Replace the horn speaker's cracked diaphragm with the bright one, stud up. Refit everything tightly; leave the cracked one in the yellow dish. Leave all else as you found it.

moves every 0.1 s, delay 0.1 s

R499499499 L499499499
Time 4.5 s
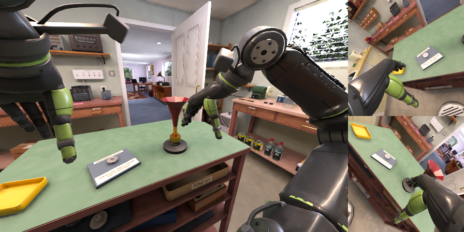C519 R520537332499600501430499571096t515488623i521606624m504606625r487607622l472604602e599532309 L452529300500600499570499428096t515512623i521394624m504394625r487393622l472396602e419503228 E456519

hold
Li501500500r500511501l500502501
Li502500500m501500500r500542494l502524507
Li502500500m502500500r502563467l506554496
Lr503550448l507561468
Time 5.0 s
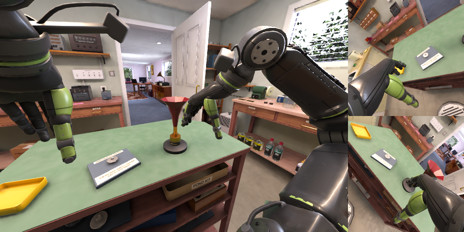C519 R520537332499600501430499571096t515488623i521606624m504606625r487607622l472604602e599532309 L452529300500600499570499428096t515512623i522395624m505394625r487423620l473411608e419503228 E456519

Lr502523457l505538455
Ll501511465
Ll500500486
Lr500500498l501500497
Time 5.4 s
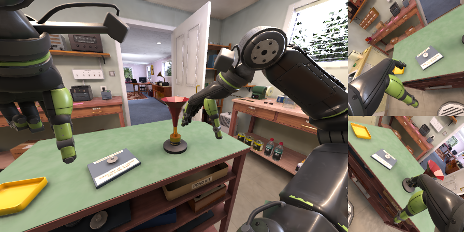C519 R520537332499600501430499571096t515488623i521606624m504606625r487607622l472604602e599532309 L452529300500600499570499428096t515512623i523394624m506394625r490461570l478462564e419503228 E456519

Lr500500498l501500498
Ri501500500r500489501l500498501 Lr500500498
Ri502500500m501500500r500458494l502476507 Lr500500498
Ri502500500m502500500r502437467l506446496 Ll500500499
Rm502500500r503450448l507439468
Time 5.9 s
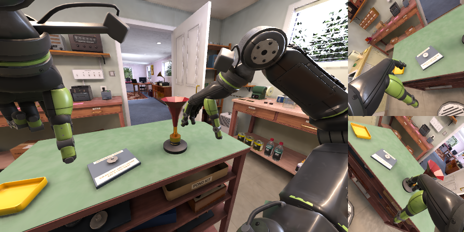C519 R520537332499600501430499571096t515488623i523605624m504606625r487576620l473589608e599532309 L452529300500600499570499428096t515512623i523394624m506394625r490461568l479462561e419503228 E456519

Rl505462455 Lr500499499l500499499
Rl501489465
Rl500500486 Lr500499499
Rr500501495l501500495
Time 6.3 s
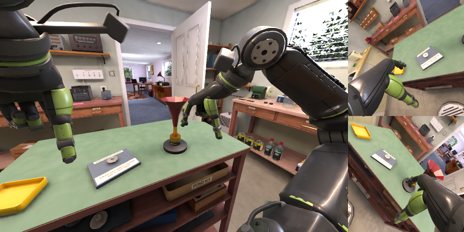C519 R520537332499600501430499571096t515488623i523606624m506606625r490540571l478538564e599532309 L452529300500600499570499428096t515512623i523394624m506394625r490460567l479461560e419503228 E456519

R499496500l501501496 L499497500
R499489500l500501497e500491500 L499490500e501491501
R499482499r500500499l500501499e500483501 L499482499e500482501
R498477499e500479501 L499477499e500477500
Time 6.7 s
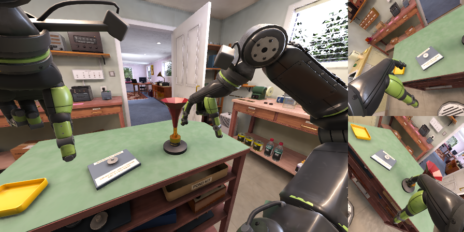C519 R520536333499600501430499571096t515488623i523606624m506606625r490541566l479539560e599533308 L452528300500600499570499428096t515512623i523394624m506394625r490460566l479461560e419504228 E456519

R498477499e500479501 L498478499e501478500
R499480499e501482501 L499481499e500480501
R499488499e501489502 L499488499e499486501
hold
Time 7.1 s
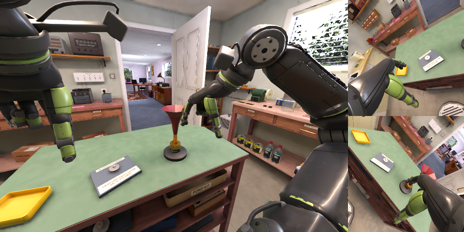C519 R520536332499600501430499571096t515488623i523606624m506606625r490540566l479539560e599532308 L452528300500600499570499428096t515512623i523394624m506394625r490460566l479461560e419504228 E456519

hold
hold
hold
hold
B500499498
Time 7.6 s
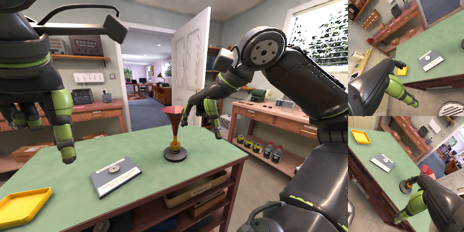C519 R520537332499600501430499571096t515488623i523606624m506606625r490540566l479539560e599532309 L452529300500600499570499428096t515512623i523394624m506394625r490460566l479461560e418503228 E456519

B501496490
R500499500 B503492478
B505488465
B506484455
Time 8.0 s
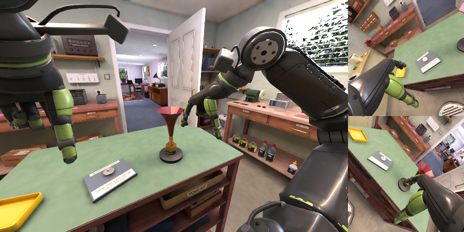C519 R520537333499600501430499571096t515488623i523606624m506606625r490540566l479539560e598532310 L452529300500600500570499428096t515512623i523394624m506394625r490460566l479461560e419503227 E456519

B507480446
L500499500 B507478438
B507476431
B508474426
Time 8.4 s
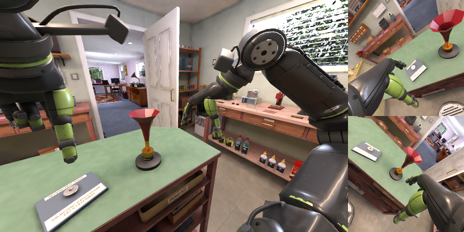C519 R520537333499600500430499571096t515488623i523606624m506606625r490540566l479539560e596532310 L452529300500600499570499428096t515512623i523394624m506394625r490460566l479461560e419503224 E456519

B509473425
B509473425
B508473427
B508475430
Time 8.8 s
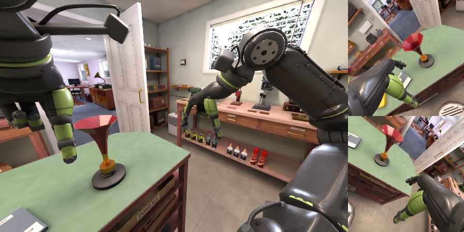C519 R520537333499600500430499571096t515488623i523606624m506606625r490540566l479539560e596532310 L452529300500600499570499428096t515512623i523394624m506394625r490460566l479461560e418503224 E456519

B507477436
B506480443
B506483453
B505487463
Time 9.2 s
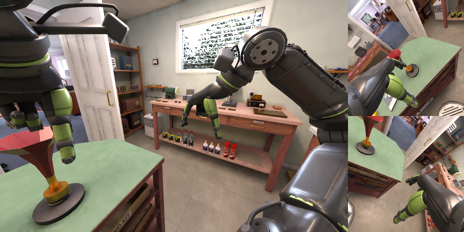C519 R520537332499600500430499571096t515488623i523606624m506606625r490540566l479539560e597532309 L452529299500600499570499428096t515512623i523394624m506394625r490460566l479461560e418503225 E456519

B503491475
B502496487
hold
hold
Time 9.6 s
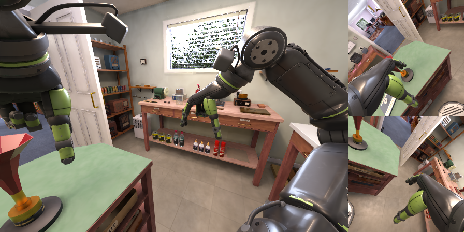C519 R520537332499600501430499571096t515488623i523606624m506606625r490540566l479539560e598532308 L451529299500600499570499428096t515512623i523394624m506394625r490460566l479461560e418503227 E456519

hold
hold
hold
E507502
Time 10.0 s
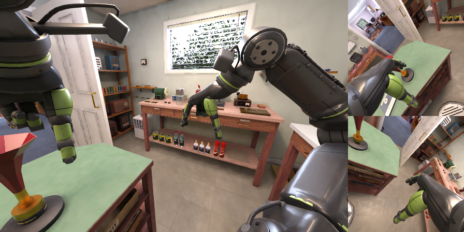C519 R520537333499600501430499571096t515488623i523606624m506606625r490540566l479539560e599532309 L452529300500600499570499428096t515512623i523394624m506394625r490460566l479461560e419503228 E456519

E526506
E555513
L498499498 E587521
E616528
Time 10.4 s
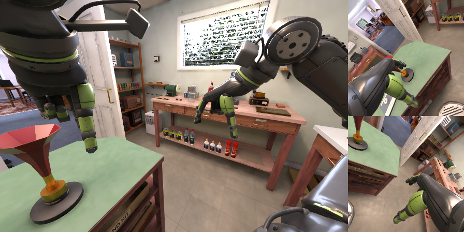C521 R534536329499600501441499581096t515488623i523606624m506606625r490540566l479539560e609531294 L462528306500600499559499419096t515512623i523394624m506394625r490460566l479461560e419502240 E464521

E637533
E650536
E652537
E644535
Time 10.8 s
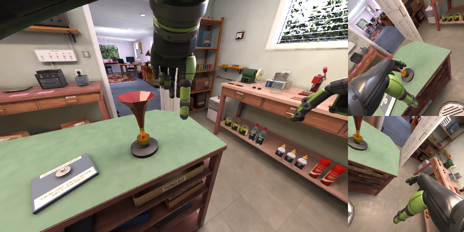C529 R584533294500600501496499600096t515488623i523606624m506606625r490540566l479539560e626529223 L511525315500600499504499400096t515512623i523394624m506394625r490460566l479461560e438500284 E498529

R498499500 E626531
E600524
E566516
hold
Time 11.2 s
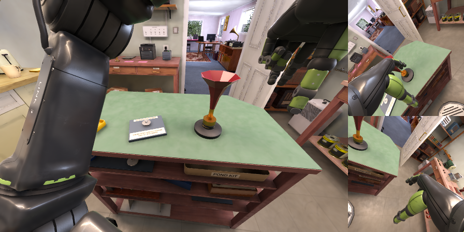C536 R604531244500600501547499588096t515488623i523606624m506606625r490540566l479539560e605526161 L552523299499600500452499412096t515512623i523394624m506394625r490460566l479461560e474497309 E528537

hold
hold
hold
hold
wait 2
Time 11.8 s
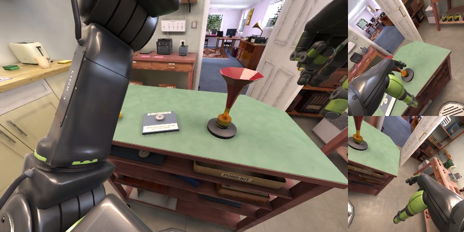C538 R605531236500600501554499584096t515488623i523606624m506606625r490540566l479539560e599526153 L558522295499600500446499416096t515512623i523394624m506394625r490460566l479461560e481497311 E533538

R498504505501499503500t500511501i500485501m500488500 L498502502t500489501i500514501m500512500
R497510509503499507500 L497505504500501500500e493498501
R497518516504498512500t500514501i501488500m500488500 L496509507t500491501i501507500m500512500e488497501
R496524521506497516500t500512500i501489500m500488500 L494512509501502499500t500495500i501502500m500505500e488500505
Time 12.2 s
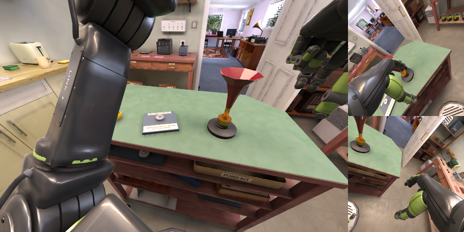C538 R604534238493600504553500585080t515498624i523591625m506595625r490540566l479539560e601528154 L557524296499600500445499417081t515502624i523408625m506405625r490460566l479461560e479497312 E533538

R496524520506497516500t500512500i500488500m500488500 L494512509t500496500i500502500m500501500l500500499
R497520517505497513500t500512500i500490500m500488500 L495510508t500487501i499508501m500504500r500500498l500500498
R497517515505497511500t500504500m500495500 L496509507500501500500t500496500i500502500m500503500r500500499l500500499
R497517514505498511500t500503500m500495500 L495509506500502499500t500501500i500499500m500501500l500500501
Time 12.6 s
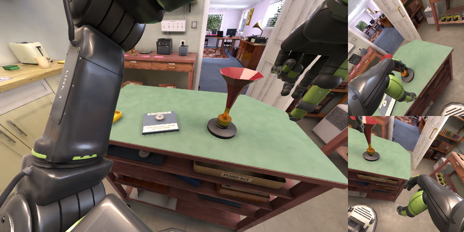C538 R602544247471595511548505588053t515512625i524579625m506581625r490540566l479539560e610540159 L555529299500600501443500418068t515494625i523412626m506409625r490460565l478461559e475497315 E533538

R495519517505497512500t500503500e530562544 L494512508501502499500r500500501
R494524524506496515500t500502500i500498500e523566547 L493516511501502499500
R494528527506497518500i500499500 L491520514501502499500
R493527532507497519500t500501500 L489524516501503499500
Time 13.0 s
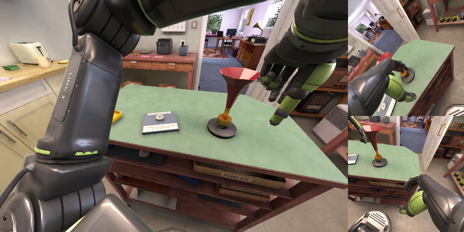C538 R599554256450585517543507590048t515515625i524577625m506578625r490540566l479539560e621565175 L553536303502600502441502420072t515497625i524409626m506409625r490460566l478461560e471501319 E533538

R490524539507496519500 L488528518501504499500t500501500
R487517547507496517500e499529529 L487530519501504499500
R486509553506497514500e502521538 L486530519501504499500e485523520
R485503557505498511500e503516547 L487530519501504499500e484524519
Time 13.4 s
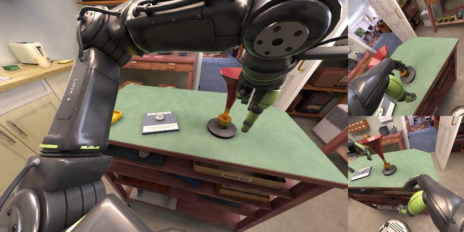C538 R594563274428566521535509593047t515515625i524577625m506578625r490540566l479539560e621584187 L548549311503600503436504423073t515498625i524409626m506409625r490460566l478461560e464508328 E533538

R484500559504499510500e500514552 L487530519501504499500
R484498559504499510500 L487530518502504499500
R483497559505499510500 L487530518502504499500
R484498559505499510500 L487530518501504499500
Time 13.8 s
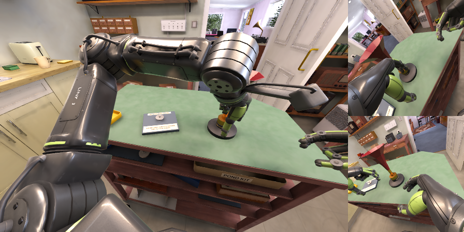C538 R587563300418552522530509595047t515515625i524577625m506578625r490540566l479539560e621590209 L543563319505600505432507427073t515498625i524409626m506409625r490460566l478461560e456518334 E533538

R484498559505499509500 L487529518501504499500
R484498559504499509500 L488527517501503499500
R485497559504499510500 L490523514501503499500
R486498554504499509500 L491519511501503499500
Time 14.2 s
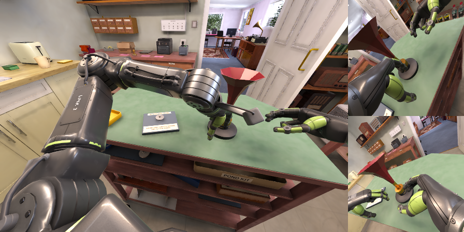C538 R579563326410538521526507596047t515515625i524577625m506578625r490540566l479539560e615594232 L538576326506600506428509431073t515498625i524409626m506409625r490460566l478461560e448529338 E533538

R488498547504500507500 L493515509501502499500
R492498534503501506500 L495511506e491506500
R496498522502501504500 L497507504
R499498511 L499503501501501500500
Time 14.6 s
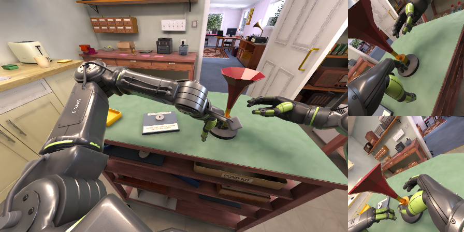C538 R574562345406527521524506597047t515515625i524577625m506578625r490540566l479539560e607593247 L536582330508599507426510433073t515498625i524409626m506409625r490460566l478461560e442534339 E533538

R500497503501500500500
R500499499501500500500 L499499499500500500500
hold
hold
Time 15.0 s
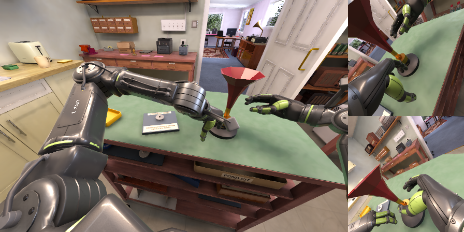C538 R574562347406526521524505597047t515515625i524577625m506578625r490540566l479539560e605592250 L535582331508599507426510434073t515498625i524409626m506409625r490460566l478461560e441535339 E533538

hold
R500498498
R500497498 L500498498
hold
L500498498
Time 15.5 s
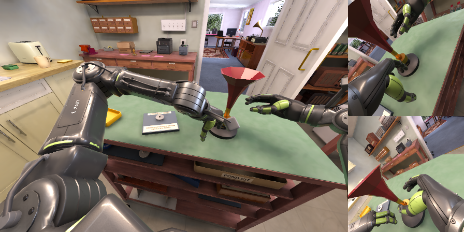C538 R574561347406526522524505597047t515515625i524577625m506578625r490540566l479539560e605592250 L535582331508599507426510434073t515498625i524409626m506409625r490460566l478461560e441535339 E533538

R500499498
hold
R499499499 L500500499
R497499500 L501502500
R494500501 L501505502
R491500502 L502508504
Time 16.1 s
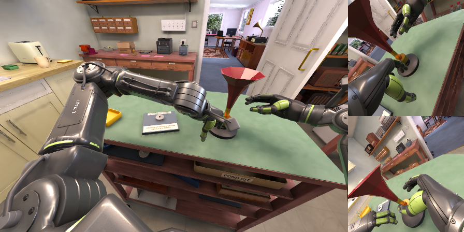C538 R573561347406526522524505597047t515515625i524577625m506578625r490540566l479539560e605593250 L536583331508599507426510434073t515498625i524409626m506409625r490460566l478461560e441535339 E533538

R487500502 L504511504
R484501503 L504513504
R482502505 L503513504
R481502505 L502511502
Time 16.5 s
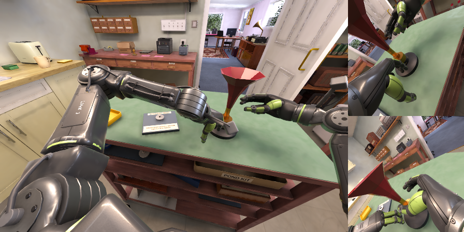C538 R568562348406526522524505597047t515515625i524577625m506578625r490540566l479539560e603593251 L537588333508599507426510434073t515498625i524409626m506409625r490460566l478461560e443538340 E533538

R482501504 L501509500
R485501504 L500508499
R488501503 L499507498
R492500502 L499509498m501499500
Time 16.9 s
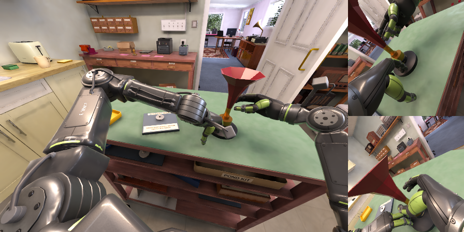C538 R561563351406526522524505597047t515515625i524577625m506578625r490540566l479539560e601595254 L538591334509599507426511434073t515498625i523410626m506410625r490460566l478461560e443540341 E533538

R496500501 L499510499i501500500
L499511499
R500500500 L500511499
L500511499
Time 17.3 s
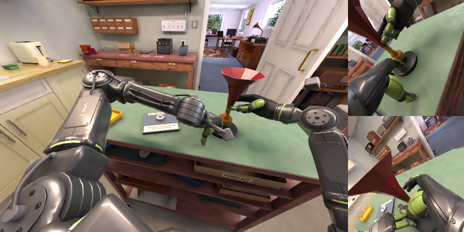C538 R558563352406526522524505597047t515515625i524577625m506578625r490540566l479539560e600595255 L538592334511599509426514434074t515498625i524409625m506409625r490460566l478461560e443541342 E533538

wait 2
Lm501499501
hold
R503500501
hold
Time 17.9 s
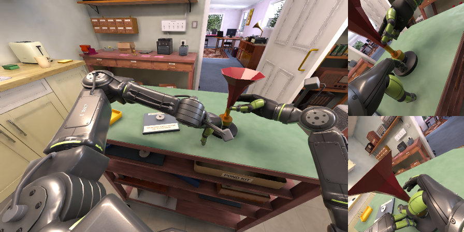C538 R558563352406526522524505597047t515515625i524577625m506578625r490540566l479539560e600595255 L538592334511599510426515434074t515498625i524409625m506409625r490460566l478461560e443541342 E533538

hold
R500500501t500502500i500497500m500497500
Rt500512500i500488500m500488500
Ri500488500m500488500
Rt500512500i500487500m500487500 Lm501499502
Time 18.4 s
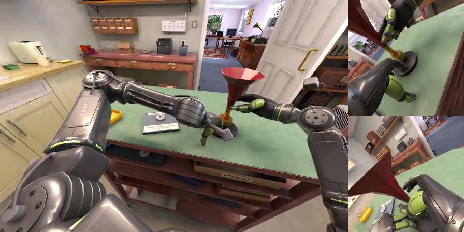C538 R558563353406526522524505597040t515519625i524573626m506574626r490540566l479539560e600595256 L538592334511599510426515434074t515498625i524409625m506409625r490460566l478461560e443541342 E533538

Rt500511500i500494500
Rt500501500i500499500m500494500
Rt501508497i499493498m500496498
R500500500t502525491i497485495m500488494r500500497l500500498
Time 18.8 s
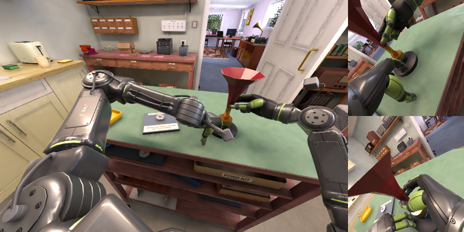C538 R558563353406526522524505597021t515528626i524564626m506563626r490540566l479539560e600595256 L538592334511599510426515434073t515498625i524409625m506409625r490460566l478461560e443541342 E533538

Rt505539482i496478492m499482490 Lm501498502
Rt506543478i496476490m499480489r500500497l501500497
R501499500t506544478i496475490m499479489r500500497 Li500499501
R501497500r500500497l501501497 L500511498
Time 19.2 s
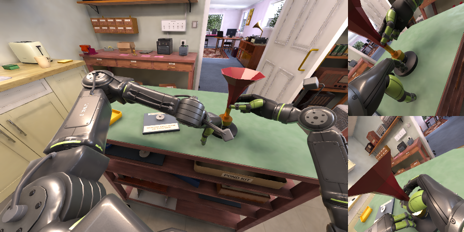C538 R558563353406526522524505597018t515529624i523563626m508561625r490540563l479539558e600595255 L538592334511599510426515434073t515498625i524409625m506409625r490460566l478461560e443541342 E533538

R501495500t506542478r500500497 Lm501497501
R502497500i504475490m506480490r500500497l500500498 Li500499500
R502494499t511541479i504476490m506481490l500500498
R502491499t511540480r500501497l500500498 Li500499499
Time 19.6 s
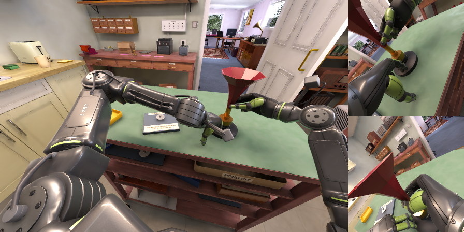C538 R558562353406526522524504597017t510529624i516562625m500561625r490540560l479540554e600594256 L538592334511599510426515434074t515498625i524409626m506409626r490460566l478461560e443541342 E533538

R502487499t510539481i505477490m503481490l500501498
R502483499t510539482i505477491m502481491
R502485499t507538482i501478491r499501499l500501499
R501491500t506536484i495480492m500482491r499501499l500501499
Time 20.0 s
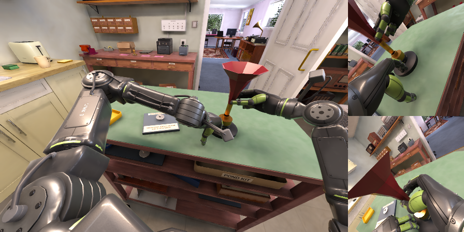C538 R558558352406526522524504597017t512529624i526561626m505562625r491541557l479541552e600592257 L538592334511599510426515434074t515498625i524409625m506409625r490460566l478461560e443541342 E533538

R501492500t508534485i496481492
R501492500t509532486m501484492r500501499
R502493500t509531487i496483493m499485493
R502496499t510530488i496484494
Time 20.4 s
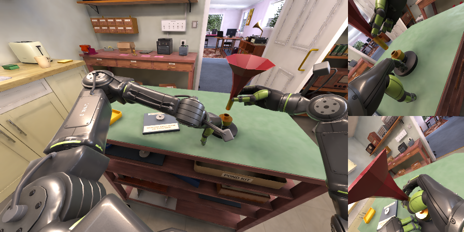C538 R558554353406526522524505597015t510530624i525560625m507561625r490542556l478542551e601589258 L538592334511599510426515434074t515498625i524408625m506409625r490460566l478461560e443541342 E533538

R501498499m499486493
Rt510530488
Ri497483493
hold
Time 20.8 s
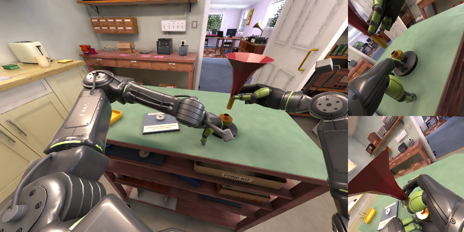C538 R558553352406526522524505597016t512530624i524561626m507560625r490543556l478542551e601589259 L538592334511599510426515434074t515498625i524408625m506409625r490460566l478461560e443541342 E533538

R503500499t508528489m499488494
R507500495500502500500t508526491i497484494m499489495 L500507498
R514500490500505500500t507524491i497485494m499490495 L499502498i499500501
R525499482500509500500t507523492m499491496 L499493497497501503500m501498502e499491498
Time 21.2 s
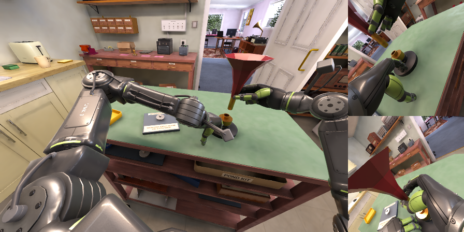C538 R559553352406527523525505597016t514530624i523561626m507560625r490543556l478542551e602589257 L538592334511599509426514434075t515498625i524408625m506408625r490460566l478461560e443541342 E533538

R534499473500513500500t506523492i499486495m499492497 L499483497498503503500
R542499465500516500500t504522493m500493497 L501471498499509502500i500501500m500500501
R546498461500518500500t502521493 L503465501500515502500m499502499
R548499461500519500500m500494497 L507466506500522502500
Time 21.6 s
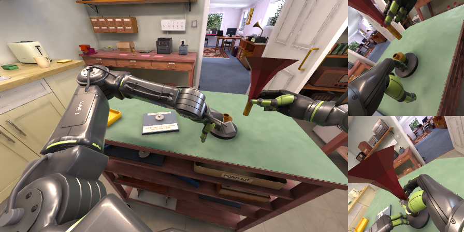C538 R573553342412526540543505590016t516529624i523562626m506559625r490543556l478542551e609593244 L537585333508599506422510439075t515498625i523409626m507406627r490460566l478461560e441537340 E533538

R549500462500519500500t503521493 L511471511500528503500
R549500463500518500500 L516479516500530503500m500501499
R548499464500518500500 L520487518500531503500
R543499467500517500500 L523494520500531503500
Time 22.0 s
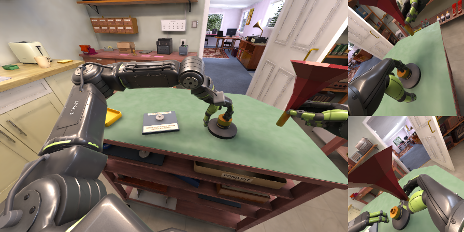C538 R596553326428526564567505574017t515530624i524562626m507560625r490543556l478542551e617596224 L542573338506600503404507473074t515498625i523409626m506409626r490460566l478461560e441536340 E533538

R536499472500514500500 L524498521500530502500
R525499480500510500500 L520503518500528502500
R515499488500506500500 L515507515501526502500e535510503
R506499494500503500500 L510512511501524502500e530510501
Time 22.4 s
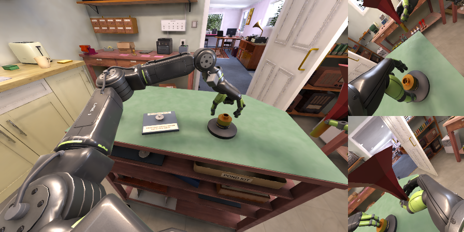C538 R613553315443526578582505557017t515530624i524562626m507560625r490543556l478542551e618596209 L552572347503600500402503517074t515498625i523409626m507409625r490460566l478461560e455541343 E533538

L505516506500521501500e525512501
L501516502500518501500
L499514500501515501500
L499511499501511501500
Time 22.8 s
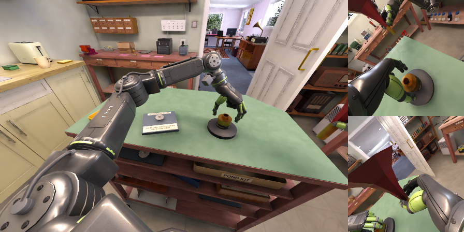C538 R615554313446526580583505555017t515530624i524562626m507560625r490543556l478542551e618596207 L556579350501600499412501548074t515498625i523409626m507409625r490460566l478461560e466546343 E533538

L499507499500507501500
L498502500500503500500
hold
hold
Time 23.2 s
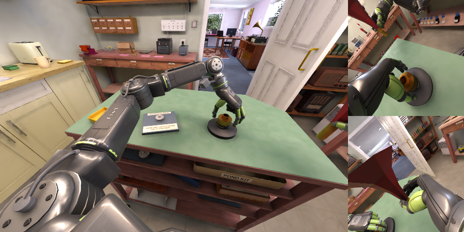C538 R615554313446526580583505555017t515530624i524562626m507560625r490543556l478542551e618596207 L556582350500600500419500558074t515498625i523409626m507409625r490460566l478461560e469548343 E533538

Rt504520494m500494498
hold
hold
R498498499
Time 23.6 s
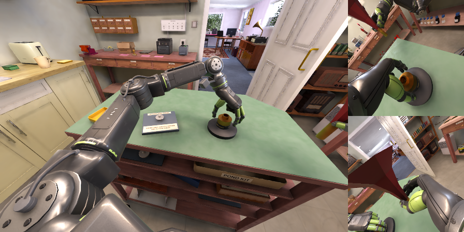C538 R615554313446526580583505555017t515529624i524562626m507560625r490543556l478542551e618596208 L556582350500600500418500558074t515498625i523409626m507409625r490460566l478461560e469548343 E533538

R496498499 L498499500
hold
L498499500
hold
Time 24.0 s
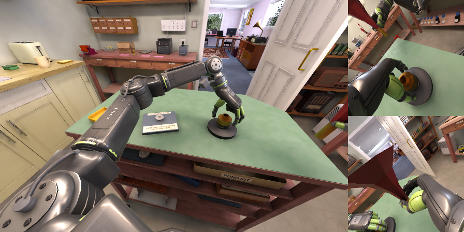C538 R614554313446526580583505555017t515529624i524562626m507560625r490543556l478542551e618596208 L555582350500600500418500558074t515498625i523409626m507409625r490460566l478461560e468548343 E533538

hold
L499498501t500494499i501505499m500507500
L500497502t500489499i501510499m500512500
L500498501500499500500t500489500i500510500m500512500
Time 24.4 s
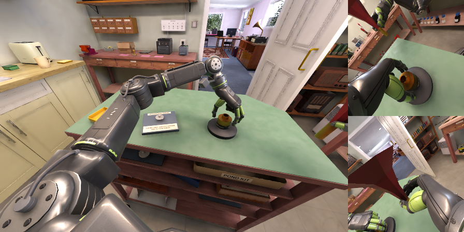C538 R614554313446526580583505555017t515529624i524562626m507560625r490543556l478542551e618596208 L555582351500600500418500558067t515494624i524412625m506413625r490460566l478461560e469548343 E533538

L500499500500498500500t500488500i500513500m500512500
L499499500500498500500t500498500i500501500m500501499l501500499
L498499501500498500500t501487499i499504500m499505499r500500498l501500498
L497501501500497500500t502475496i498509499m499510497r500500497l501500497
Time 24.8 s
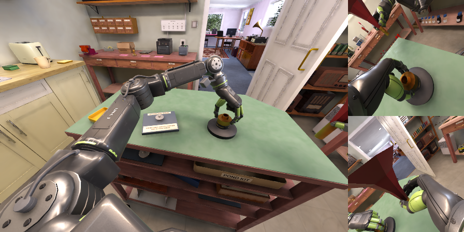C538 R614554313446526580583505555017t515529624i524562626m507560625r490543556l478542551e618596208 L556582351500600500417500556053t515488624i524419625m507419625r490460566l479461560e469548343 E533538

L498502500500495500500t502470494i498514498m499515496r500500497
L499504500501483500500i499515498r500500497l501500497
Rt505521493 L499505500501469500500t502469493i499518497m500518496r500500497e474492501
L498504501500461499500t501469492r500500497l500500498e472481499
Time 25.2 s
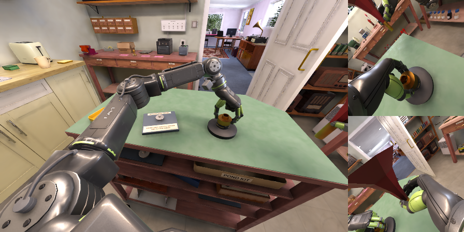C538 R614554313446526580583505555017t515529624i524562626m507560625r490543556l478542551e619596208 L556582351500600500408500539050t516485624i524420625m506420625r490460562l479461556e466548344 E533538

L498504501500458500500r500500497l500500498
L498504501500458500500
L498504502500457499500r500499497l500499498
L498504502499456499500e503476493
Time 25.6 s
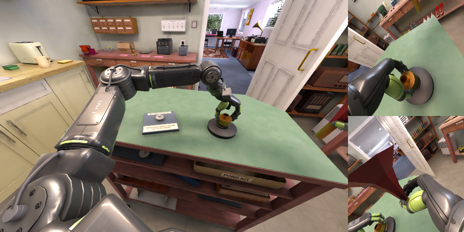C538 R615553313446526580583505555017t515529624i524562626m507560625r490543556l478542551e619596208 L556582351500600500402500479050t515485624i525421625m507420625r490460559l479461554e457538343 E533538

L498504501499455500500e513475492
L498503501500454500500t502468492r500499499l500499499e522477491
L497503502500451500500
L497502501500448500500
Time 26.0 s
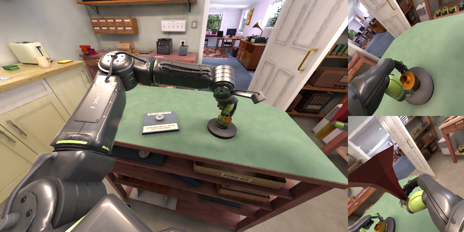C538 R615554313446526580583505555017t515529624i524562626m507560625r490543556l478542551e619596208 L556582351501600499437500422050t515486624i525421625m507420625r490459557l478459552e462528339 E533538

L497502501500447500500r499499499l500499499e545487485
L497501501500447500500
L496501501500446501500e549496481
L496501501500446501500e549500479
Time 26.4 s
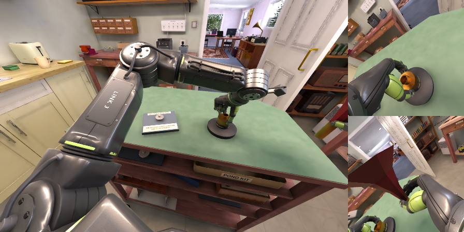C538 R614554313446526580583505555017t515529624i524562626m507560625r490543556l478542551e618596208 L556582352501600499511499401050t515486624i525422625m507421625r490458556l478458551e479522333 E533538

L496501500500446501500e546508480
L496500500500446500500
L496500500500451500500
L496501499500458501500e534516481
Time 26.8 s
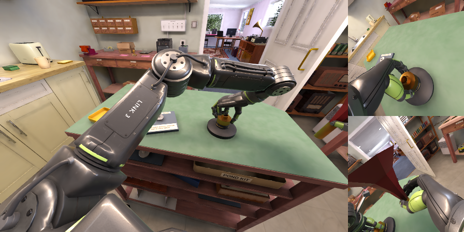C538 R614554313446526580583505555017t515529624i524562626m507560625r490543556l478542551e618596208 L556582352501600500579499439050t515487624i524422625m507421625r490458556l478458551e498525325 E533538

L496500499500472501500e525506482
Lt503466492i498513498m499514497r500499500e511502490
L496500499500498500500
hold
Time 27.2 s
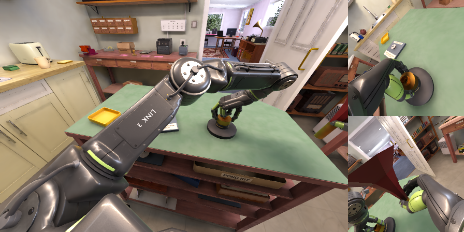C538 R614553313446526580583505555017t515529624i524562626m507560625r490543556l478542551e618596208 L555582352500600500594500467050t515487624i524422625m506422625r490458556l478458551e507528319 E533538

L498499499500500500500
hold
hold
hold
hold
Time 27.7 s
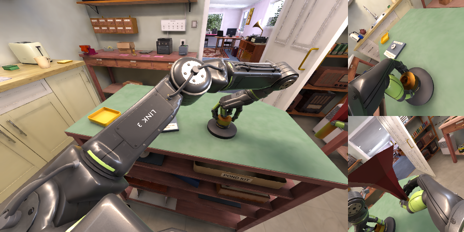C538 R614553313446526580583505555017t515529624i524562626m507560625r490543556l478542551e618596208 L556582352501600500594500467050t515487624i524422625m506422625r490457556l478458551e507528319 E533538

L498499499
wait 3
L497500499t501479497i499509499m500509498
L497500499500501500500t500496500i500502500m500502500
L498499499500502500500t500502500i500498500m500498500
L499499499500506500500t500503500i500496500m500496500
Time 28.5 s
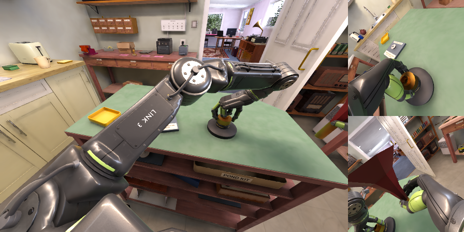C538 R614553313446526580583505555017t515529624i524562626m507560625r490543556l478542551e618596208 L556582352500600500594500467051t515488624i524422625m506421625r490457556l478458551e507528319 E533538

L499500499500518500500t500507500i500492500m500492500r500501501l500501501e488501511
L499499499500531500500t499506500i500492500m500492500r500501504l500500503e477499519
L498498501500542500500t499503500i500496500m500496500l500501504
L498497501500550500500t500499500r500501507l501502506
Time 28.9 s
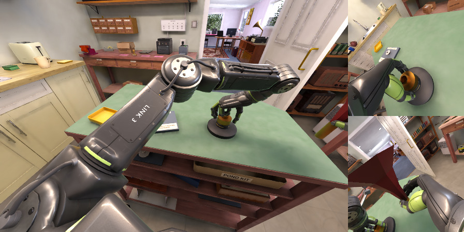C538 R614553313446526580583505555017t515529624i524562626m507560625r490543556l478542551e618596208 L556582352500600500582500443065t515494624i524414626m506414626r490458558l478459552e501527324 E533538

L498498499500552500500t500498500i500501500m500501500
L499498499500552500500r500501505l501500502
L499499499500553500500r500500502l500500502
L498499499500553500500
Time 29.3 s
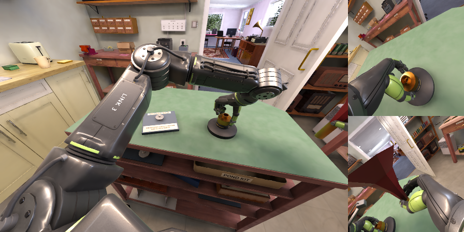C538 R614553313445526580583505555017t515529624i524562626m507560625r490543556l478542551e618596208 L556582352500600500518500402065t515493624i524413625m506413625r490460565l478460558e484523332 E533538

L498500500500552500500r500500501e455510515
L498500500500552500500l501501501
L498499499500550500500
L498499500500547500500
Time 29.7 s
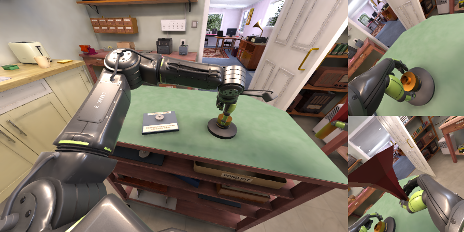C538 R614553313445526580583505555017t515529624i524562626m507560625r490543556l478542551e619596208 L556581351500600500442500419065t515493624i524413625m506413626r490460566l478461560e464527338 E533538

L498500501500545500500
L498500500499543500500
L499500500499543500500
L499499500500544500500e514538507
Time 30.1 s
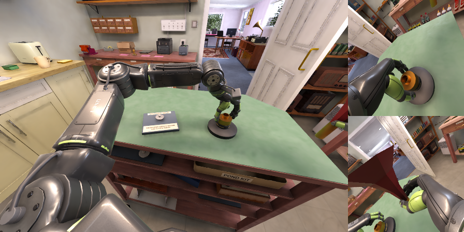C538 R615553313446526580583505555017t515529624i524562626m507560625r490543556l478542551e619596208 L556581351500600500403500475065t515493624i524413625m506413626r490460566l479461560e456537342 E533538

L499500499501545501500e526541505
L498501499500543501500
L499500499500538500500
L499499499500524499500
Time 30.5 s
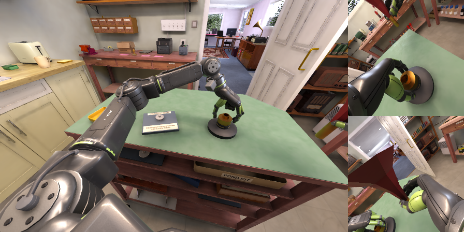C538 R614553313446526580583505555017t515529624i524562626m507560625r490543556l478542551e619596208 L556581351500600500408500539065t515493624i524414625m506413626r490460566l479461560e465551344 E533538

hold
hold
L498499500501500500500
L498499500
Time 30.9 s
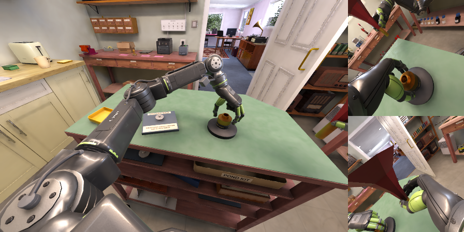C538 R614553313446526580583505555017t515529624i524562626m507560625r490543556l478542551e618596208 L556581351500600499418501558065t515493624i524414625m506413626r490460566l479461560e470552343 E533538

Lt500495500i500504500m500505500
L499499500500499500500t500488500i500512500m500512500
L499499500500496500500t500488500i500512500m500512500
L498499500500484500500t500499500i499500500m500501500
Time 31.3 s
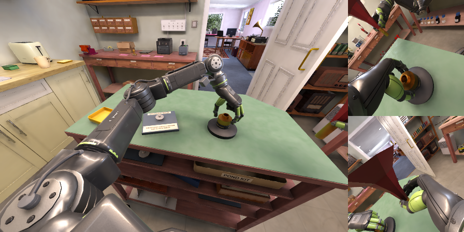C538 R614553313446526580583505555017t515529624i524562626m507560625r490543556l478542551e618596208 L556581351500600500418500558055t515488625i524418626m506418626r490460566l479461560e470552343 E533538

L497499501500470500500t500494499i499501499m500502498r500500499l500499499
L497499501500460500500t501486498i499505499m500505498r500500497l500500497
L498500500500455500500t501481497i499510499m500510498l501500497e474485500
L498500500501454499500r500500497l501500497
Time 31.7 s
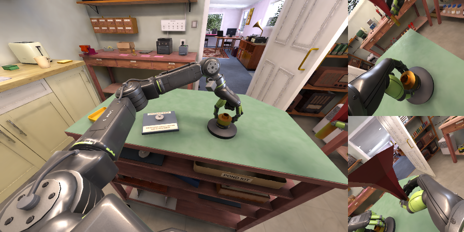C538 R614553313446526580583505555017t515529624i524562626m507560625r490543556l478542551e619596208 L556581351499600500402500522052t515485624i524418625m506418625r490460565l479461559e462551344 E533538

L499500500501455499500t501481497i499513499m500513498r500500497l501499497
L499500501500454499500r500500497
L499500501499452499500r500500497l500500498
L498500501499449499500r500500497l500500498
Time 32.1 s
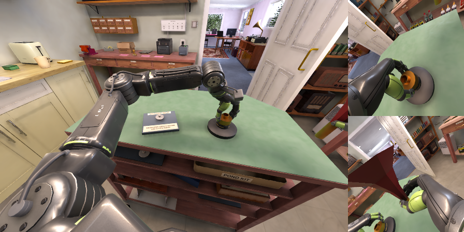C538 R615553313446526580583505555017t515529624i524562626m507560625r490543556l478542551e619596208 L556582352500600500411500455050t516485624i525420625m507420625r490460561l479460555e458543344 E533538

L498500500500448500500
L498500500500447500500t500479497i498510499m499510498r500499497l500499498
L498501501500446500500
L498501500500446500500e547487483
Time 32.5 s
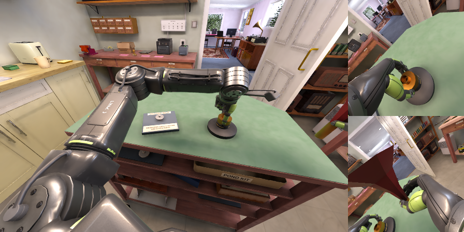C538 R614553313446526580583505555017t515529624i524562626m507560625r490543556l478542551e618596208 L556582352500600500468500405050t516486624i525421625m506421625r490460558l479460553e471537341 E533538

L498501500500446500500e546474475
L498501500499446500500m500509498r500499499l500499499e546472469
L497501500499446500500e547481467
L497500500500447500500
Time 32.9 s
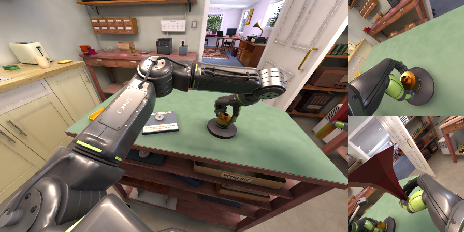C538 R614553313446526580583505555017t515529624i524562626m507560625r490543556l478542551e618596208 L556582352500600500547500412050t515487625i524421625m506421625r490459557l478459551e491528331 E533538

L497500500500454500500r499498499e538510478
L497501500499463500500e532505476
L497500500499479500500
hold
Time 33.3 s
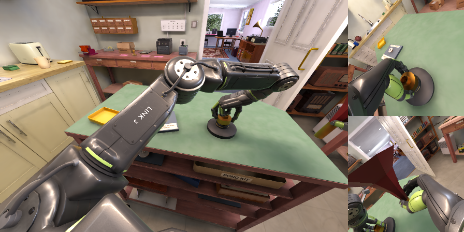C538 R614553313446526580583505555017t515529624i524562626m507560625r490543556l478542551e618596208 L555581352500600500593500462051t514488625i524422625m506422625r490457556l478458551e506528320 E533538

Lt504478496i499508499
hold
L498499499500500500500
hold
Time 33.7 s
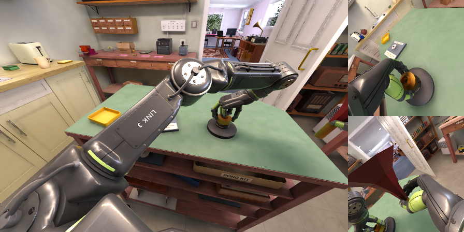C538 R614553313446526580583505555017t515529624i524562626m507560625r490543556l478542551e618596208 L555581352500600500595500468051t514488624i524422625m506422625r490457556l478458551e507529319 E533538

L498499500
hold
L498499499500500500500
hold
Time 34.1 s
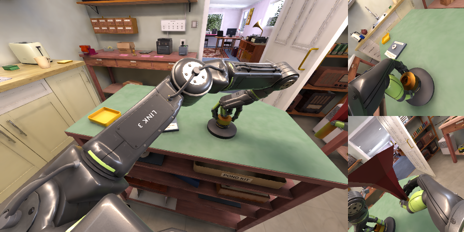C538 R614553313446526580583505555017t515529624i524562626m507560625r490543556l478542551e618596208 L555581352499600501595501468051t514488624i524422626m506422625r490457556l478458551e508529319 E533538

hold
hold
L498499500499501499500t503480497i499507499m500507498
L498500500498502499500t502491499i499503499m500503499
L498500500498503499500t500501500i500499500m500499500
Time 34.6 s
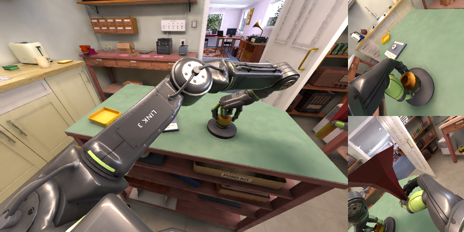C538 R614553313446526580583505555017t515529624i524562626m507560625r490543556l478542551e618596208 L555581352500600501595501468051t514488624i524422626m506422625r490457556l478458551e508528319 E533538

L499499500499507500500t500503500i500498500m500497500
L499499499499519500500t500504500i500495500m500495500e488499510
L499499499499532500500t500505500i500493500m500493500r500501502l500501501e477498519
L499499499500542499500t500504500r500502506l501502505
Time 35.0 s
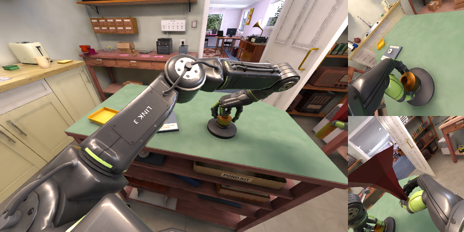C538 R614553313446526580583505555017t515529624i524562626m507560625r490543556l478542551e618596208 L555581352499600500586501449059t515492624i524418625m506418625r490457556l478458551e505527321 E533538

L499499499500549499500t500501500m501497500r500501504l500501504
L499498499500552500500t500499500r500503504l500501503
L499498499500553500500r500502504l500500502
L499499499500553500500
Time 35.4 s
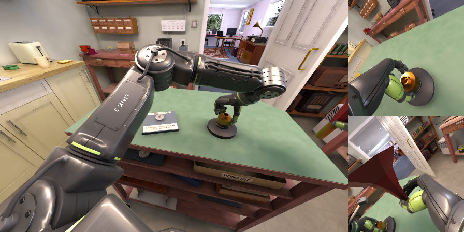C538 R614553313446526580583505555017t515529624i524562626m507560625r490543556l478542551e618596208 L556581352500600500528500404065t515494624i524414625m506414625r490460561l478460555e489523329 E533538

L499499500500553500500l501500502
L498500500500552500500r500500502e455511515
L498500499500552500500l500500502
L498499499500550500500r500499501l500500502
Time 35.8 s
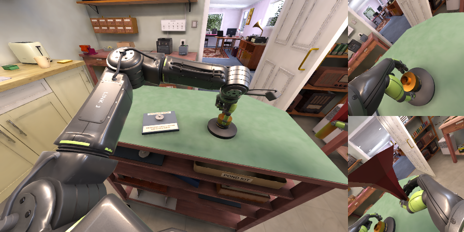C538 R614553313446526580583505555017t515529624i524562626m507560625r490543556l478542551e619596208 L556581352500600500450500413064t515493624i524414625m507414625r490461565l478460557e469525337 E533538

L498499500500547500500r500499501
L498500501499544501500e484520507
L499500500499543501500l501501501
L499499499500543500500e502531508
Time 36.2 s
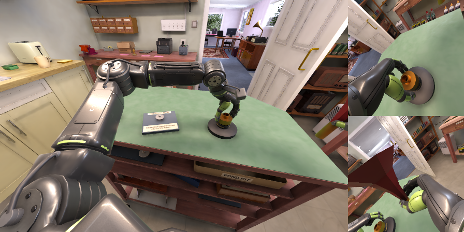C538 R615553313446526580583505555017t515529624i524562626m507560625r490543556l478542551e619596208 L556581352499600500406499467064t515493624i524414625m507414625r490460566l478460559e457534341 E533538

L499499500500544500500e512542508
L498500500500545500500e524540505
L498501499500543500500
L498500499500538500500
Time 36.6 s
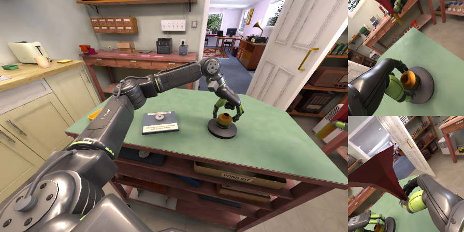C538 R614553313446526580583505555017t515529624i524562626m507560625r490543556l478542551e619596208 L556581351500600500405500532064t515493624i524414625m507414625r490460566l479461560e462549344 E533538

Rt506521493 L499499498500524500500
hold
L498498500501501500500
hold
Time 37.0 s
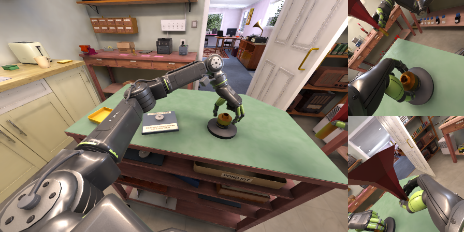C538 R614553313446526580583505555017t517529624i524562626m507560625r490543556l478542551e618596208 L556581351500600499418500558064t515493624i524414625m507414625r490460566l479461560e470552343 E533538

Lt500495500i500505500m500505500
Lt500487500i500512500m500512500
L499499499500497500500i500512500m500512500
L498499500500484500500t501500500i499500500m500500499
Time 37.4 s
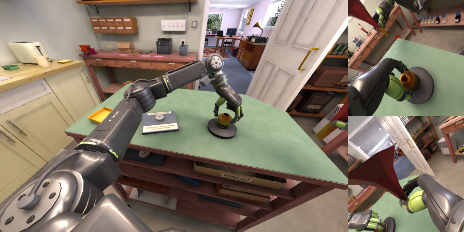C538 R614553313446526580583505555017t517529624i524562626m507560625r490543556l478542551e618596208 L556581351500600500418500557053t515487624i524419626m507419626r490460566l479461560e470552343 E533538

L497499501500470500500t501494500i499501500m500501499r500500499l500500499
L497499501501460499500t502485498i499505499m499505498r500500497l500500497
L498500500501455499500t501481497i499510499m499509498l501500497e473485500
Rt503521493 L498500500500453499500t501484497m499510498r500500497
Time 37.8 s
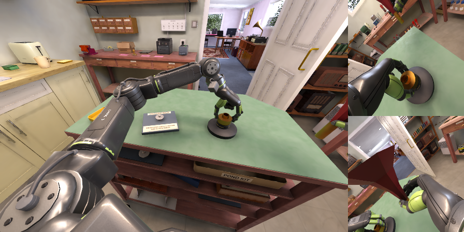C538 R614553313446526580583505555017t517529624i524562626m507560625r490543556l478542551e619596208 L556581351500600500401500513051t515485624i524418626m506418625r490460564l479461558e462551344 E533538

L499500500500454499500t500481497i499514499m500513498r500500497l501499497
L499500501500455499500t500482497
L499500501499452499500t500481497m500511498r500500497l500500498e514489498
L498501501499449499500i498511499r500500497l500500498
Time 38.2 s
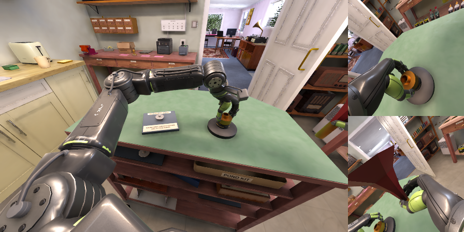C538 R614553313446526580583505555017t516529624i524562626m507560625r490543556l478542551e619596208 L556581352500600500415500447050t515485624i525420626m507420625r490460561l479460555e458543343 E533538

L498501501500448500500
L498501501500446500500e542485490
L498501501500446500500r500499498l500499498
L498501500500446500500e547487483
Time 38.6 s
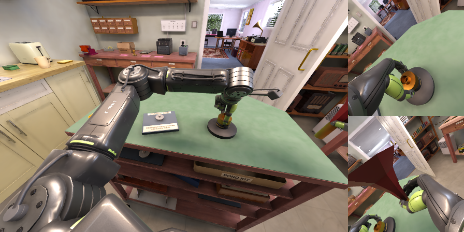C538 R614553313446526580583505555017t516529624i524562626m507560625r490543556l478542551e618596208 L556581352500600500479500402051t515486624i524421626m506421625r490460559l479460553e471537341 E533538

L498501500500446500500e547476475
L497501500499446501500m500508498r500499499l500499499e546475470
L497501500499446501500e546481467
L497500500500448500500
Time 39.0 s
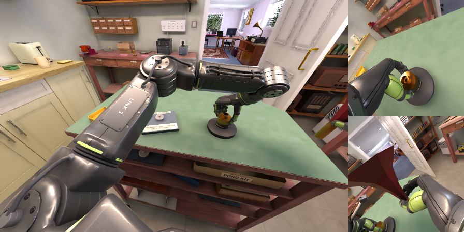C538 R614553313446526580583505555017t516529624i524562626m507560625r490543556l478542551e618596209 L556581352500600500556500417051t514487624i524421626m506421625r490459557l478459551e490529331 E533538

L497500500500454500500i499509499r499498499e537509477
L497501500499463500500e533504475
L497500500500479500500
L497500500500493499500
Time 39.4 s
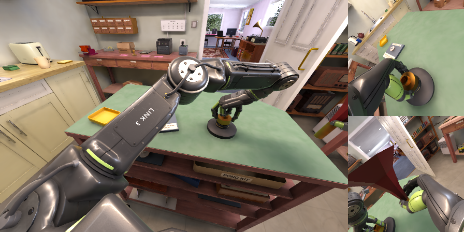C538 R614554313446526580583505555017t516529624i524562626m507560625r490543556l478542551e618596208 L555581352500600501594501465051t513487624i524422626m506422625r490457556l478459551e506528320 E533538

L497500500t504478497i499508499
L497500500499500500500
hold
hold
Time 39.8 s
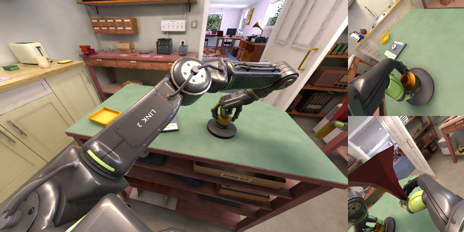C538 R614553313446526580583505555017t516529624i524562626m507560625r490543556l478542551e618596208 L555581352500600501595500468051t513488624i524422626m506422625r490457556l478458551e507528319 E533538

L498499500500500500500
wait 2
Lt505477497
Lt504482498i500506499m500506499
L498500500499501500500t501493500i500502500m500502500
L498500500499502500500t500501500i500499500m500499500
L498500500499503500500t500503500i500497500m500497500
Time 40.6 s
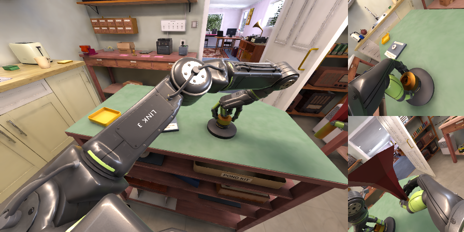C538 R614553313446526580583505555017t516529624i524562626m507560625r490543556l478542551e618596208 L555581352500600501594501467052t513489624i524421626m506421625r490457556l478458551e508528319 E533538

L499500499499505500500t500504500i500495500m500495500
L500500499499517500500t501504500i500493500m500494500r500501502l500501501e489499509
L500499499499531499500t502503500m500495500r500502506l501502505e478497518
L499498499499542499500t502501500r500501504l500501504
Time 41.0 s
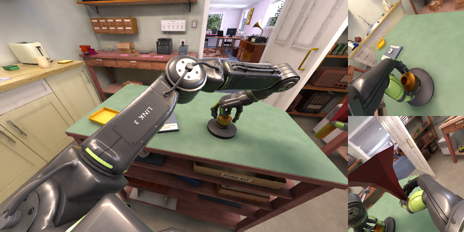C538 R614554313446526580583505555017t516529624i524562626m507560625r490543556l478542551e618596208 L556582352500600500586501450063t513493624i524415626m506416625r490458557l478459551e505528321 E533538

L498498499500549500500t501499500r500503504l500501503e463489519
L498498499500552500500r500502504l500500502
L499499499500552500500
L499499499500552500500l501500502
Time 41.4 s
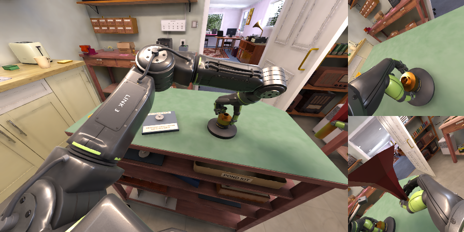C538 R614553313446526580583505555017t516529624i524562626m507560625r490543556l478542551e618596208 L556581352500600500530500404064t515493624i524414626m506414625r490461563l478460556e489523330 E533538

L498499499500553500500r500499502e454503516
L498499499500553500500l501500502
L498499500500552500500
L498500500500550500500l500500502e465519512
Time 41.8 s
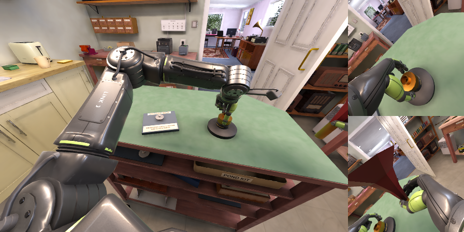C538 R614553313445526580583505555017t516529624i524562626m507560625r490543556l478542551e619596208 L556581351500600500451500413064t515493624i524414626m506414625r490460565l479460558e469525337 E533538

L498500500500547500500
L498499500500545500500
L498500500499543501500
L499500500499543501500e502529507
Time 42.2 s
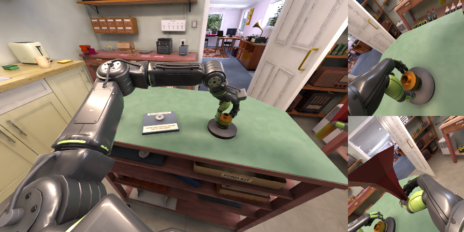C538 R615554313446526580583505555017t516529624i524562626m507560625r490543556l478542551e619596208 L556581351500600500406500466064t515493624i524414626m506414625r490460566l478461560e457534341 E533538

L499499500500544500500e513540508
L498500499500545500500e525542506
L498501499500543500500
L499500499500539500500
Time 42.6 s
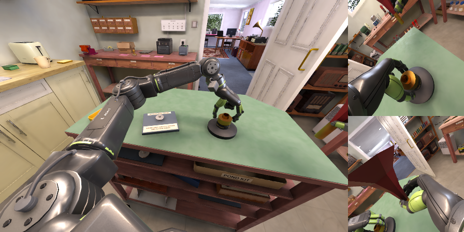C538 R614554313446526580583505555017t516529624i524562626m507560625r490543556l478542551e619596208 L556581351500600500405500530064t515493624i524414626m506414625r490460566l478461560e462549344 E533538

L499498499500526500500
hold
hold
L498499500501500500500
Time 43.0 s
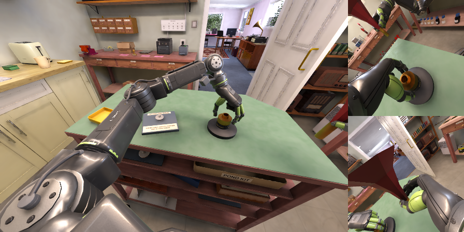C538 R614554313446526580583505555017t516529624i524562626m507560625r490543556l478542551e618596208 L556581351500600499418500558064t515493624i524414626m506414625r490460566l478461560e470552343 E533538

hold
Lt500496500i500502500m500503500
L499499499500499500500t500488500i500510500m500512500
L498499499500497500500t500488500i500510500m500512500
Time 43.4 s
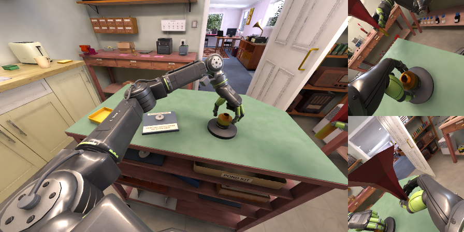C538 R614554313446526580583505555017t516529624i524562626m507560625r490543556l478542551e618596208 L556581352500600500418500558061t515491624i524415626m506415625r490460566l478461560e471552343 E533538

L498499500500485500500t500490500i500511500m500501500
L497499501500471500500t501496499i500501499m500502499l501500499
L497500501501461499500t502487498i499503499m500506498r500500497l501500498e470492502
L498500501501456499500t502481497i498508499m499511498l501500497
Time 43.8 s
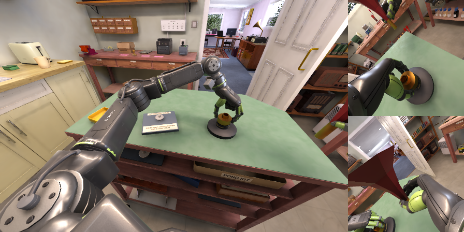C538 R614553313446526580583505555017t516529624i524562626m507560625r490543556l478542551e618596208 L556581351499600500405499531053t515486624i525418626m507418625r490460566l479461559e465552344 E533538

L498500501500454499500i498510499m499511498r500500497
L499500501500454499500t500481497i499512499m499513498r500500497l501500498
L499500501500454499500r500500497l500500498
L498501501500452499500l500500498
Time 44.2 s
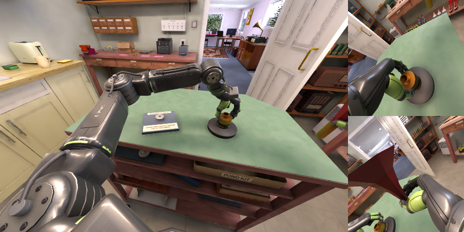C538 R615553313446526580583505555017t516529624i524562626m507560625r490543556l478542551e619596208 L556581352500600500407500464051t516485624i524419626m506419625r490460562l479460556e457545344 E533538

L498501501500450500500r500500497l500500498
L498501502500448500500
L498501502500446500500t499479497r500499497l500499498
L498501501500446500500
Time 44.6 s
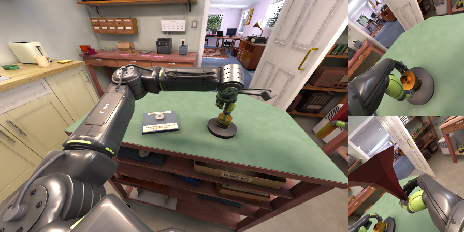C538 R615553313446526580583505555017t516529624i524562626m507560625r490543556l478542551e619596209 L556581352500600500457500410051t516487624i524421626m506421625r490460559l479460554e466538342 E533538

L498501500500446500500e546487484
L497501500500446500500t500478496i499508499m500509498r500499499l500499498e546479478
L497501500500446501500e545475471
L497501500499446501500e546480467
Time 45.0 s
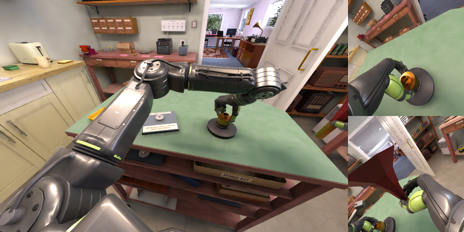C538 R614554313446526580583505555017t516529624i524562626m507560625r490543556l478542551e618596208 L556581352501600500536500407051t514487624i524422625m506421625r490459557l478459551e485532335 E533538

L497499500500447500500t502477497i499507499r499498499e543496471
L497499500500453500500e538506475
L496499500499462500500e533503475
L497497499499478500500e521500481
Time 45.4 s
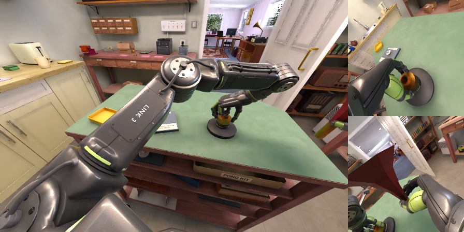C538 R614554313446526580583505555017t516529624i524562626m507560625r490543556l478542551e618596208 L555581352500600500590500456051t513488624i524422625m506421625r490457556l478458551e503528323 E533538

L497496499500492500500
L497497499
hold
hold
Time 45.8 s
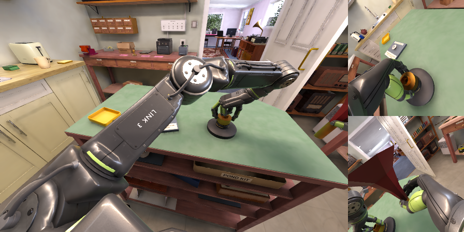C538 R614553313446526580583505555017t516529624i524562626m507560625r490543556l478542551e618596208 L555580352500600501595500468051t514488625i524422625m506421625r490457556l478458551e507528318 E533538

L497495499499506500500
L497490499499512500500e493494504
L497483499499514500500e491494505
L499480498499515500500t503477496e491493503
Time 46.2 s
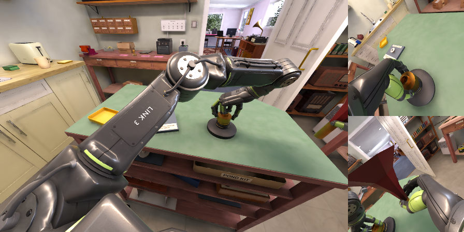C538 R614554313446526580583505555017t516529624i524562626m507560625r490543556l478542551e618596208 L555578352500600500591500458051t514486625i524421625m506420625r490457556l478458551e505526319 E533538

L504482493500519500500e492494503
L509486486500524500500e492494503
L515493478500526500500e495498502
L520499472500527500500e501502500
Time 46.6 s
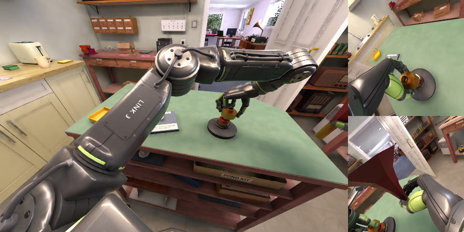C538 R614554313446526580583505555017t516529624i524562626m507560625r490543556l478542551e618596208 L558571348500600500573501432051t515486625i524420625m506420626r490457556l478458551e501522321 E533538

L525508467500530500500t501479496i498510499m500511497e505508501
L527513465500531500500e506509500
L523517469499527499500
L516521477499520499500e506514503
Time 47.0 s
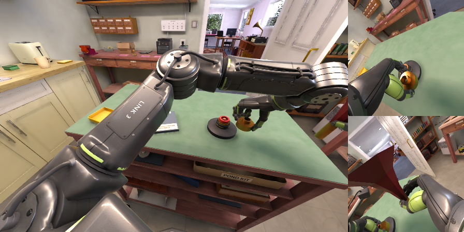C538 R614553313446526580583505555017t516529624i524562626m507560625r490543556l478542551e618596208 L570576334500600500536501407051t515486625i523420625m506420625r490457556l478458551e502525321 E533538

L509522486500512500500e505519505
L504523493500507500500e505518505
L501521497
L499518499
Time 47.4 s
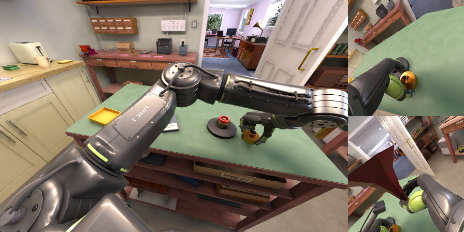C538 R614554313446526580583505555017t516529624i524562626m507560625r490543556l478542551e618596208 L574586328500600500519500402051t515486624i523420625m506420625r490457556l478458551e504531323 E533538

L498514500
L498510500e501512503
L498506500e501512503
L498503500e501509502
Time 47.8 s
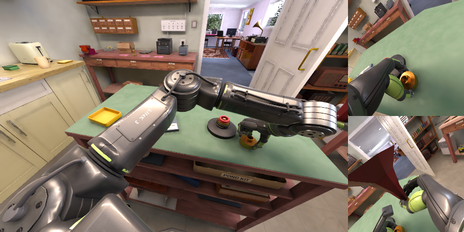C538 R614553313446526580583505555017t516529624i524562626m507560625r490543556l478542551e618596208 L574592328500600500519500402051t515486624i523420625m506420625r490457556l478458551e505536324 E533538

Le501505501
hold
Lt500479496
hold
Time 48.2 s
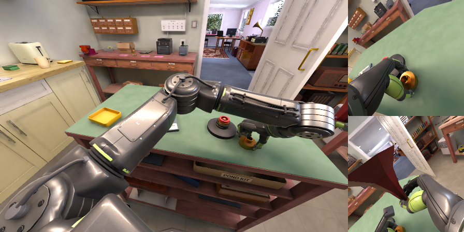C538 R614554313446526580583505555017t516529624i524562626m507560625r490543556l478542551e618596208 L574593328500600500519500402051t515486624i523420625m506420625r490457556l478458551e505539325 E533538

Lt500484497i500507499m500508498
Lt500494500i500502500m500503500
Lt501501500i500499500m500499500
Lt501503500i499497500m500497500
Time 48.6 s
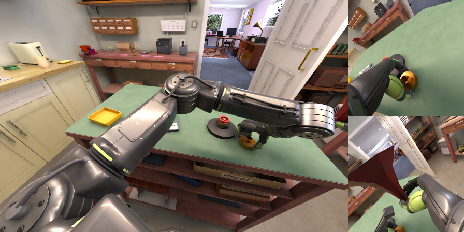C538 R614554313446526580583505555017t516529624i524562626m507560625r490543556l478542551e618596208 L574593329500600500519500402052t514487624i524420625m506419626r490457556l478458551e505539325 E533538

Lt501504500i499495500m500495500
Lt500507500i500493500m500493500r500502504l500501504
Lt500505500i501496500m500496500r500501504l500501503
Lr500502507l501502505
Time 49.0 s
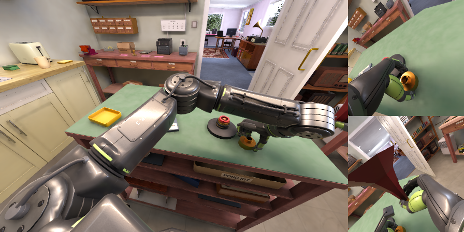C538 R614554313446526580583505555017t516529624i524562626m507560625r490543556l478542551e618596208 L574593329500600500519500402064t515493624i523413626m506413626r490458558l478459553e505539325 E533538

Ll501500503
Lr500500503l500499503
L498498499r500500502l500500503
L498495499t500499500r500500502l500500502
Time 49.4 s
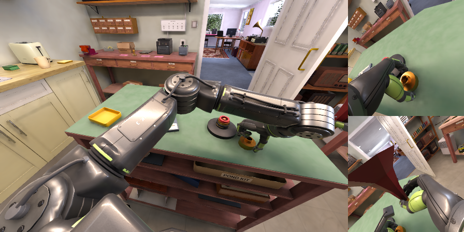C538 R614554313446526580583505555017t516529624i524562626m507560625r490543556l478542551e618596208 L574593329500600500519500402066t515494624i524413625m506413625r490459563l478459557e505539325 E533538

L499490500
L499483500r500500502l501501501
L498477499
L496471501500503500500e494482497
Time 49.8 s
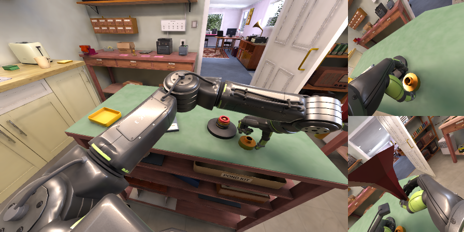C538 R614554313446526580583505555017t516529624i524562626m507560625r490543556l478542551e618596208 L574588328500600500519500402066t515494624i524413625m506413625r490460566l478460559e505537325 E533538

L494468505500507500500e488474498
L490471510500514500500e478476505
L486477516500520500500
L481486522500527500500
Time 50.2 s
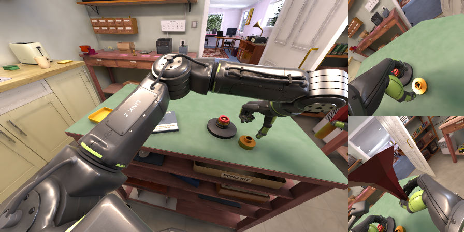C538 R614553313446526580583505555017t516529624i524562626m507560625r490543556l478542551e618596208 L571575332500600500504500400066t515494624i524413625m506413625r490460566l479461559e499527325 E533538

L478492525500533500500
L477497527500535500500
L477499526500534500500
L480499523500531500500
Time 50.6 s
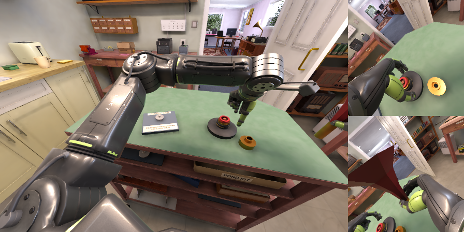C538 R614553313446526580583505555017t516529624i524562626m507560625r490543556l478542551e618596208 L563572343500600500456500410066t515494624i524413625m506413625r490460566l479461559e479528336 E533538

L483500520500527500500
L487504515500520500500
L491508509500513500500
L495512504500507500500
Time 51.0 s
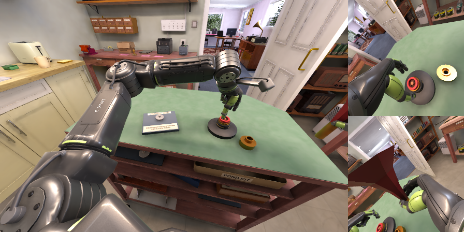C538 R615553313446526580583505555017t516529624i524562626m507560625r490543556l478542551e619596208 L557574351500600500427500431066t515494624i524413625m506413625r490460566l479461559e463535341 E533538

L497513501
L499513500
L499510499
L499507499
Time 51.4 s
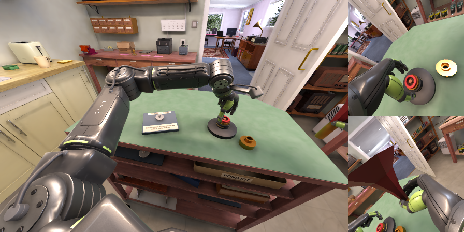C538 R614553313446526580583505555017t516529624i524562626m507560625r490543556l478542551e619596208 L556580352500600500424500434066t515494624i524413625m506413625r490460566l479461559e461539342 E533538

L498504500
hold
hold
hold
L500499497t500488500i500512500m500512500
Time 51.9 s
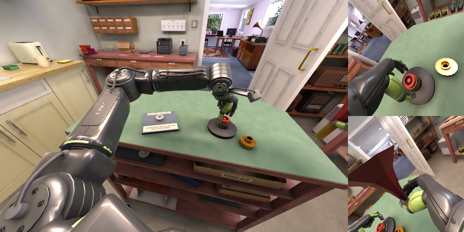C538 R614553313446526580583505555017t516529624i524562626m507560625r490543556l478542551e619596208 L556581352500600500425500434066t515494624i524413625m506413625r490460566l479461559e460540343 E533538

L500499496
L500499497t500489500i500512500m500512500
Lt500490500i500513500m500513500
Lt500491500i500508500
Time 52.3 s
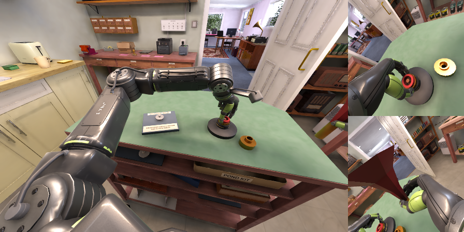C538 R614553313446526580583505555017t516529624i524562626m507560625r490543556l478542551e619596208 L556582351500600500425500434040t515481625i524426626m506426626r490460566l479461559e461540343 E533538

Lt500497500i500502500m500502499
Lt500497499i499502499m500503498r500500499
Lt501493498i499504498m500505497r500500497l500500498
Lt501490497i499506498m500507497l501500497
Lt501491498r500500497
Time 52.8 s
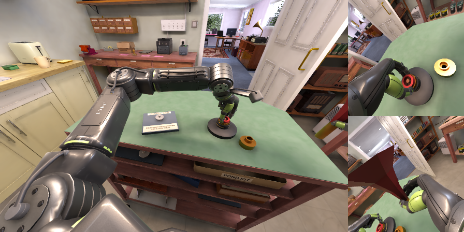C538 R614553313446526580583505555017t516529624i524562626m507560625r490543556l478542551e618596208 L556582351500600500425500434036t515479624i524429626m506427626r490460565l479461559e461540342 E533538

Lm500508498r500500497l501499497
L498498499i499506499r500500497
L498495499r500500497l500500498
L498491499r500499497l500500498
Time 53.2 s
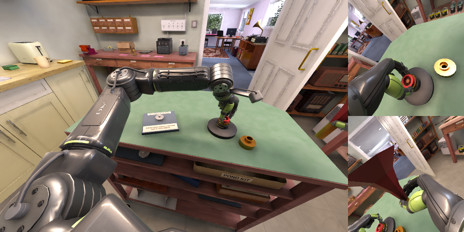C538 R614553313446526580583505555017t516529624i524562626m507560625r490543556l478542551e618596208 L556582351500600500425500434035t515478624i524429625m506427626r490460561l479460555e461540342 E533538

L497485500
L495482503m500505498r500499497l500499498
L489486510
L481492518e483498500
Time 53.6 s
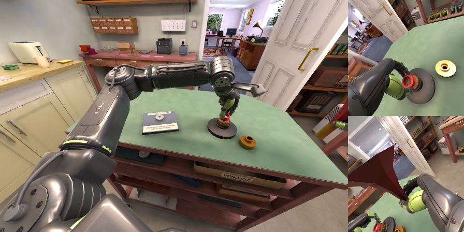C538 R614553313446526580583505555017t516529624i524562626m507560625r490543556l478542551e619596208 L555576351500600500425500434035t515480624i524430625m506429625r490459558l479460553e460538342 E533538

L471500528t501490498r500499499l500499499e474504501
L465508534e469511501
L466515532e470513500
L473519526r500499499e478514500
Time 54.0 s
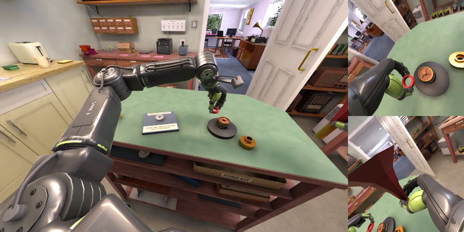C538 R614554313446526580583505555017t516529624i524562626m507560625r490543556l478542551e618596208 L545577363500600500425500434035t515479624i524430625m506429625r490458557l478458551e450540342 E533538

L483521516
L491522508
L496521502
L498519500501500500500
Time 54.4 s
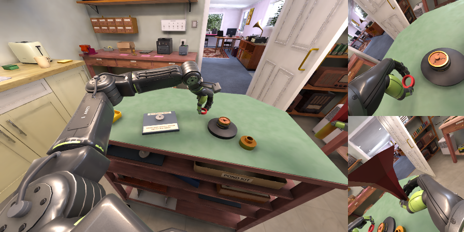C538 R615553313446526580583505555017t516529624i524562626m507560625r490543556l478542551e619596208 L537586371500600499425500434035t515479624i524430625m506429625r490457556l478458551e443546342 E533538

L499515499
L500511499
L500507499
L499503499
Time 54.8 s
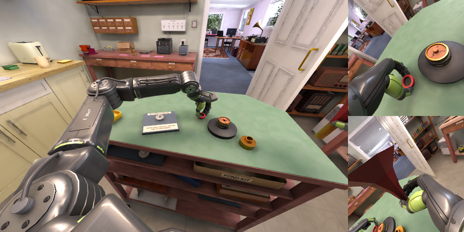C538 R614553313446526580583505555017t516529624i524562626m507560625r490543556l478542551e619596208 L536593371500600500425500434035t515479624i524430625m506429625r490457556l478458551e442549342 E533538

hold
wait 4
L500499499
hold
L500499499
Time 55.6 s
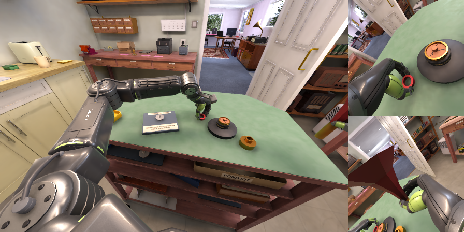C538 R614553313446526580583505555017t516529624i524562626m507560625r490543556l478542551e619596208 L536594371500600500425500434035t515479624i524430625m506429625r490457556l478458551e442550343 E533538

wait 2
Lt501492499i500504499m500503499
Lt500497500i500501500m500501500
Lt500501500i500499500m500499500
Rt503521493m499494497 Lt500503500i500497500m500497500
Lt500505500i500495500m500495500
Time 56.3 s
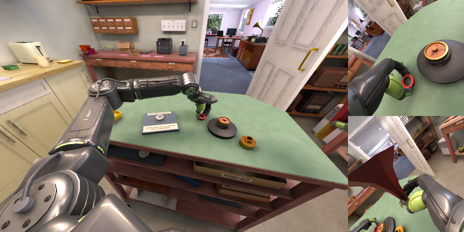C538 R614553313446526580583505555017t516529624i524562626m507560625r490543556l478542551e619596208 L537594371500600500425500434037t515481624i524429625m506428625r490457556l478458551e442550343 E533538

Lt500506500i500492500m500494500r500500503l501502502
Lt500503500i500494500r500501504l501503503
Lr500502507l500502505
Lr500501504
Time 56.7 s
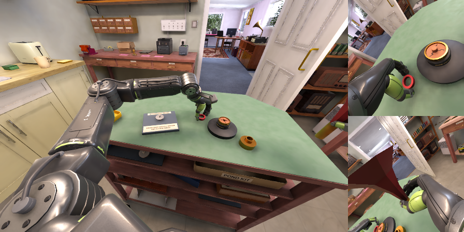C538 R614553313446526580583505555017t515530624i524562626m507560625r490543556l478542551e619596208 L537594371500600500425500434049t515486624i524422625m506422625r490458558l479460553e442550343 E533538

L499498499r499499503l500500502
L499497499r500500502l501500502
L499494499r500500502
L499491499l500500502
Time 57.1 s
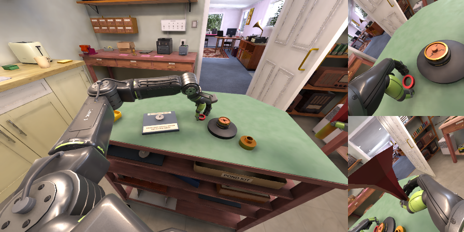C538 R614553313446526580583505555017t515530624i524562626m507560625r490543556l478542551e619596208 L537594371500600500425500434050t515486624i524421625m506421625r490458563l478461557e442549343 E533538

L499484499r500501501l500500502
L500477499r500501501
L502470497r500501501e506485499
L505467493e510483499
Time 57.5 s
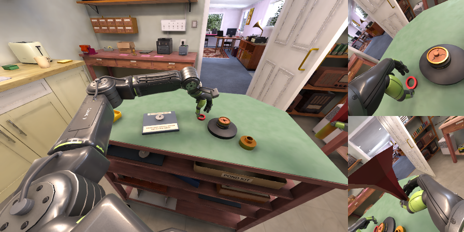C538 R614553313446526580583505555017t515530624i524562626m507560625r490543556l478542551e619596208 L537588371500600500425500434050t515486624i524421625m506421625r490459565l479461559e442547342 E533538

L512469486e514483499
L519476479
L525483473
L529490470
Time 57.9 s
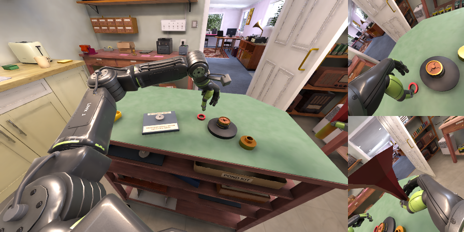C538 R614553313446526580583505555017t515530624i524562626m507560625r490543556l478542551e619596208 L542575365500600500425500434050t515486624i524421625m506421625r490460566l479461559e448540342 E533538

L527497472
L521502477
Rt505521493 L514504484
L507505490
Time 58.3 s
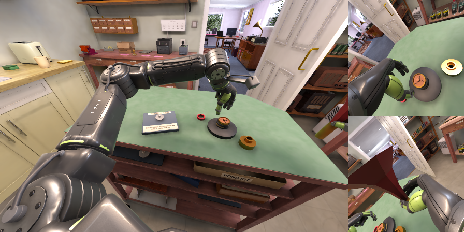C538 R614553313446526580583505555017t515530624i524562626m507560625r490543556l478542551e618596208 L554573354500600500425500434050t515486624i524421625m506421625r490460566l479461559e459537342 E533538

L502504495
L500502498
hold
hold
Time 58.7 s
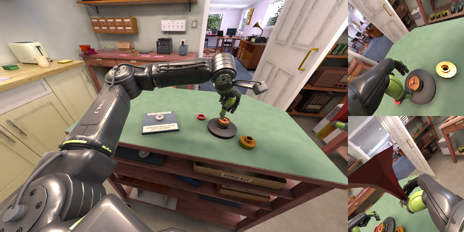C538 R614553313446526580583505555017t515529624i524562626m507560625r490543556l478542551e619596208 L556575351500600500425500434050t515486624i524421625m506421625r490460566l479461559e461538342 E533538

L498499500
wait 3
L499500499t500488500i500512500m500512500
L499501499
L499503499t500489500i499512500m500512500
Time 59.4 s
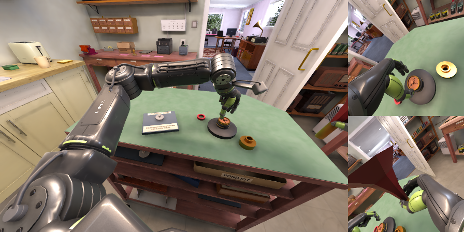C538 R614553313446526580583505555017t515529624i524562626m507560625r490543556l478542551e619596208 L556576351500600500425500434045t515483624i524424625m506424625r490460566l479461559e461538342 E533538

L499504500t500492500e500499500
L499505500t500498500i500504500m500504500
L499505499t500497500
L498506499t500499500
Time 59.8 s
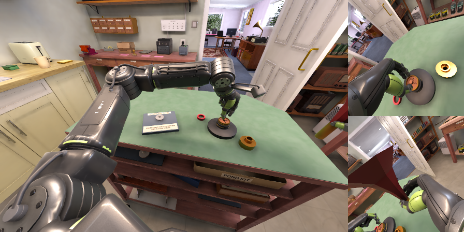C538 R614554313446526580583505555017t515529624i524562626m507560625r490543556l478542551e618596208 L556578351500600500425500434021t515472624i523436625m506436625r490460566l479461559e461538342 E533538

L498505500t501494499i499503499m500504499r500500499l500500499
L499505500t500499500i500501500m500502500r500500501l501500500
L499505499t500495499i500503500m500503499r500500499l500500499
L499504499t499501500i500499500m500498500r500500501l500500501
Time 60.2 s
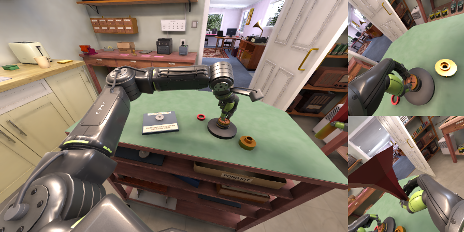C538 R614554313446526580583505555017t515529624i524562626m507560625r490543556l478542551e618596208 L556581351500600500425500434014t516468624i523438625m506439625r490460565l479461559e461539342 E533538

Li500499500
Lt500502501
hold
hold
hold
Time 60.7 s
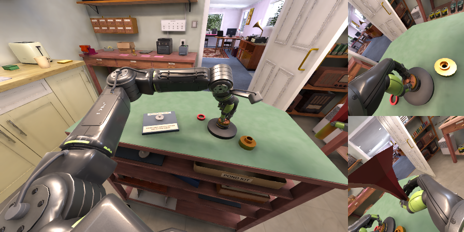C538 R614554313446526580583505555017t515529624i524562626m507560625r490543556l478542551e618596208 L556582351500600500425500434017t515469625i524438625m506437625r490460566l478461560e461540343 E533538

Lt500494500i500504500m500504500
hold
Lt500494500i500505500m500505500
Lt500499500i500505500m500505500
Li500505500m500505500
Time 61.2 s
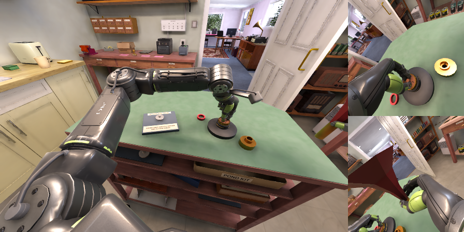C538 R614554313446526580583505555017t515529624i524562626m507560625r490543556l478542551e619596208 L556582351500600500425500434007t515465625i524442625m506442625r490460566l478461560e461540343 E533538

Rt506521493 Li500505500m500505500
Li500505500m500499500
Lt500492498i499501499m500501499r500500499l501500499
L498500499t501487496i499501498m500503498r500500497l501500498
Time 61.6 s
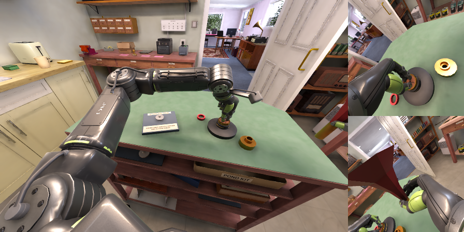C538 R614554313446526580583505555017t516529624i524562626m507560625r490543556l478542551e618596208 L556582351500600500425500434006t515466625i524447626m506444626r490460566l478461560e461540342 E533538

Lt501487496i499502498m499505498l501500497
L499499500t501491497r500500497
L499496500r500500497l501500497
L499491499i499504499r500500497
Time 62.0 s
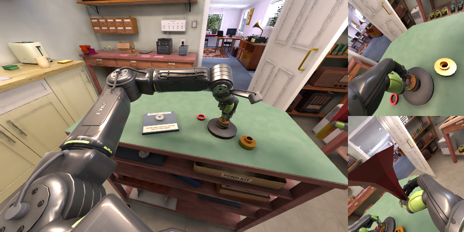C538 R614554313446526580583505555017t516529624i524562626m507560625r490543556l478542551e619596208 L556582351500600500425500434003t515463624i524445625m506444625r490460563l479461557e461540343 E533538

L497483499r500500497l500500498
L494478499r500500497l500500498
L486478501500497500500l500500498
L476481503500494500500r500499498l500499498
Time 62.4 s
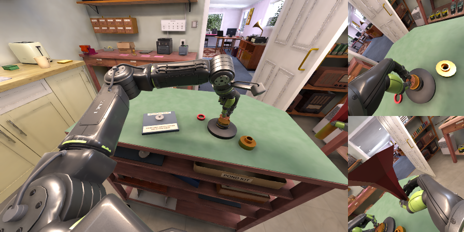C538 R614554313446526580583505555017t516529624i524562626m507560625r490543556l478542551e618596208 L555575351500600500425500434003t515463624i524445625m506444625r491460559l479461554e460538342 E533538

L462488505500491500500e470495498
L451494506500488500500e460496496
Rt504521493 L443498507500486500500r499499499l500499499
L440499508499485500500t501490497i499505498m500506497
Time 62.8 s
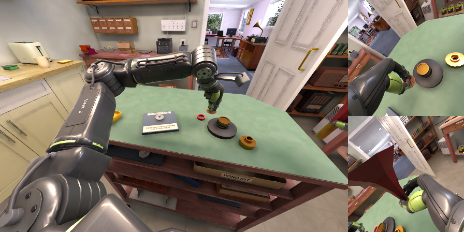C538 R614553313445526580583505555017t516529624i524562626m507560625r490543556l478542551e619596208 L537571353500600500436500423003t515463624i524445625m506444625r491459558l479460552e448535341 E533538

L438499508499485500500t501489497r499499499l500499499
L438499508500485500500r500499499l500499499
L438499508500484500500
L438499508500484501500r500499499e457510480
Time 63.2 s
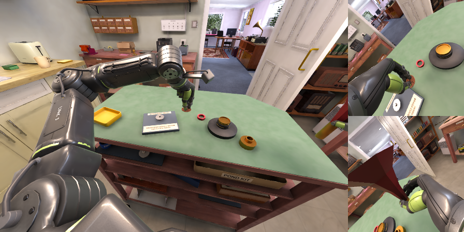C538 R615553313446526580583505555017t516529624i524562626m507560625r490543556l478542551e619596208 L511571357501600500456501410003t515463624i524446625m506444625r490458557l478459551e427539336 E533538

L438499508500485501500e459511477
L439499507500485501500e460514475
L439499507499485501500
L439499507499484501500
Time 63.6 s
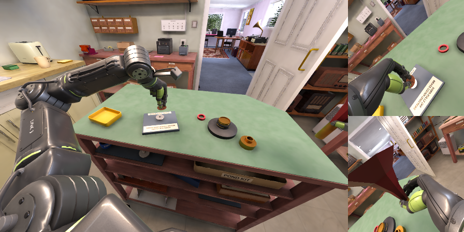C538 R615553313446526580583505555017t516529624i524562626m507560625r490543556l478542551e619596208 L484571361501600500478500402003t515463624i524446625m506444625r490458556l478458551e408545326 E533538

L439500508500484500500
L439500507500485500500
L438502507500485501500
L439505507500485501500
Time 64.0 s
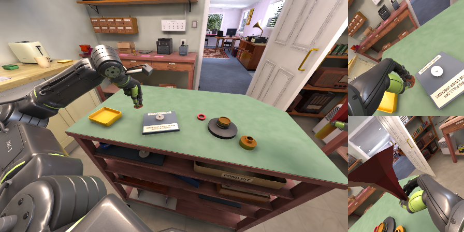C538 R615553313446526580583505555017t516529624i524562626m507560625r490543556l478542551e619596208 L457571364501600500501500400003t515463624i524446625m506444625r490458556l478458551e394554313 E533538

L440511507500485501500
L440515507500484500500e485519470
L444516506500485500500e488518473
L449516506500487501500e491515477
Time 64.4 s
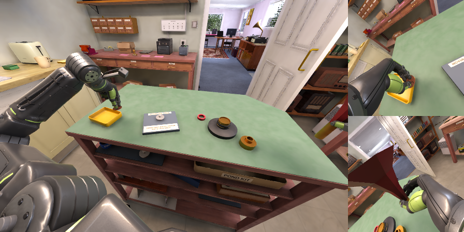C538 R615554313446526580583505555017t516529624i524562626m507560625r490543556l478542551e619596208 L430577368501600500525499403003t515463624i524446625m506444625r490458556l478458551e386562300 E533538

L460514505500490501500
L472511503501493501500
L484507501501496501500
L494503500500498500500
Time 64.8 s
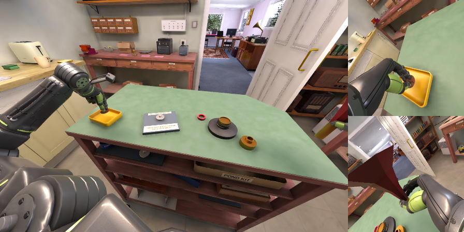C538 R615553313446526580583505555017t516529624i524562626m507560625r490543556l478542551e619596208 L414583370500600500538500407003t515463624i524446625m506444625r490458556l478458551e383567291 E533538

hold
Rt503522493
hold
hold
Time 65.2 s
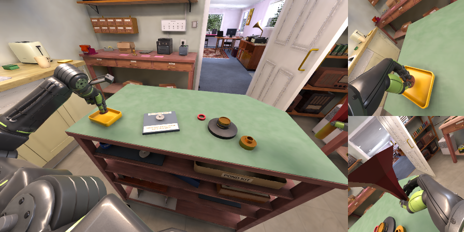C538 R615553313446526580583505555017t515530624i524562626m507560625r490543556l478542551e619596208 L413583370500600500539500408003t515463624i524446625m506444625r490458556l478458551e383567290 E533538

hold
hold
L502499499
hold
hold
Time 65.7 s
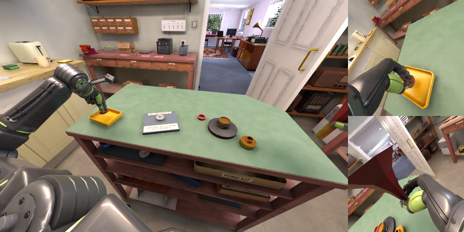C538 R615553313446526580583505555017t514530624i524562626m507560625r490543556l478542551e619596208 L414583370500600500539500408003t515463624i524446625m506444625r490458556l478458551e383567291 E533538

hold
L499500499
L498502499
L497504499
Rt505521493 L497506499
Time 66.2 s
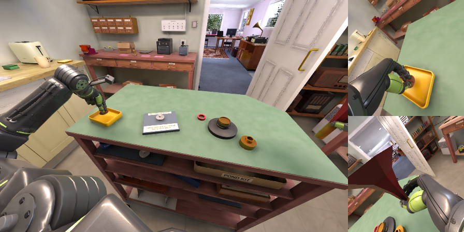C538 R615553313446526580583505555017t514530624i524562626m507560625r490543556l478542551e619596208 L413585370500600500539500408003t515463624i524446625m506444625r490458556l478458551e383567290 E533538

L498508499
L498509499
L499510499
L500510499
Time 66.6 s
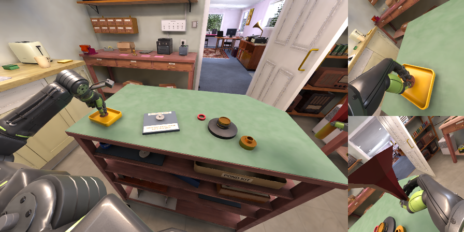C538 R615553313446526580583505555017t515530624i524562626m507560625r490543556l478542551e619596208 L412589370500600500539499408003t515463624i524446625m506444625r490458556l478458551e382568288 E533538

L501508500i498506498r500499500
L501507499
L500505499
L500502499
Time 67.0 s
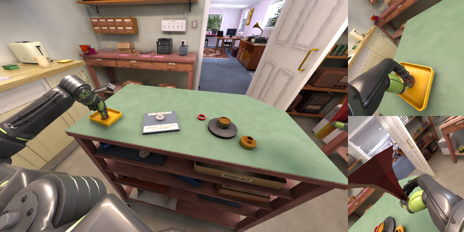C538 R615553313446526580583505555017t515530624i524562626m507560625r490543556l478542551e619596208 L412593370500600500539499408003t515463625i523446625m506444625r490457556l478458551e382569286 E533538

hold
L501500499
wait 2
Lt501492497i499504498m500504498
Lt500497499i500501499m500502499
L500499500t500501500i500499500m500499500
Lt500503500i500497500m500497500
Lt500505500i500495500m500495500
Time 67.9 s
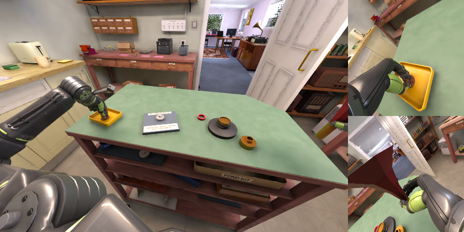C538 R615553313446526580583505555017t515530624i524562626m507560625r490543556l478542551e619596208 L412593370500600500539500408005t515464625i523445625m506444625r490457556l478458551e382569286 E533538

Lt500507500i500491500m500492500r500502503l500501504
Lt500504500m500493500r500501503l500501503
Li500496501m500497501r500502506l501502506
Rt506521493 Ll500501503
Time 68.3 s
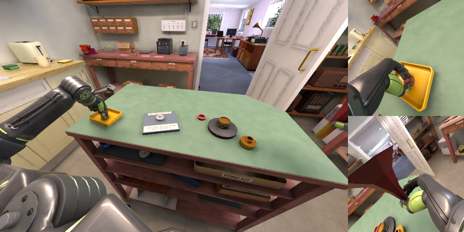C538 R615553313446526580583505555017t515530624i524562626m507560625r490543556l478542551e619596208 L412593370500600500539499408019t514471625i523437625m506436625r490458558l478459554e382569286 E533538

Li500501500m500501500l500500503
L501497499r500500502l500500502
L501494499r500500502
L501491499r500500502
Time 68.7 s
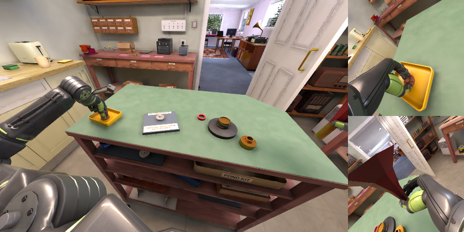C538 R615553313446526580583505555017t516529624i524562626m507560625r490543556l478542551e619596208 L412593370500600500539499408019t515471625i523437625m506436625r490459563l478460558e382569286 E533538

L500484499r500500502l501500501
L501477499e502500508
L505474499500501500500e504499513
L511475499500503500500
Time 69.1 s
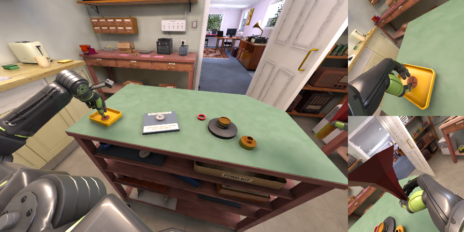C538 R615553313446526580583505555017t516529624i524562626m507560625r490543556l478542551e619596208 L412587370501600500539500408019t515471625i523437625m506436625r490459565l479461559e383568288 E533538

L523481498500506500500
L535488497500509501500
L546494497500512501500
L555498496500514500500
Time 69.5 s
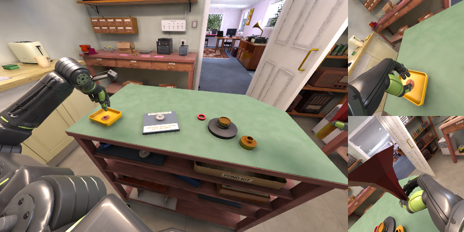C538 R615553313446526580583505555017t516529624i524562626m507560625r490543556l478542551e619596208 L422579370500600500531500405019t515471625i523437625m506436625r490459566l479461559e384565295 E533538

L560499496500516500500
L562499496500517500500
L561499495500516499500
Rt504522492 L560498496500516499500
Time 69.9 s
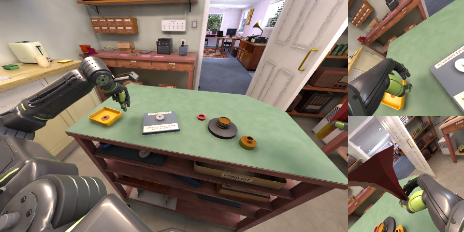C538 R615553313446526580583505555017t516529624i524562626m507560625r490543556l478542551e619596208 L447578368499600500507500400019t515471625i523437625m506436625r490459566l479461559e389559305 E533538

L559499496500516500500
L555501496500514500500
L545504496501512499500e521486520
L534506497501509499500e514491514
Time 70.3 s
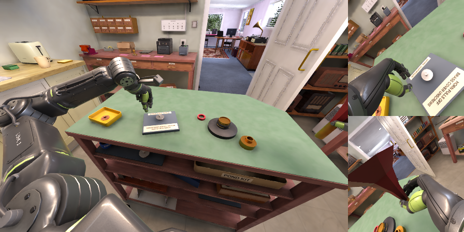C538 R615553313446526580583505555016t516530624i524562626m507560625r490543556l478542551e619596208 L473579367499600499484499401019t515471625i523437625m506436625r490459566l479461559e399552319 E533538

L519506497500505499500e509496508
L509507498500503499500
L503505499
L500503499
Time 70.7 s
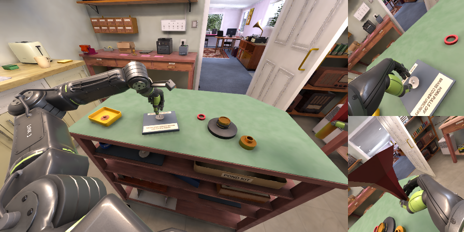C538 R615553313446526580583505555016t515530624i524562626m507560625r490543556l478542551e619596208 L483582366500600500475500403019t515471625i523437625m506436625r490459566l479461559e403549323 E533538

hold
hold
hold
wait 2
L498499499
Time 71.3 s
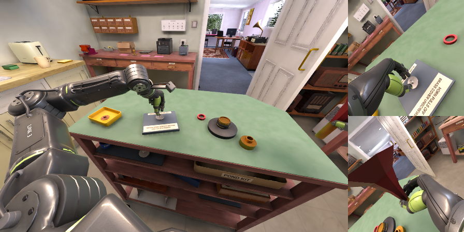C538 R615553313446526580583505555016t515530624i524562626m507560625r490543556l478542551e619596208 L483583366500600500474500403019t515471625i523437625m506436625r490459566l479461559e403550323 E533538

hold
hold
hold
L501500499
L501502500
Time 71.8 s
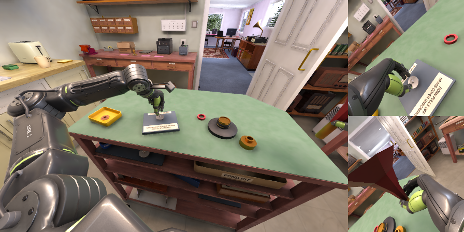C538 R615553313446526580583505555016t515530624i524562626m507560625r490543556l478542551e619596208 L483583366500600500475500403019t515471625i523437625m506436625r490459566l479461559e403550322 E533538

L501505500
L501507500
L500508499
L500508499
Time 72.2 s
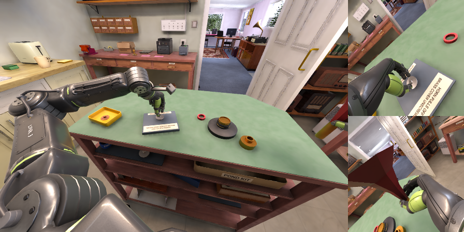C538 R615553313446526580583505555016t515530624i524562626m507560625r490543556l478542551e619596208 L483586366500600500475500403019t515471625i523437625m506436625r490459566l479461559e403550323 E533538

L500506499
L500503499
L499501499
hold
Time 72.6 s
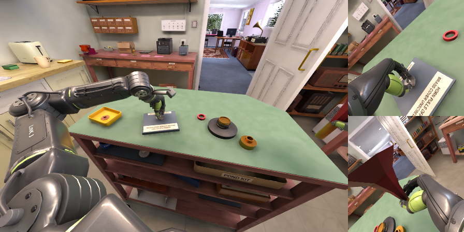C538 R615553313446526580583505555016t515530624i524562626m507560625r490543556l478542551e619596208 L483589366500600500475500403019t515471625i523437625m506436625r490459566l479461559e403551322 E533538

hold
Lt501499500
Lt500494500i500505500m500505500
hold
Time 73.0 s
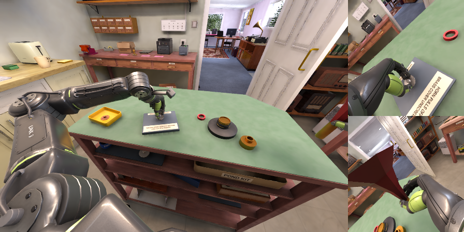C538 R615553313446526580583505555016t515530624i524562626m507560625r490543556l478542551e619596208 L483589366500600500475500403018t515470625i523437625m506437625r490459566l479461559e403551322 E533538

Lt500494500i500505500m500505500
Lt500495500i500505500m500505500
Lt500495500i500505500m500505500
Lt500500499i500501500m500505500
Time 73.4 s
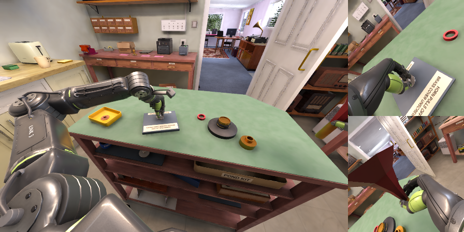C538 R615553313446526580583505555016t515530624i524562626m507560625r490543556l478542551e619596208 L483589366500600500475500403006t515464625i524443626m506443626r490459566l479461559e403551322 E533538

Lt500496498i500502499m500501499
Lt501491497i499504498m500502498r500500499l500500499
Lt501487496i499505498m500502498r500500497l500500497
Lt501491497
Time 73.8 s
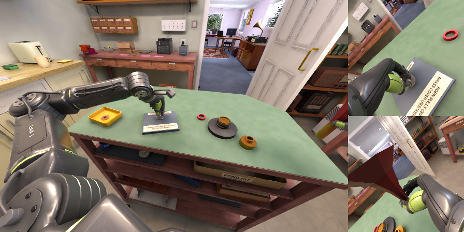C538 R615553313446526580583505555016t515530624i524562626m507560625r490543556l478542551e619596208 L483589366500600500475500403004t515463624i524444625m506444625r490459565l479460559e403551322 E533538

L500498499r500500497
L500494498t501492498m500504498r500500497l501499498
L500489498l501499498
L500482498r500500497l501499498
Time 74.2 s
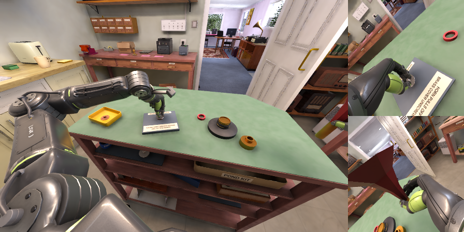C538 R615553313446526580583505555016t515530624i524562626m507560625r490543556l478542551e619596208 L483587366500600500475500403003t515462624i524444625m506444625r490459561l479460555e403551322 E533538

L502475498t501491497l500500498
L510471497500502500500r500499497l500500498
Rt503521493 L519472495500505500500i499505498l500500498
L533480492500508501500m500504498
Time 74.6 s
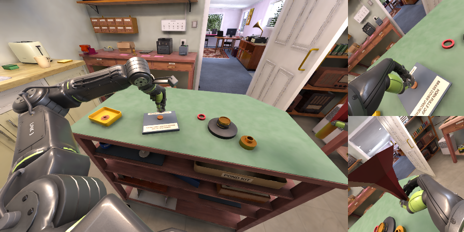C538 R615553313446526580583505555016t515530624i524562626m507560625r490543556l478542551e619596208 L487577366501600500472500404003t515462624i524444625m506444625r490459558l479459553e405548324 E533538

L545487489500511500500t502490497r499499498l500499499e530481518
L555493488500513500500l500499499
L560496486500514500500t502489497i498506498m500505498r499499499
L561499485500515500500
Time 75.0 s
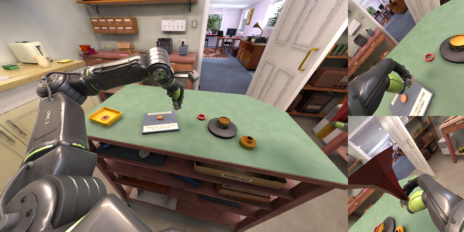C538 R615553313446526580583505555016t514530624i524562626m507561625r490543556l478542551e619596208 L507573361500600500456500410003t515462624i524444625m506444625r490458556l478458551e419540332 E533538

L561499486501515499500
L561499486500514499500e549490512
L560499486500514499500e550492509
L556500488500514499500e547496506
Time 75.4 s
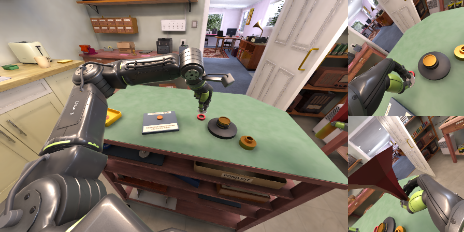C538 R615553313446526580583505555016t514530624i524562626m507561625r490543556l478542551e619596208 L535573355499600500437499422003t515462624i524444625m506444625r490458556l478458551e440536339 E533538

Rt505521493 L549502489500512499500e542499503
L536505492501509499500
L522509495501506499500
L510510498
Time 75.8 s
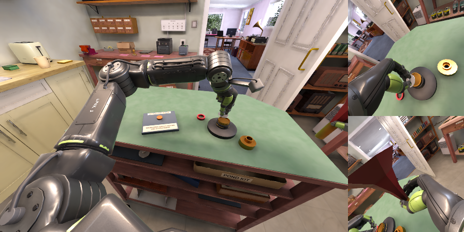C538 R614554313446526580583505555017t515530624i524562626m507560625r490543556l478542551e618596208 L554575351500600500425500434003t515462624i524444625m507444625r490458556l478458551e458535341 E533538

L502509499
L499506500
L498503500
hold
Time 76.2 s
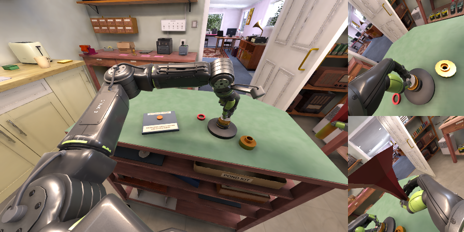C538 R614553313446526580583505555017t515530624i524562626m507560625r490543556l478542551e619596208 L556578351500600500425500434003t515462624i524444625m507444625r490458556l478458551e461537342 E533538

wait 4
L498499500
hold
hold
hold
L498500499
L498501498
Rt506521493 L498502499
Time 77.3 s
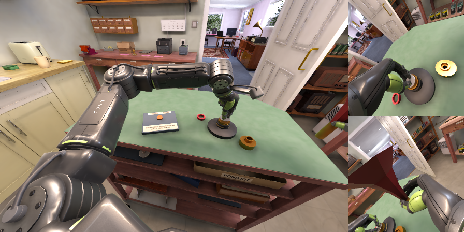C538 R614553313446526580583505555017t515530624i524562626m507560625r490543556l478542551e619596208 L556579351500600500425500434003t515462624i524444625m507444625r490458556l478458551e460537342 E533538

L498503500
L498503500
L499503500
L499502499
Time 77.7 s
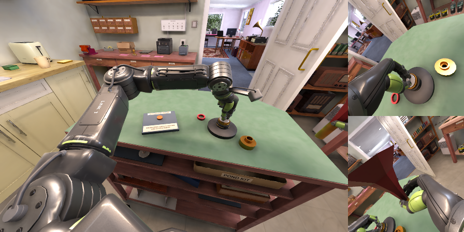C538 R614553313446526580583505555017t516530624i524562626m507560625r490543556l478542551e619596208 L555581351500600500425500434003t515462624i524444625m507444625r490458556l478458551e460538342 E533538

L499502499
L499502499
L498501500
L498500500
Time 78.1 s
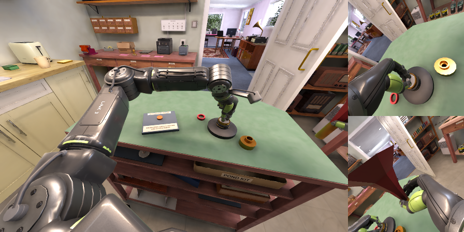C538 R614553313446526580583505555017t516530624i524562626m507560625r490543556l478542551e619596208 L556582351500600500425500434003t515462624i524444625m507444625r490458556l478458551e460539342 E533538

hold
hold
Lt500495498i500503499m500503499
L499499499t500501500i500501500m500501500
Lt500502500i500498500m500498500
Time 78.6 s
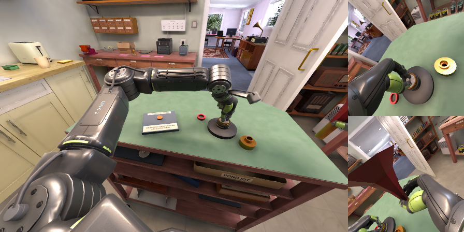C538 R614553313446526580583505555017t516530624i524562626m507560625r490543556l478542551e619596208 L555582351500600500425500434003t515462624i524443626m507444625r490458556l478458551e460539342 E533538

Lt500504500i500495500m500496500
Lt500505500i500494500m500494500r500501502l500501501
Lt500506500i500495500m500494500r501503503l500501504
Lt500505500i500499500m500498500r500501506l500501503
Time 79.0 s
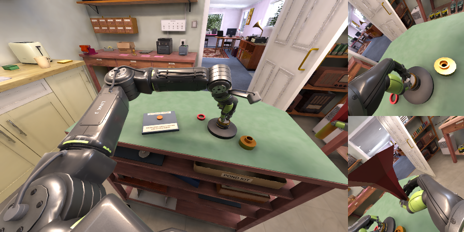C538 R614553313446526580583505555017t516530624i524562626m507560625r490543556l478542551e619596208 L556582351500600500425500434011t515466624i524439626m507440625r490458556l478459551e460539342 E533538

Lr500501504l501501505
Lt500504500r500500503
L498498499r500500502l501501504
L498496499t500504501r500500502
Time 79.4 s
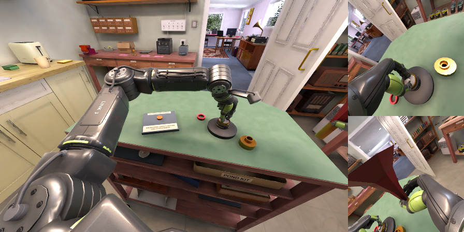C538 R614553313446526580583505555017t516530624i524562626m507560625r490543556l478542551e618596208 L556582351500600500425500434015t515468624i524438626m507438625r490460562l479460557e460539342 E533538

L498494499r500500502
L499489500r500500502l500500501
L499482500t500499500r500500502
L496480502t500497500
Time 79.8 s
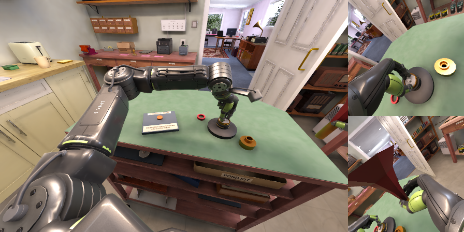C538 R614553313446526580583505555017t516530624i524562626m507560625r490543556l478542551e619596208 L556580351500600500425500434018t515471625i524438626m507438625r490460565l479461559e460538342 E533538

L492483505e495491498
Rt504521493 L485490513500498500500
L478497521500496500500
L472504527500496500500
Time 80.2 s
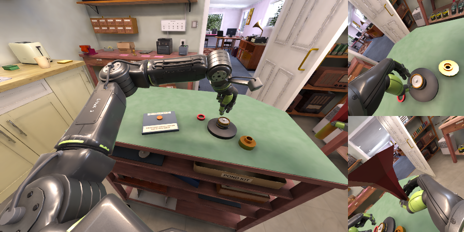C538 R614554313446526580583505555017t516530624i524562626m507560625r490543556l478542551e618596208 L552573354500600500425500433016t515469625i524438626m507438625r490460566l479461560e457535342 E533538

L468510531500495500500
L469515529500495500500
L475517523500497500500
L484518515500498500500e486507499
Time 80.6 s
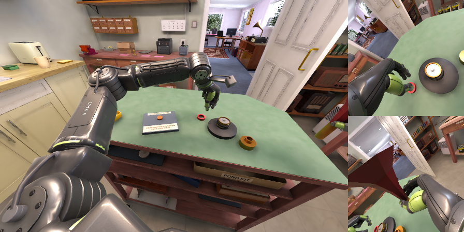C538 R614554313446526580583505555017t515530624i524562626m507560625r490543556l478542551e619596208 L540578366500600500430500428015t515468625i524438626m507438625r490460566l479461560e447540342 E533538

L492517507e494506500
L497514501e499506501
L499511500
L498509500
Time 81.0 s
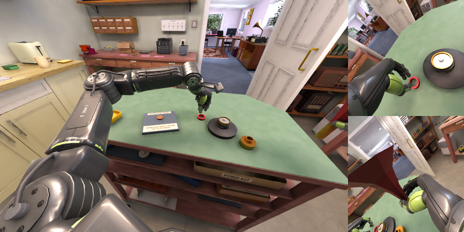C538 R614553313446526580583505555017t515530624i524562626m507560625r490543556l478542551e619596208 L536585371500600500432500427015t515468625i524438626m507438625r490460566l479461560e443543342 E533538

L499505499
hold
hold
L499499499
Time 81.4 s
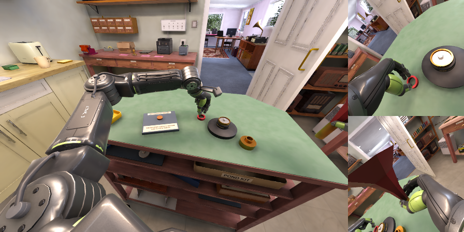C538 R614553313446526580583505555017t515530624i524562626m507560625r490543556l478542551e619596208 L536588371500600500432500427015t515468625i524438626m507438625r490460566l479461560e442544342 E533538

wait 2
L500500499t500512500i500489500m500488500
L500502499t500519500i500481500m500481500
L500504499
L500505499
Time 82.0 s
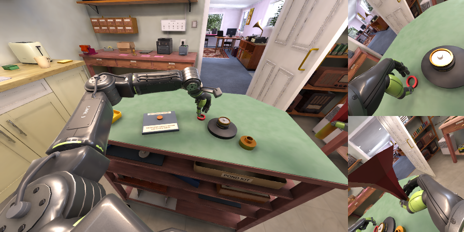C538 R614554313446526580583505555017t515530624i524562626m507560625r490543556l478542551e619596208 L536589371500600500432500427043t515482625i524424626m507424625r490460566l479461560e442545342 E533538

L500506499
L499507499
L499506499
L499506500
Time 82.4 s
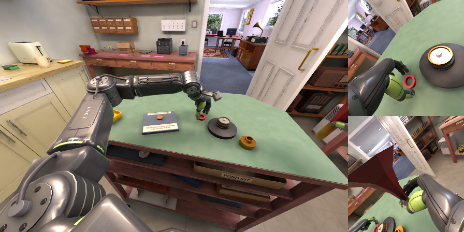C538 R614554313446526580583505555017t515530624i524562626m507560625r490543556l478542551e619596208 L536592371500600500432500427053t515487625i524419626m507419625r490460566l479461560e443546342 E533538

L499504500
L499502500
L499500499
hold
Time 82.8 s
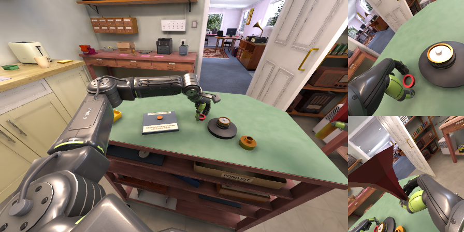C538 R614553313446526580583505555017t515530624i524562626m507560625r490543556l478542551e619596208 L536594371500600500432500427053t515487625i524419626m507419625r490460566l479461560e442547342 E533538

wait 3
L500499499
hold
L500499499
hold
hold
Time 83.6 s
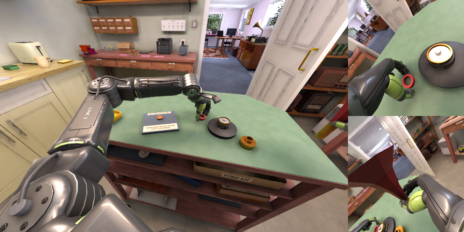C538 R614553313446526580583505555017t515530624i524562626m507560625r490543556l478542551e619596208 L536594371500600500432500427053t515487625i524419626m507419625r490460566l479461560e443547342 E533538

Lt500493500i500506500m500506500
L499499500t500487500i500512500m500512500
Lt500488500i500512500m500512500
Li500505500
Lt500497499i499500499m500501499r500500499l500500499
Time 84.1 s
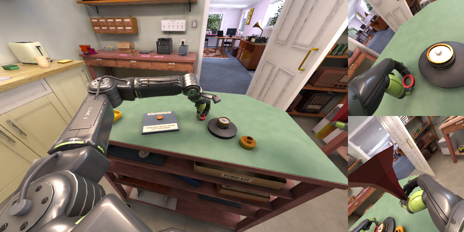C538 R614553313446526580583505555017t515530624i524562626m507560625r490543556l478542551e619596208 L536594371500600500432500427036t515479625i524429626m507428626r490460566l479461560e443547342 E533538

Lt500493498i499501499m499502498r500500497l501500497
L499500499
Lt500491499i500505500m500506499r500500497
Lt500492499r500500497l500500498
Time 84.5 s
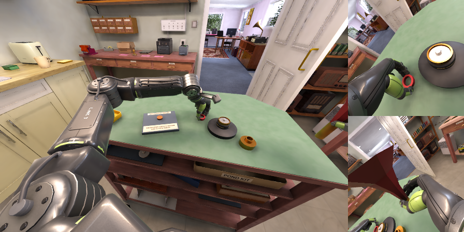C538 R614554313446526580583505555017t515530624i524562626m507560625r490543556l478542551e619596208 L536595371500600500432500427036t515478624i524428625m506427625r490460563l479461557e443547342 E533538

hold
Lr500500497l500500498
Ll500499498
L499496499
L499492499r500499499l500499498
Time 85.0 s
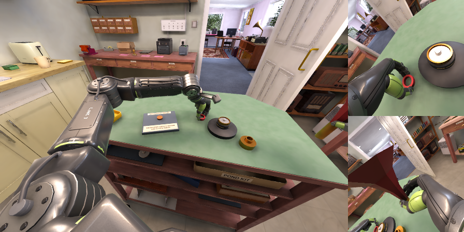C538 R614553313446526580583505555017t515530624i524562626m507560625r490543556l478542551e619596208 L536594371500600500432500427035t515479625i524430626m507428626r490460560l479460554e443547342 E533538

L499485500
L499479499
L501472496r500499499l500499499
L505467493500501500500e508483498
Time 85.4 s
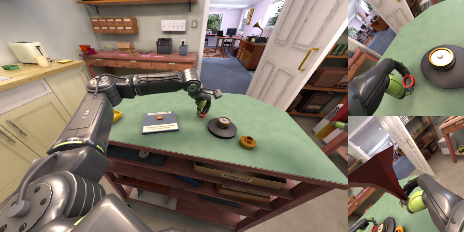C538 R614553313446526580583505555017t515530624i524562626m507560625r490543556l478542551e619596208 L536589371500600500432500427035t515479625i524430626m507428626r490459559l478459552e443545342 E533538

L512468486500502500500
L519473479500503500500
L526480472500504500500
L530487469500505500500
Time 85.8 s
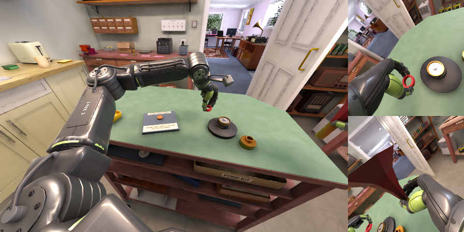C538 R614553313446526580583505555017t515530624i524562626m507560625r490543556l478542551e619596208 L542576365500600500430500429035t515479625i524430626m507428626r490459558l478459552e448538342 E533538

L528494471500504500500
L522500476500503500500e522495499
L514505484500503500500e514497499
L507508491
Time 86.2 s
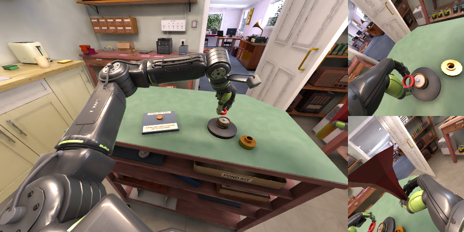C538 R614553313446526580583505555017t515530624i524562626m507560625r490543556l478542551e618596208 L554573353500600500425500433035t515479625i524430626m507428626r490459558l478459552e459535341 E533538

L502509496
L499508499
L498505500
L499502500
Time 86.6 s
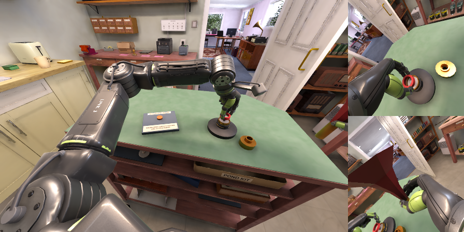C538 R614553313446526580583505555017t515530624i524562626m507560625r490543556l478542551e619596208 L556577351500600500424500435035t515479625i524430626m507428626r490459558l478459552e461536342 E533538

L499501500
hold
hold
hold
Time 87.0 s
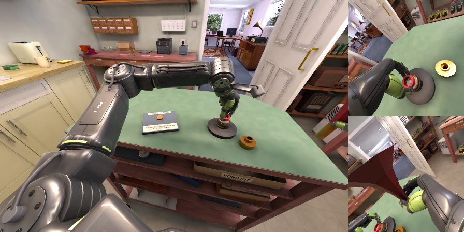C538 R614553313446526580583505555017t515530624i524562626m507560625r490543556l478542551e619596208 L556578351500600500424500435035t515479625i524430626m507428626r490459558l478459552e460537342 E533538

L499499499
L500500498
L500502498
L500503499
L499502500
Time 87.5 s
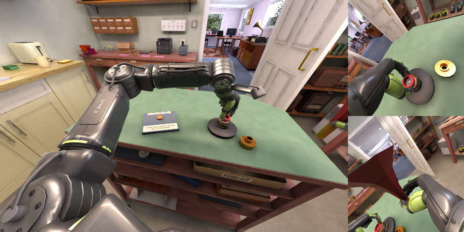C538 R614553313446526580583505555017t515530624i524562626m507560625r490543556l478542551e619596208 L556579351500600500424500434035t515479625i524430626m507428626r490459558l478459552e461537342 E533538

L498502500
L498503499
L499503499
hold
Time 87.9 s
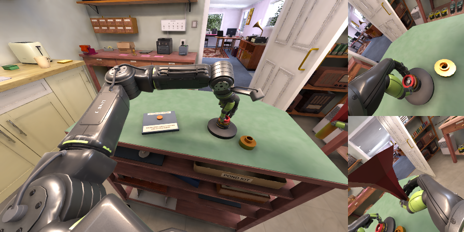C538 R614553313446526580583505555017t515530624i524562626m507560625r490543556l478542551e619596208 L556580351500600500424500434035t515479625i524430626m507428626r490459558l478459552e461538342 E533538

L499501499
hold
hold
hold
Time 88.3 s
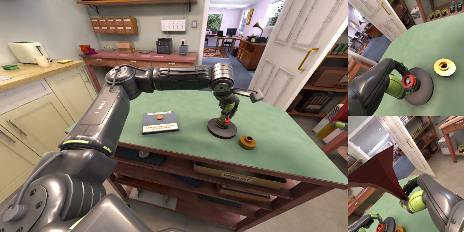C538 R614553313446526580583505555017t515530624i524562626m507560625r490543556l478542551e619596208 L556581351500600500424500435035t515479625i524430626m507428626r490459558l478459552e461538342 E533538

Lt500496499i500502499m500503499
L498498500t501500500i500501500m500501500
Lt500502500i500498500m500498500
Lt500504500i500495500m500495500
Lt500510500i500487500m500489500r500500502l500500501
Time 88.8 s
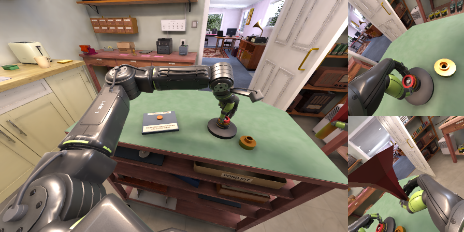C538 R614553313446526580583505555017t515530624i524562626m507560625r490543556l478542551e619596208 L556581351500600500424500434037t515481625i524429626m507427626r490459558l478459552e461538342 E533538

Lt500515500i500482500m500484500l501502503
Li499487500m500488500r500501506l500501503
Lm500494499l501502503
Lt500502500r500501504l501502503
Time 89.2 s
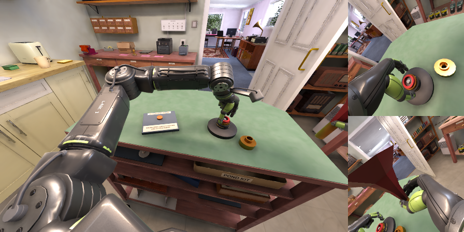C538 R614553313446526580583505555017t515530624i524562626m507560625r490543556l478542551e619596208 L556581351500600500424500434067t515494625i524412626m507412626r490459561l479460554e461538342 E533538

Ll501501503
Lr500500502l500500502
L499498499
L499496499l500500501
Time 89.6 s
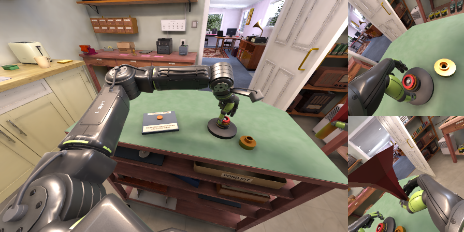C538 R614553313446526580583505555017t515530624i524562626m507560625r490543556l478542551e619596208 L556581351500600500424500434070t515496625i523411626m507411625r490460565l479461558e461538342 E533538

L499493500l500500501
L499488499l500500501
L499483498500499500500
L501482496500495500500
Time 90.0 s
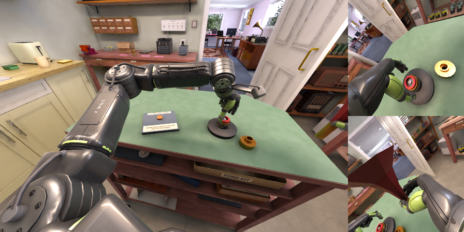C538 R614553313446526580583505555017t515530624i524562626m507560625r490543556l478542551e619596208 L556577350500600500425500434070t515496625i523411626m507411625r490460566l479461559e461537342 E533538

L505485493500490499500
L509491487500483499500
L513496481500476500500e533482489
L517499476500470500500
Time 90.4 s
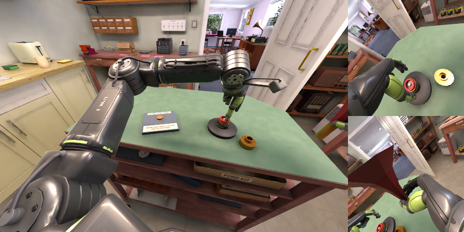C538 R614553313446526580583505555017t515530624i524562626m507560625r490543556l478542551e619596208 L560572346500600499439500421070t515496625i523411626m507411625r490460566l479461559e467532340 E533538

L519502474501466500500
L520506474500466500500
L519511475500467500500
L516515477500470500500e546503475
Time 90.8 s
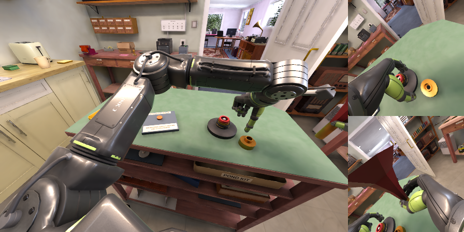C538 R614554313446526580583505555017t515530624i524562626m507560625r490543556l478542551e618596208 L569575336500600500485500401070t515496625i523411626m507411625r490460566l479461559e487527332 E533538

L512516482500476499500
L507514488500483499500
L503513493500491500500
L501509497500496500500
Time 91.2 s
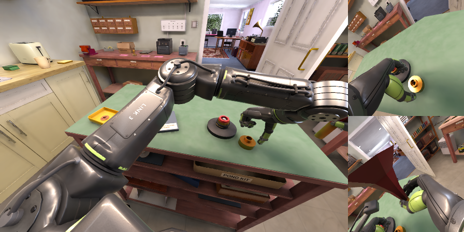C538 R614553313446526580583505555017t515530624i524562626m507560625r490543556l478542551e618596208 L574582329500600500517500402070t515496625i523411626m507411625r490460566l479461559e502529324 E533538

L499505499
L498502500
hold
L499499500
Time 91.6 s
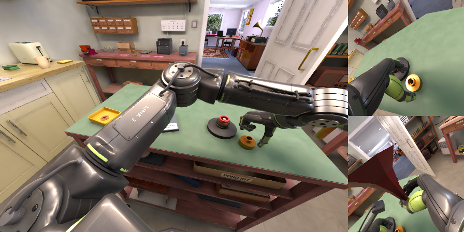C538 R614553313446526580583505555017t515530624i524562626m507560625r490543556l478542551e618596208 L574584329500600500519500402070t515496625i523411626m507411625r490460566l479461559e505531323 E533538

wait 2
L498501499
L498503499
L498506500
L499508500
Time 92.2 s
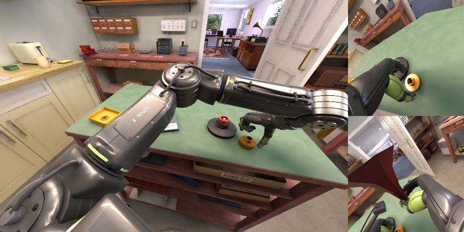C538 R614553313446526580583505555017t515530624i524562626m507560625r490543556l478542551e618596208 L574585328500600500519500402070t515496625i523411626m507411625r490460566l479461559e505532323 E533538

L499510499
L499511499
L498511499e502512503
L498509499e503514503
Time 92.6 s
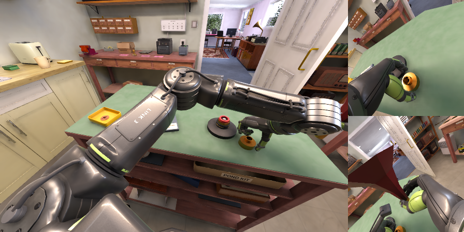C538 R614553313446526580583505555017t515530624i524562626m507560625r490543556l478542551e618596208 L574590328500600500519500402070t515496625i523411626m507411625r490460566l479461559e505534324 E533538

L498507500e502510502
L499504500
hold
L498499500
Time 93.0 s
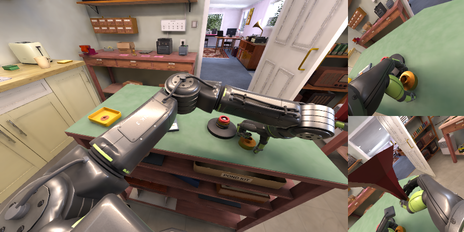C538 R614553313446526580583505555017t515530624i524562626m507560625r490543556l478542551e618596208 L574594328500600500519500402070t515496625i523411626m507411625r490460566l479461559e505538325 E533538

hold
hold
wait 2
Lt500490500i500510500m500512501
L498500500
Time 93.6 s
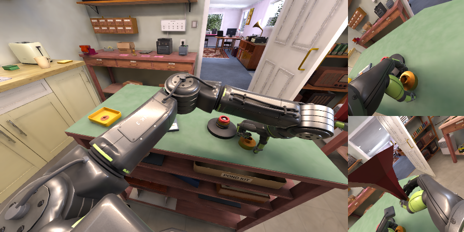C538 R614553313446526580583505555017t515530624i524562626m507560625r490543556l478542551e618596208 L574593328500600500519500402070t515496625i523411626m507411625r490460566l479461559e505538325 E533538

Lt500490500i500510500m500512500
Lt500501500i500506500m500501500
Lt500494499i500501499m500504498r500500499
Lt501485498i500503499m499507498r500500497l501499498
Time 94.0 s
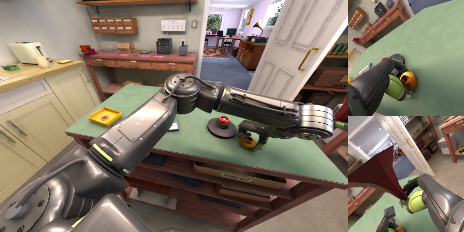C538 R614553313446526580583505555017t515530624i524562626m507560625r490543556l478542551e618596208 L574594329500600500519500402054t515490625i524421626m507421626r490460566l479461559e505539325 E533538

Lt501479497i499506499m499509498
Li499507499r500500497l501500497
Lt501479497i499511499m500513497r500500497l500500498
L499498500l500500498
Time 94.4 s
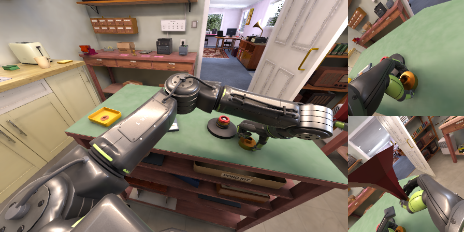C538 R614553313446526580583505555017t515530624i524562626m507560625r490543556l478542551e618596208 L574594328500600500519500402051t516487624i523421625m506421625r491460562l479461556e505539325 E533538

L499495500t500479497r500500497l500500498
L498491500l500499498
L496483502500497500500r499500497l500499498
L493476505500492500500
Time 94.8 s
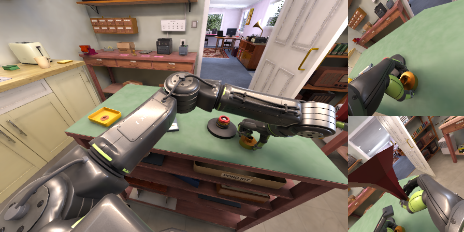C538 R614554313446526580583505555017t515530624i524562626m507560625r490543556l478542551e618596208 L574591329500600500520500402051t515487624i523422625m506422625r491460559l479460554e505538325 E533538

L489468510500485499500r500499498l500499498
L485464516500478499500
L480467522500471500500e501480490
L477474525499466501500r499499499l500499499e503472483
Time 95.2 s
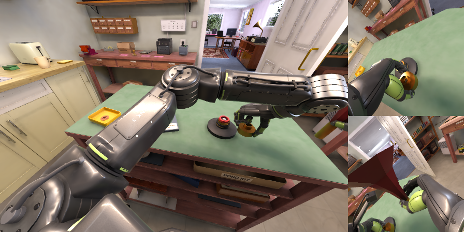C538 R614553313446526580583505555017t515530624i524562626m507560625r490543556l478542551e618596208 L569578335500600500545500411051t515487624i523422625m506422625r490459557l478459552e505533324 E533538

L477481526500465500500e505474481
L477487526500465500500e508482481
L479494523500469500500r500498499e511491484
L483499519500475500500e512499487
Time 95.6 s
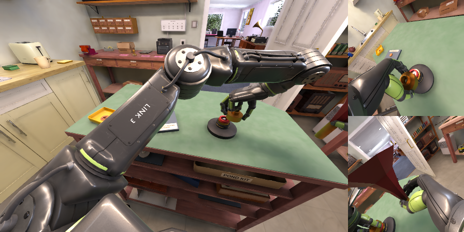C538 R614553313446526580583505555017t515530624i524562626m507560625r490543556l478542551e618596208 L559571346500600499585500447051t515487624i523422625m506422625r490458556l478458551e506522317 E533538

L488504513500483500500e510505493
L493507507501490500500e506508499
L495509503501495500500
L497509500
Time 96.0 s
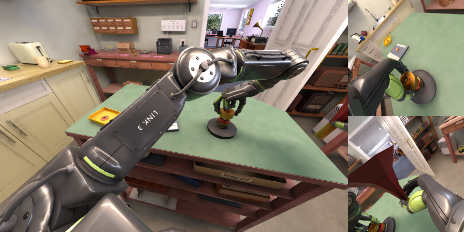C538 R614554313446526580583505555017t515530624i524562626m507560625r490543556l478542551e618596208 L556574352500600500595500468051t515487624i523422625m506422625r490457556l478458551e509523314 E533538

L498506499
L498503499
hold
hold
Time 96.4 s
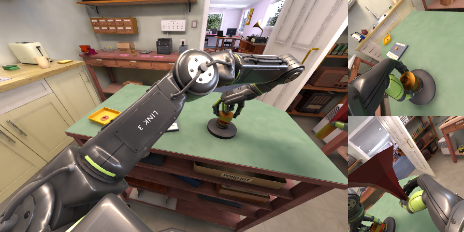C538 R614554313446526580583505555017t515530624i524562626m507560625r490543556l478542551e618596208 L556576352500600500595500468051t515487624i523422625m506422625r490457556l478458551e509524315 E533538

hold
hold
hold
L497499499
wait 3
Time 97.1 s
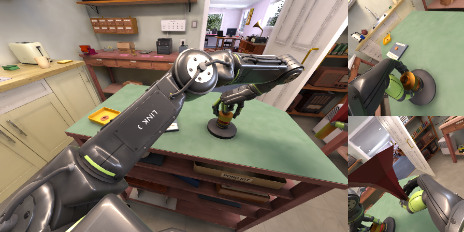C538 R614554313446526580583505555017t515530624i524562626m507560625r490543556l478542551e618596208 L555577352500600500595500468051t515487624i523422625m506422625r490457556l478458551e509524315 E533538

L499500500
L500502500e502508502
L499504500e502509504
L498504500
L498503500
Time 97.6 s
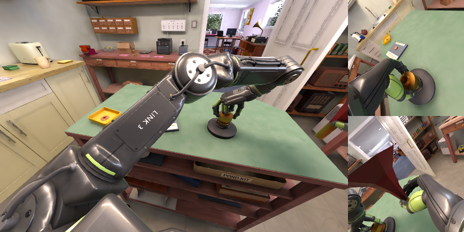C538 R614553313446526580583505555017t515530624i524562626m507560625r490543556l478542551e618596208 L556578352500600500595500468051t515487624i523422625m506422625r490457556l478458551e509526316 E533538

L498504499
L498504499
L498504499e501507504
L498503500
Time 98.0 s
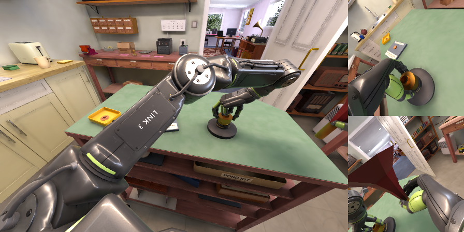C538 R614553313446526580583505555017t515530624i524562626m507560625r490543556l478542551e618596208 L556580352500600500595500468051t515487624i523422625m506422625r490457556l478458551e509526317 E533538

L498502500
hold
hold
hold
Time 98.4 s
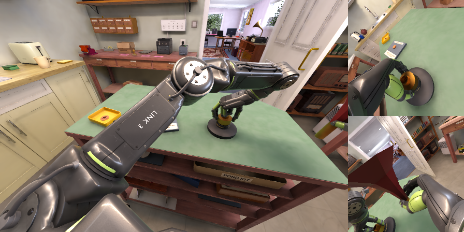C538 R614553313446526580583505555017t515530624i524562626m507560625r490543556l478542551e618596208 L556581352500600500595500468051t515487624i523422625m506422625r490457556l478458551e508528318 E533538

L498500500499516500500e489499510
L499500500500533500500e476494518
L499499500500544499500e469483516
L500500500500550499500
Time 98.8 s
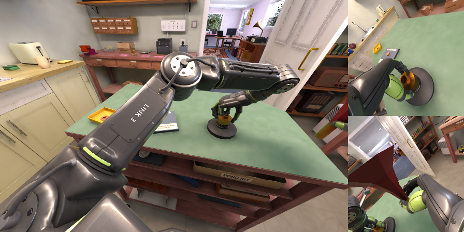C538 R614553313446526580583505555017t515530624i524562626m507560625r490543556l478542551e618596208 L556582352500600500579500439051t515487624i523422625m506422625r490457556l478458551e503526322 E533538

L500500500500553500500t502479497
L500500500500553500500
L500500500500553500500
L500500499500553500500
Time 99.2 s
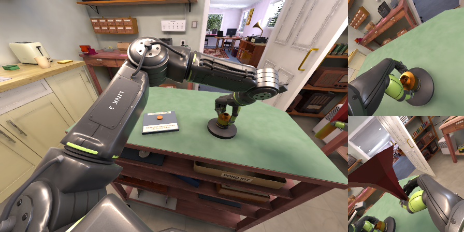C538 R614553313446526580583505555017t515530624i524562626m507560625r490543556l478542551e619596208 L556582352500600500511500401051t514488624i523422625m506422625r490457556l478458551e485520330 E533538

L500500499500554500500
L500500499500553500500e458515515
L500500499500549500500
L500500498500546500500
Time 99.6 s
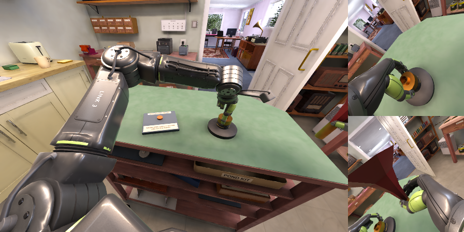C538 R615553313446526580583505555017t515530624i524562626m507560625r490543556l478542551e619596208 L557582351500600500436500423051t515488624i523422625m506422625r490457556l478458551e466524337 E533538

L499500498500544500500
L499500498500543500500
L499500498500542500500e498532509
L499500498500544500500e512544510
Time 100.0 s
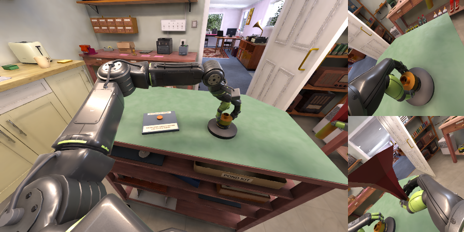C538 R615553313446526580583505555017t515530624i524562626m507560625r490543556l478542551e619596208 L557582351500600500402500479051t515488624i523422625m506422625r490457556l478458551e457534341 E533538

L499500498500546500500e522547507
L498500498500544500500e530534502
L498500498501540501500
L498500498501528501500
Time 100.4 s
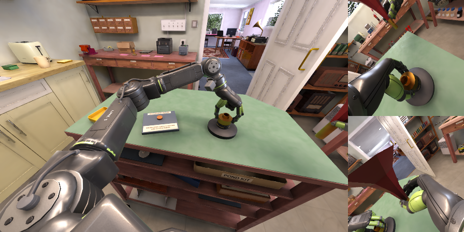C538 R614553313446526580583505555017t515530624i524562626m507560625r490543556l478542551e619596208 L557581351501600499410501543051t515488624i523422625m506422625r490457556l478458551e465551344 E533538

L498500498500512500500
Lm500511498
hold
L498499499500500500500
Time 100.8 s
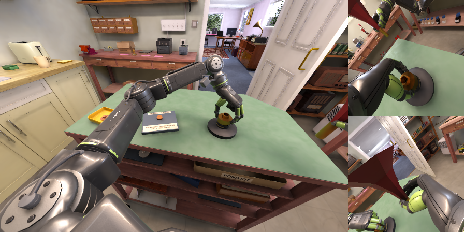C538 R614553313446526580583505555017t515530624i524562626m507560625r490543556l478542551e619596208 L556581351501600499418501558051t515488624i523422625m506422625r490457556l478458551e470553343 E533538

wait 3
L499499499
Lt501489499i499504499m500506499
L498500499501498501500t500499500i500500501m500500501
L498499499501497501500t500502500i500498500m500498500
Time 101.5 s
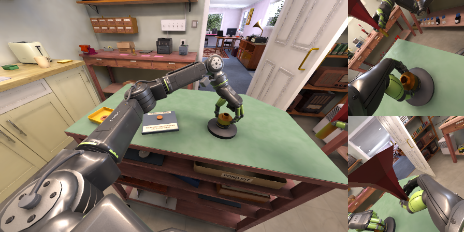C538 R614553313446526580583505555017t515530624i524562626m507560625r490543556l478542551e619596208 L556581351501600499419501558051t515488624i523422625m506422626r490457556l478458551e471553343 E533538

L497498501501497500500t500504500i500496500m500496500
L497498502500489500500t501506500i500492499m500492499r500501502l500501501
L497498501500475500500t501504500m500492499r500504503l501502505
L498498500500464500500t501501500i500496500m500496499r500501505l500501503
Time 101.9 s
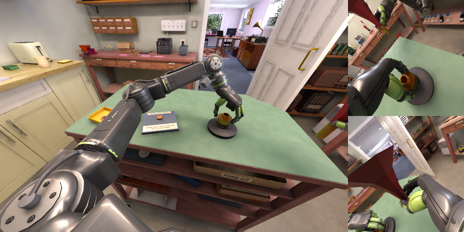C538 R614553313446526580583505555017t515530624i524562626m507560625r490543556l478542551e618596208 L556581351500600500414500550060t514492624i523417625m506417626r490457556l478458551e468553343 E533538

L498498500500457500500t500499500r500501504l501502505
L499498500500454499500m500501500r500500506l501501504e481482499
L500498499500454499500t500499500
L499499499500454499500r500500504l500500502e502486498
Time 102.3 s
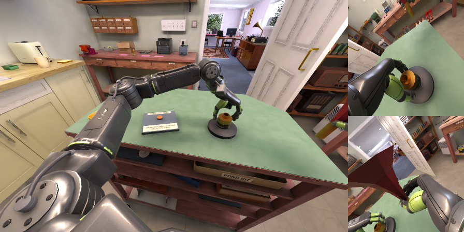C538 R614553313446526580583505555017t515530624i524562626m507560625r490543556l478542551e619596208 L556581351500600500400500491065t515494624i523413625m506413625r490460562l479461557e458548344 E533538

L500499499500451499500e513494499
L500499499500448499500l500500501
L500498499500447499500
L500498499499446500500e540481490
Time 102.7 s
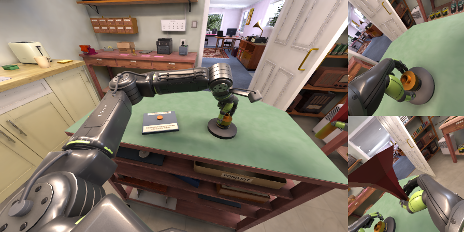C538 R615553313446526580583505555017t515530624i524562626m507560625r490543556l478542551e619596208 L556582351500600500432500427065t515493624i523413625m506413625r490460566l478461559e463543343 E533538

L499499499499446500500
L499499499500447500500e546484483
L499500499500447501500e546475476
L498499499499447501500e546470469
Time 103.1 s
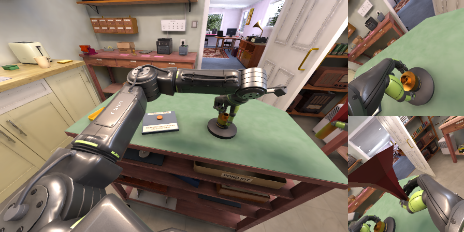C538 R614553313446526580583505555017t515530624i524562626m507560625r490543556l478542551e618596208 L556581351501600500506500400065t515493624i523413625m506413625r490460566l479461559e480536338 E533538

L498499499500447500500e545476466
L498498499500447499500e543491469
L498498499500453499500
L498500499500462500500e533508477
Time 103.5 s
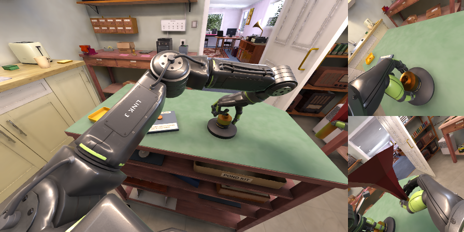C538 R614553313446526580583505555017t515530624i524562626m507560625r490543556l478542551e618596208 L556581352500600500576500436065t515493624i523413625m506413625r490460566l479461559e499526325 E533538

L498500500500477500500
hold
L498499499
hold
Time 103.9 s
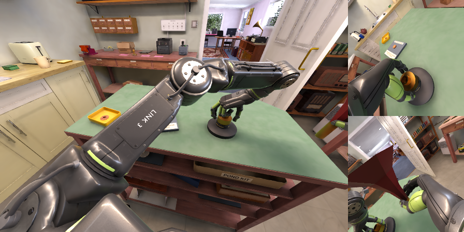C538 R614553313446526580583505555017t515530624i524562626m507560625r490543556l478542551e618596208 L556581351500600500595500468065t515493624i523413625m506413625r490460566l479461559e507528319 E533538

Lt500495500i501504500m500505500
L498500499500501500500t500488500i501512500m500512500
L498500499500503500500t500488500m500512500
L498499500500515500500t500501500i500503500m500503500
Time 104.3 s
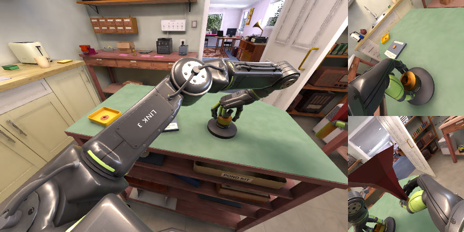C538 R614553313446526580583505555017t515530624i524562626m507560625r490543556l478542551e618596208 L556581351500600500595500467055t515489624i524418626m506419625r490460566l479461559e508528319 E533538

L499499500500529500500t500493499r500500499l500500499e480490512
L499499500500541500500t501485498i499504499m500504498r500500497l500500497
L499500500500549500500t501479497i499508499m500507498l501500497e464481515
L499499500500552500500t501481497i499509499m500508498r500500497
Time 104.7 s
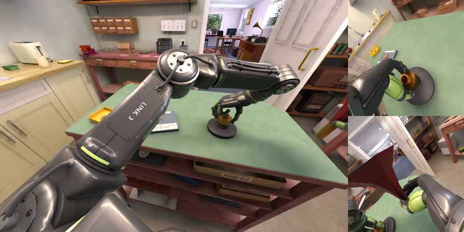C538 R614553313446526580583505555017t515530624i524562626m507560625r490543556l478542551e618596208 L556582351500600500574500433052t515487624i524419626m506420625r490460565l478461558e499524323 E533538

L499499500500553500500t502479497i499512499m500511498r500500497l501499498
L499500500500554500500l501499498
L499500500500553500500r500500497l500500498
L499500499500553500500l500500498e454510517
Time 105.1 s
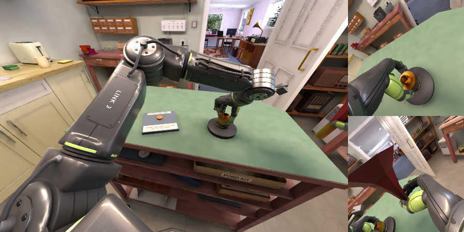C538 R614553313446526580583505555017t515530624i524562626m507560625r490543556l478542551e619596208 L556582352500600500502500400050t515486624i524420625m506421625r490460561l479460555e480520331 E533538

L499500499500553500500r500499497l500500498
L499500499500550500500
L499500499500547500500r500499498l500499498e473520511
L499500499500544500500
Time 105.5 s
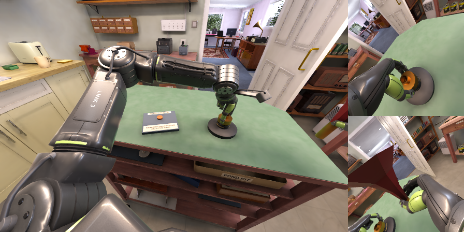C538 R615553313446526580583505555017t515530624i524562626m507560625r490543556l478542551e619596208 L556582351500600500431500428050t515486624i524420626m506421625r490459558l479460553e462526338 E533538

Rt503521493 L499500498500542500500r499499498
L499500498500542500500e498534510
L500500498500544500500e511546511
L499500498500546500500e521550508
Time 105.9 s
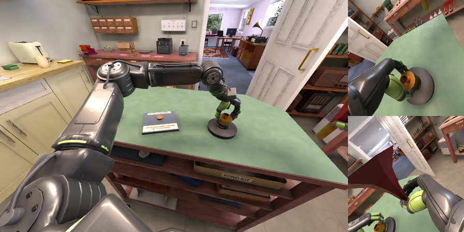C538 R614553313446526580583505555016t514530624i524562626m507561625r490543556l478542551e619596208 L556582351500600500401500485050t514486624i524420626m506421625r490458556l478459551e457537342 E533538

L498500498500545500500e531536503
L499500498501541501500
L499500498501529500500
L498500498500513500500
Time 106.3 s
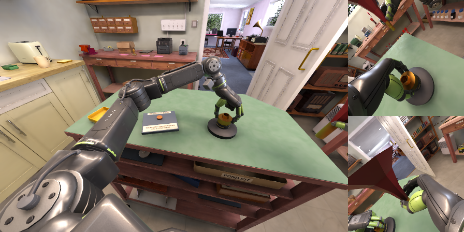C538 R614553313446526580583505555016t514530624i524562626m507561625r490543556l478542551e619596207 L556581351500600500412500548050t515487624i524421626m506421625r490458556l478459551e468552343 E533538

L498500498
hold
L498499499500500500500
hold
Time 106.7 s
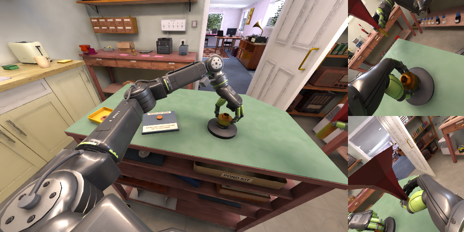C538 R614553313446526580583505555016t514530624i524562626m507561625r490543556l478542551e619596207 L556581351501600499418501558050t514487624i524421626m506422625r490458556l478459551e471553343 E533538

Rt505521493
hold
hold
L498499499501499501500t502488499i500505499m500505499
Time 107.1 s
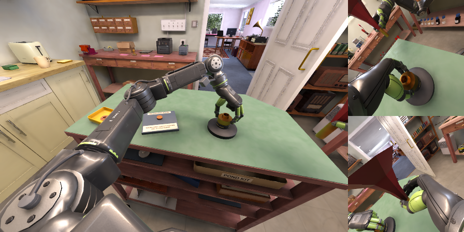C538 R614553313446526580583505555017t515530624i524562626m507561625r490543556l478542551e618596207 L556581351501600499419502558050t514487624i524421626m506421625r490458556l478459551e470553343 E533538

L498500499501498501500t500499500i500501500m500501500
L498499499501497501500t500502500i500498500m500498500
L497498500501493500500t500504500i500496500m500496500
L497498501501481500500t501506500i500493500m500493500r500501502l500501502
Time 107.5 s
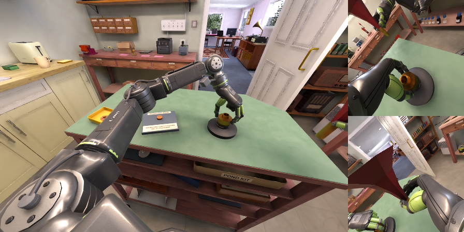C538 R614553313446526580583505555017t515530624i524562626m507561625r490543556l478542551e618596208 L556581351500600499417501556054t513489624i524420626m506420625r490458556l478459551e470552343 E533538

L498498501500469500500t501504500i500495500m500493500r500501504l500501503
L498498500500460500500t501502500m501497500
L498499500501456500500t501500500r500501506l501501505e478485500
L499499499500454499500
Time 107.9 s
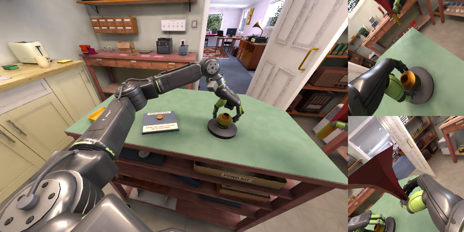C538 R614553313446526580583505555017t515530624i524562626m507561625r490543556l478542551e619596208 L556581351499600500402499517065t514493624i524414626m506413625r490459560l478460554e461551344 E533538

L500498499500454499500r500500504l501501504
L500499499500452499500r500500502e508489498
L500499499500449499500r500500502l500500502
Rt506521493 L500499499499447499500
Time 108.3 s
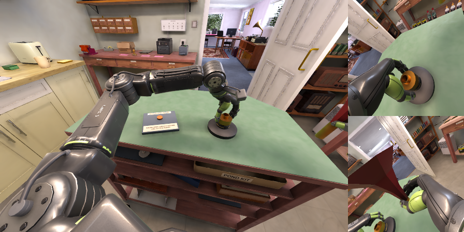C538 R614553313446526580583505555017t515530624i524562626m507561625r490543556l478542551e619596208 L556581351500600500414500450064t515493624i524414626m507414625r490460565l479461559e459544343 E533538

L499498499499447499500
L499498500500447500500e543484489
L499499499500446501500e547484485
L499500498500446501500e548479479
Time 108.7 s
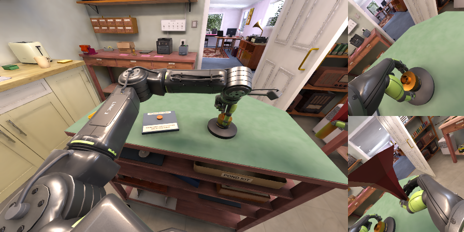C538 R614553313446526580583505555017t516530624i524562626m507560625r490543556l478542551e619596208 L556581351501600500475500403064t515493624i524414626m507414625r490460566l478461560e473538340 E533538

L499500498499447501500e546472472
L498499499499447500500e545472467
L498498500500447500500e544486468
L498498500501450500500
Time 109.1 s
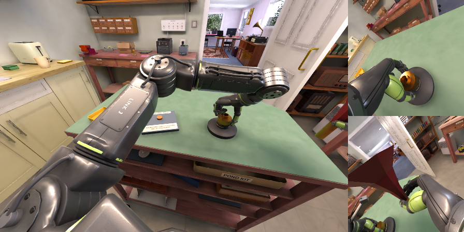C538 R614553313446526580583505555017t516530624i524562626m507560625r490543556l478542551e618596208 L556582351500600499554499416064t515493624i524414626m507414625r490460566l478461560e493527329 E533538

L498500499500457500500e536509477
L498500499499469500500e527502477
L499497499500485499500
L498498499
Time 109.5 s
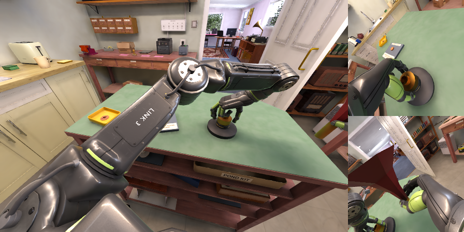C538 R614553313446526580583505555017t516530624i524562626m507560625r490543556l478542551e618596208 L556582351500600500594500465064t515493624i524414626m507414625r490460566l478461560e507528319 E533538

hold
hold
hold
L499500499500501500500t500495500i500504500m500505500
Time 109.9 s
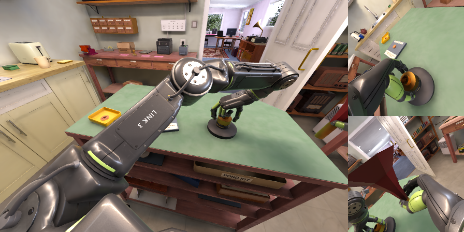C538 R614553313446526580583505555017t516530624i524562626m507560625r490543556l478542551e618596208 L556582352500600500595500468064t515493624i524414626m507414625r490460566l478461560e508528319 E533538

L498499499500504500500t500488500i500511500m500512500
L498499499500516500500t500488500i500512500m500512500e489497508
L498499500501530500500t500499500i500503500m499500500
L499499500501542500500t500493499m500502498r500500499l501500499
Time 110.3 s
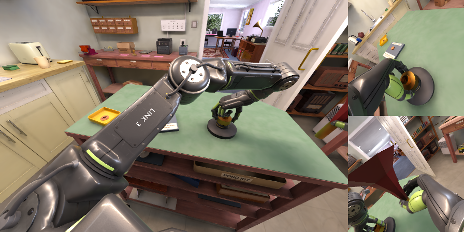C538 R614553313446526580583505555017t516530624i524562626m507560625r490543556l478542551e618596208 L555582351500600500591500458052t515488625i524420626m507421626r490460566l478461560e505527320 E533538

L499500500500550500500t501485498i499504499m500505498r500500497l501500497
L499500500500553500500t501479497i499508499m500509498
L499499500500554500500t501481497r500500497l501500497
L499499500500553500500t501479497i499511499m500512498r500500497l501499497
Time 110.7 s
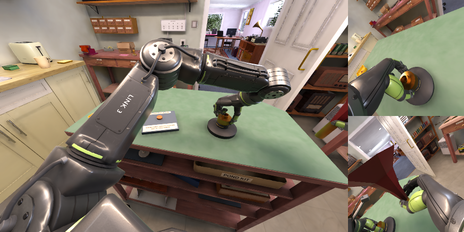C538 R614553313446526580583505555017t516530624i524562626m507560625r490543556l478542551e618596208 L556582352500600500540500408051t515486624i524420625m506420625r490460564l479461557e490520327 E533538

L499500500500553500500e454504518
L499500499500553500500m500511498r500500497l500500498
L499500499500553500500r500499497l500500498e458515515
L499500499500550500500
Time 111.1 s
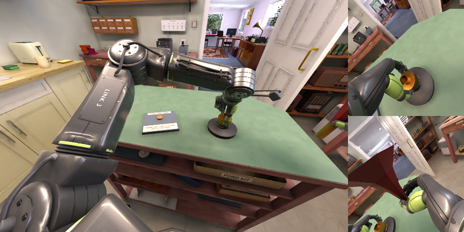C538 R614553313446526580583505555017t516530624i524562626m507560625r490543556l478542551e619596208 L556582351500600500461500408051t515486624i524421626m506421625r490460560l479460554e470522335 E533538

L499500499500546500500
L499500499500544500500r500499498l500499498
L499500499500543500500
L499500499500542500500e501534510
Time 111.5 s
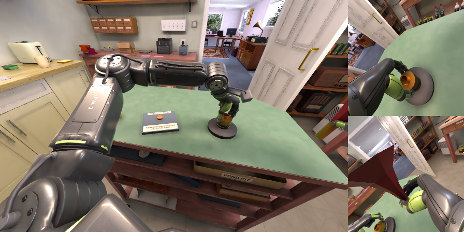C538 R615553313446526580583505555017t516530624i524562626m507560625r490543556l478542551e619596208 L556582351500600500410500456050t514486624i524421626m506421625r490459558l479460552e457531340 E533538

L499500499501544500500r500499499l500499499e511544510
L499500499501546500500e522546507
Rt504521493 L498500499500544501500e531534502
L498500498500540501500
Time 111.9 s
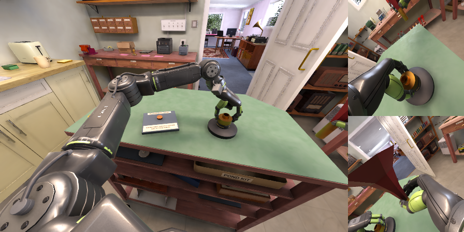C538 R614553313446526580583505555017t516530624i524562626m507560625r490543556l478542551e619596208 L557582351500600500402500521051t515487624i524421626m506421625r490458556l478459551e461548344 E533538

L498500498500527500500
L498500498500512500500
hold
hold
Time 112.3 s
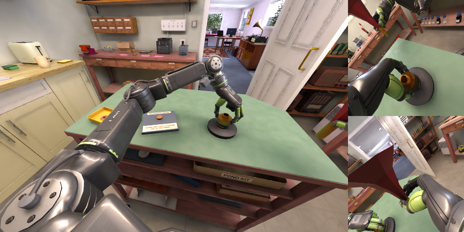C538 R614553313446526580583505555017t515530624i524562626m507560625r490543556l478542551e618596208 L556582351501600499418501558050t514487624i524421626m506421625r490458556l478458551e470553343 E533538

L498499499500500500500
hold
Lt504479497r499499500
hold
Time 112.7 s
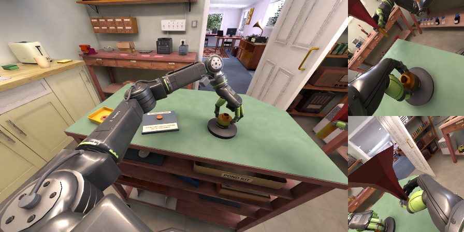C538 R614553313446526580583505555017t515530624i524562626m507560625r490543556l478542551e618596208 L556582351501600499419501558050t514487624i524421626m506421625r490457556l478458551e471553343 E533538

hold
L498499499501498500500t502489499i499505499m500505499
L498499499501497501500t499500500i500501500m500501500r501500500
L498499500501497501500t500502500i500498500m500498500
L498498500501494500500t501504500i500496500m500496500
L497498501501481500500t501506500i500493500m500493500r500501502l500501501
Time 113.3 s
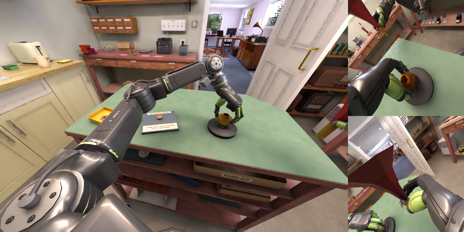C538 R614553313446526580583505555017t515530624i524562626m507560625r490543556l478542551e619596208 L556582351500600499417501556054t512488624i524420626m506420626r490457556l478458551e470553343 E533538

L498498501501468500500t502505500l501502505
L498498500500460500500t501502500i500497500m501497500r499502506l500501504
L499498500500456499500t501500500m501500500r499501504l501502504e478485500
L499499499500454499500l500501504
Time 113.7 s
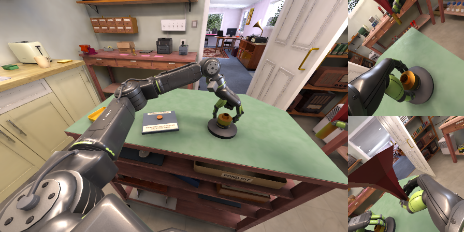C538 R614553313446526580583505555017t515530624i524562626m507560625r490543556l478542551e619596208 L556581351499600500402499517065t514493624i524413626m506413625r490458559l478460554e461551344 E533538

L499499499500454499500r500500502l501501504
L500499499500453499500r500500502e509490498
L500498499500449499500r500500502
L500498500500447499500r500500502
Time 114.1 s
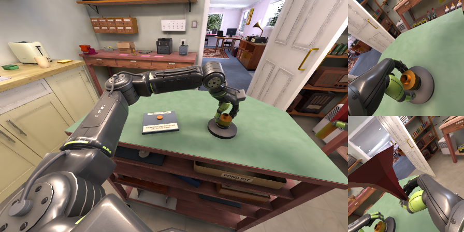C538 R614553313446526580583505555017t515530624i524562626m507560625r490543556l478542551e619596208 L556582351500600500413500450065t515493624i524413626m507414626r490459563l479461559e459544343 E533538

L500498499499447500500
L499499499499446500500e544483489
L499500499500446500500r500501501
L499499499500446500500e547481480
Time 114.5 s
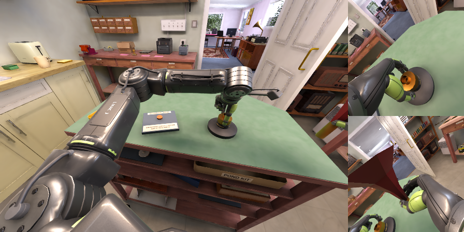C538 R614553313446526580583505555017t515530624i524562626m507560625r490543556l478542551e619596208 L556582351501600499476500403065t515493624i524413626m507414626r490459565l479461559e473538340 E533538

L498501498499447501500e546472472
L498498499499447501500e546472467
L498498499500447500500e545486468
L498498499500450500500
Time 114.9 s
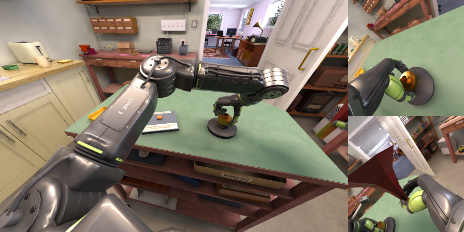C538 R614553313446526580583505555017t515530624i524562626m507560625r490543556l478542551e618596208 L556582351500600499554500416065t515493624i524413626m507414626r490460566l479461559e493528330 E533538

L498500499500457500500e536507476
L498500500500469500500e528501477
L499497500501485499500
hold
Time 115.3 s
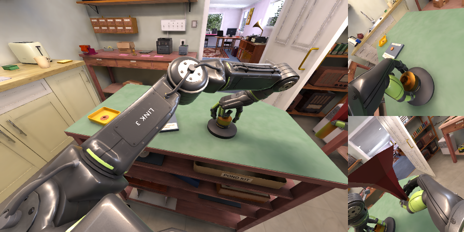C538 R614553313446526580583505555017t515530624i524562626m507560625r490543556l478542551e618596208 L555582352500600500594500465065t515493624i524413626m507414626r490460566l479461559e507528319 E533538

hold
hold
hold
L499499499500501500500t500495500i500504500m500505500
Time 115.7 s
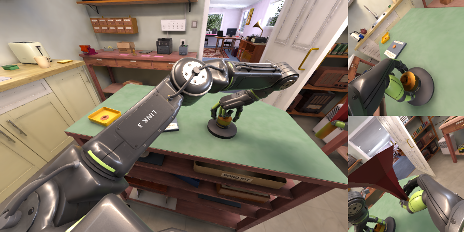C538 R614553313446526580583505555017t515530624i524562626m507560625r490543556l478542551e618596208 L556582352500600500595500468065t515493624i524413626m507414626r490460566l479461559e508528319 E533538

L498499499500504500500t500488500i500511500m500512500
L498499499500511500500t500488500i500511500m500512500e493499506
L498500499500518500500t500499500i500510500m500502500e487500512
L498501499500525500500t501489499i499503499m500505498r500500499
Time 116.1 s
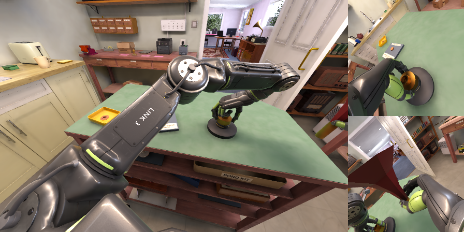C538 R614553313446526580583505555017t515530624i524562626m507560625r490543556l478542551e618596208 L556582352500600500590500457052t515488625i524421626m507421626r490460566l479461559e506528320 E533538

L499502499500531500500t501476496i499508499m499510497r500500497l500499498
L499503499500534500500t502466493i499512498m499514496l501500497
L499503500500534500500t501468493i499513498m500515496r500500497l501500497
L499503500500533500500t501467492i499517497m500518495r500500497l501499497
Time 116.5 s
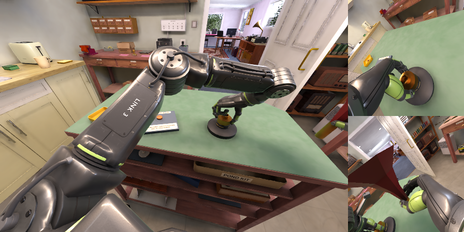C538 R614553313446526580583505555017t515530624i524562626m507560625r490543556l478542551e618596208 L556582351500600501561500421050t516486624i524421626m506421625r490460563l479461557e497524326 E533538

L498504500499533500500l500500498
L499503500499534500500r500500497l500500498e471503515
L499503500500534501500i498516497l500500498
L499503500500533501500r500499497l500499498
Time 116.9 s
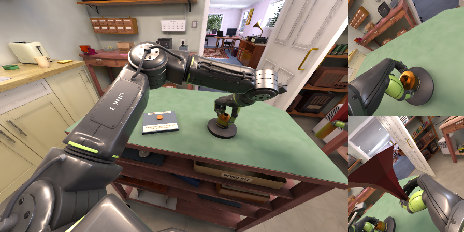C538 R614553313446526580583505555017t515530624i524562626m507560625r490543556l478542551e619596208 L556582352500600500515500401050t515486624i524421625m506421625r490460560l479461554e485522331 E533538

L499503499500533500500
L498503499500534500500e471505510
L498503500500534500500r500499499l500499499
L499503500500533500500
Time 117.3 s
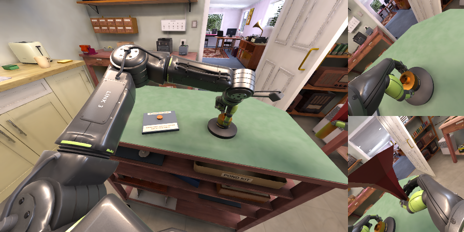C538 R615553313446526580583505555017t515530624i524562626m507560625r490543556l478542551e619596208 L556582351500600500464500407050t514486624i524421625m506421625r490459558l479460552e472524336 E533538

L499503500500533500500
L498503500500534501500r500499499l500499499
L499503500500534501500e481513506
L499503500499533500500
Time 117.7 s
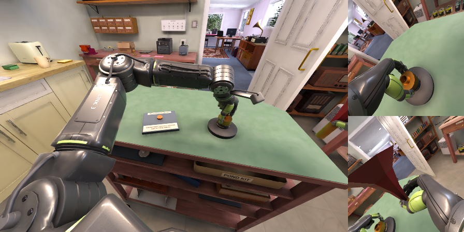C538 R615553313446526580583505555017t515530624i524562626m507560625r490543556l478542551e619596208 L556582351500600501423500436050t515486624i524421625m506421625r490458557l478458551e461529339 E533538

L499503499499534500500
L499503499500534500500
L499499499500491500500
Lt496467492m501516496r499499499
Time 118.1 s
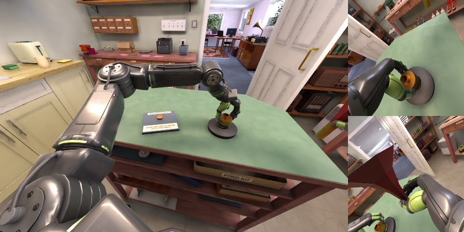C538 R615553313446526580583505555017t515530624i524562626m507560625r490543556l478542551e619596208 L556582351500600500404500473050t519486625i523421625m505422625r490458556l478458551e457536341 E533538

hold
hold
Lt505467492i498515498
L499500501500501500500
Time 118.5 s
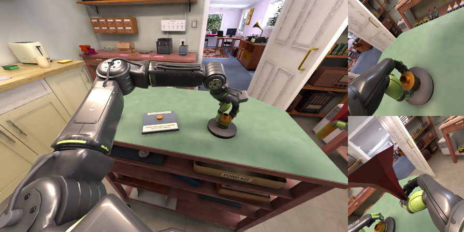C538 R614553313446526580583505555017t515530624i524562626m507560625r490543556l478542551e619596208 L556582351500600500410500456050t512486624i524422625m507421626r490457556l478458551e457533341 E533538

L499503501500503500500
L499505500500506500500
L499505500500509500500
L499505500500509500500
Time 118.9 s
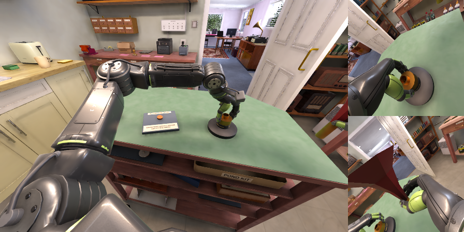C538 R615553313446526580583505555017t515530624i524562626m507560625r490543556l478542551e619596208 L557582351500600501408501462050t515486624i524421625m506421625r490457556l478458551e457534341 E533538

L499505500499506501500
hold
L499505499500501500500
Lt498467492
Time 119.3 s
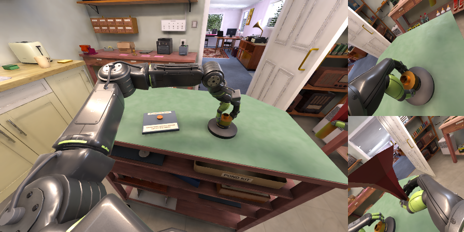C538 R615553313446526580583505555017t515530624i524562626m507560625r490543556l478542551e619596208 L557582352500600500405500468050t517487625i523421625m506422625r490457556l478458551e457535342 E533538

hold
L499499500500500500500
hold
hold
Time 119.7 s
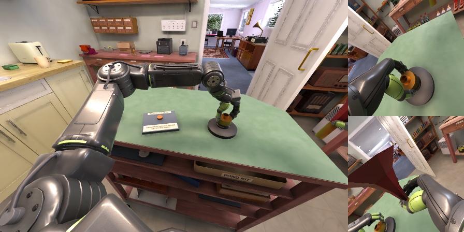C538 R615553313446526580583505555017t515530624i524562626m507560625r490543556l478542551e619596208 L556582352500600500405500467050t517487625i523421625m506422625r490457556l478458551e457535342 E533538

Lt497467492
L499499499500500500500
hold
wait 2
R494499503500498500500 Lt498471494i499513498m500514496
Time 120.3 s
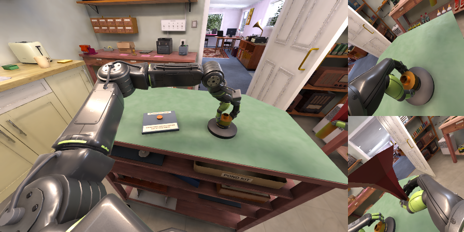C538 R615553313446526580583505555017t515530624i524562626m507560625r490543556l478542551e619596208 L556582351500600500406500467050t516487625i523421625m506422625r490457556l478458551e457535341 E533538

R487500508500495499500 Lt499488499i500505500m500506499
R478501515501492499500 Lt500501500i500499500m500499500
R471502520501489499500 L498498499t500503500i500497500m500497500
R463502526501487498500 L498491499500500500500t500504500i500495500m500495500
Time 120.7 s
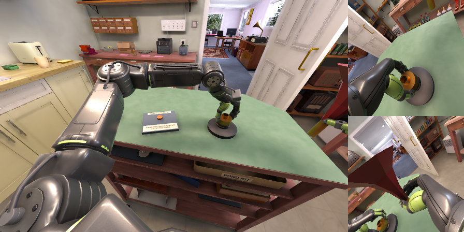C538 R609554317440526576579504561017t515530624i524562626m507560625r490543556l478542551e618596212 L556582351500600500406500467052t516488625i524421626m506421626r490457556l478458551e457535341 E533538

R458502529501485498500 L497483500500498500500t500510500i500489500m500489500r500501504l500501503
R457502530501484498500 L491479504500497500500t499508500i500492500m500491500
R457502530502484498500 L483478510500496500500t499504500i500496500m500495500r500502507l501502506
R457502530502484499500 L471481518500495500500t499500500l501501503
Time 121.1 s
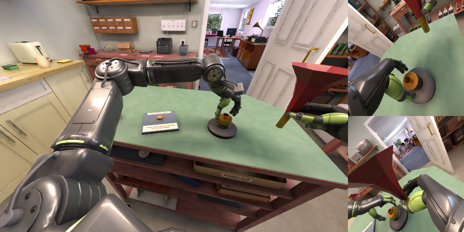C538 R591555329425527561564502577017t515530624i524562626m507560625r490543556l478542551e615597226 L555576352500600500406500465071t516497625i524411626m506411626r490458559l478459553e455533341 E533538

R458503530501484499500 L461486524500494500500t500499500m500501500r500500503l500500503e469500497
R458503530501485498500 L453489529500494500500t500499500r500500502l500500502e464503496
R459502529501485498500 L448491532500494500500r500500502e463506495
R464502526501487498500 L447491533499494500500e464508493
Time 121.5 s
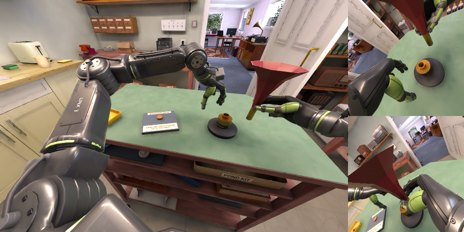C538 R572557342413528541543499590017t515530624i524562626m507560625r490543556l478542551e608596242 L539570362500600500410500457071t515496625i524411626m506410626r490459563l478460557e443533339 E533538

R471501521501489499500 L448492532499494500500r500500502l501500501e468508492
R480500514501492499500 L455493528500494500500
R487499508501495500500 L462493523501495501500
R495500503 L473494516500497501500l500501501
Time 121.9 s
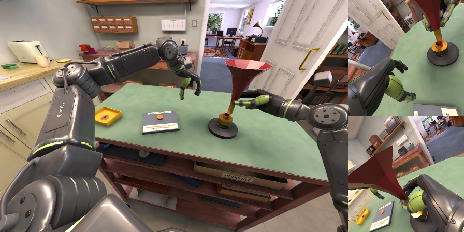C538 R559558351408530525525497597017t515530624i524562626m507560625r490543556l478542551e602592254 L517567376501600499414500449071t515496625i524411626m506411626r490459566l479460559e428536335 E533538

L483496510500498500500
L493497504
L498498500
hold
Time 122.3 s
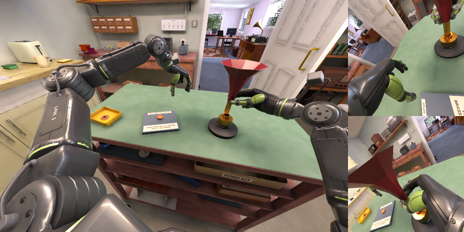C538 R557559352407529524524497597017t515530624i524562626m507560625r490543556l478542551e601592255 L509565382501600500416500446071t515496625i524411626m506411626r490459566l478461560e424538334 E533538

hold
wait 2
R502498497 L502498497
L503498497
hold
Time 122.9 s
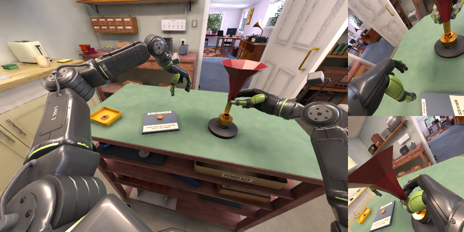C538 R557559352407529524524497597017t515530624i524562626m507560625r490543556l478542551e601592255 L509565382501600500416500446071t515496625i524411626m506411626r490459566l478461560e424538334 E533538

hold
hold
R500500498
hold
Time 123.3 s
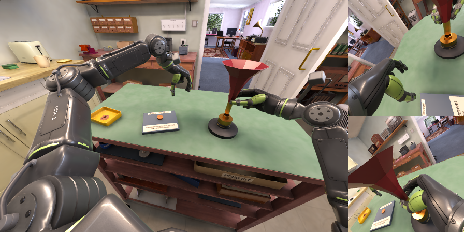C538 R557559352407529524524497597017t515530624i524562626m507560625r490543556l478542551e601592255 L509565382501600500416500446071t515496625i524411626m506411626r490459566l478461560e425538334 E533538

R501502498501500500500
R502503498
R502502498501500500500
R501500498
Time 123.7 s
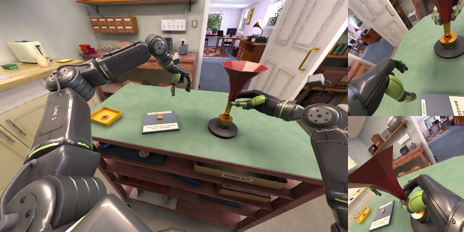C538 R558560352407529524524496597017t515530624i524562626m507560625r490543556l478542551e601594254 L509565382501600500416500446071t515496625i524411626m506411626r490459566l478461560e425538334 E533538

hold
R500499498
hold
hold
hold
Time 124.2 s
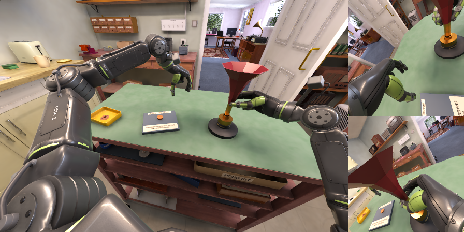C538 R558561352407529524524496597017t515530624i524562626m507560625r490543556l478542551e601594254 L509565382501600500416500446071t515496625i524411626m506411626r490459566l478461560e425538334 E533538

hold
R500499498
hold
R501500498
R501500498
R500501498
R500501498
R500502499
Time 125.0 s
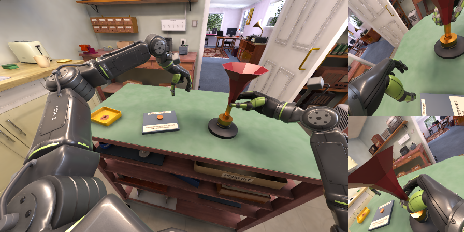C538 R558561352407529524524496597017t515530624i524562626m507560625r490543556l478542551e600595254 L509565382501600500416500446071t515496625i524411626m506411626r490459566l478461560e425538334 E533538

R500502499
R500502498
R500502498
R501502498
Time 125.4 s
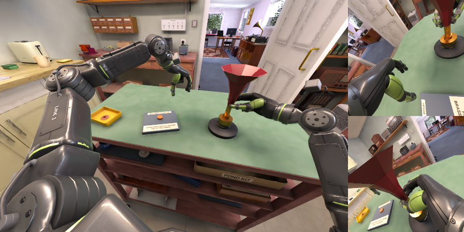C538 R558563352407529524524496597017t515530624i524562626m507560625r490543556l478542551e600595253 L509565382501600500416500446071t515496625i524411626m506411626r490459566l478461560e425538334 E533538

R501502498
R500501498
R500500499
hold
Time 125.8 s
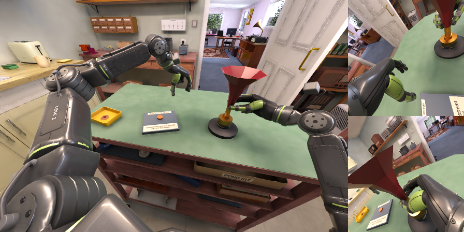C538 R558564351407529524524496597017t515530624i524562626m507560625r490543556l478542551e600596253 L509565382501600500416500446071t515496625i524411626m506411626r490459566l478461560e425538334 E533538

hold
R500498498
L501498498t500496500i500504500m500506500
L503493496500499500500t500499500i500500499m500501500
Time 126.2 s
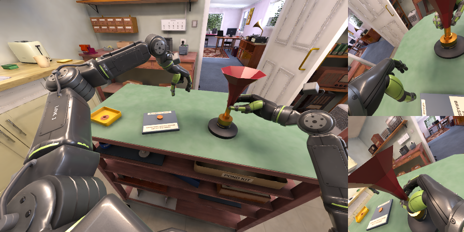C538 R558564352407529524524496597017t515530624i524562626m507560625r490543556l478542551e600596253 L509565382501600500416500446071t515496625i524411626m506411626r490459566l478461560e425538334 E533538

R501499498 L507485494t500488500i500505500m500506499r500500498l501500498
R501500498 L512475491500498500500t500492500i500505500m500505500r500501500l501500500
R500501498 L517466487500497500500t500498500m500505500e516480500
R500501498 L522457483500496500500t500498500i500505500m500504500r500500501l500500501e522473499
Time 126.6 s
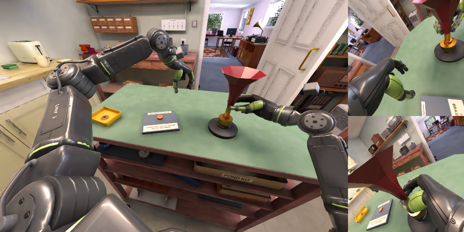C538 R558564352408529524524495597017t515530624i524562626m507560625r490543556l478542551e600596253 L512560380501600499417500444056t515487625i524415626m506417625r490460565l479461559e428535335 E533538

R500502498 L525451481500495501500t500493499m500504499r500500499
L527450480501495500500t501480497i499509499m500509498r500500497l500500498
L528452480501496500500t500497500i500503500m500502500r501500500l500499500
L532459477500496500500t500506501i500499500m500497501r500500501l500500501
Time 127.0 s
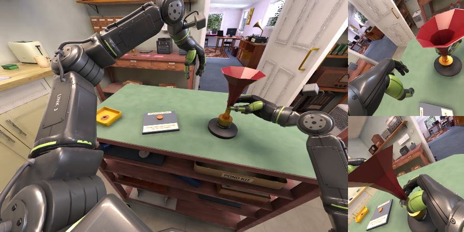C538 R558565352407529524524495597016t516530624i524562626m507560625r490543556l478542551e600597253 L522540373500600500421500439042t515480624i523422625m506423624r490460565l479461559e438523334 E533538

R500502498 L537468474500497500500t499511501l500500501e536474490
L541479471e536478489
L543487469500499500500e536484490
L541497471e532490493
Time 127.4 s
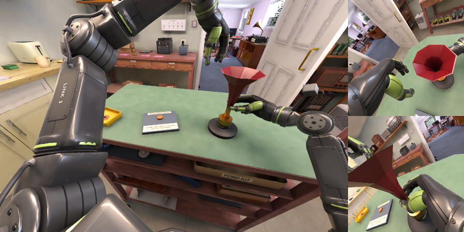C538 R558565352407529525524495597016t516530624i524563626m507561625r490543556l478542551e600597253 L538526363500600500424500436049t515485625i523421625m506420625r490460566l478461560e454512330 E533538

L535504475e526495495
L526511482e517500498
L517515488
L509516493
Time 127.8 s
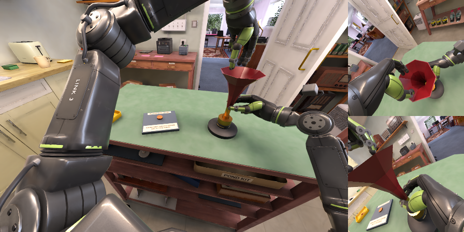C538 R558565352407529525524495597016t516530624i524563626m507561625r490543556l478542551e599597253 L554527352500600500424500435050t515486624i523421625m506420625r490460566l478461560e465509327 E533538

L504517496
L501515497
L500512498
L500510499
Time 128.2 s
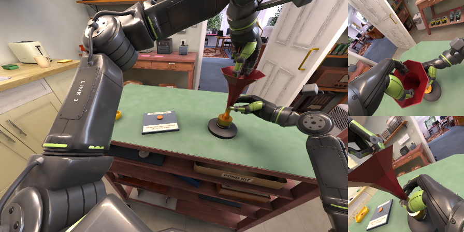C538 R558565352407529525524495597016t516530624i524563626m507561625r490543556l478542551e599597253 L556535350500600500424500435050t515486624i523421625m506420625r490460566l478461560e465511329 E533538

L500510499
L500512499
L500515499
L500516499t500506500m501498500
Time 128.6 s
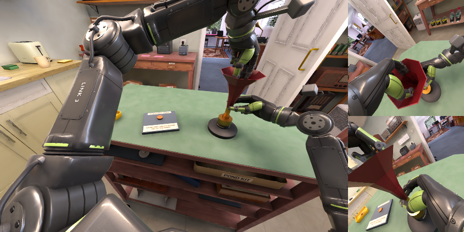C538 R558565352408529525524495597016t516531624i524563626m507561625r490543556l478542551e600597253 L557538351501600500424501435045t515482624i523421625m506422625r490460566l478461560e464513330 E533538

L500517500t500508501
L500518500t499510501m501496501
L500518500t499512501m501495501
Lt499514501i501498500m501494502
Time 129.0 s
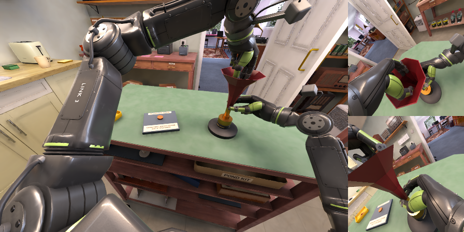C538 R558565352408529525524495597016t516531624i524563626m507561625r490543556l478542551e600597253 L557539351503600501424503435040t516478623i523422625m506424624r490460566l478461560e464514332 E533538

L500518500t499516501i501497500m501493502
Lt498517501
Lt498519501m501492502
Lt498523501i500493501m501488502
L501514500t498525500i500492501m501487502
L501510500t497527500i500491501m501486502
L500502499t497529498i500490500m501485501e504497497
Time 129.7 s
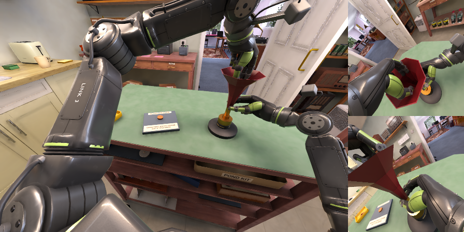C538 R558565352408529525524495597016t516531624i524563626m507561625r490543556l478542551e600597253 L557539351503600501425503434040t516478624i524422625m506424625r490460566l478461560e464514332 E533538

L500492499t497531498i501489500m501483501
L500480499t497532498i501488500m501483501
L497472498t498522498i500495500m500492500
R500500498 L491471498t500493500i499508500m499509499r500500499l501500499
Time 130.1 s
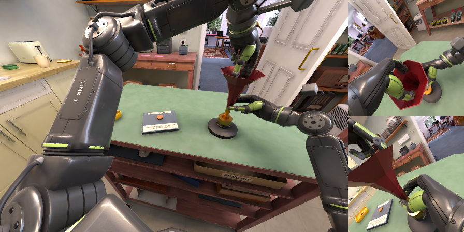C538 R558565352407529524524495597016t516531624i524563626m507561625r490543556l478542551e599597253 L557534351501600500424501435068t515495625i524413626m507411626r490460566l478461560e465511329 E533538

R500499498t503519494m499492497 L485473500t502470499i499516499m499519497r500500497l501500497
L477481504t503459496i499519498m499521496
R500498499 L470487507t500503500i500497500m500498500r500500501l500500501e477498501
L462492508t499512501l500500502
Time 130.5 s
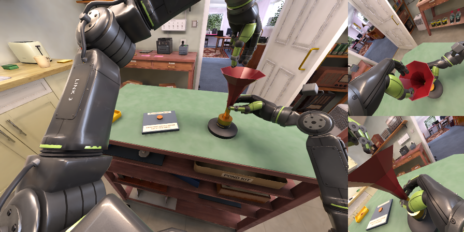C538 R558565352407529524524495597017t516531624i524563626m507561625r490543556l478542551e599597253 L551524352500600500424500435034t516476624i523427625m506427624r490460563l479461557e463508327 E533538

R500498498 L457496509
R500497498 L456498510l500500501
L457498509
L463498507t500501500e472507499
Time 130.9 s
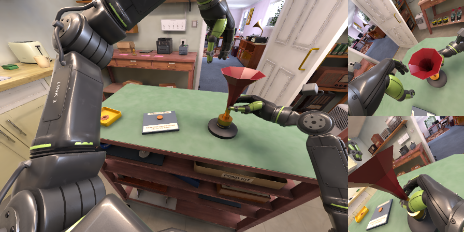C538 R558565352408529524524496597017t515530624i524563626m507561625r490543556l478542551e600597253 L533522357501600500424500435055t515488625i523418626m506418625r490460566l479461559e449511328 E533538

L470498506
L479497504
L487498501
L494499499
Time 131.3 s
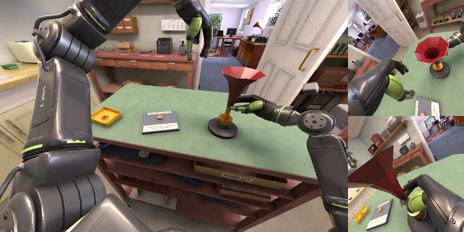C538 R558565352408529524524496597017t515530624i524563626m506561625r490543556l478542551e600596253 L519522360501600500424500435056t515489625i523418626m506418625r490460566l479461560e438514328 E533538

hold
hold
R500500498t503515495i498489496m500494497
R500501498t501505499i499496499m500498499
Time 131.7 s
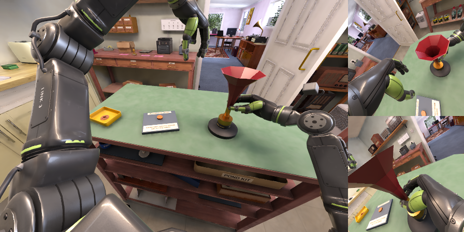C538 R558565352408529524524496597017t515530624i524563626m506561625r490543556l478542551e600596253 L518522360500600500424500435056t515489625i523418626m506418625r490460566l479461560e437514328 E533538

Rt500499500i500501500m500501500
Rt500497500i500503500m500503500
Rt500495500i500505500m500505500
Rt500484500i500517499m500519499r500500503l500499501
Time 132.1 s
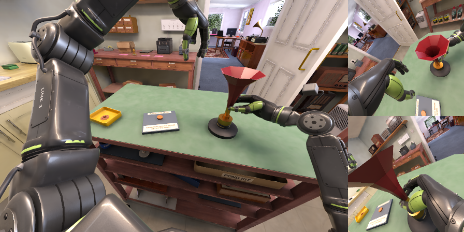C538 R558565352407529524524495597022t515528624i524566626m507563625r490543556l478542551e600597253 L518522360500600500424500435056t515489625i523418626m506418625r490460566l479461560e437514328 E533538

R504500498t500484500i500517499m500519500r500499504l501498505
R508499497i500512499r500498507l500499504
R514499495i500504500m500504500r500499504l500499503
R520499493t500499500r500501503l500500502
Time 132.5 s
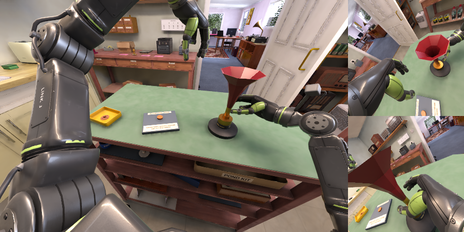C538 R560565351407529524524495597055t515512624i524582625m507582625r490541562l478540555e600597252 L518522360500600499424500435056t515489625i523418626m506418625r490460566l479461560e437514328 E533538

R526499492r500500502
R530498492i500499500r500500502l500500502
R531498492
R531499491r500500502l500500502
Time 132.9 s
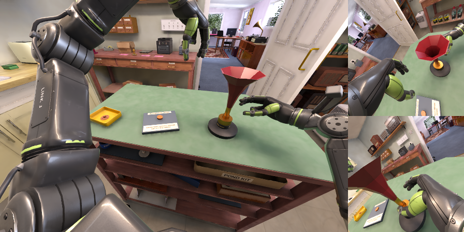C538 R572565349407529524524496597056t515511624i524582625m507582625r490541564l478540557e603596250 L518522360500600500424500435056t515489625i523418626m506418625r490460566l479461560e437514328 E533538

R527499492r500499501
R522498494r500499501l501500501
R515498495
R509499496
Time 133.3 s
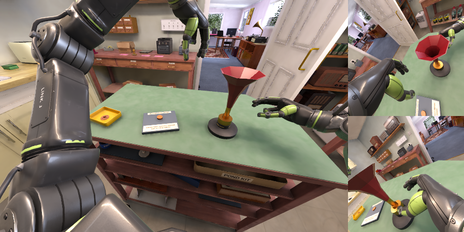C538 R583565346407529524524496597056t515511624i524582625m507582625r490540566l478540559e606594247 L518522360500600500424500435056t515489625i523418626m506418625r490460566l479461560e437514328 E533538

R504500498
R501499499
hold
hold
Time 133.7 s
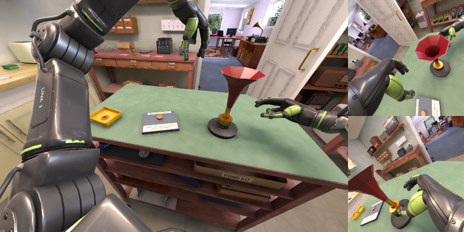C538 R585565346407529524524496597056t515511624i524582625m507582625r490540566l479540559e607593247 L518522360500600500424500435056t515489625i523418626m506418625r490460566l479461560e437514328 E533538

hold
hold
hold
hold
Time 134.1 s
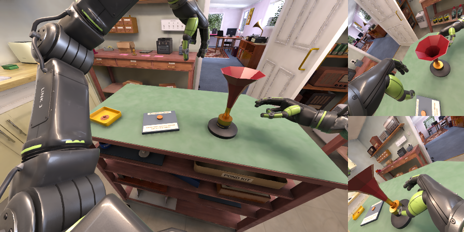C538 R584565346407529524524496597056t515511624i524582625m507582625r490540566l479540559e607593247 L518522360500600500424500435056t515489625i523418626m506418625r490460566l479461560e437514328 E533538

hold
hold
hold
hold
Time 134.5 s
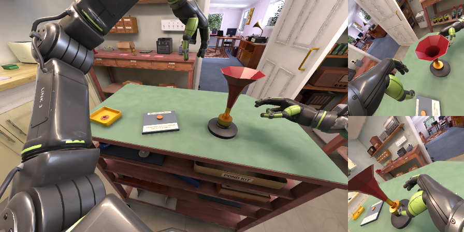C538 R584565346407529524524496597056t515511624i524582625m507582625r490540566l479540559e607593247 L518522360500600500424500435056t515489625i523418626m506418625r490460566l479461560e437514328 E533538

done
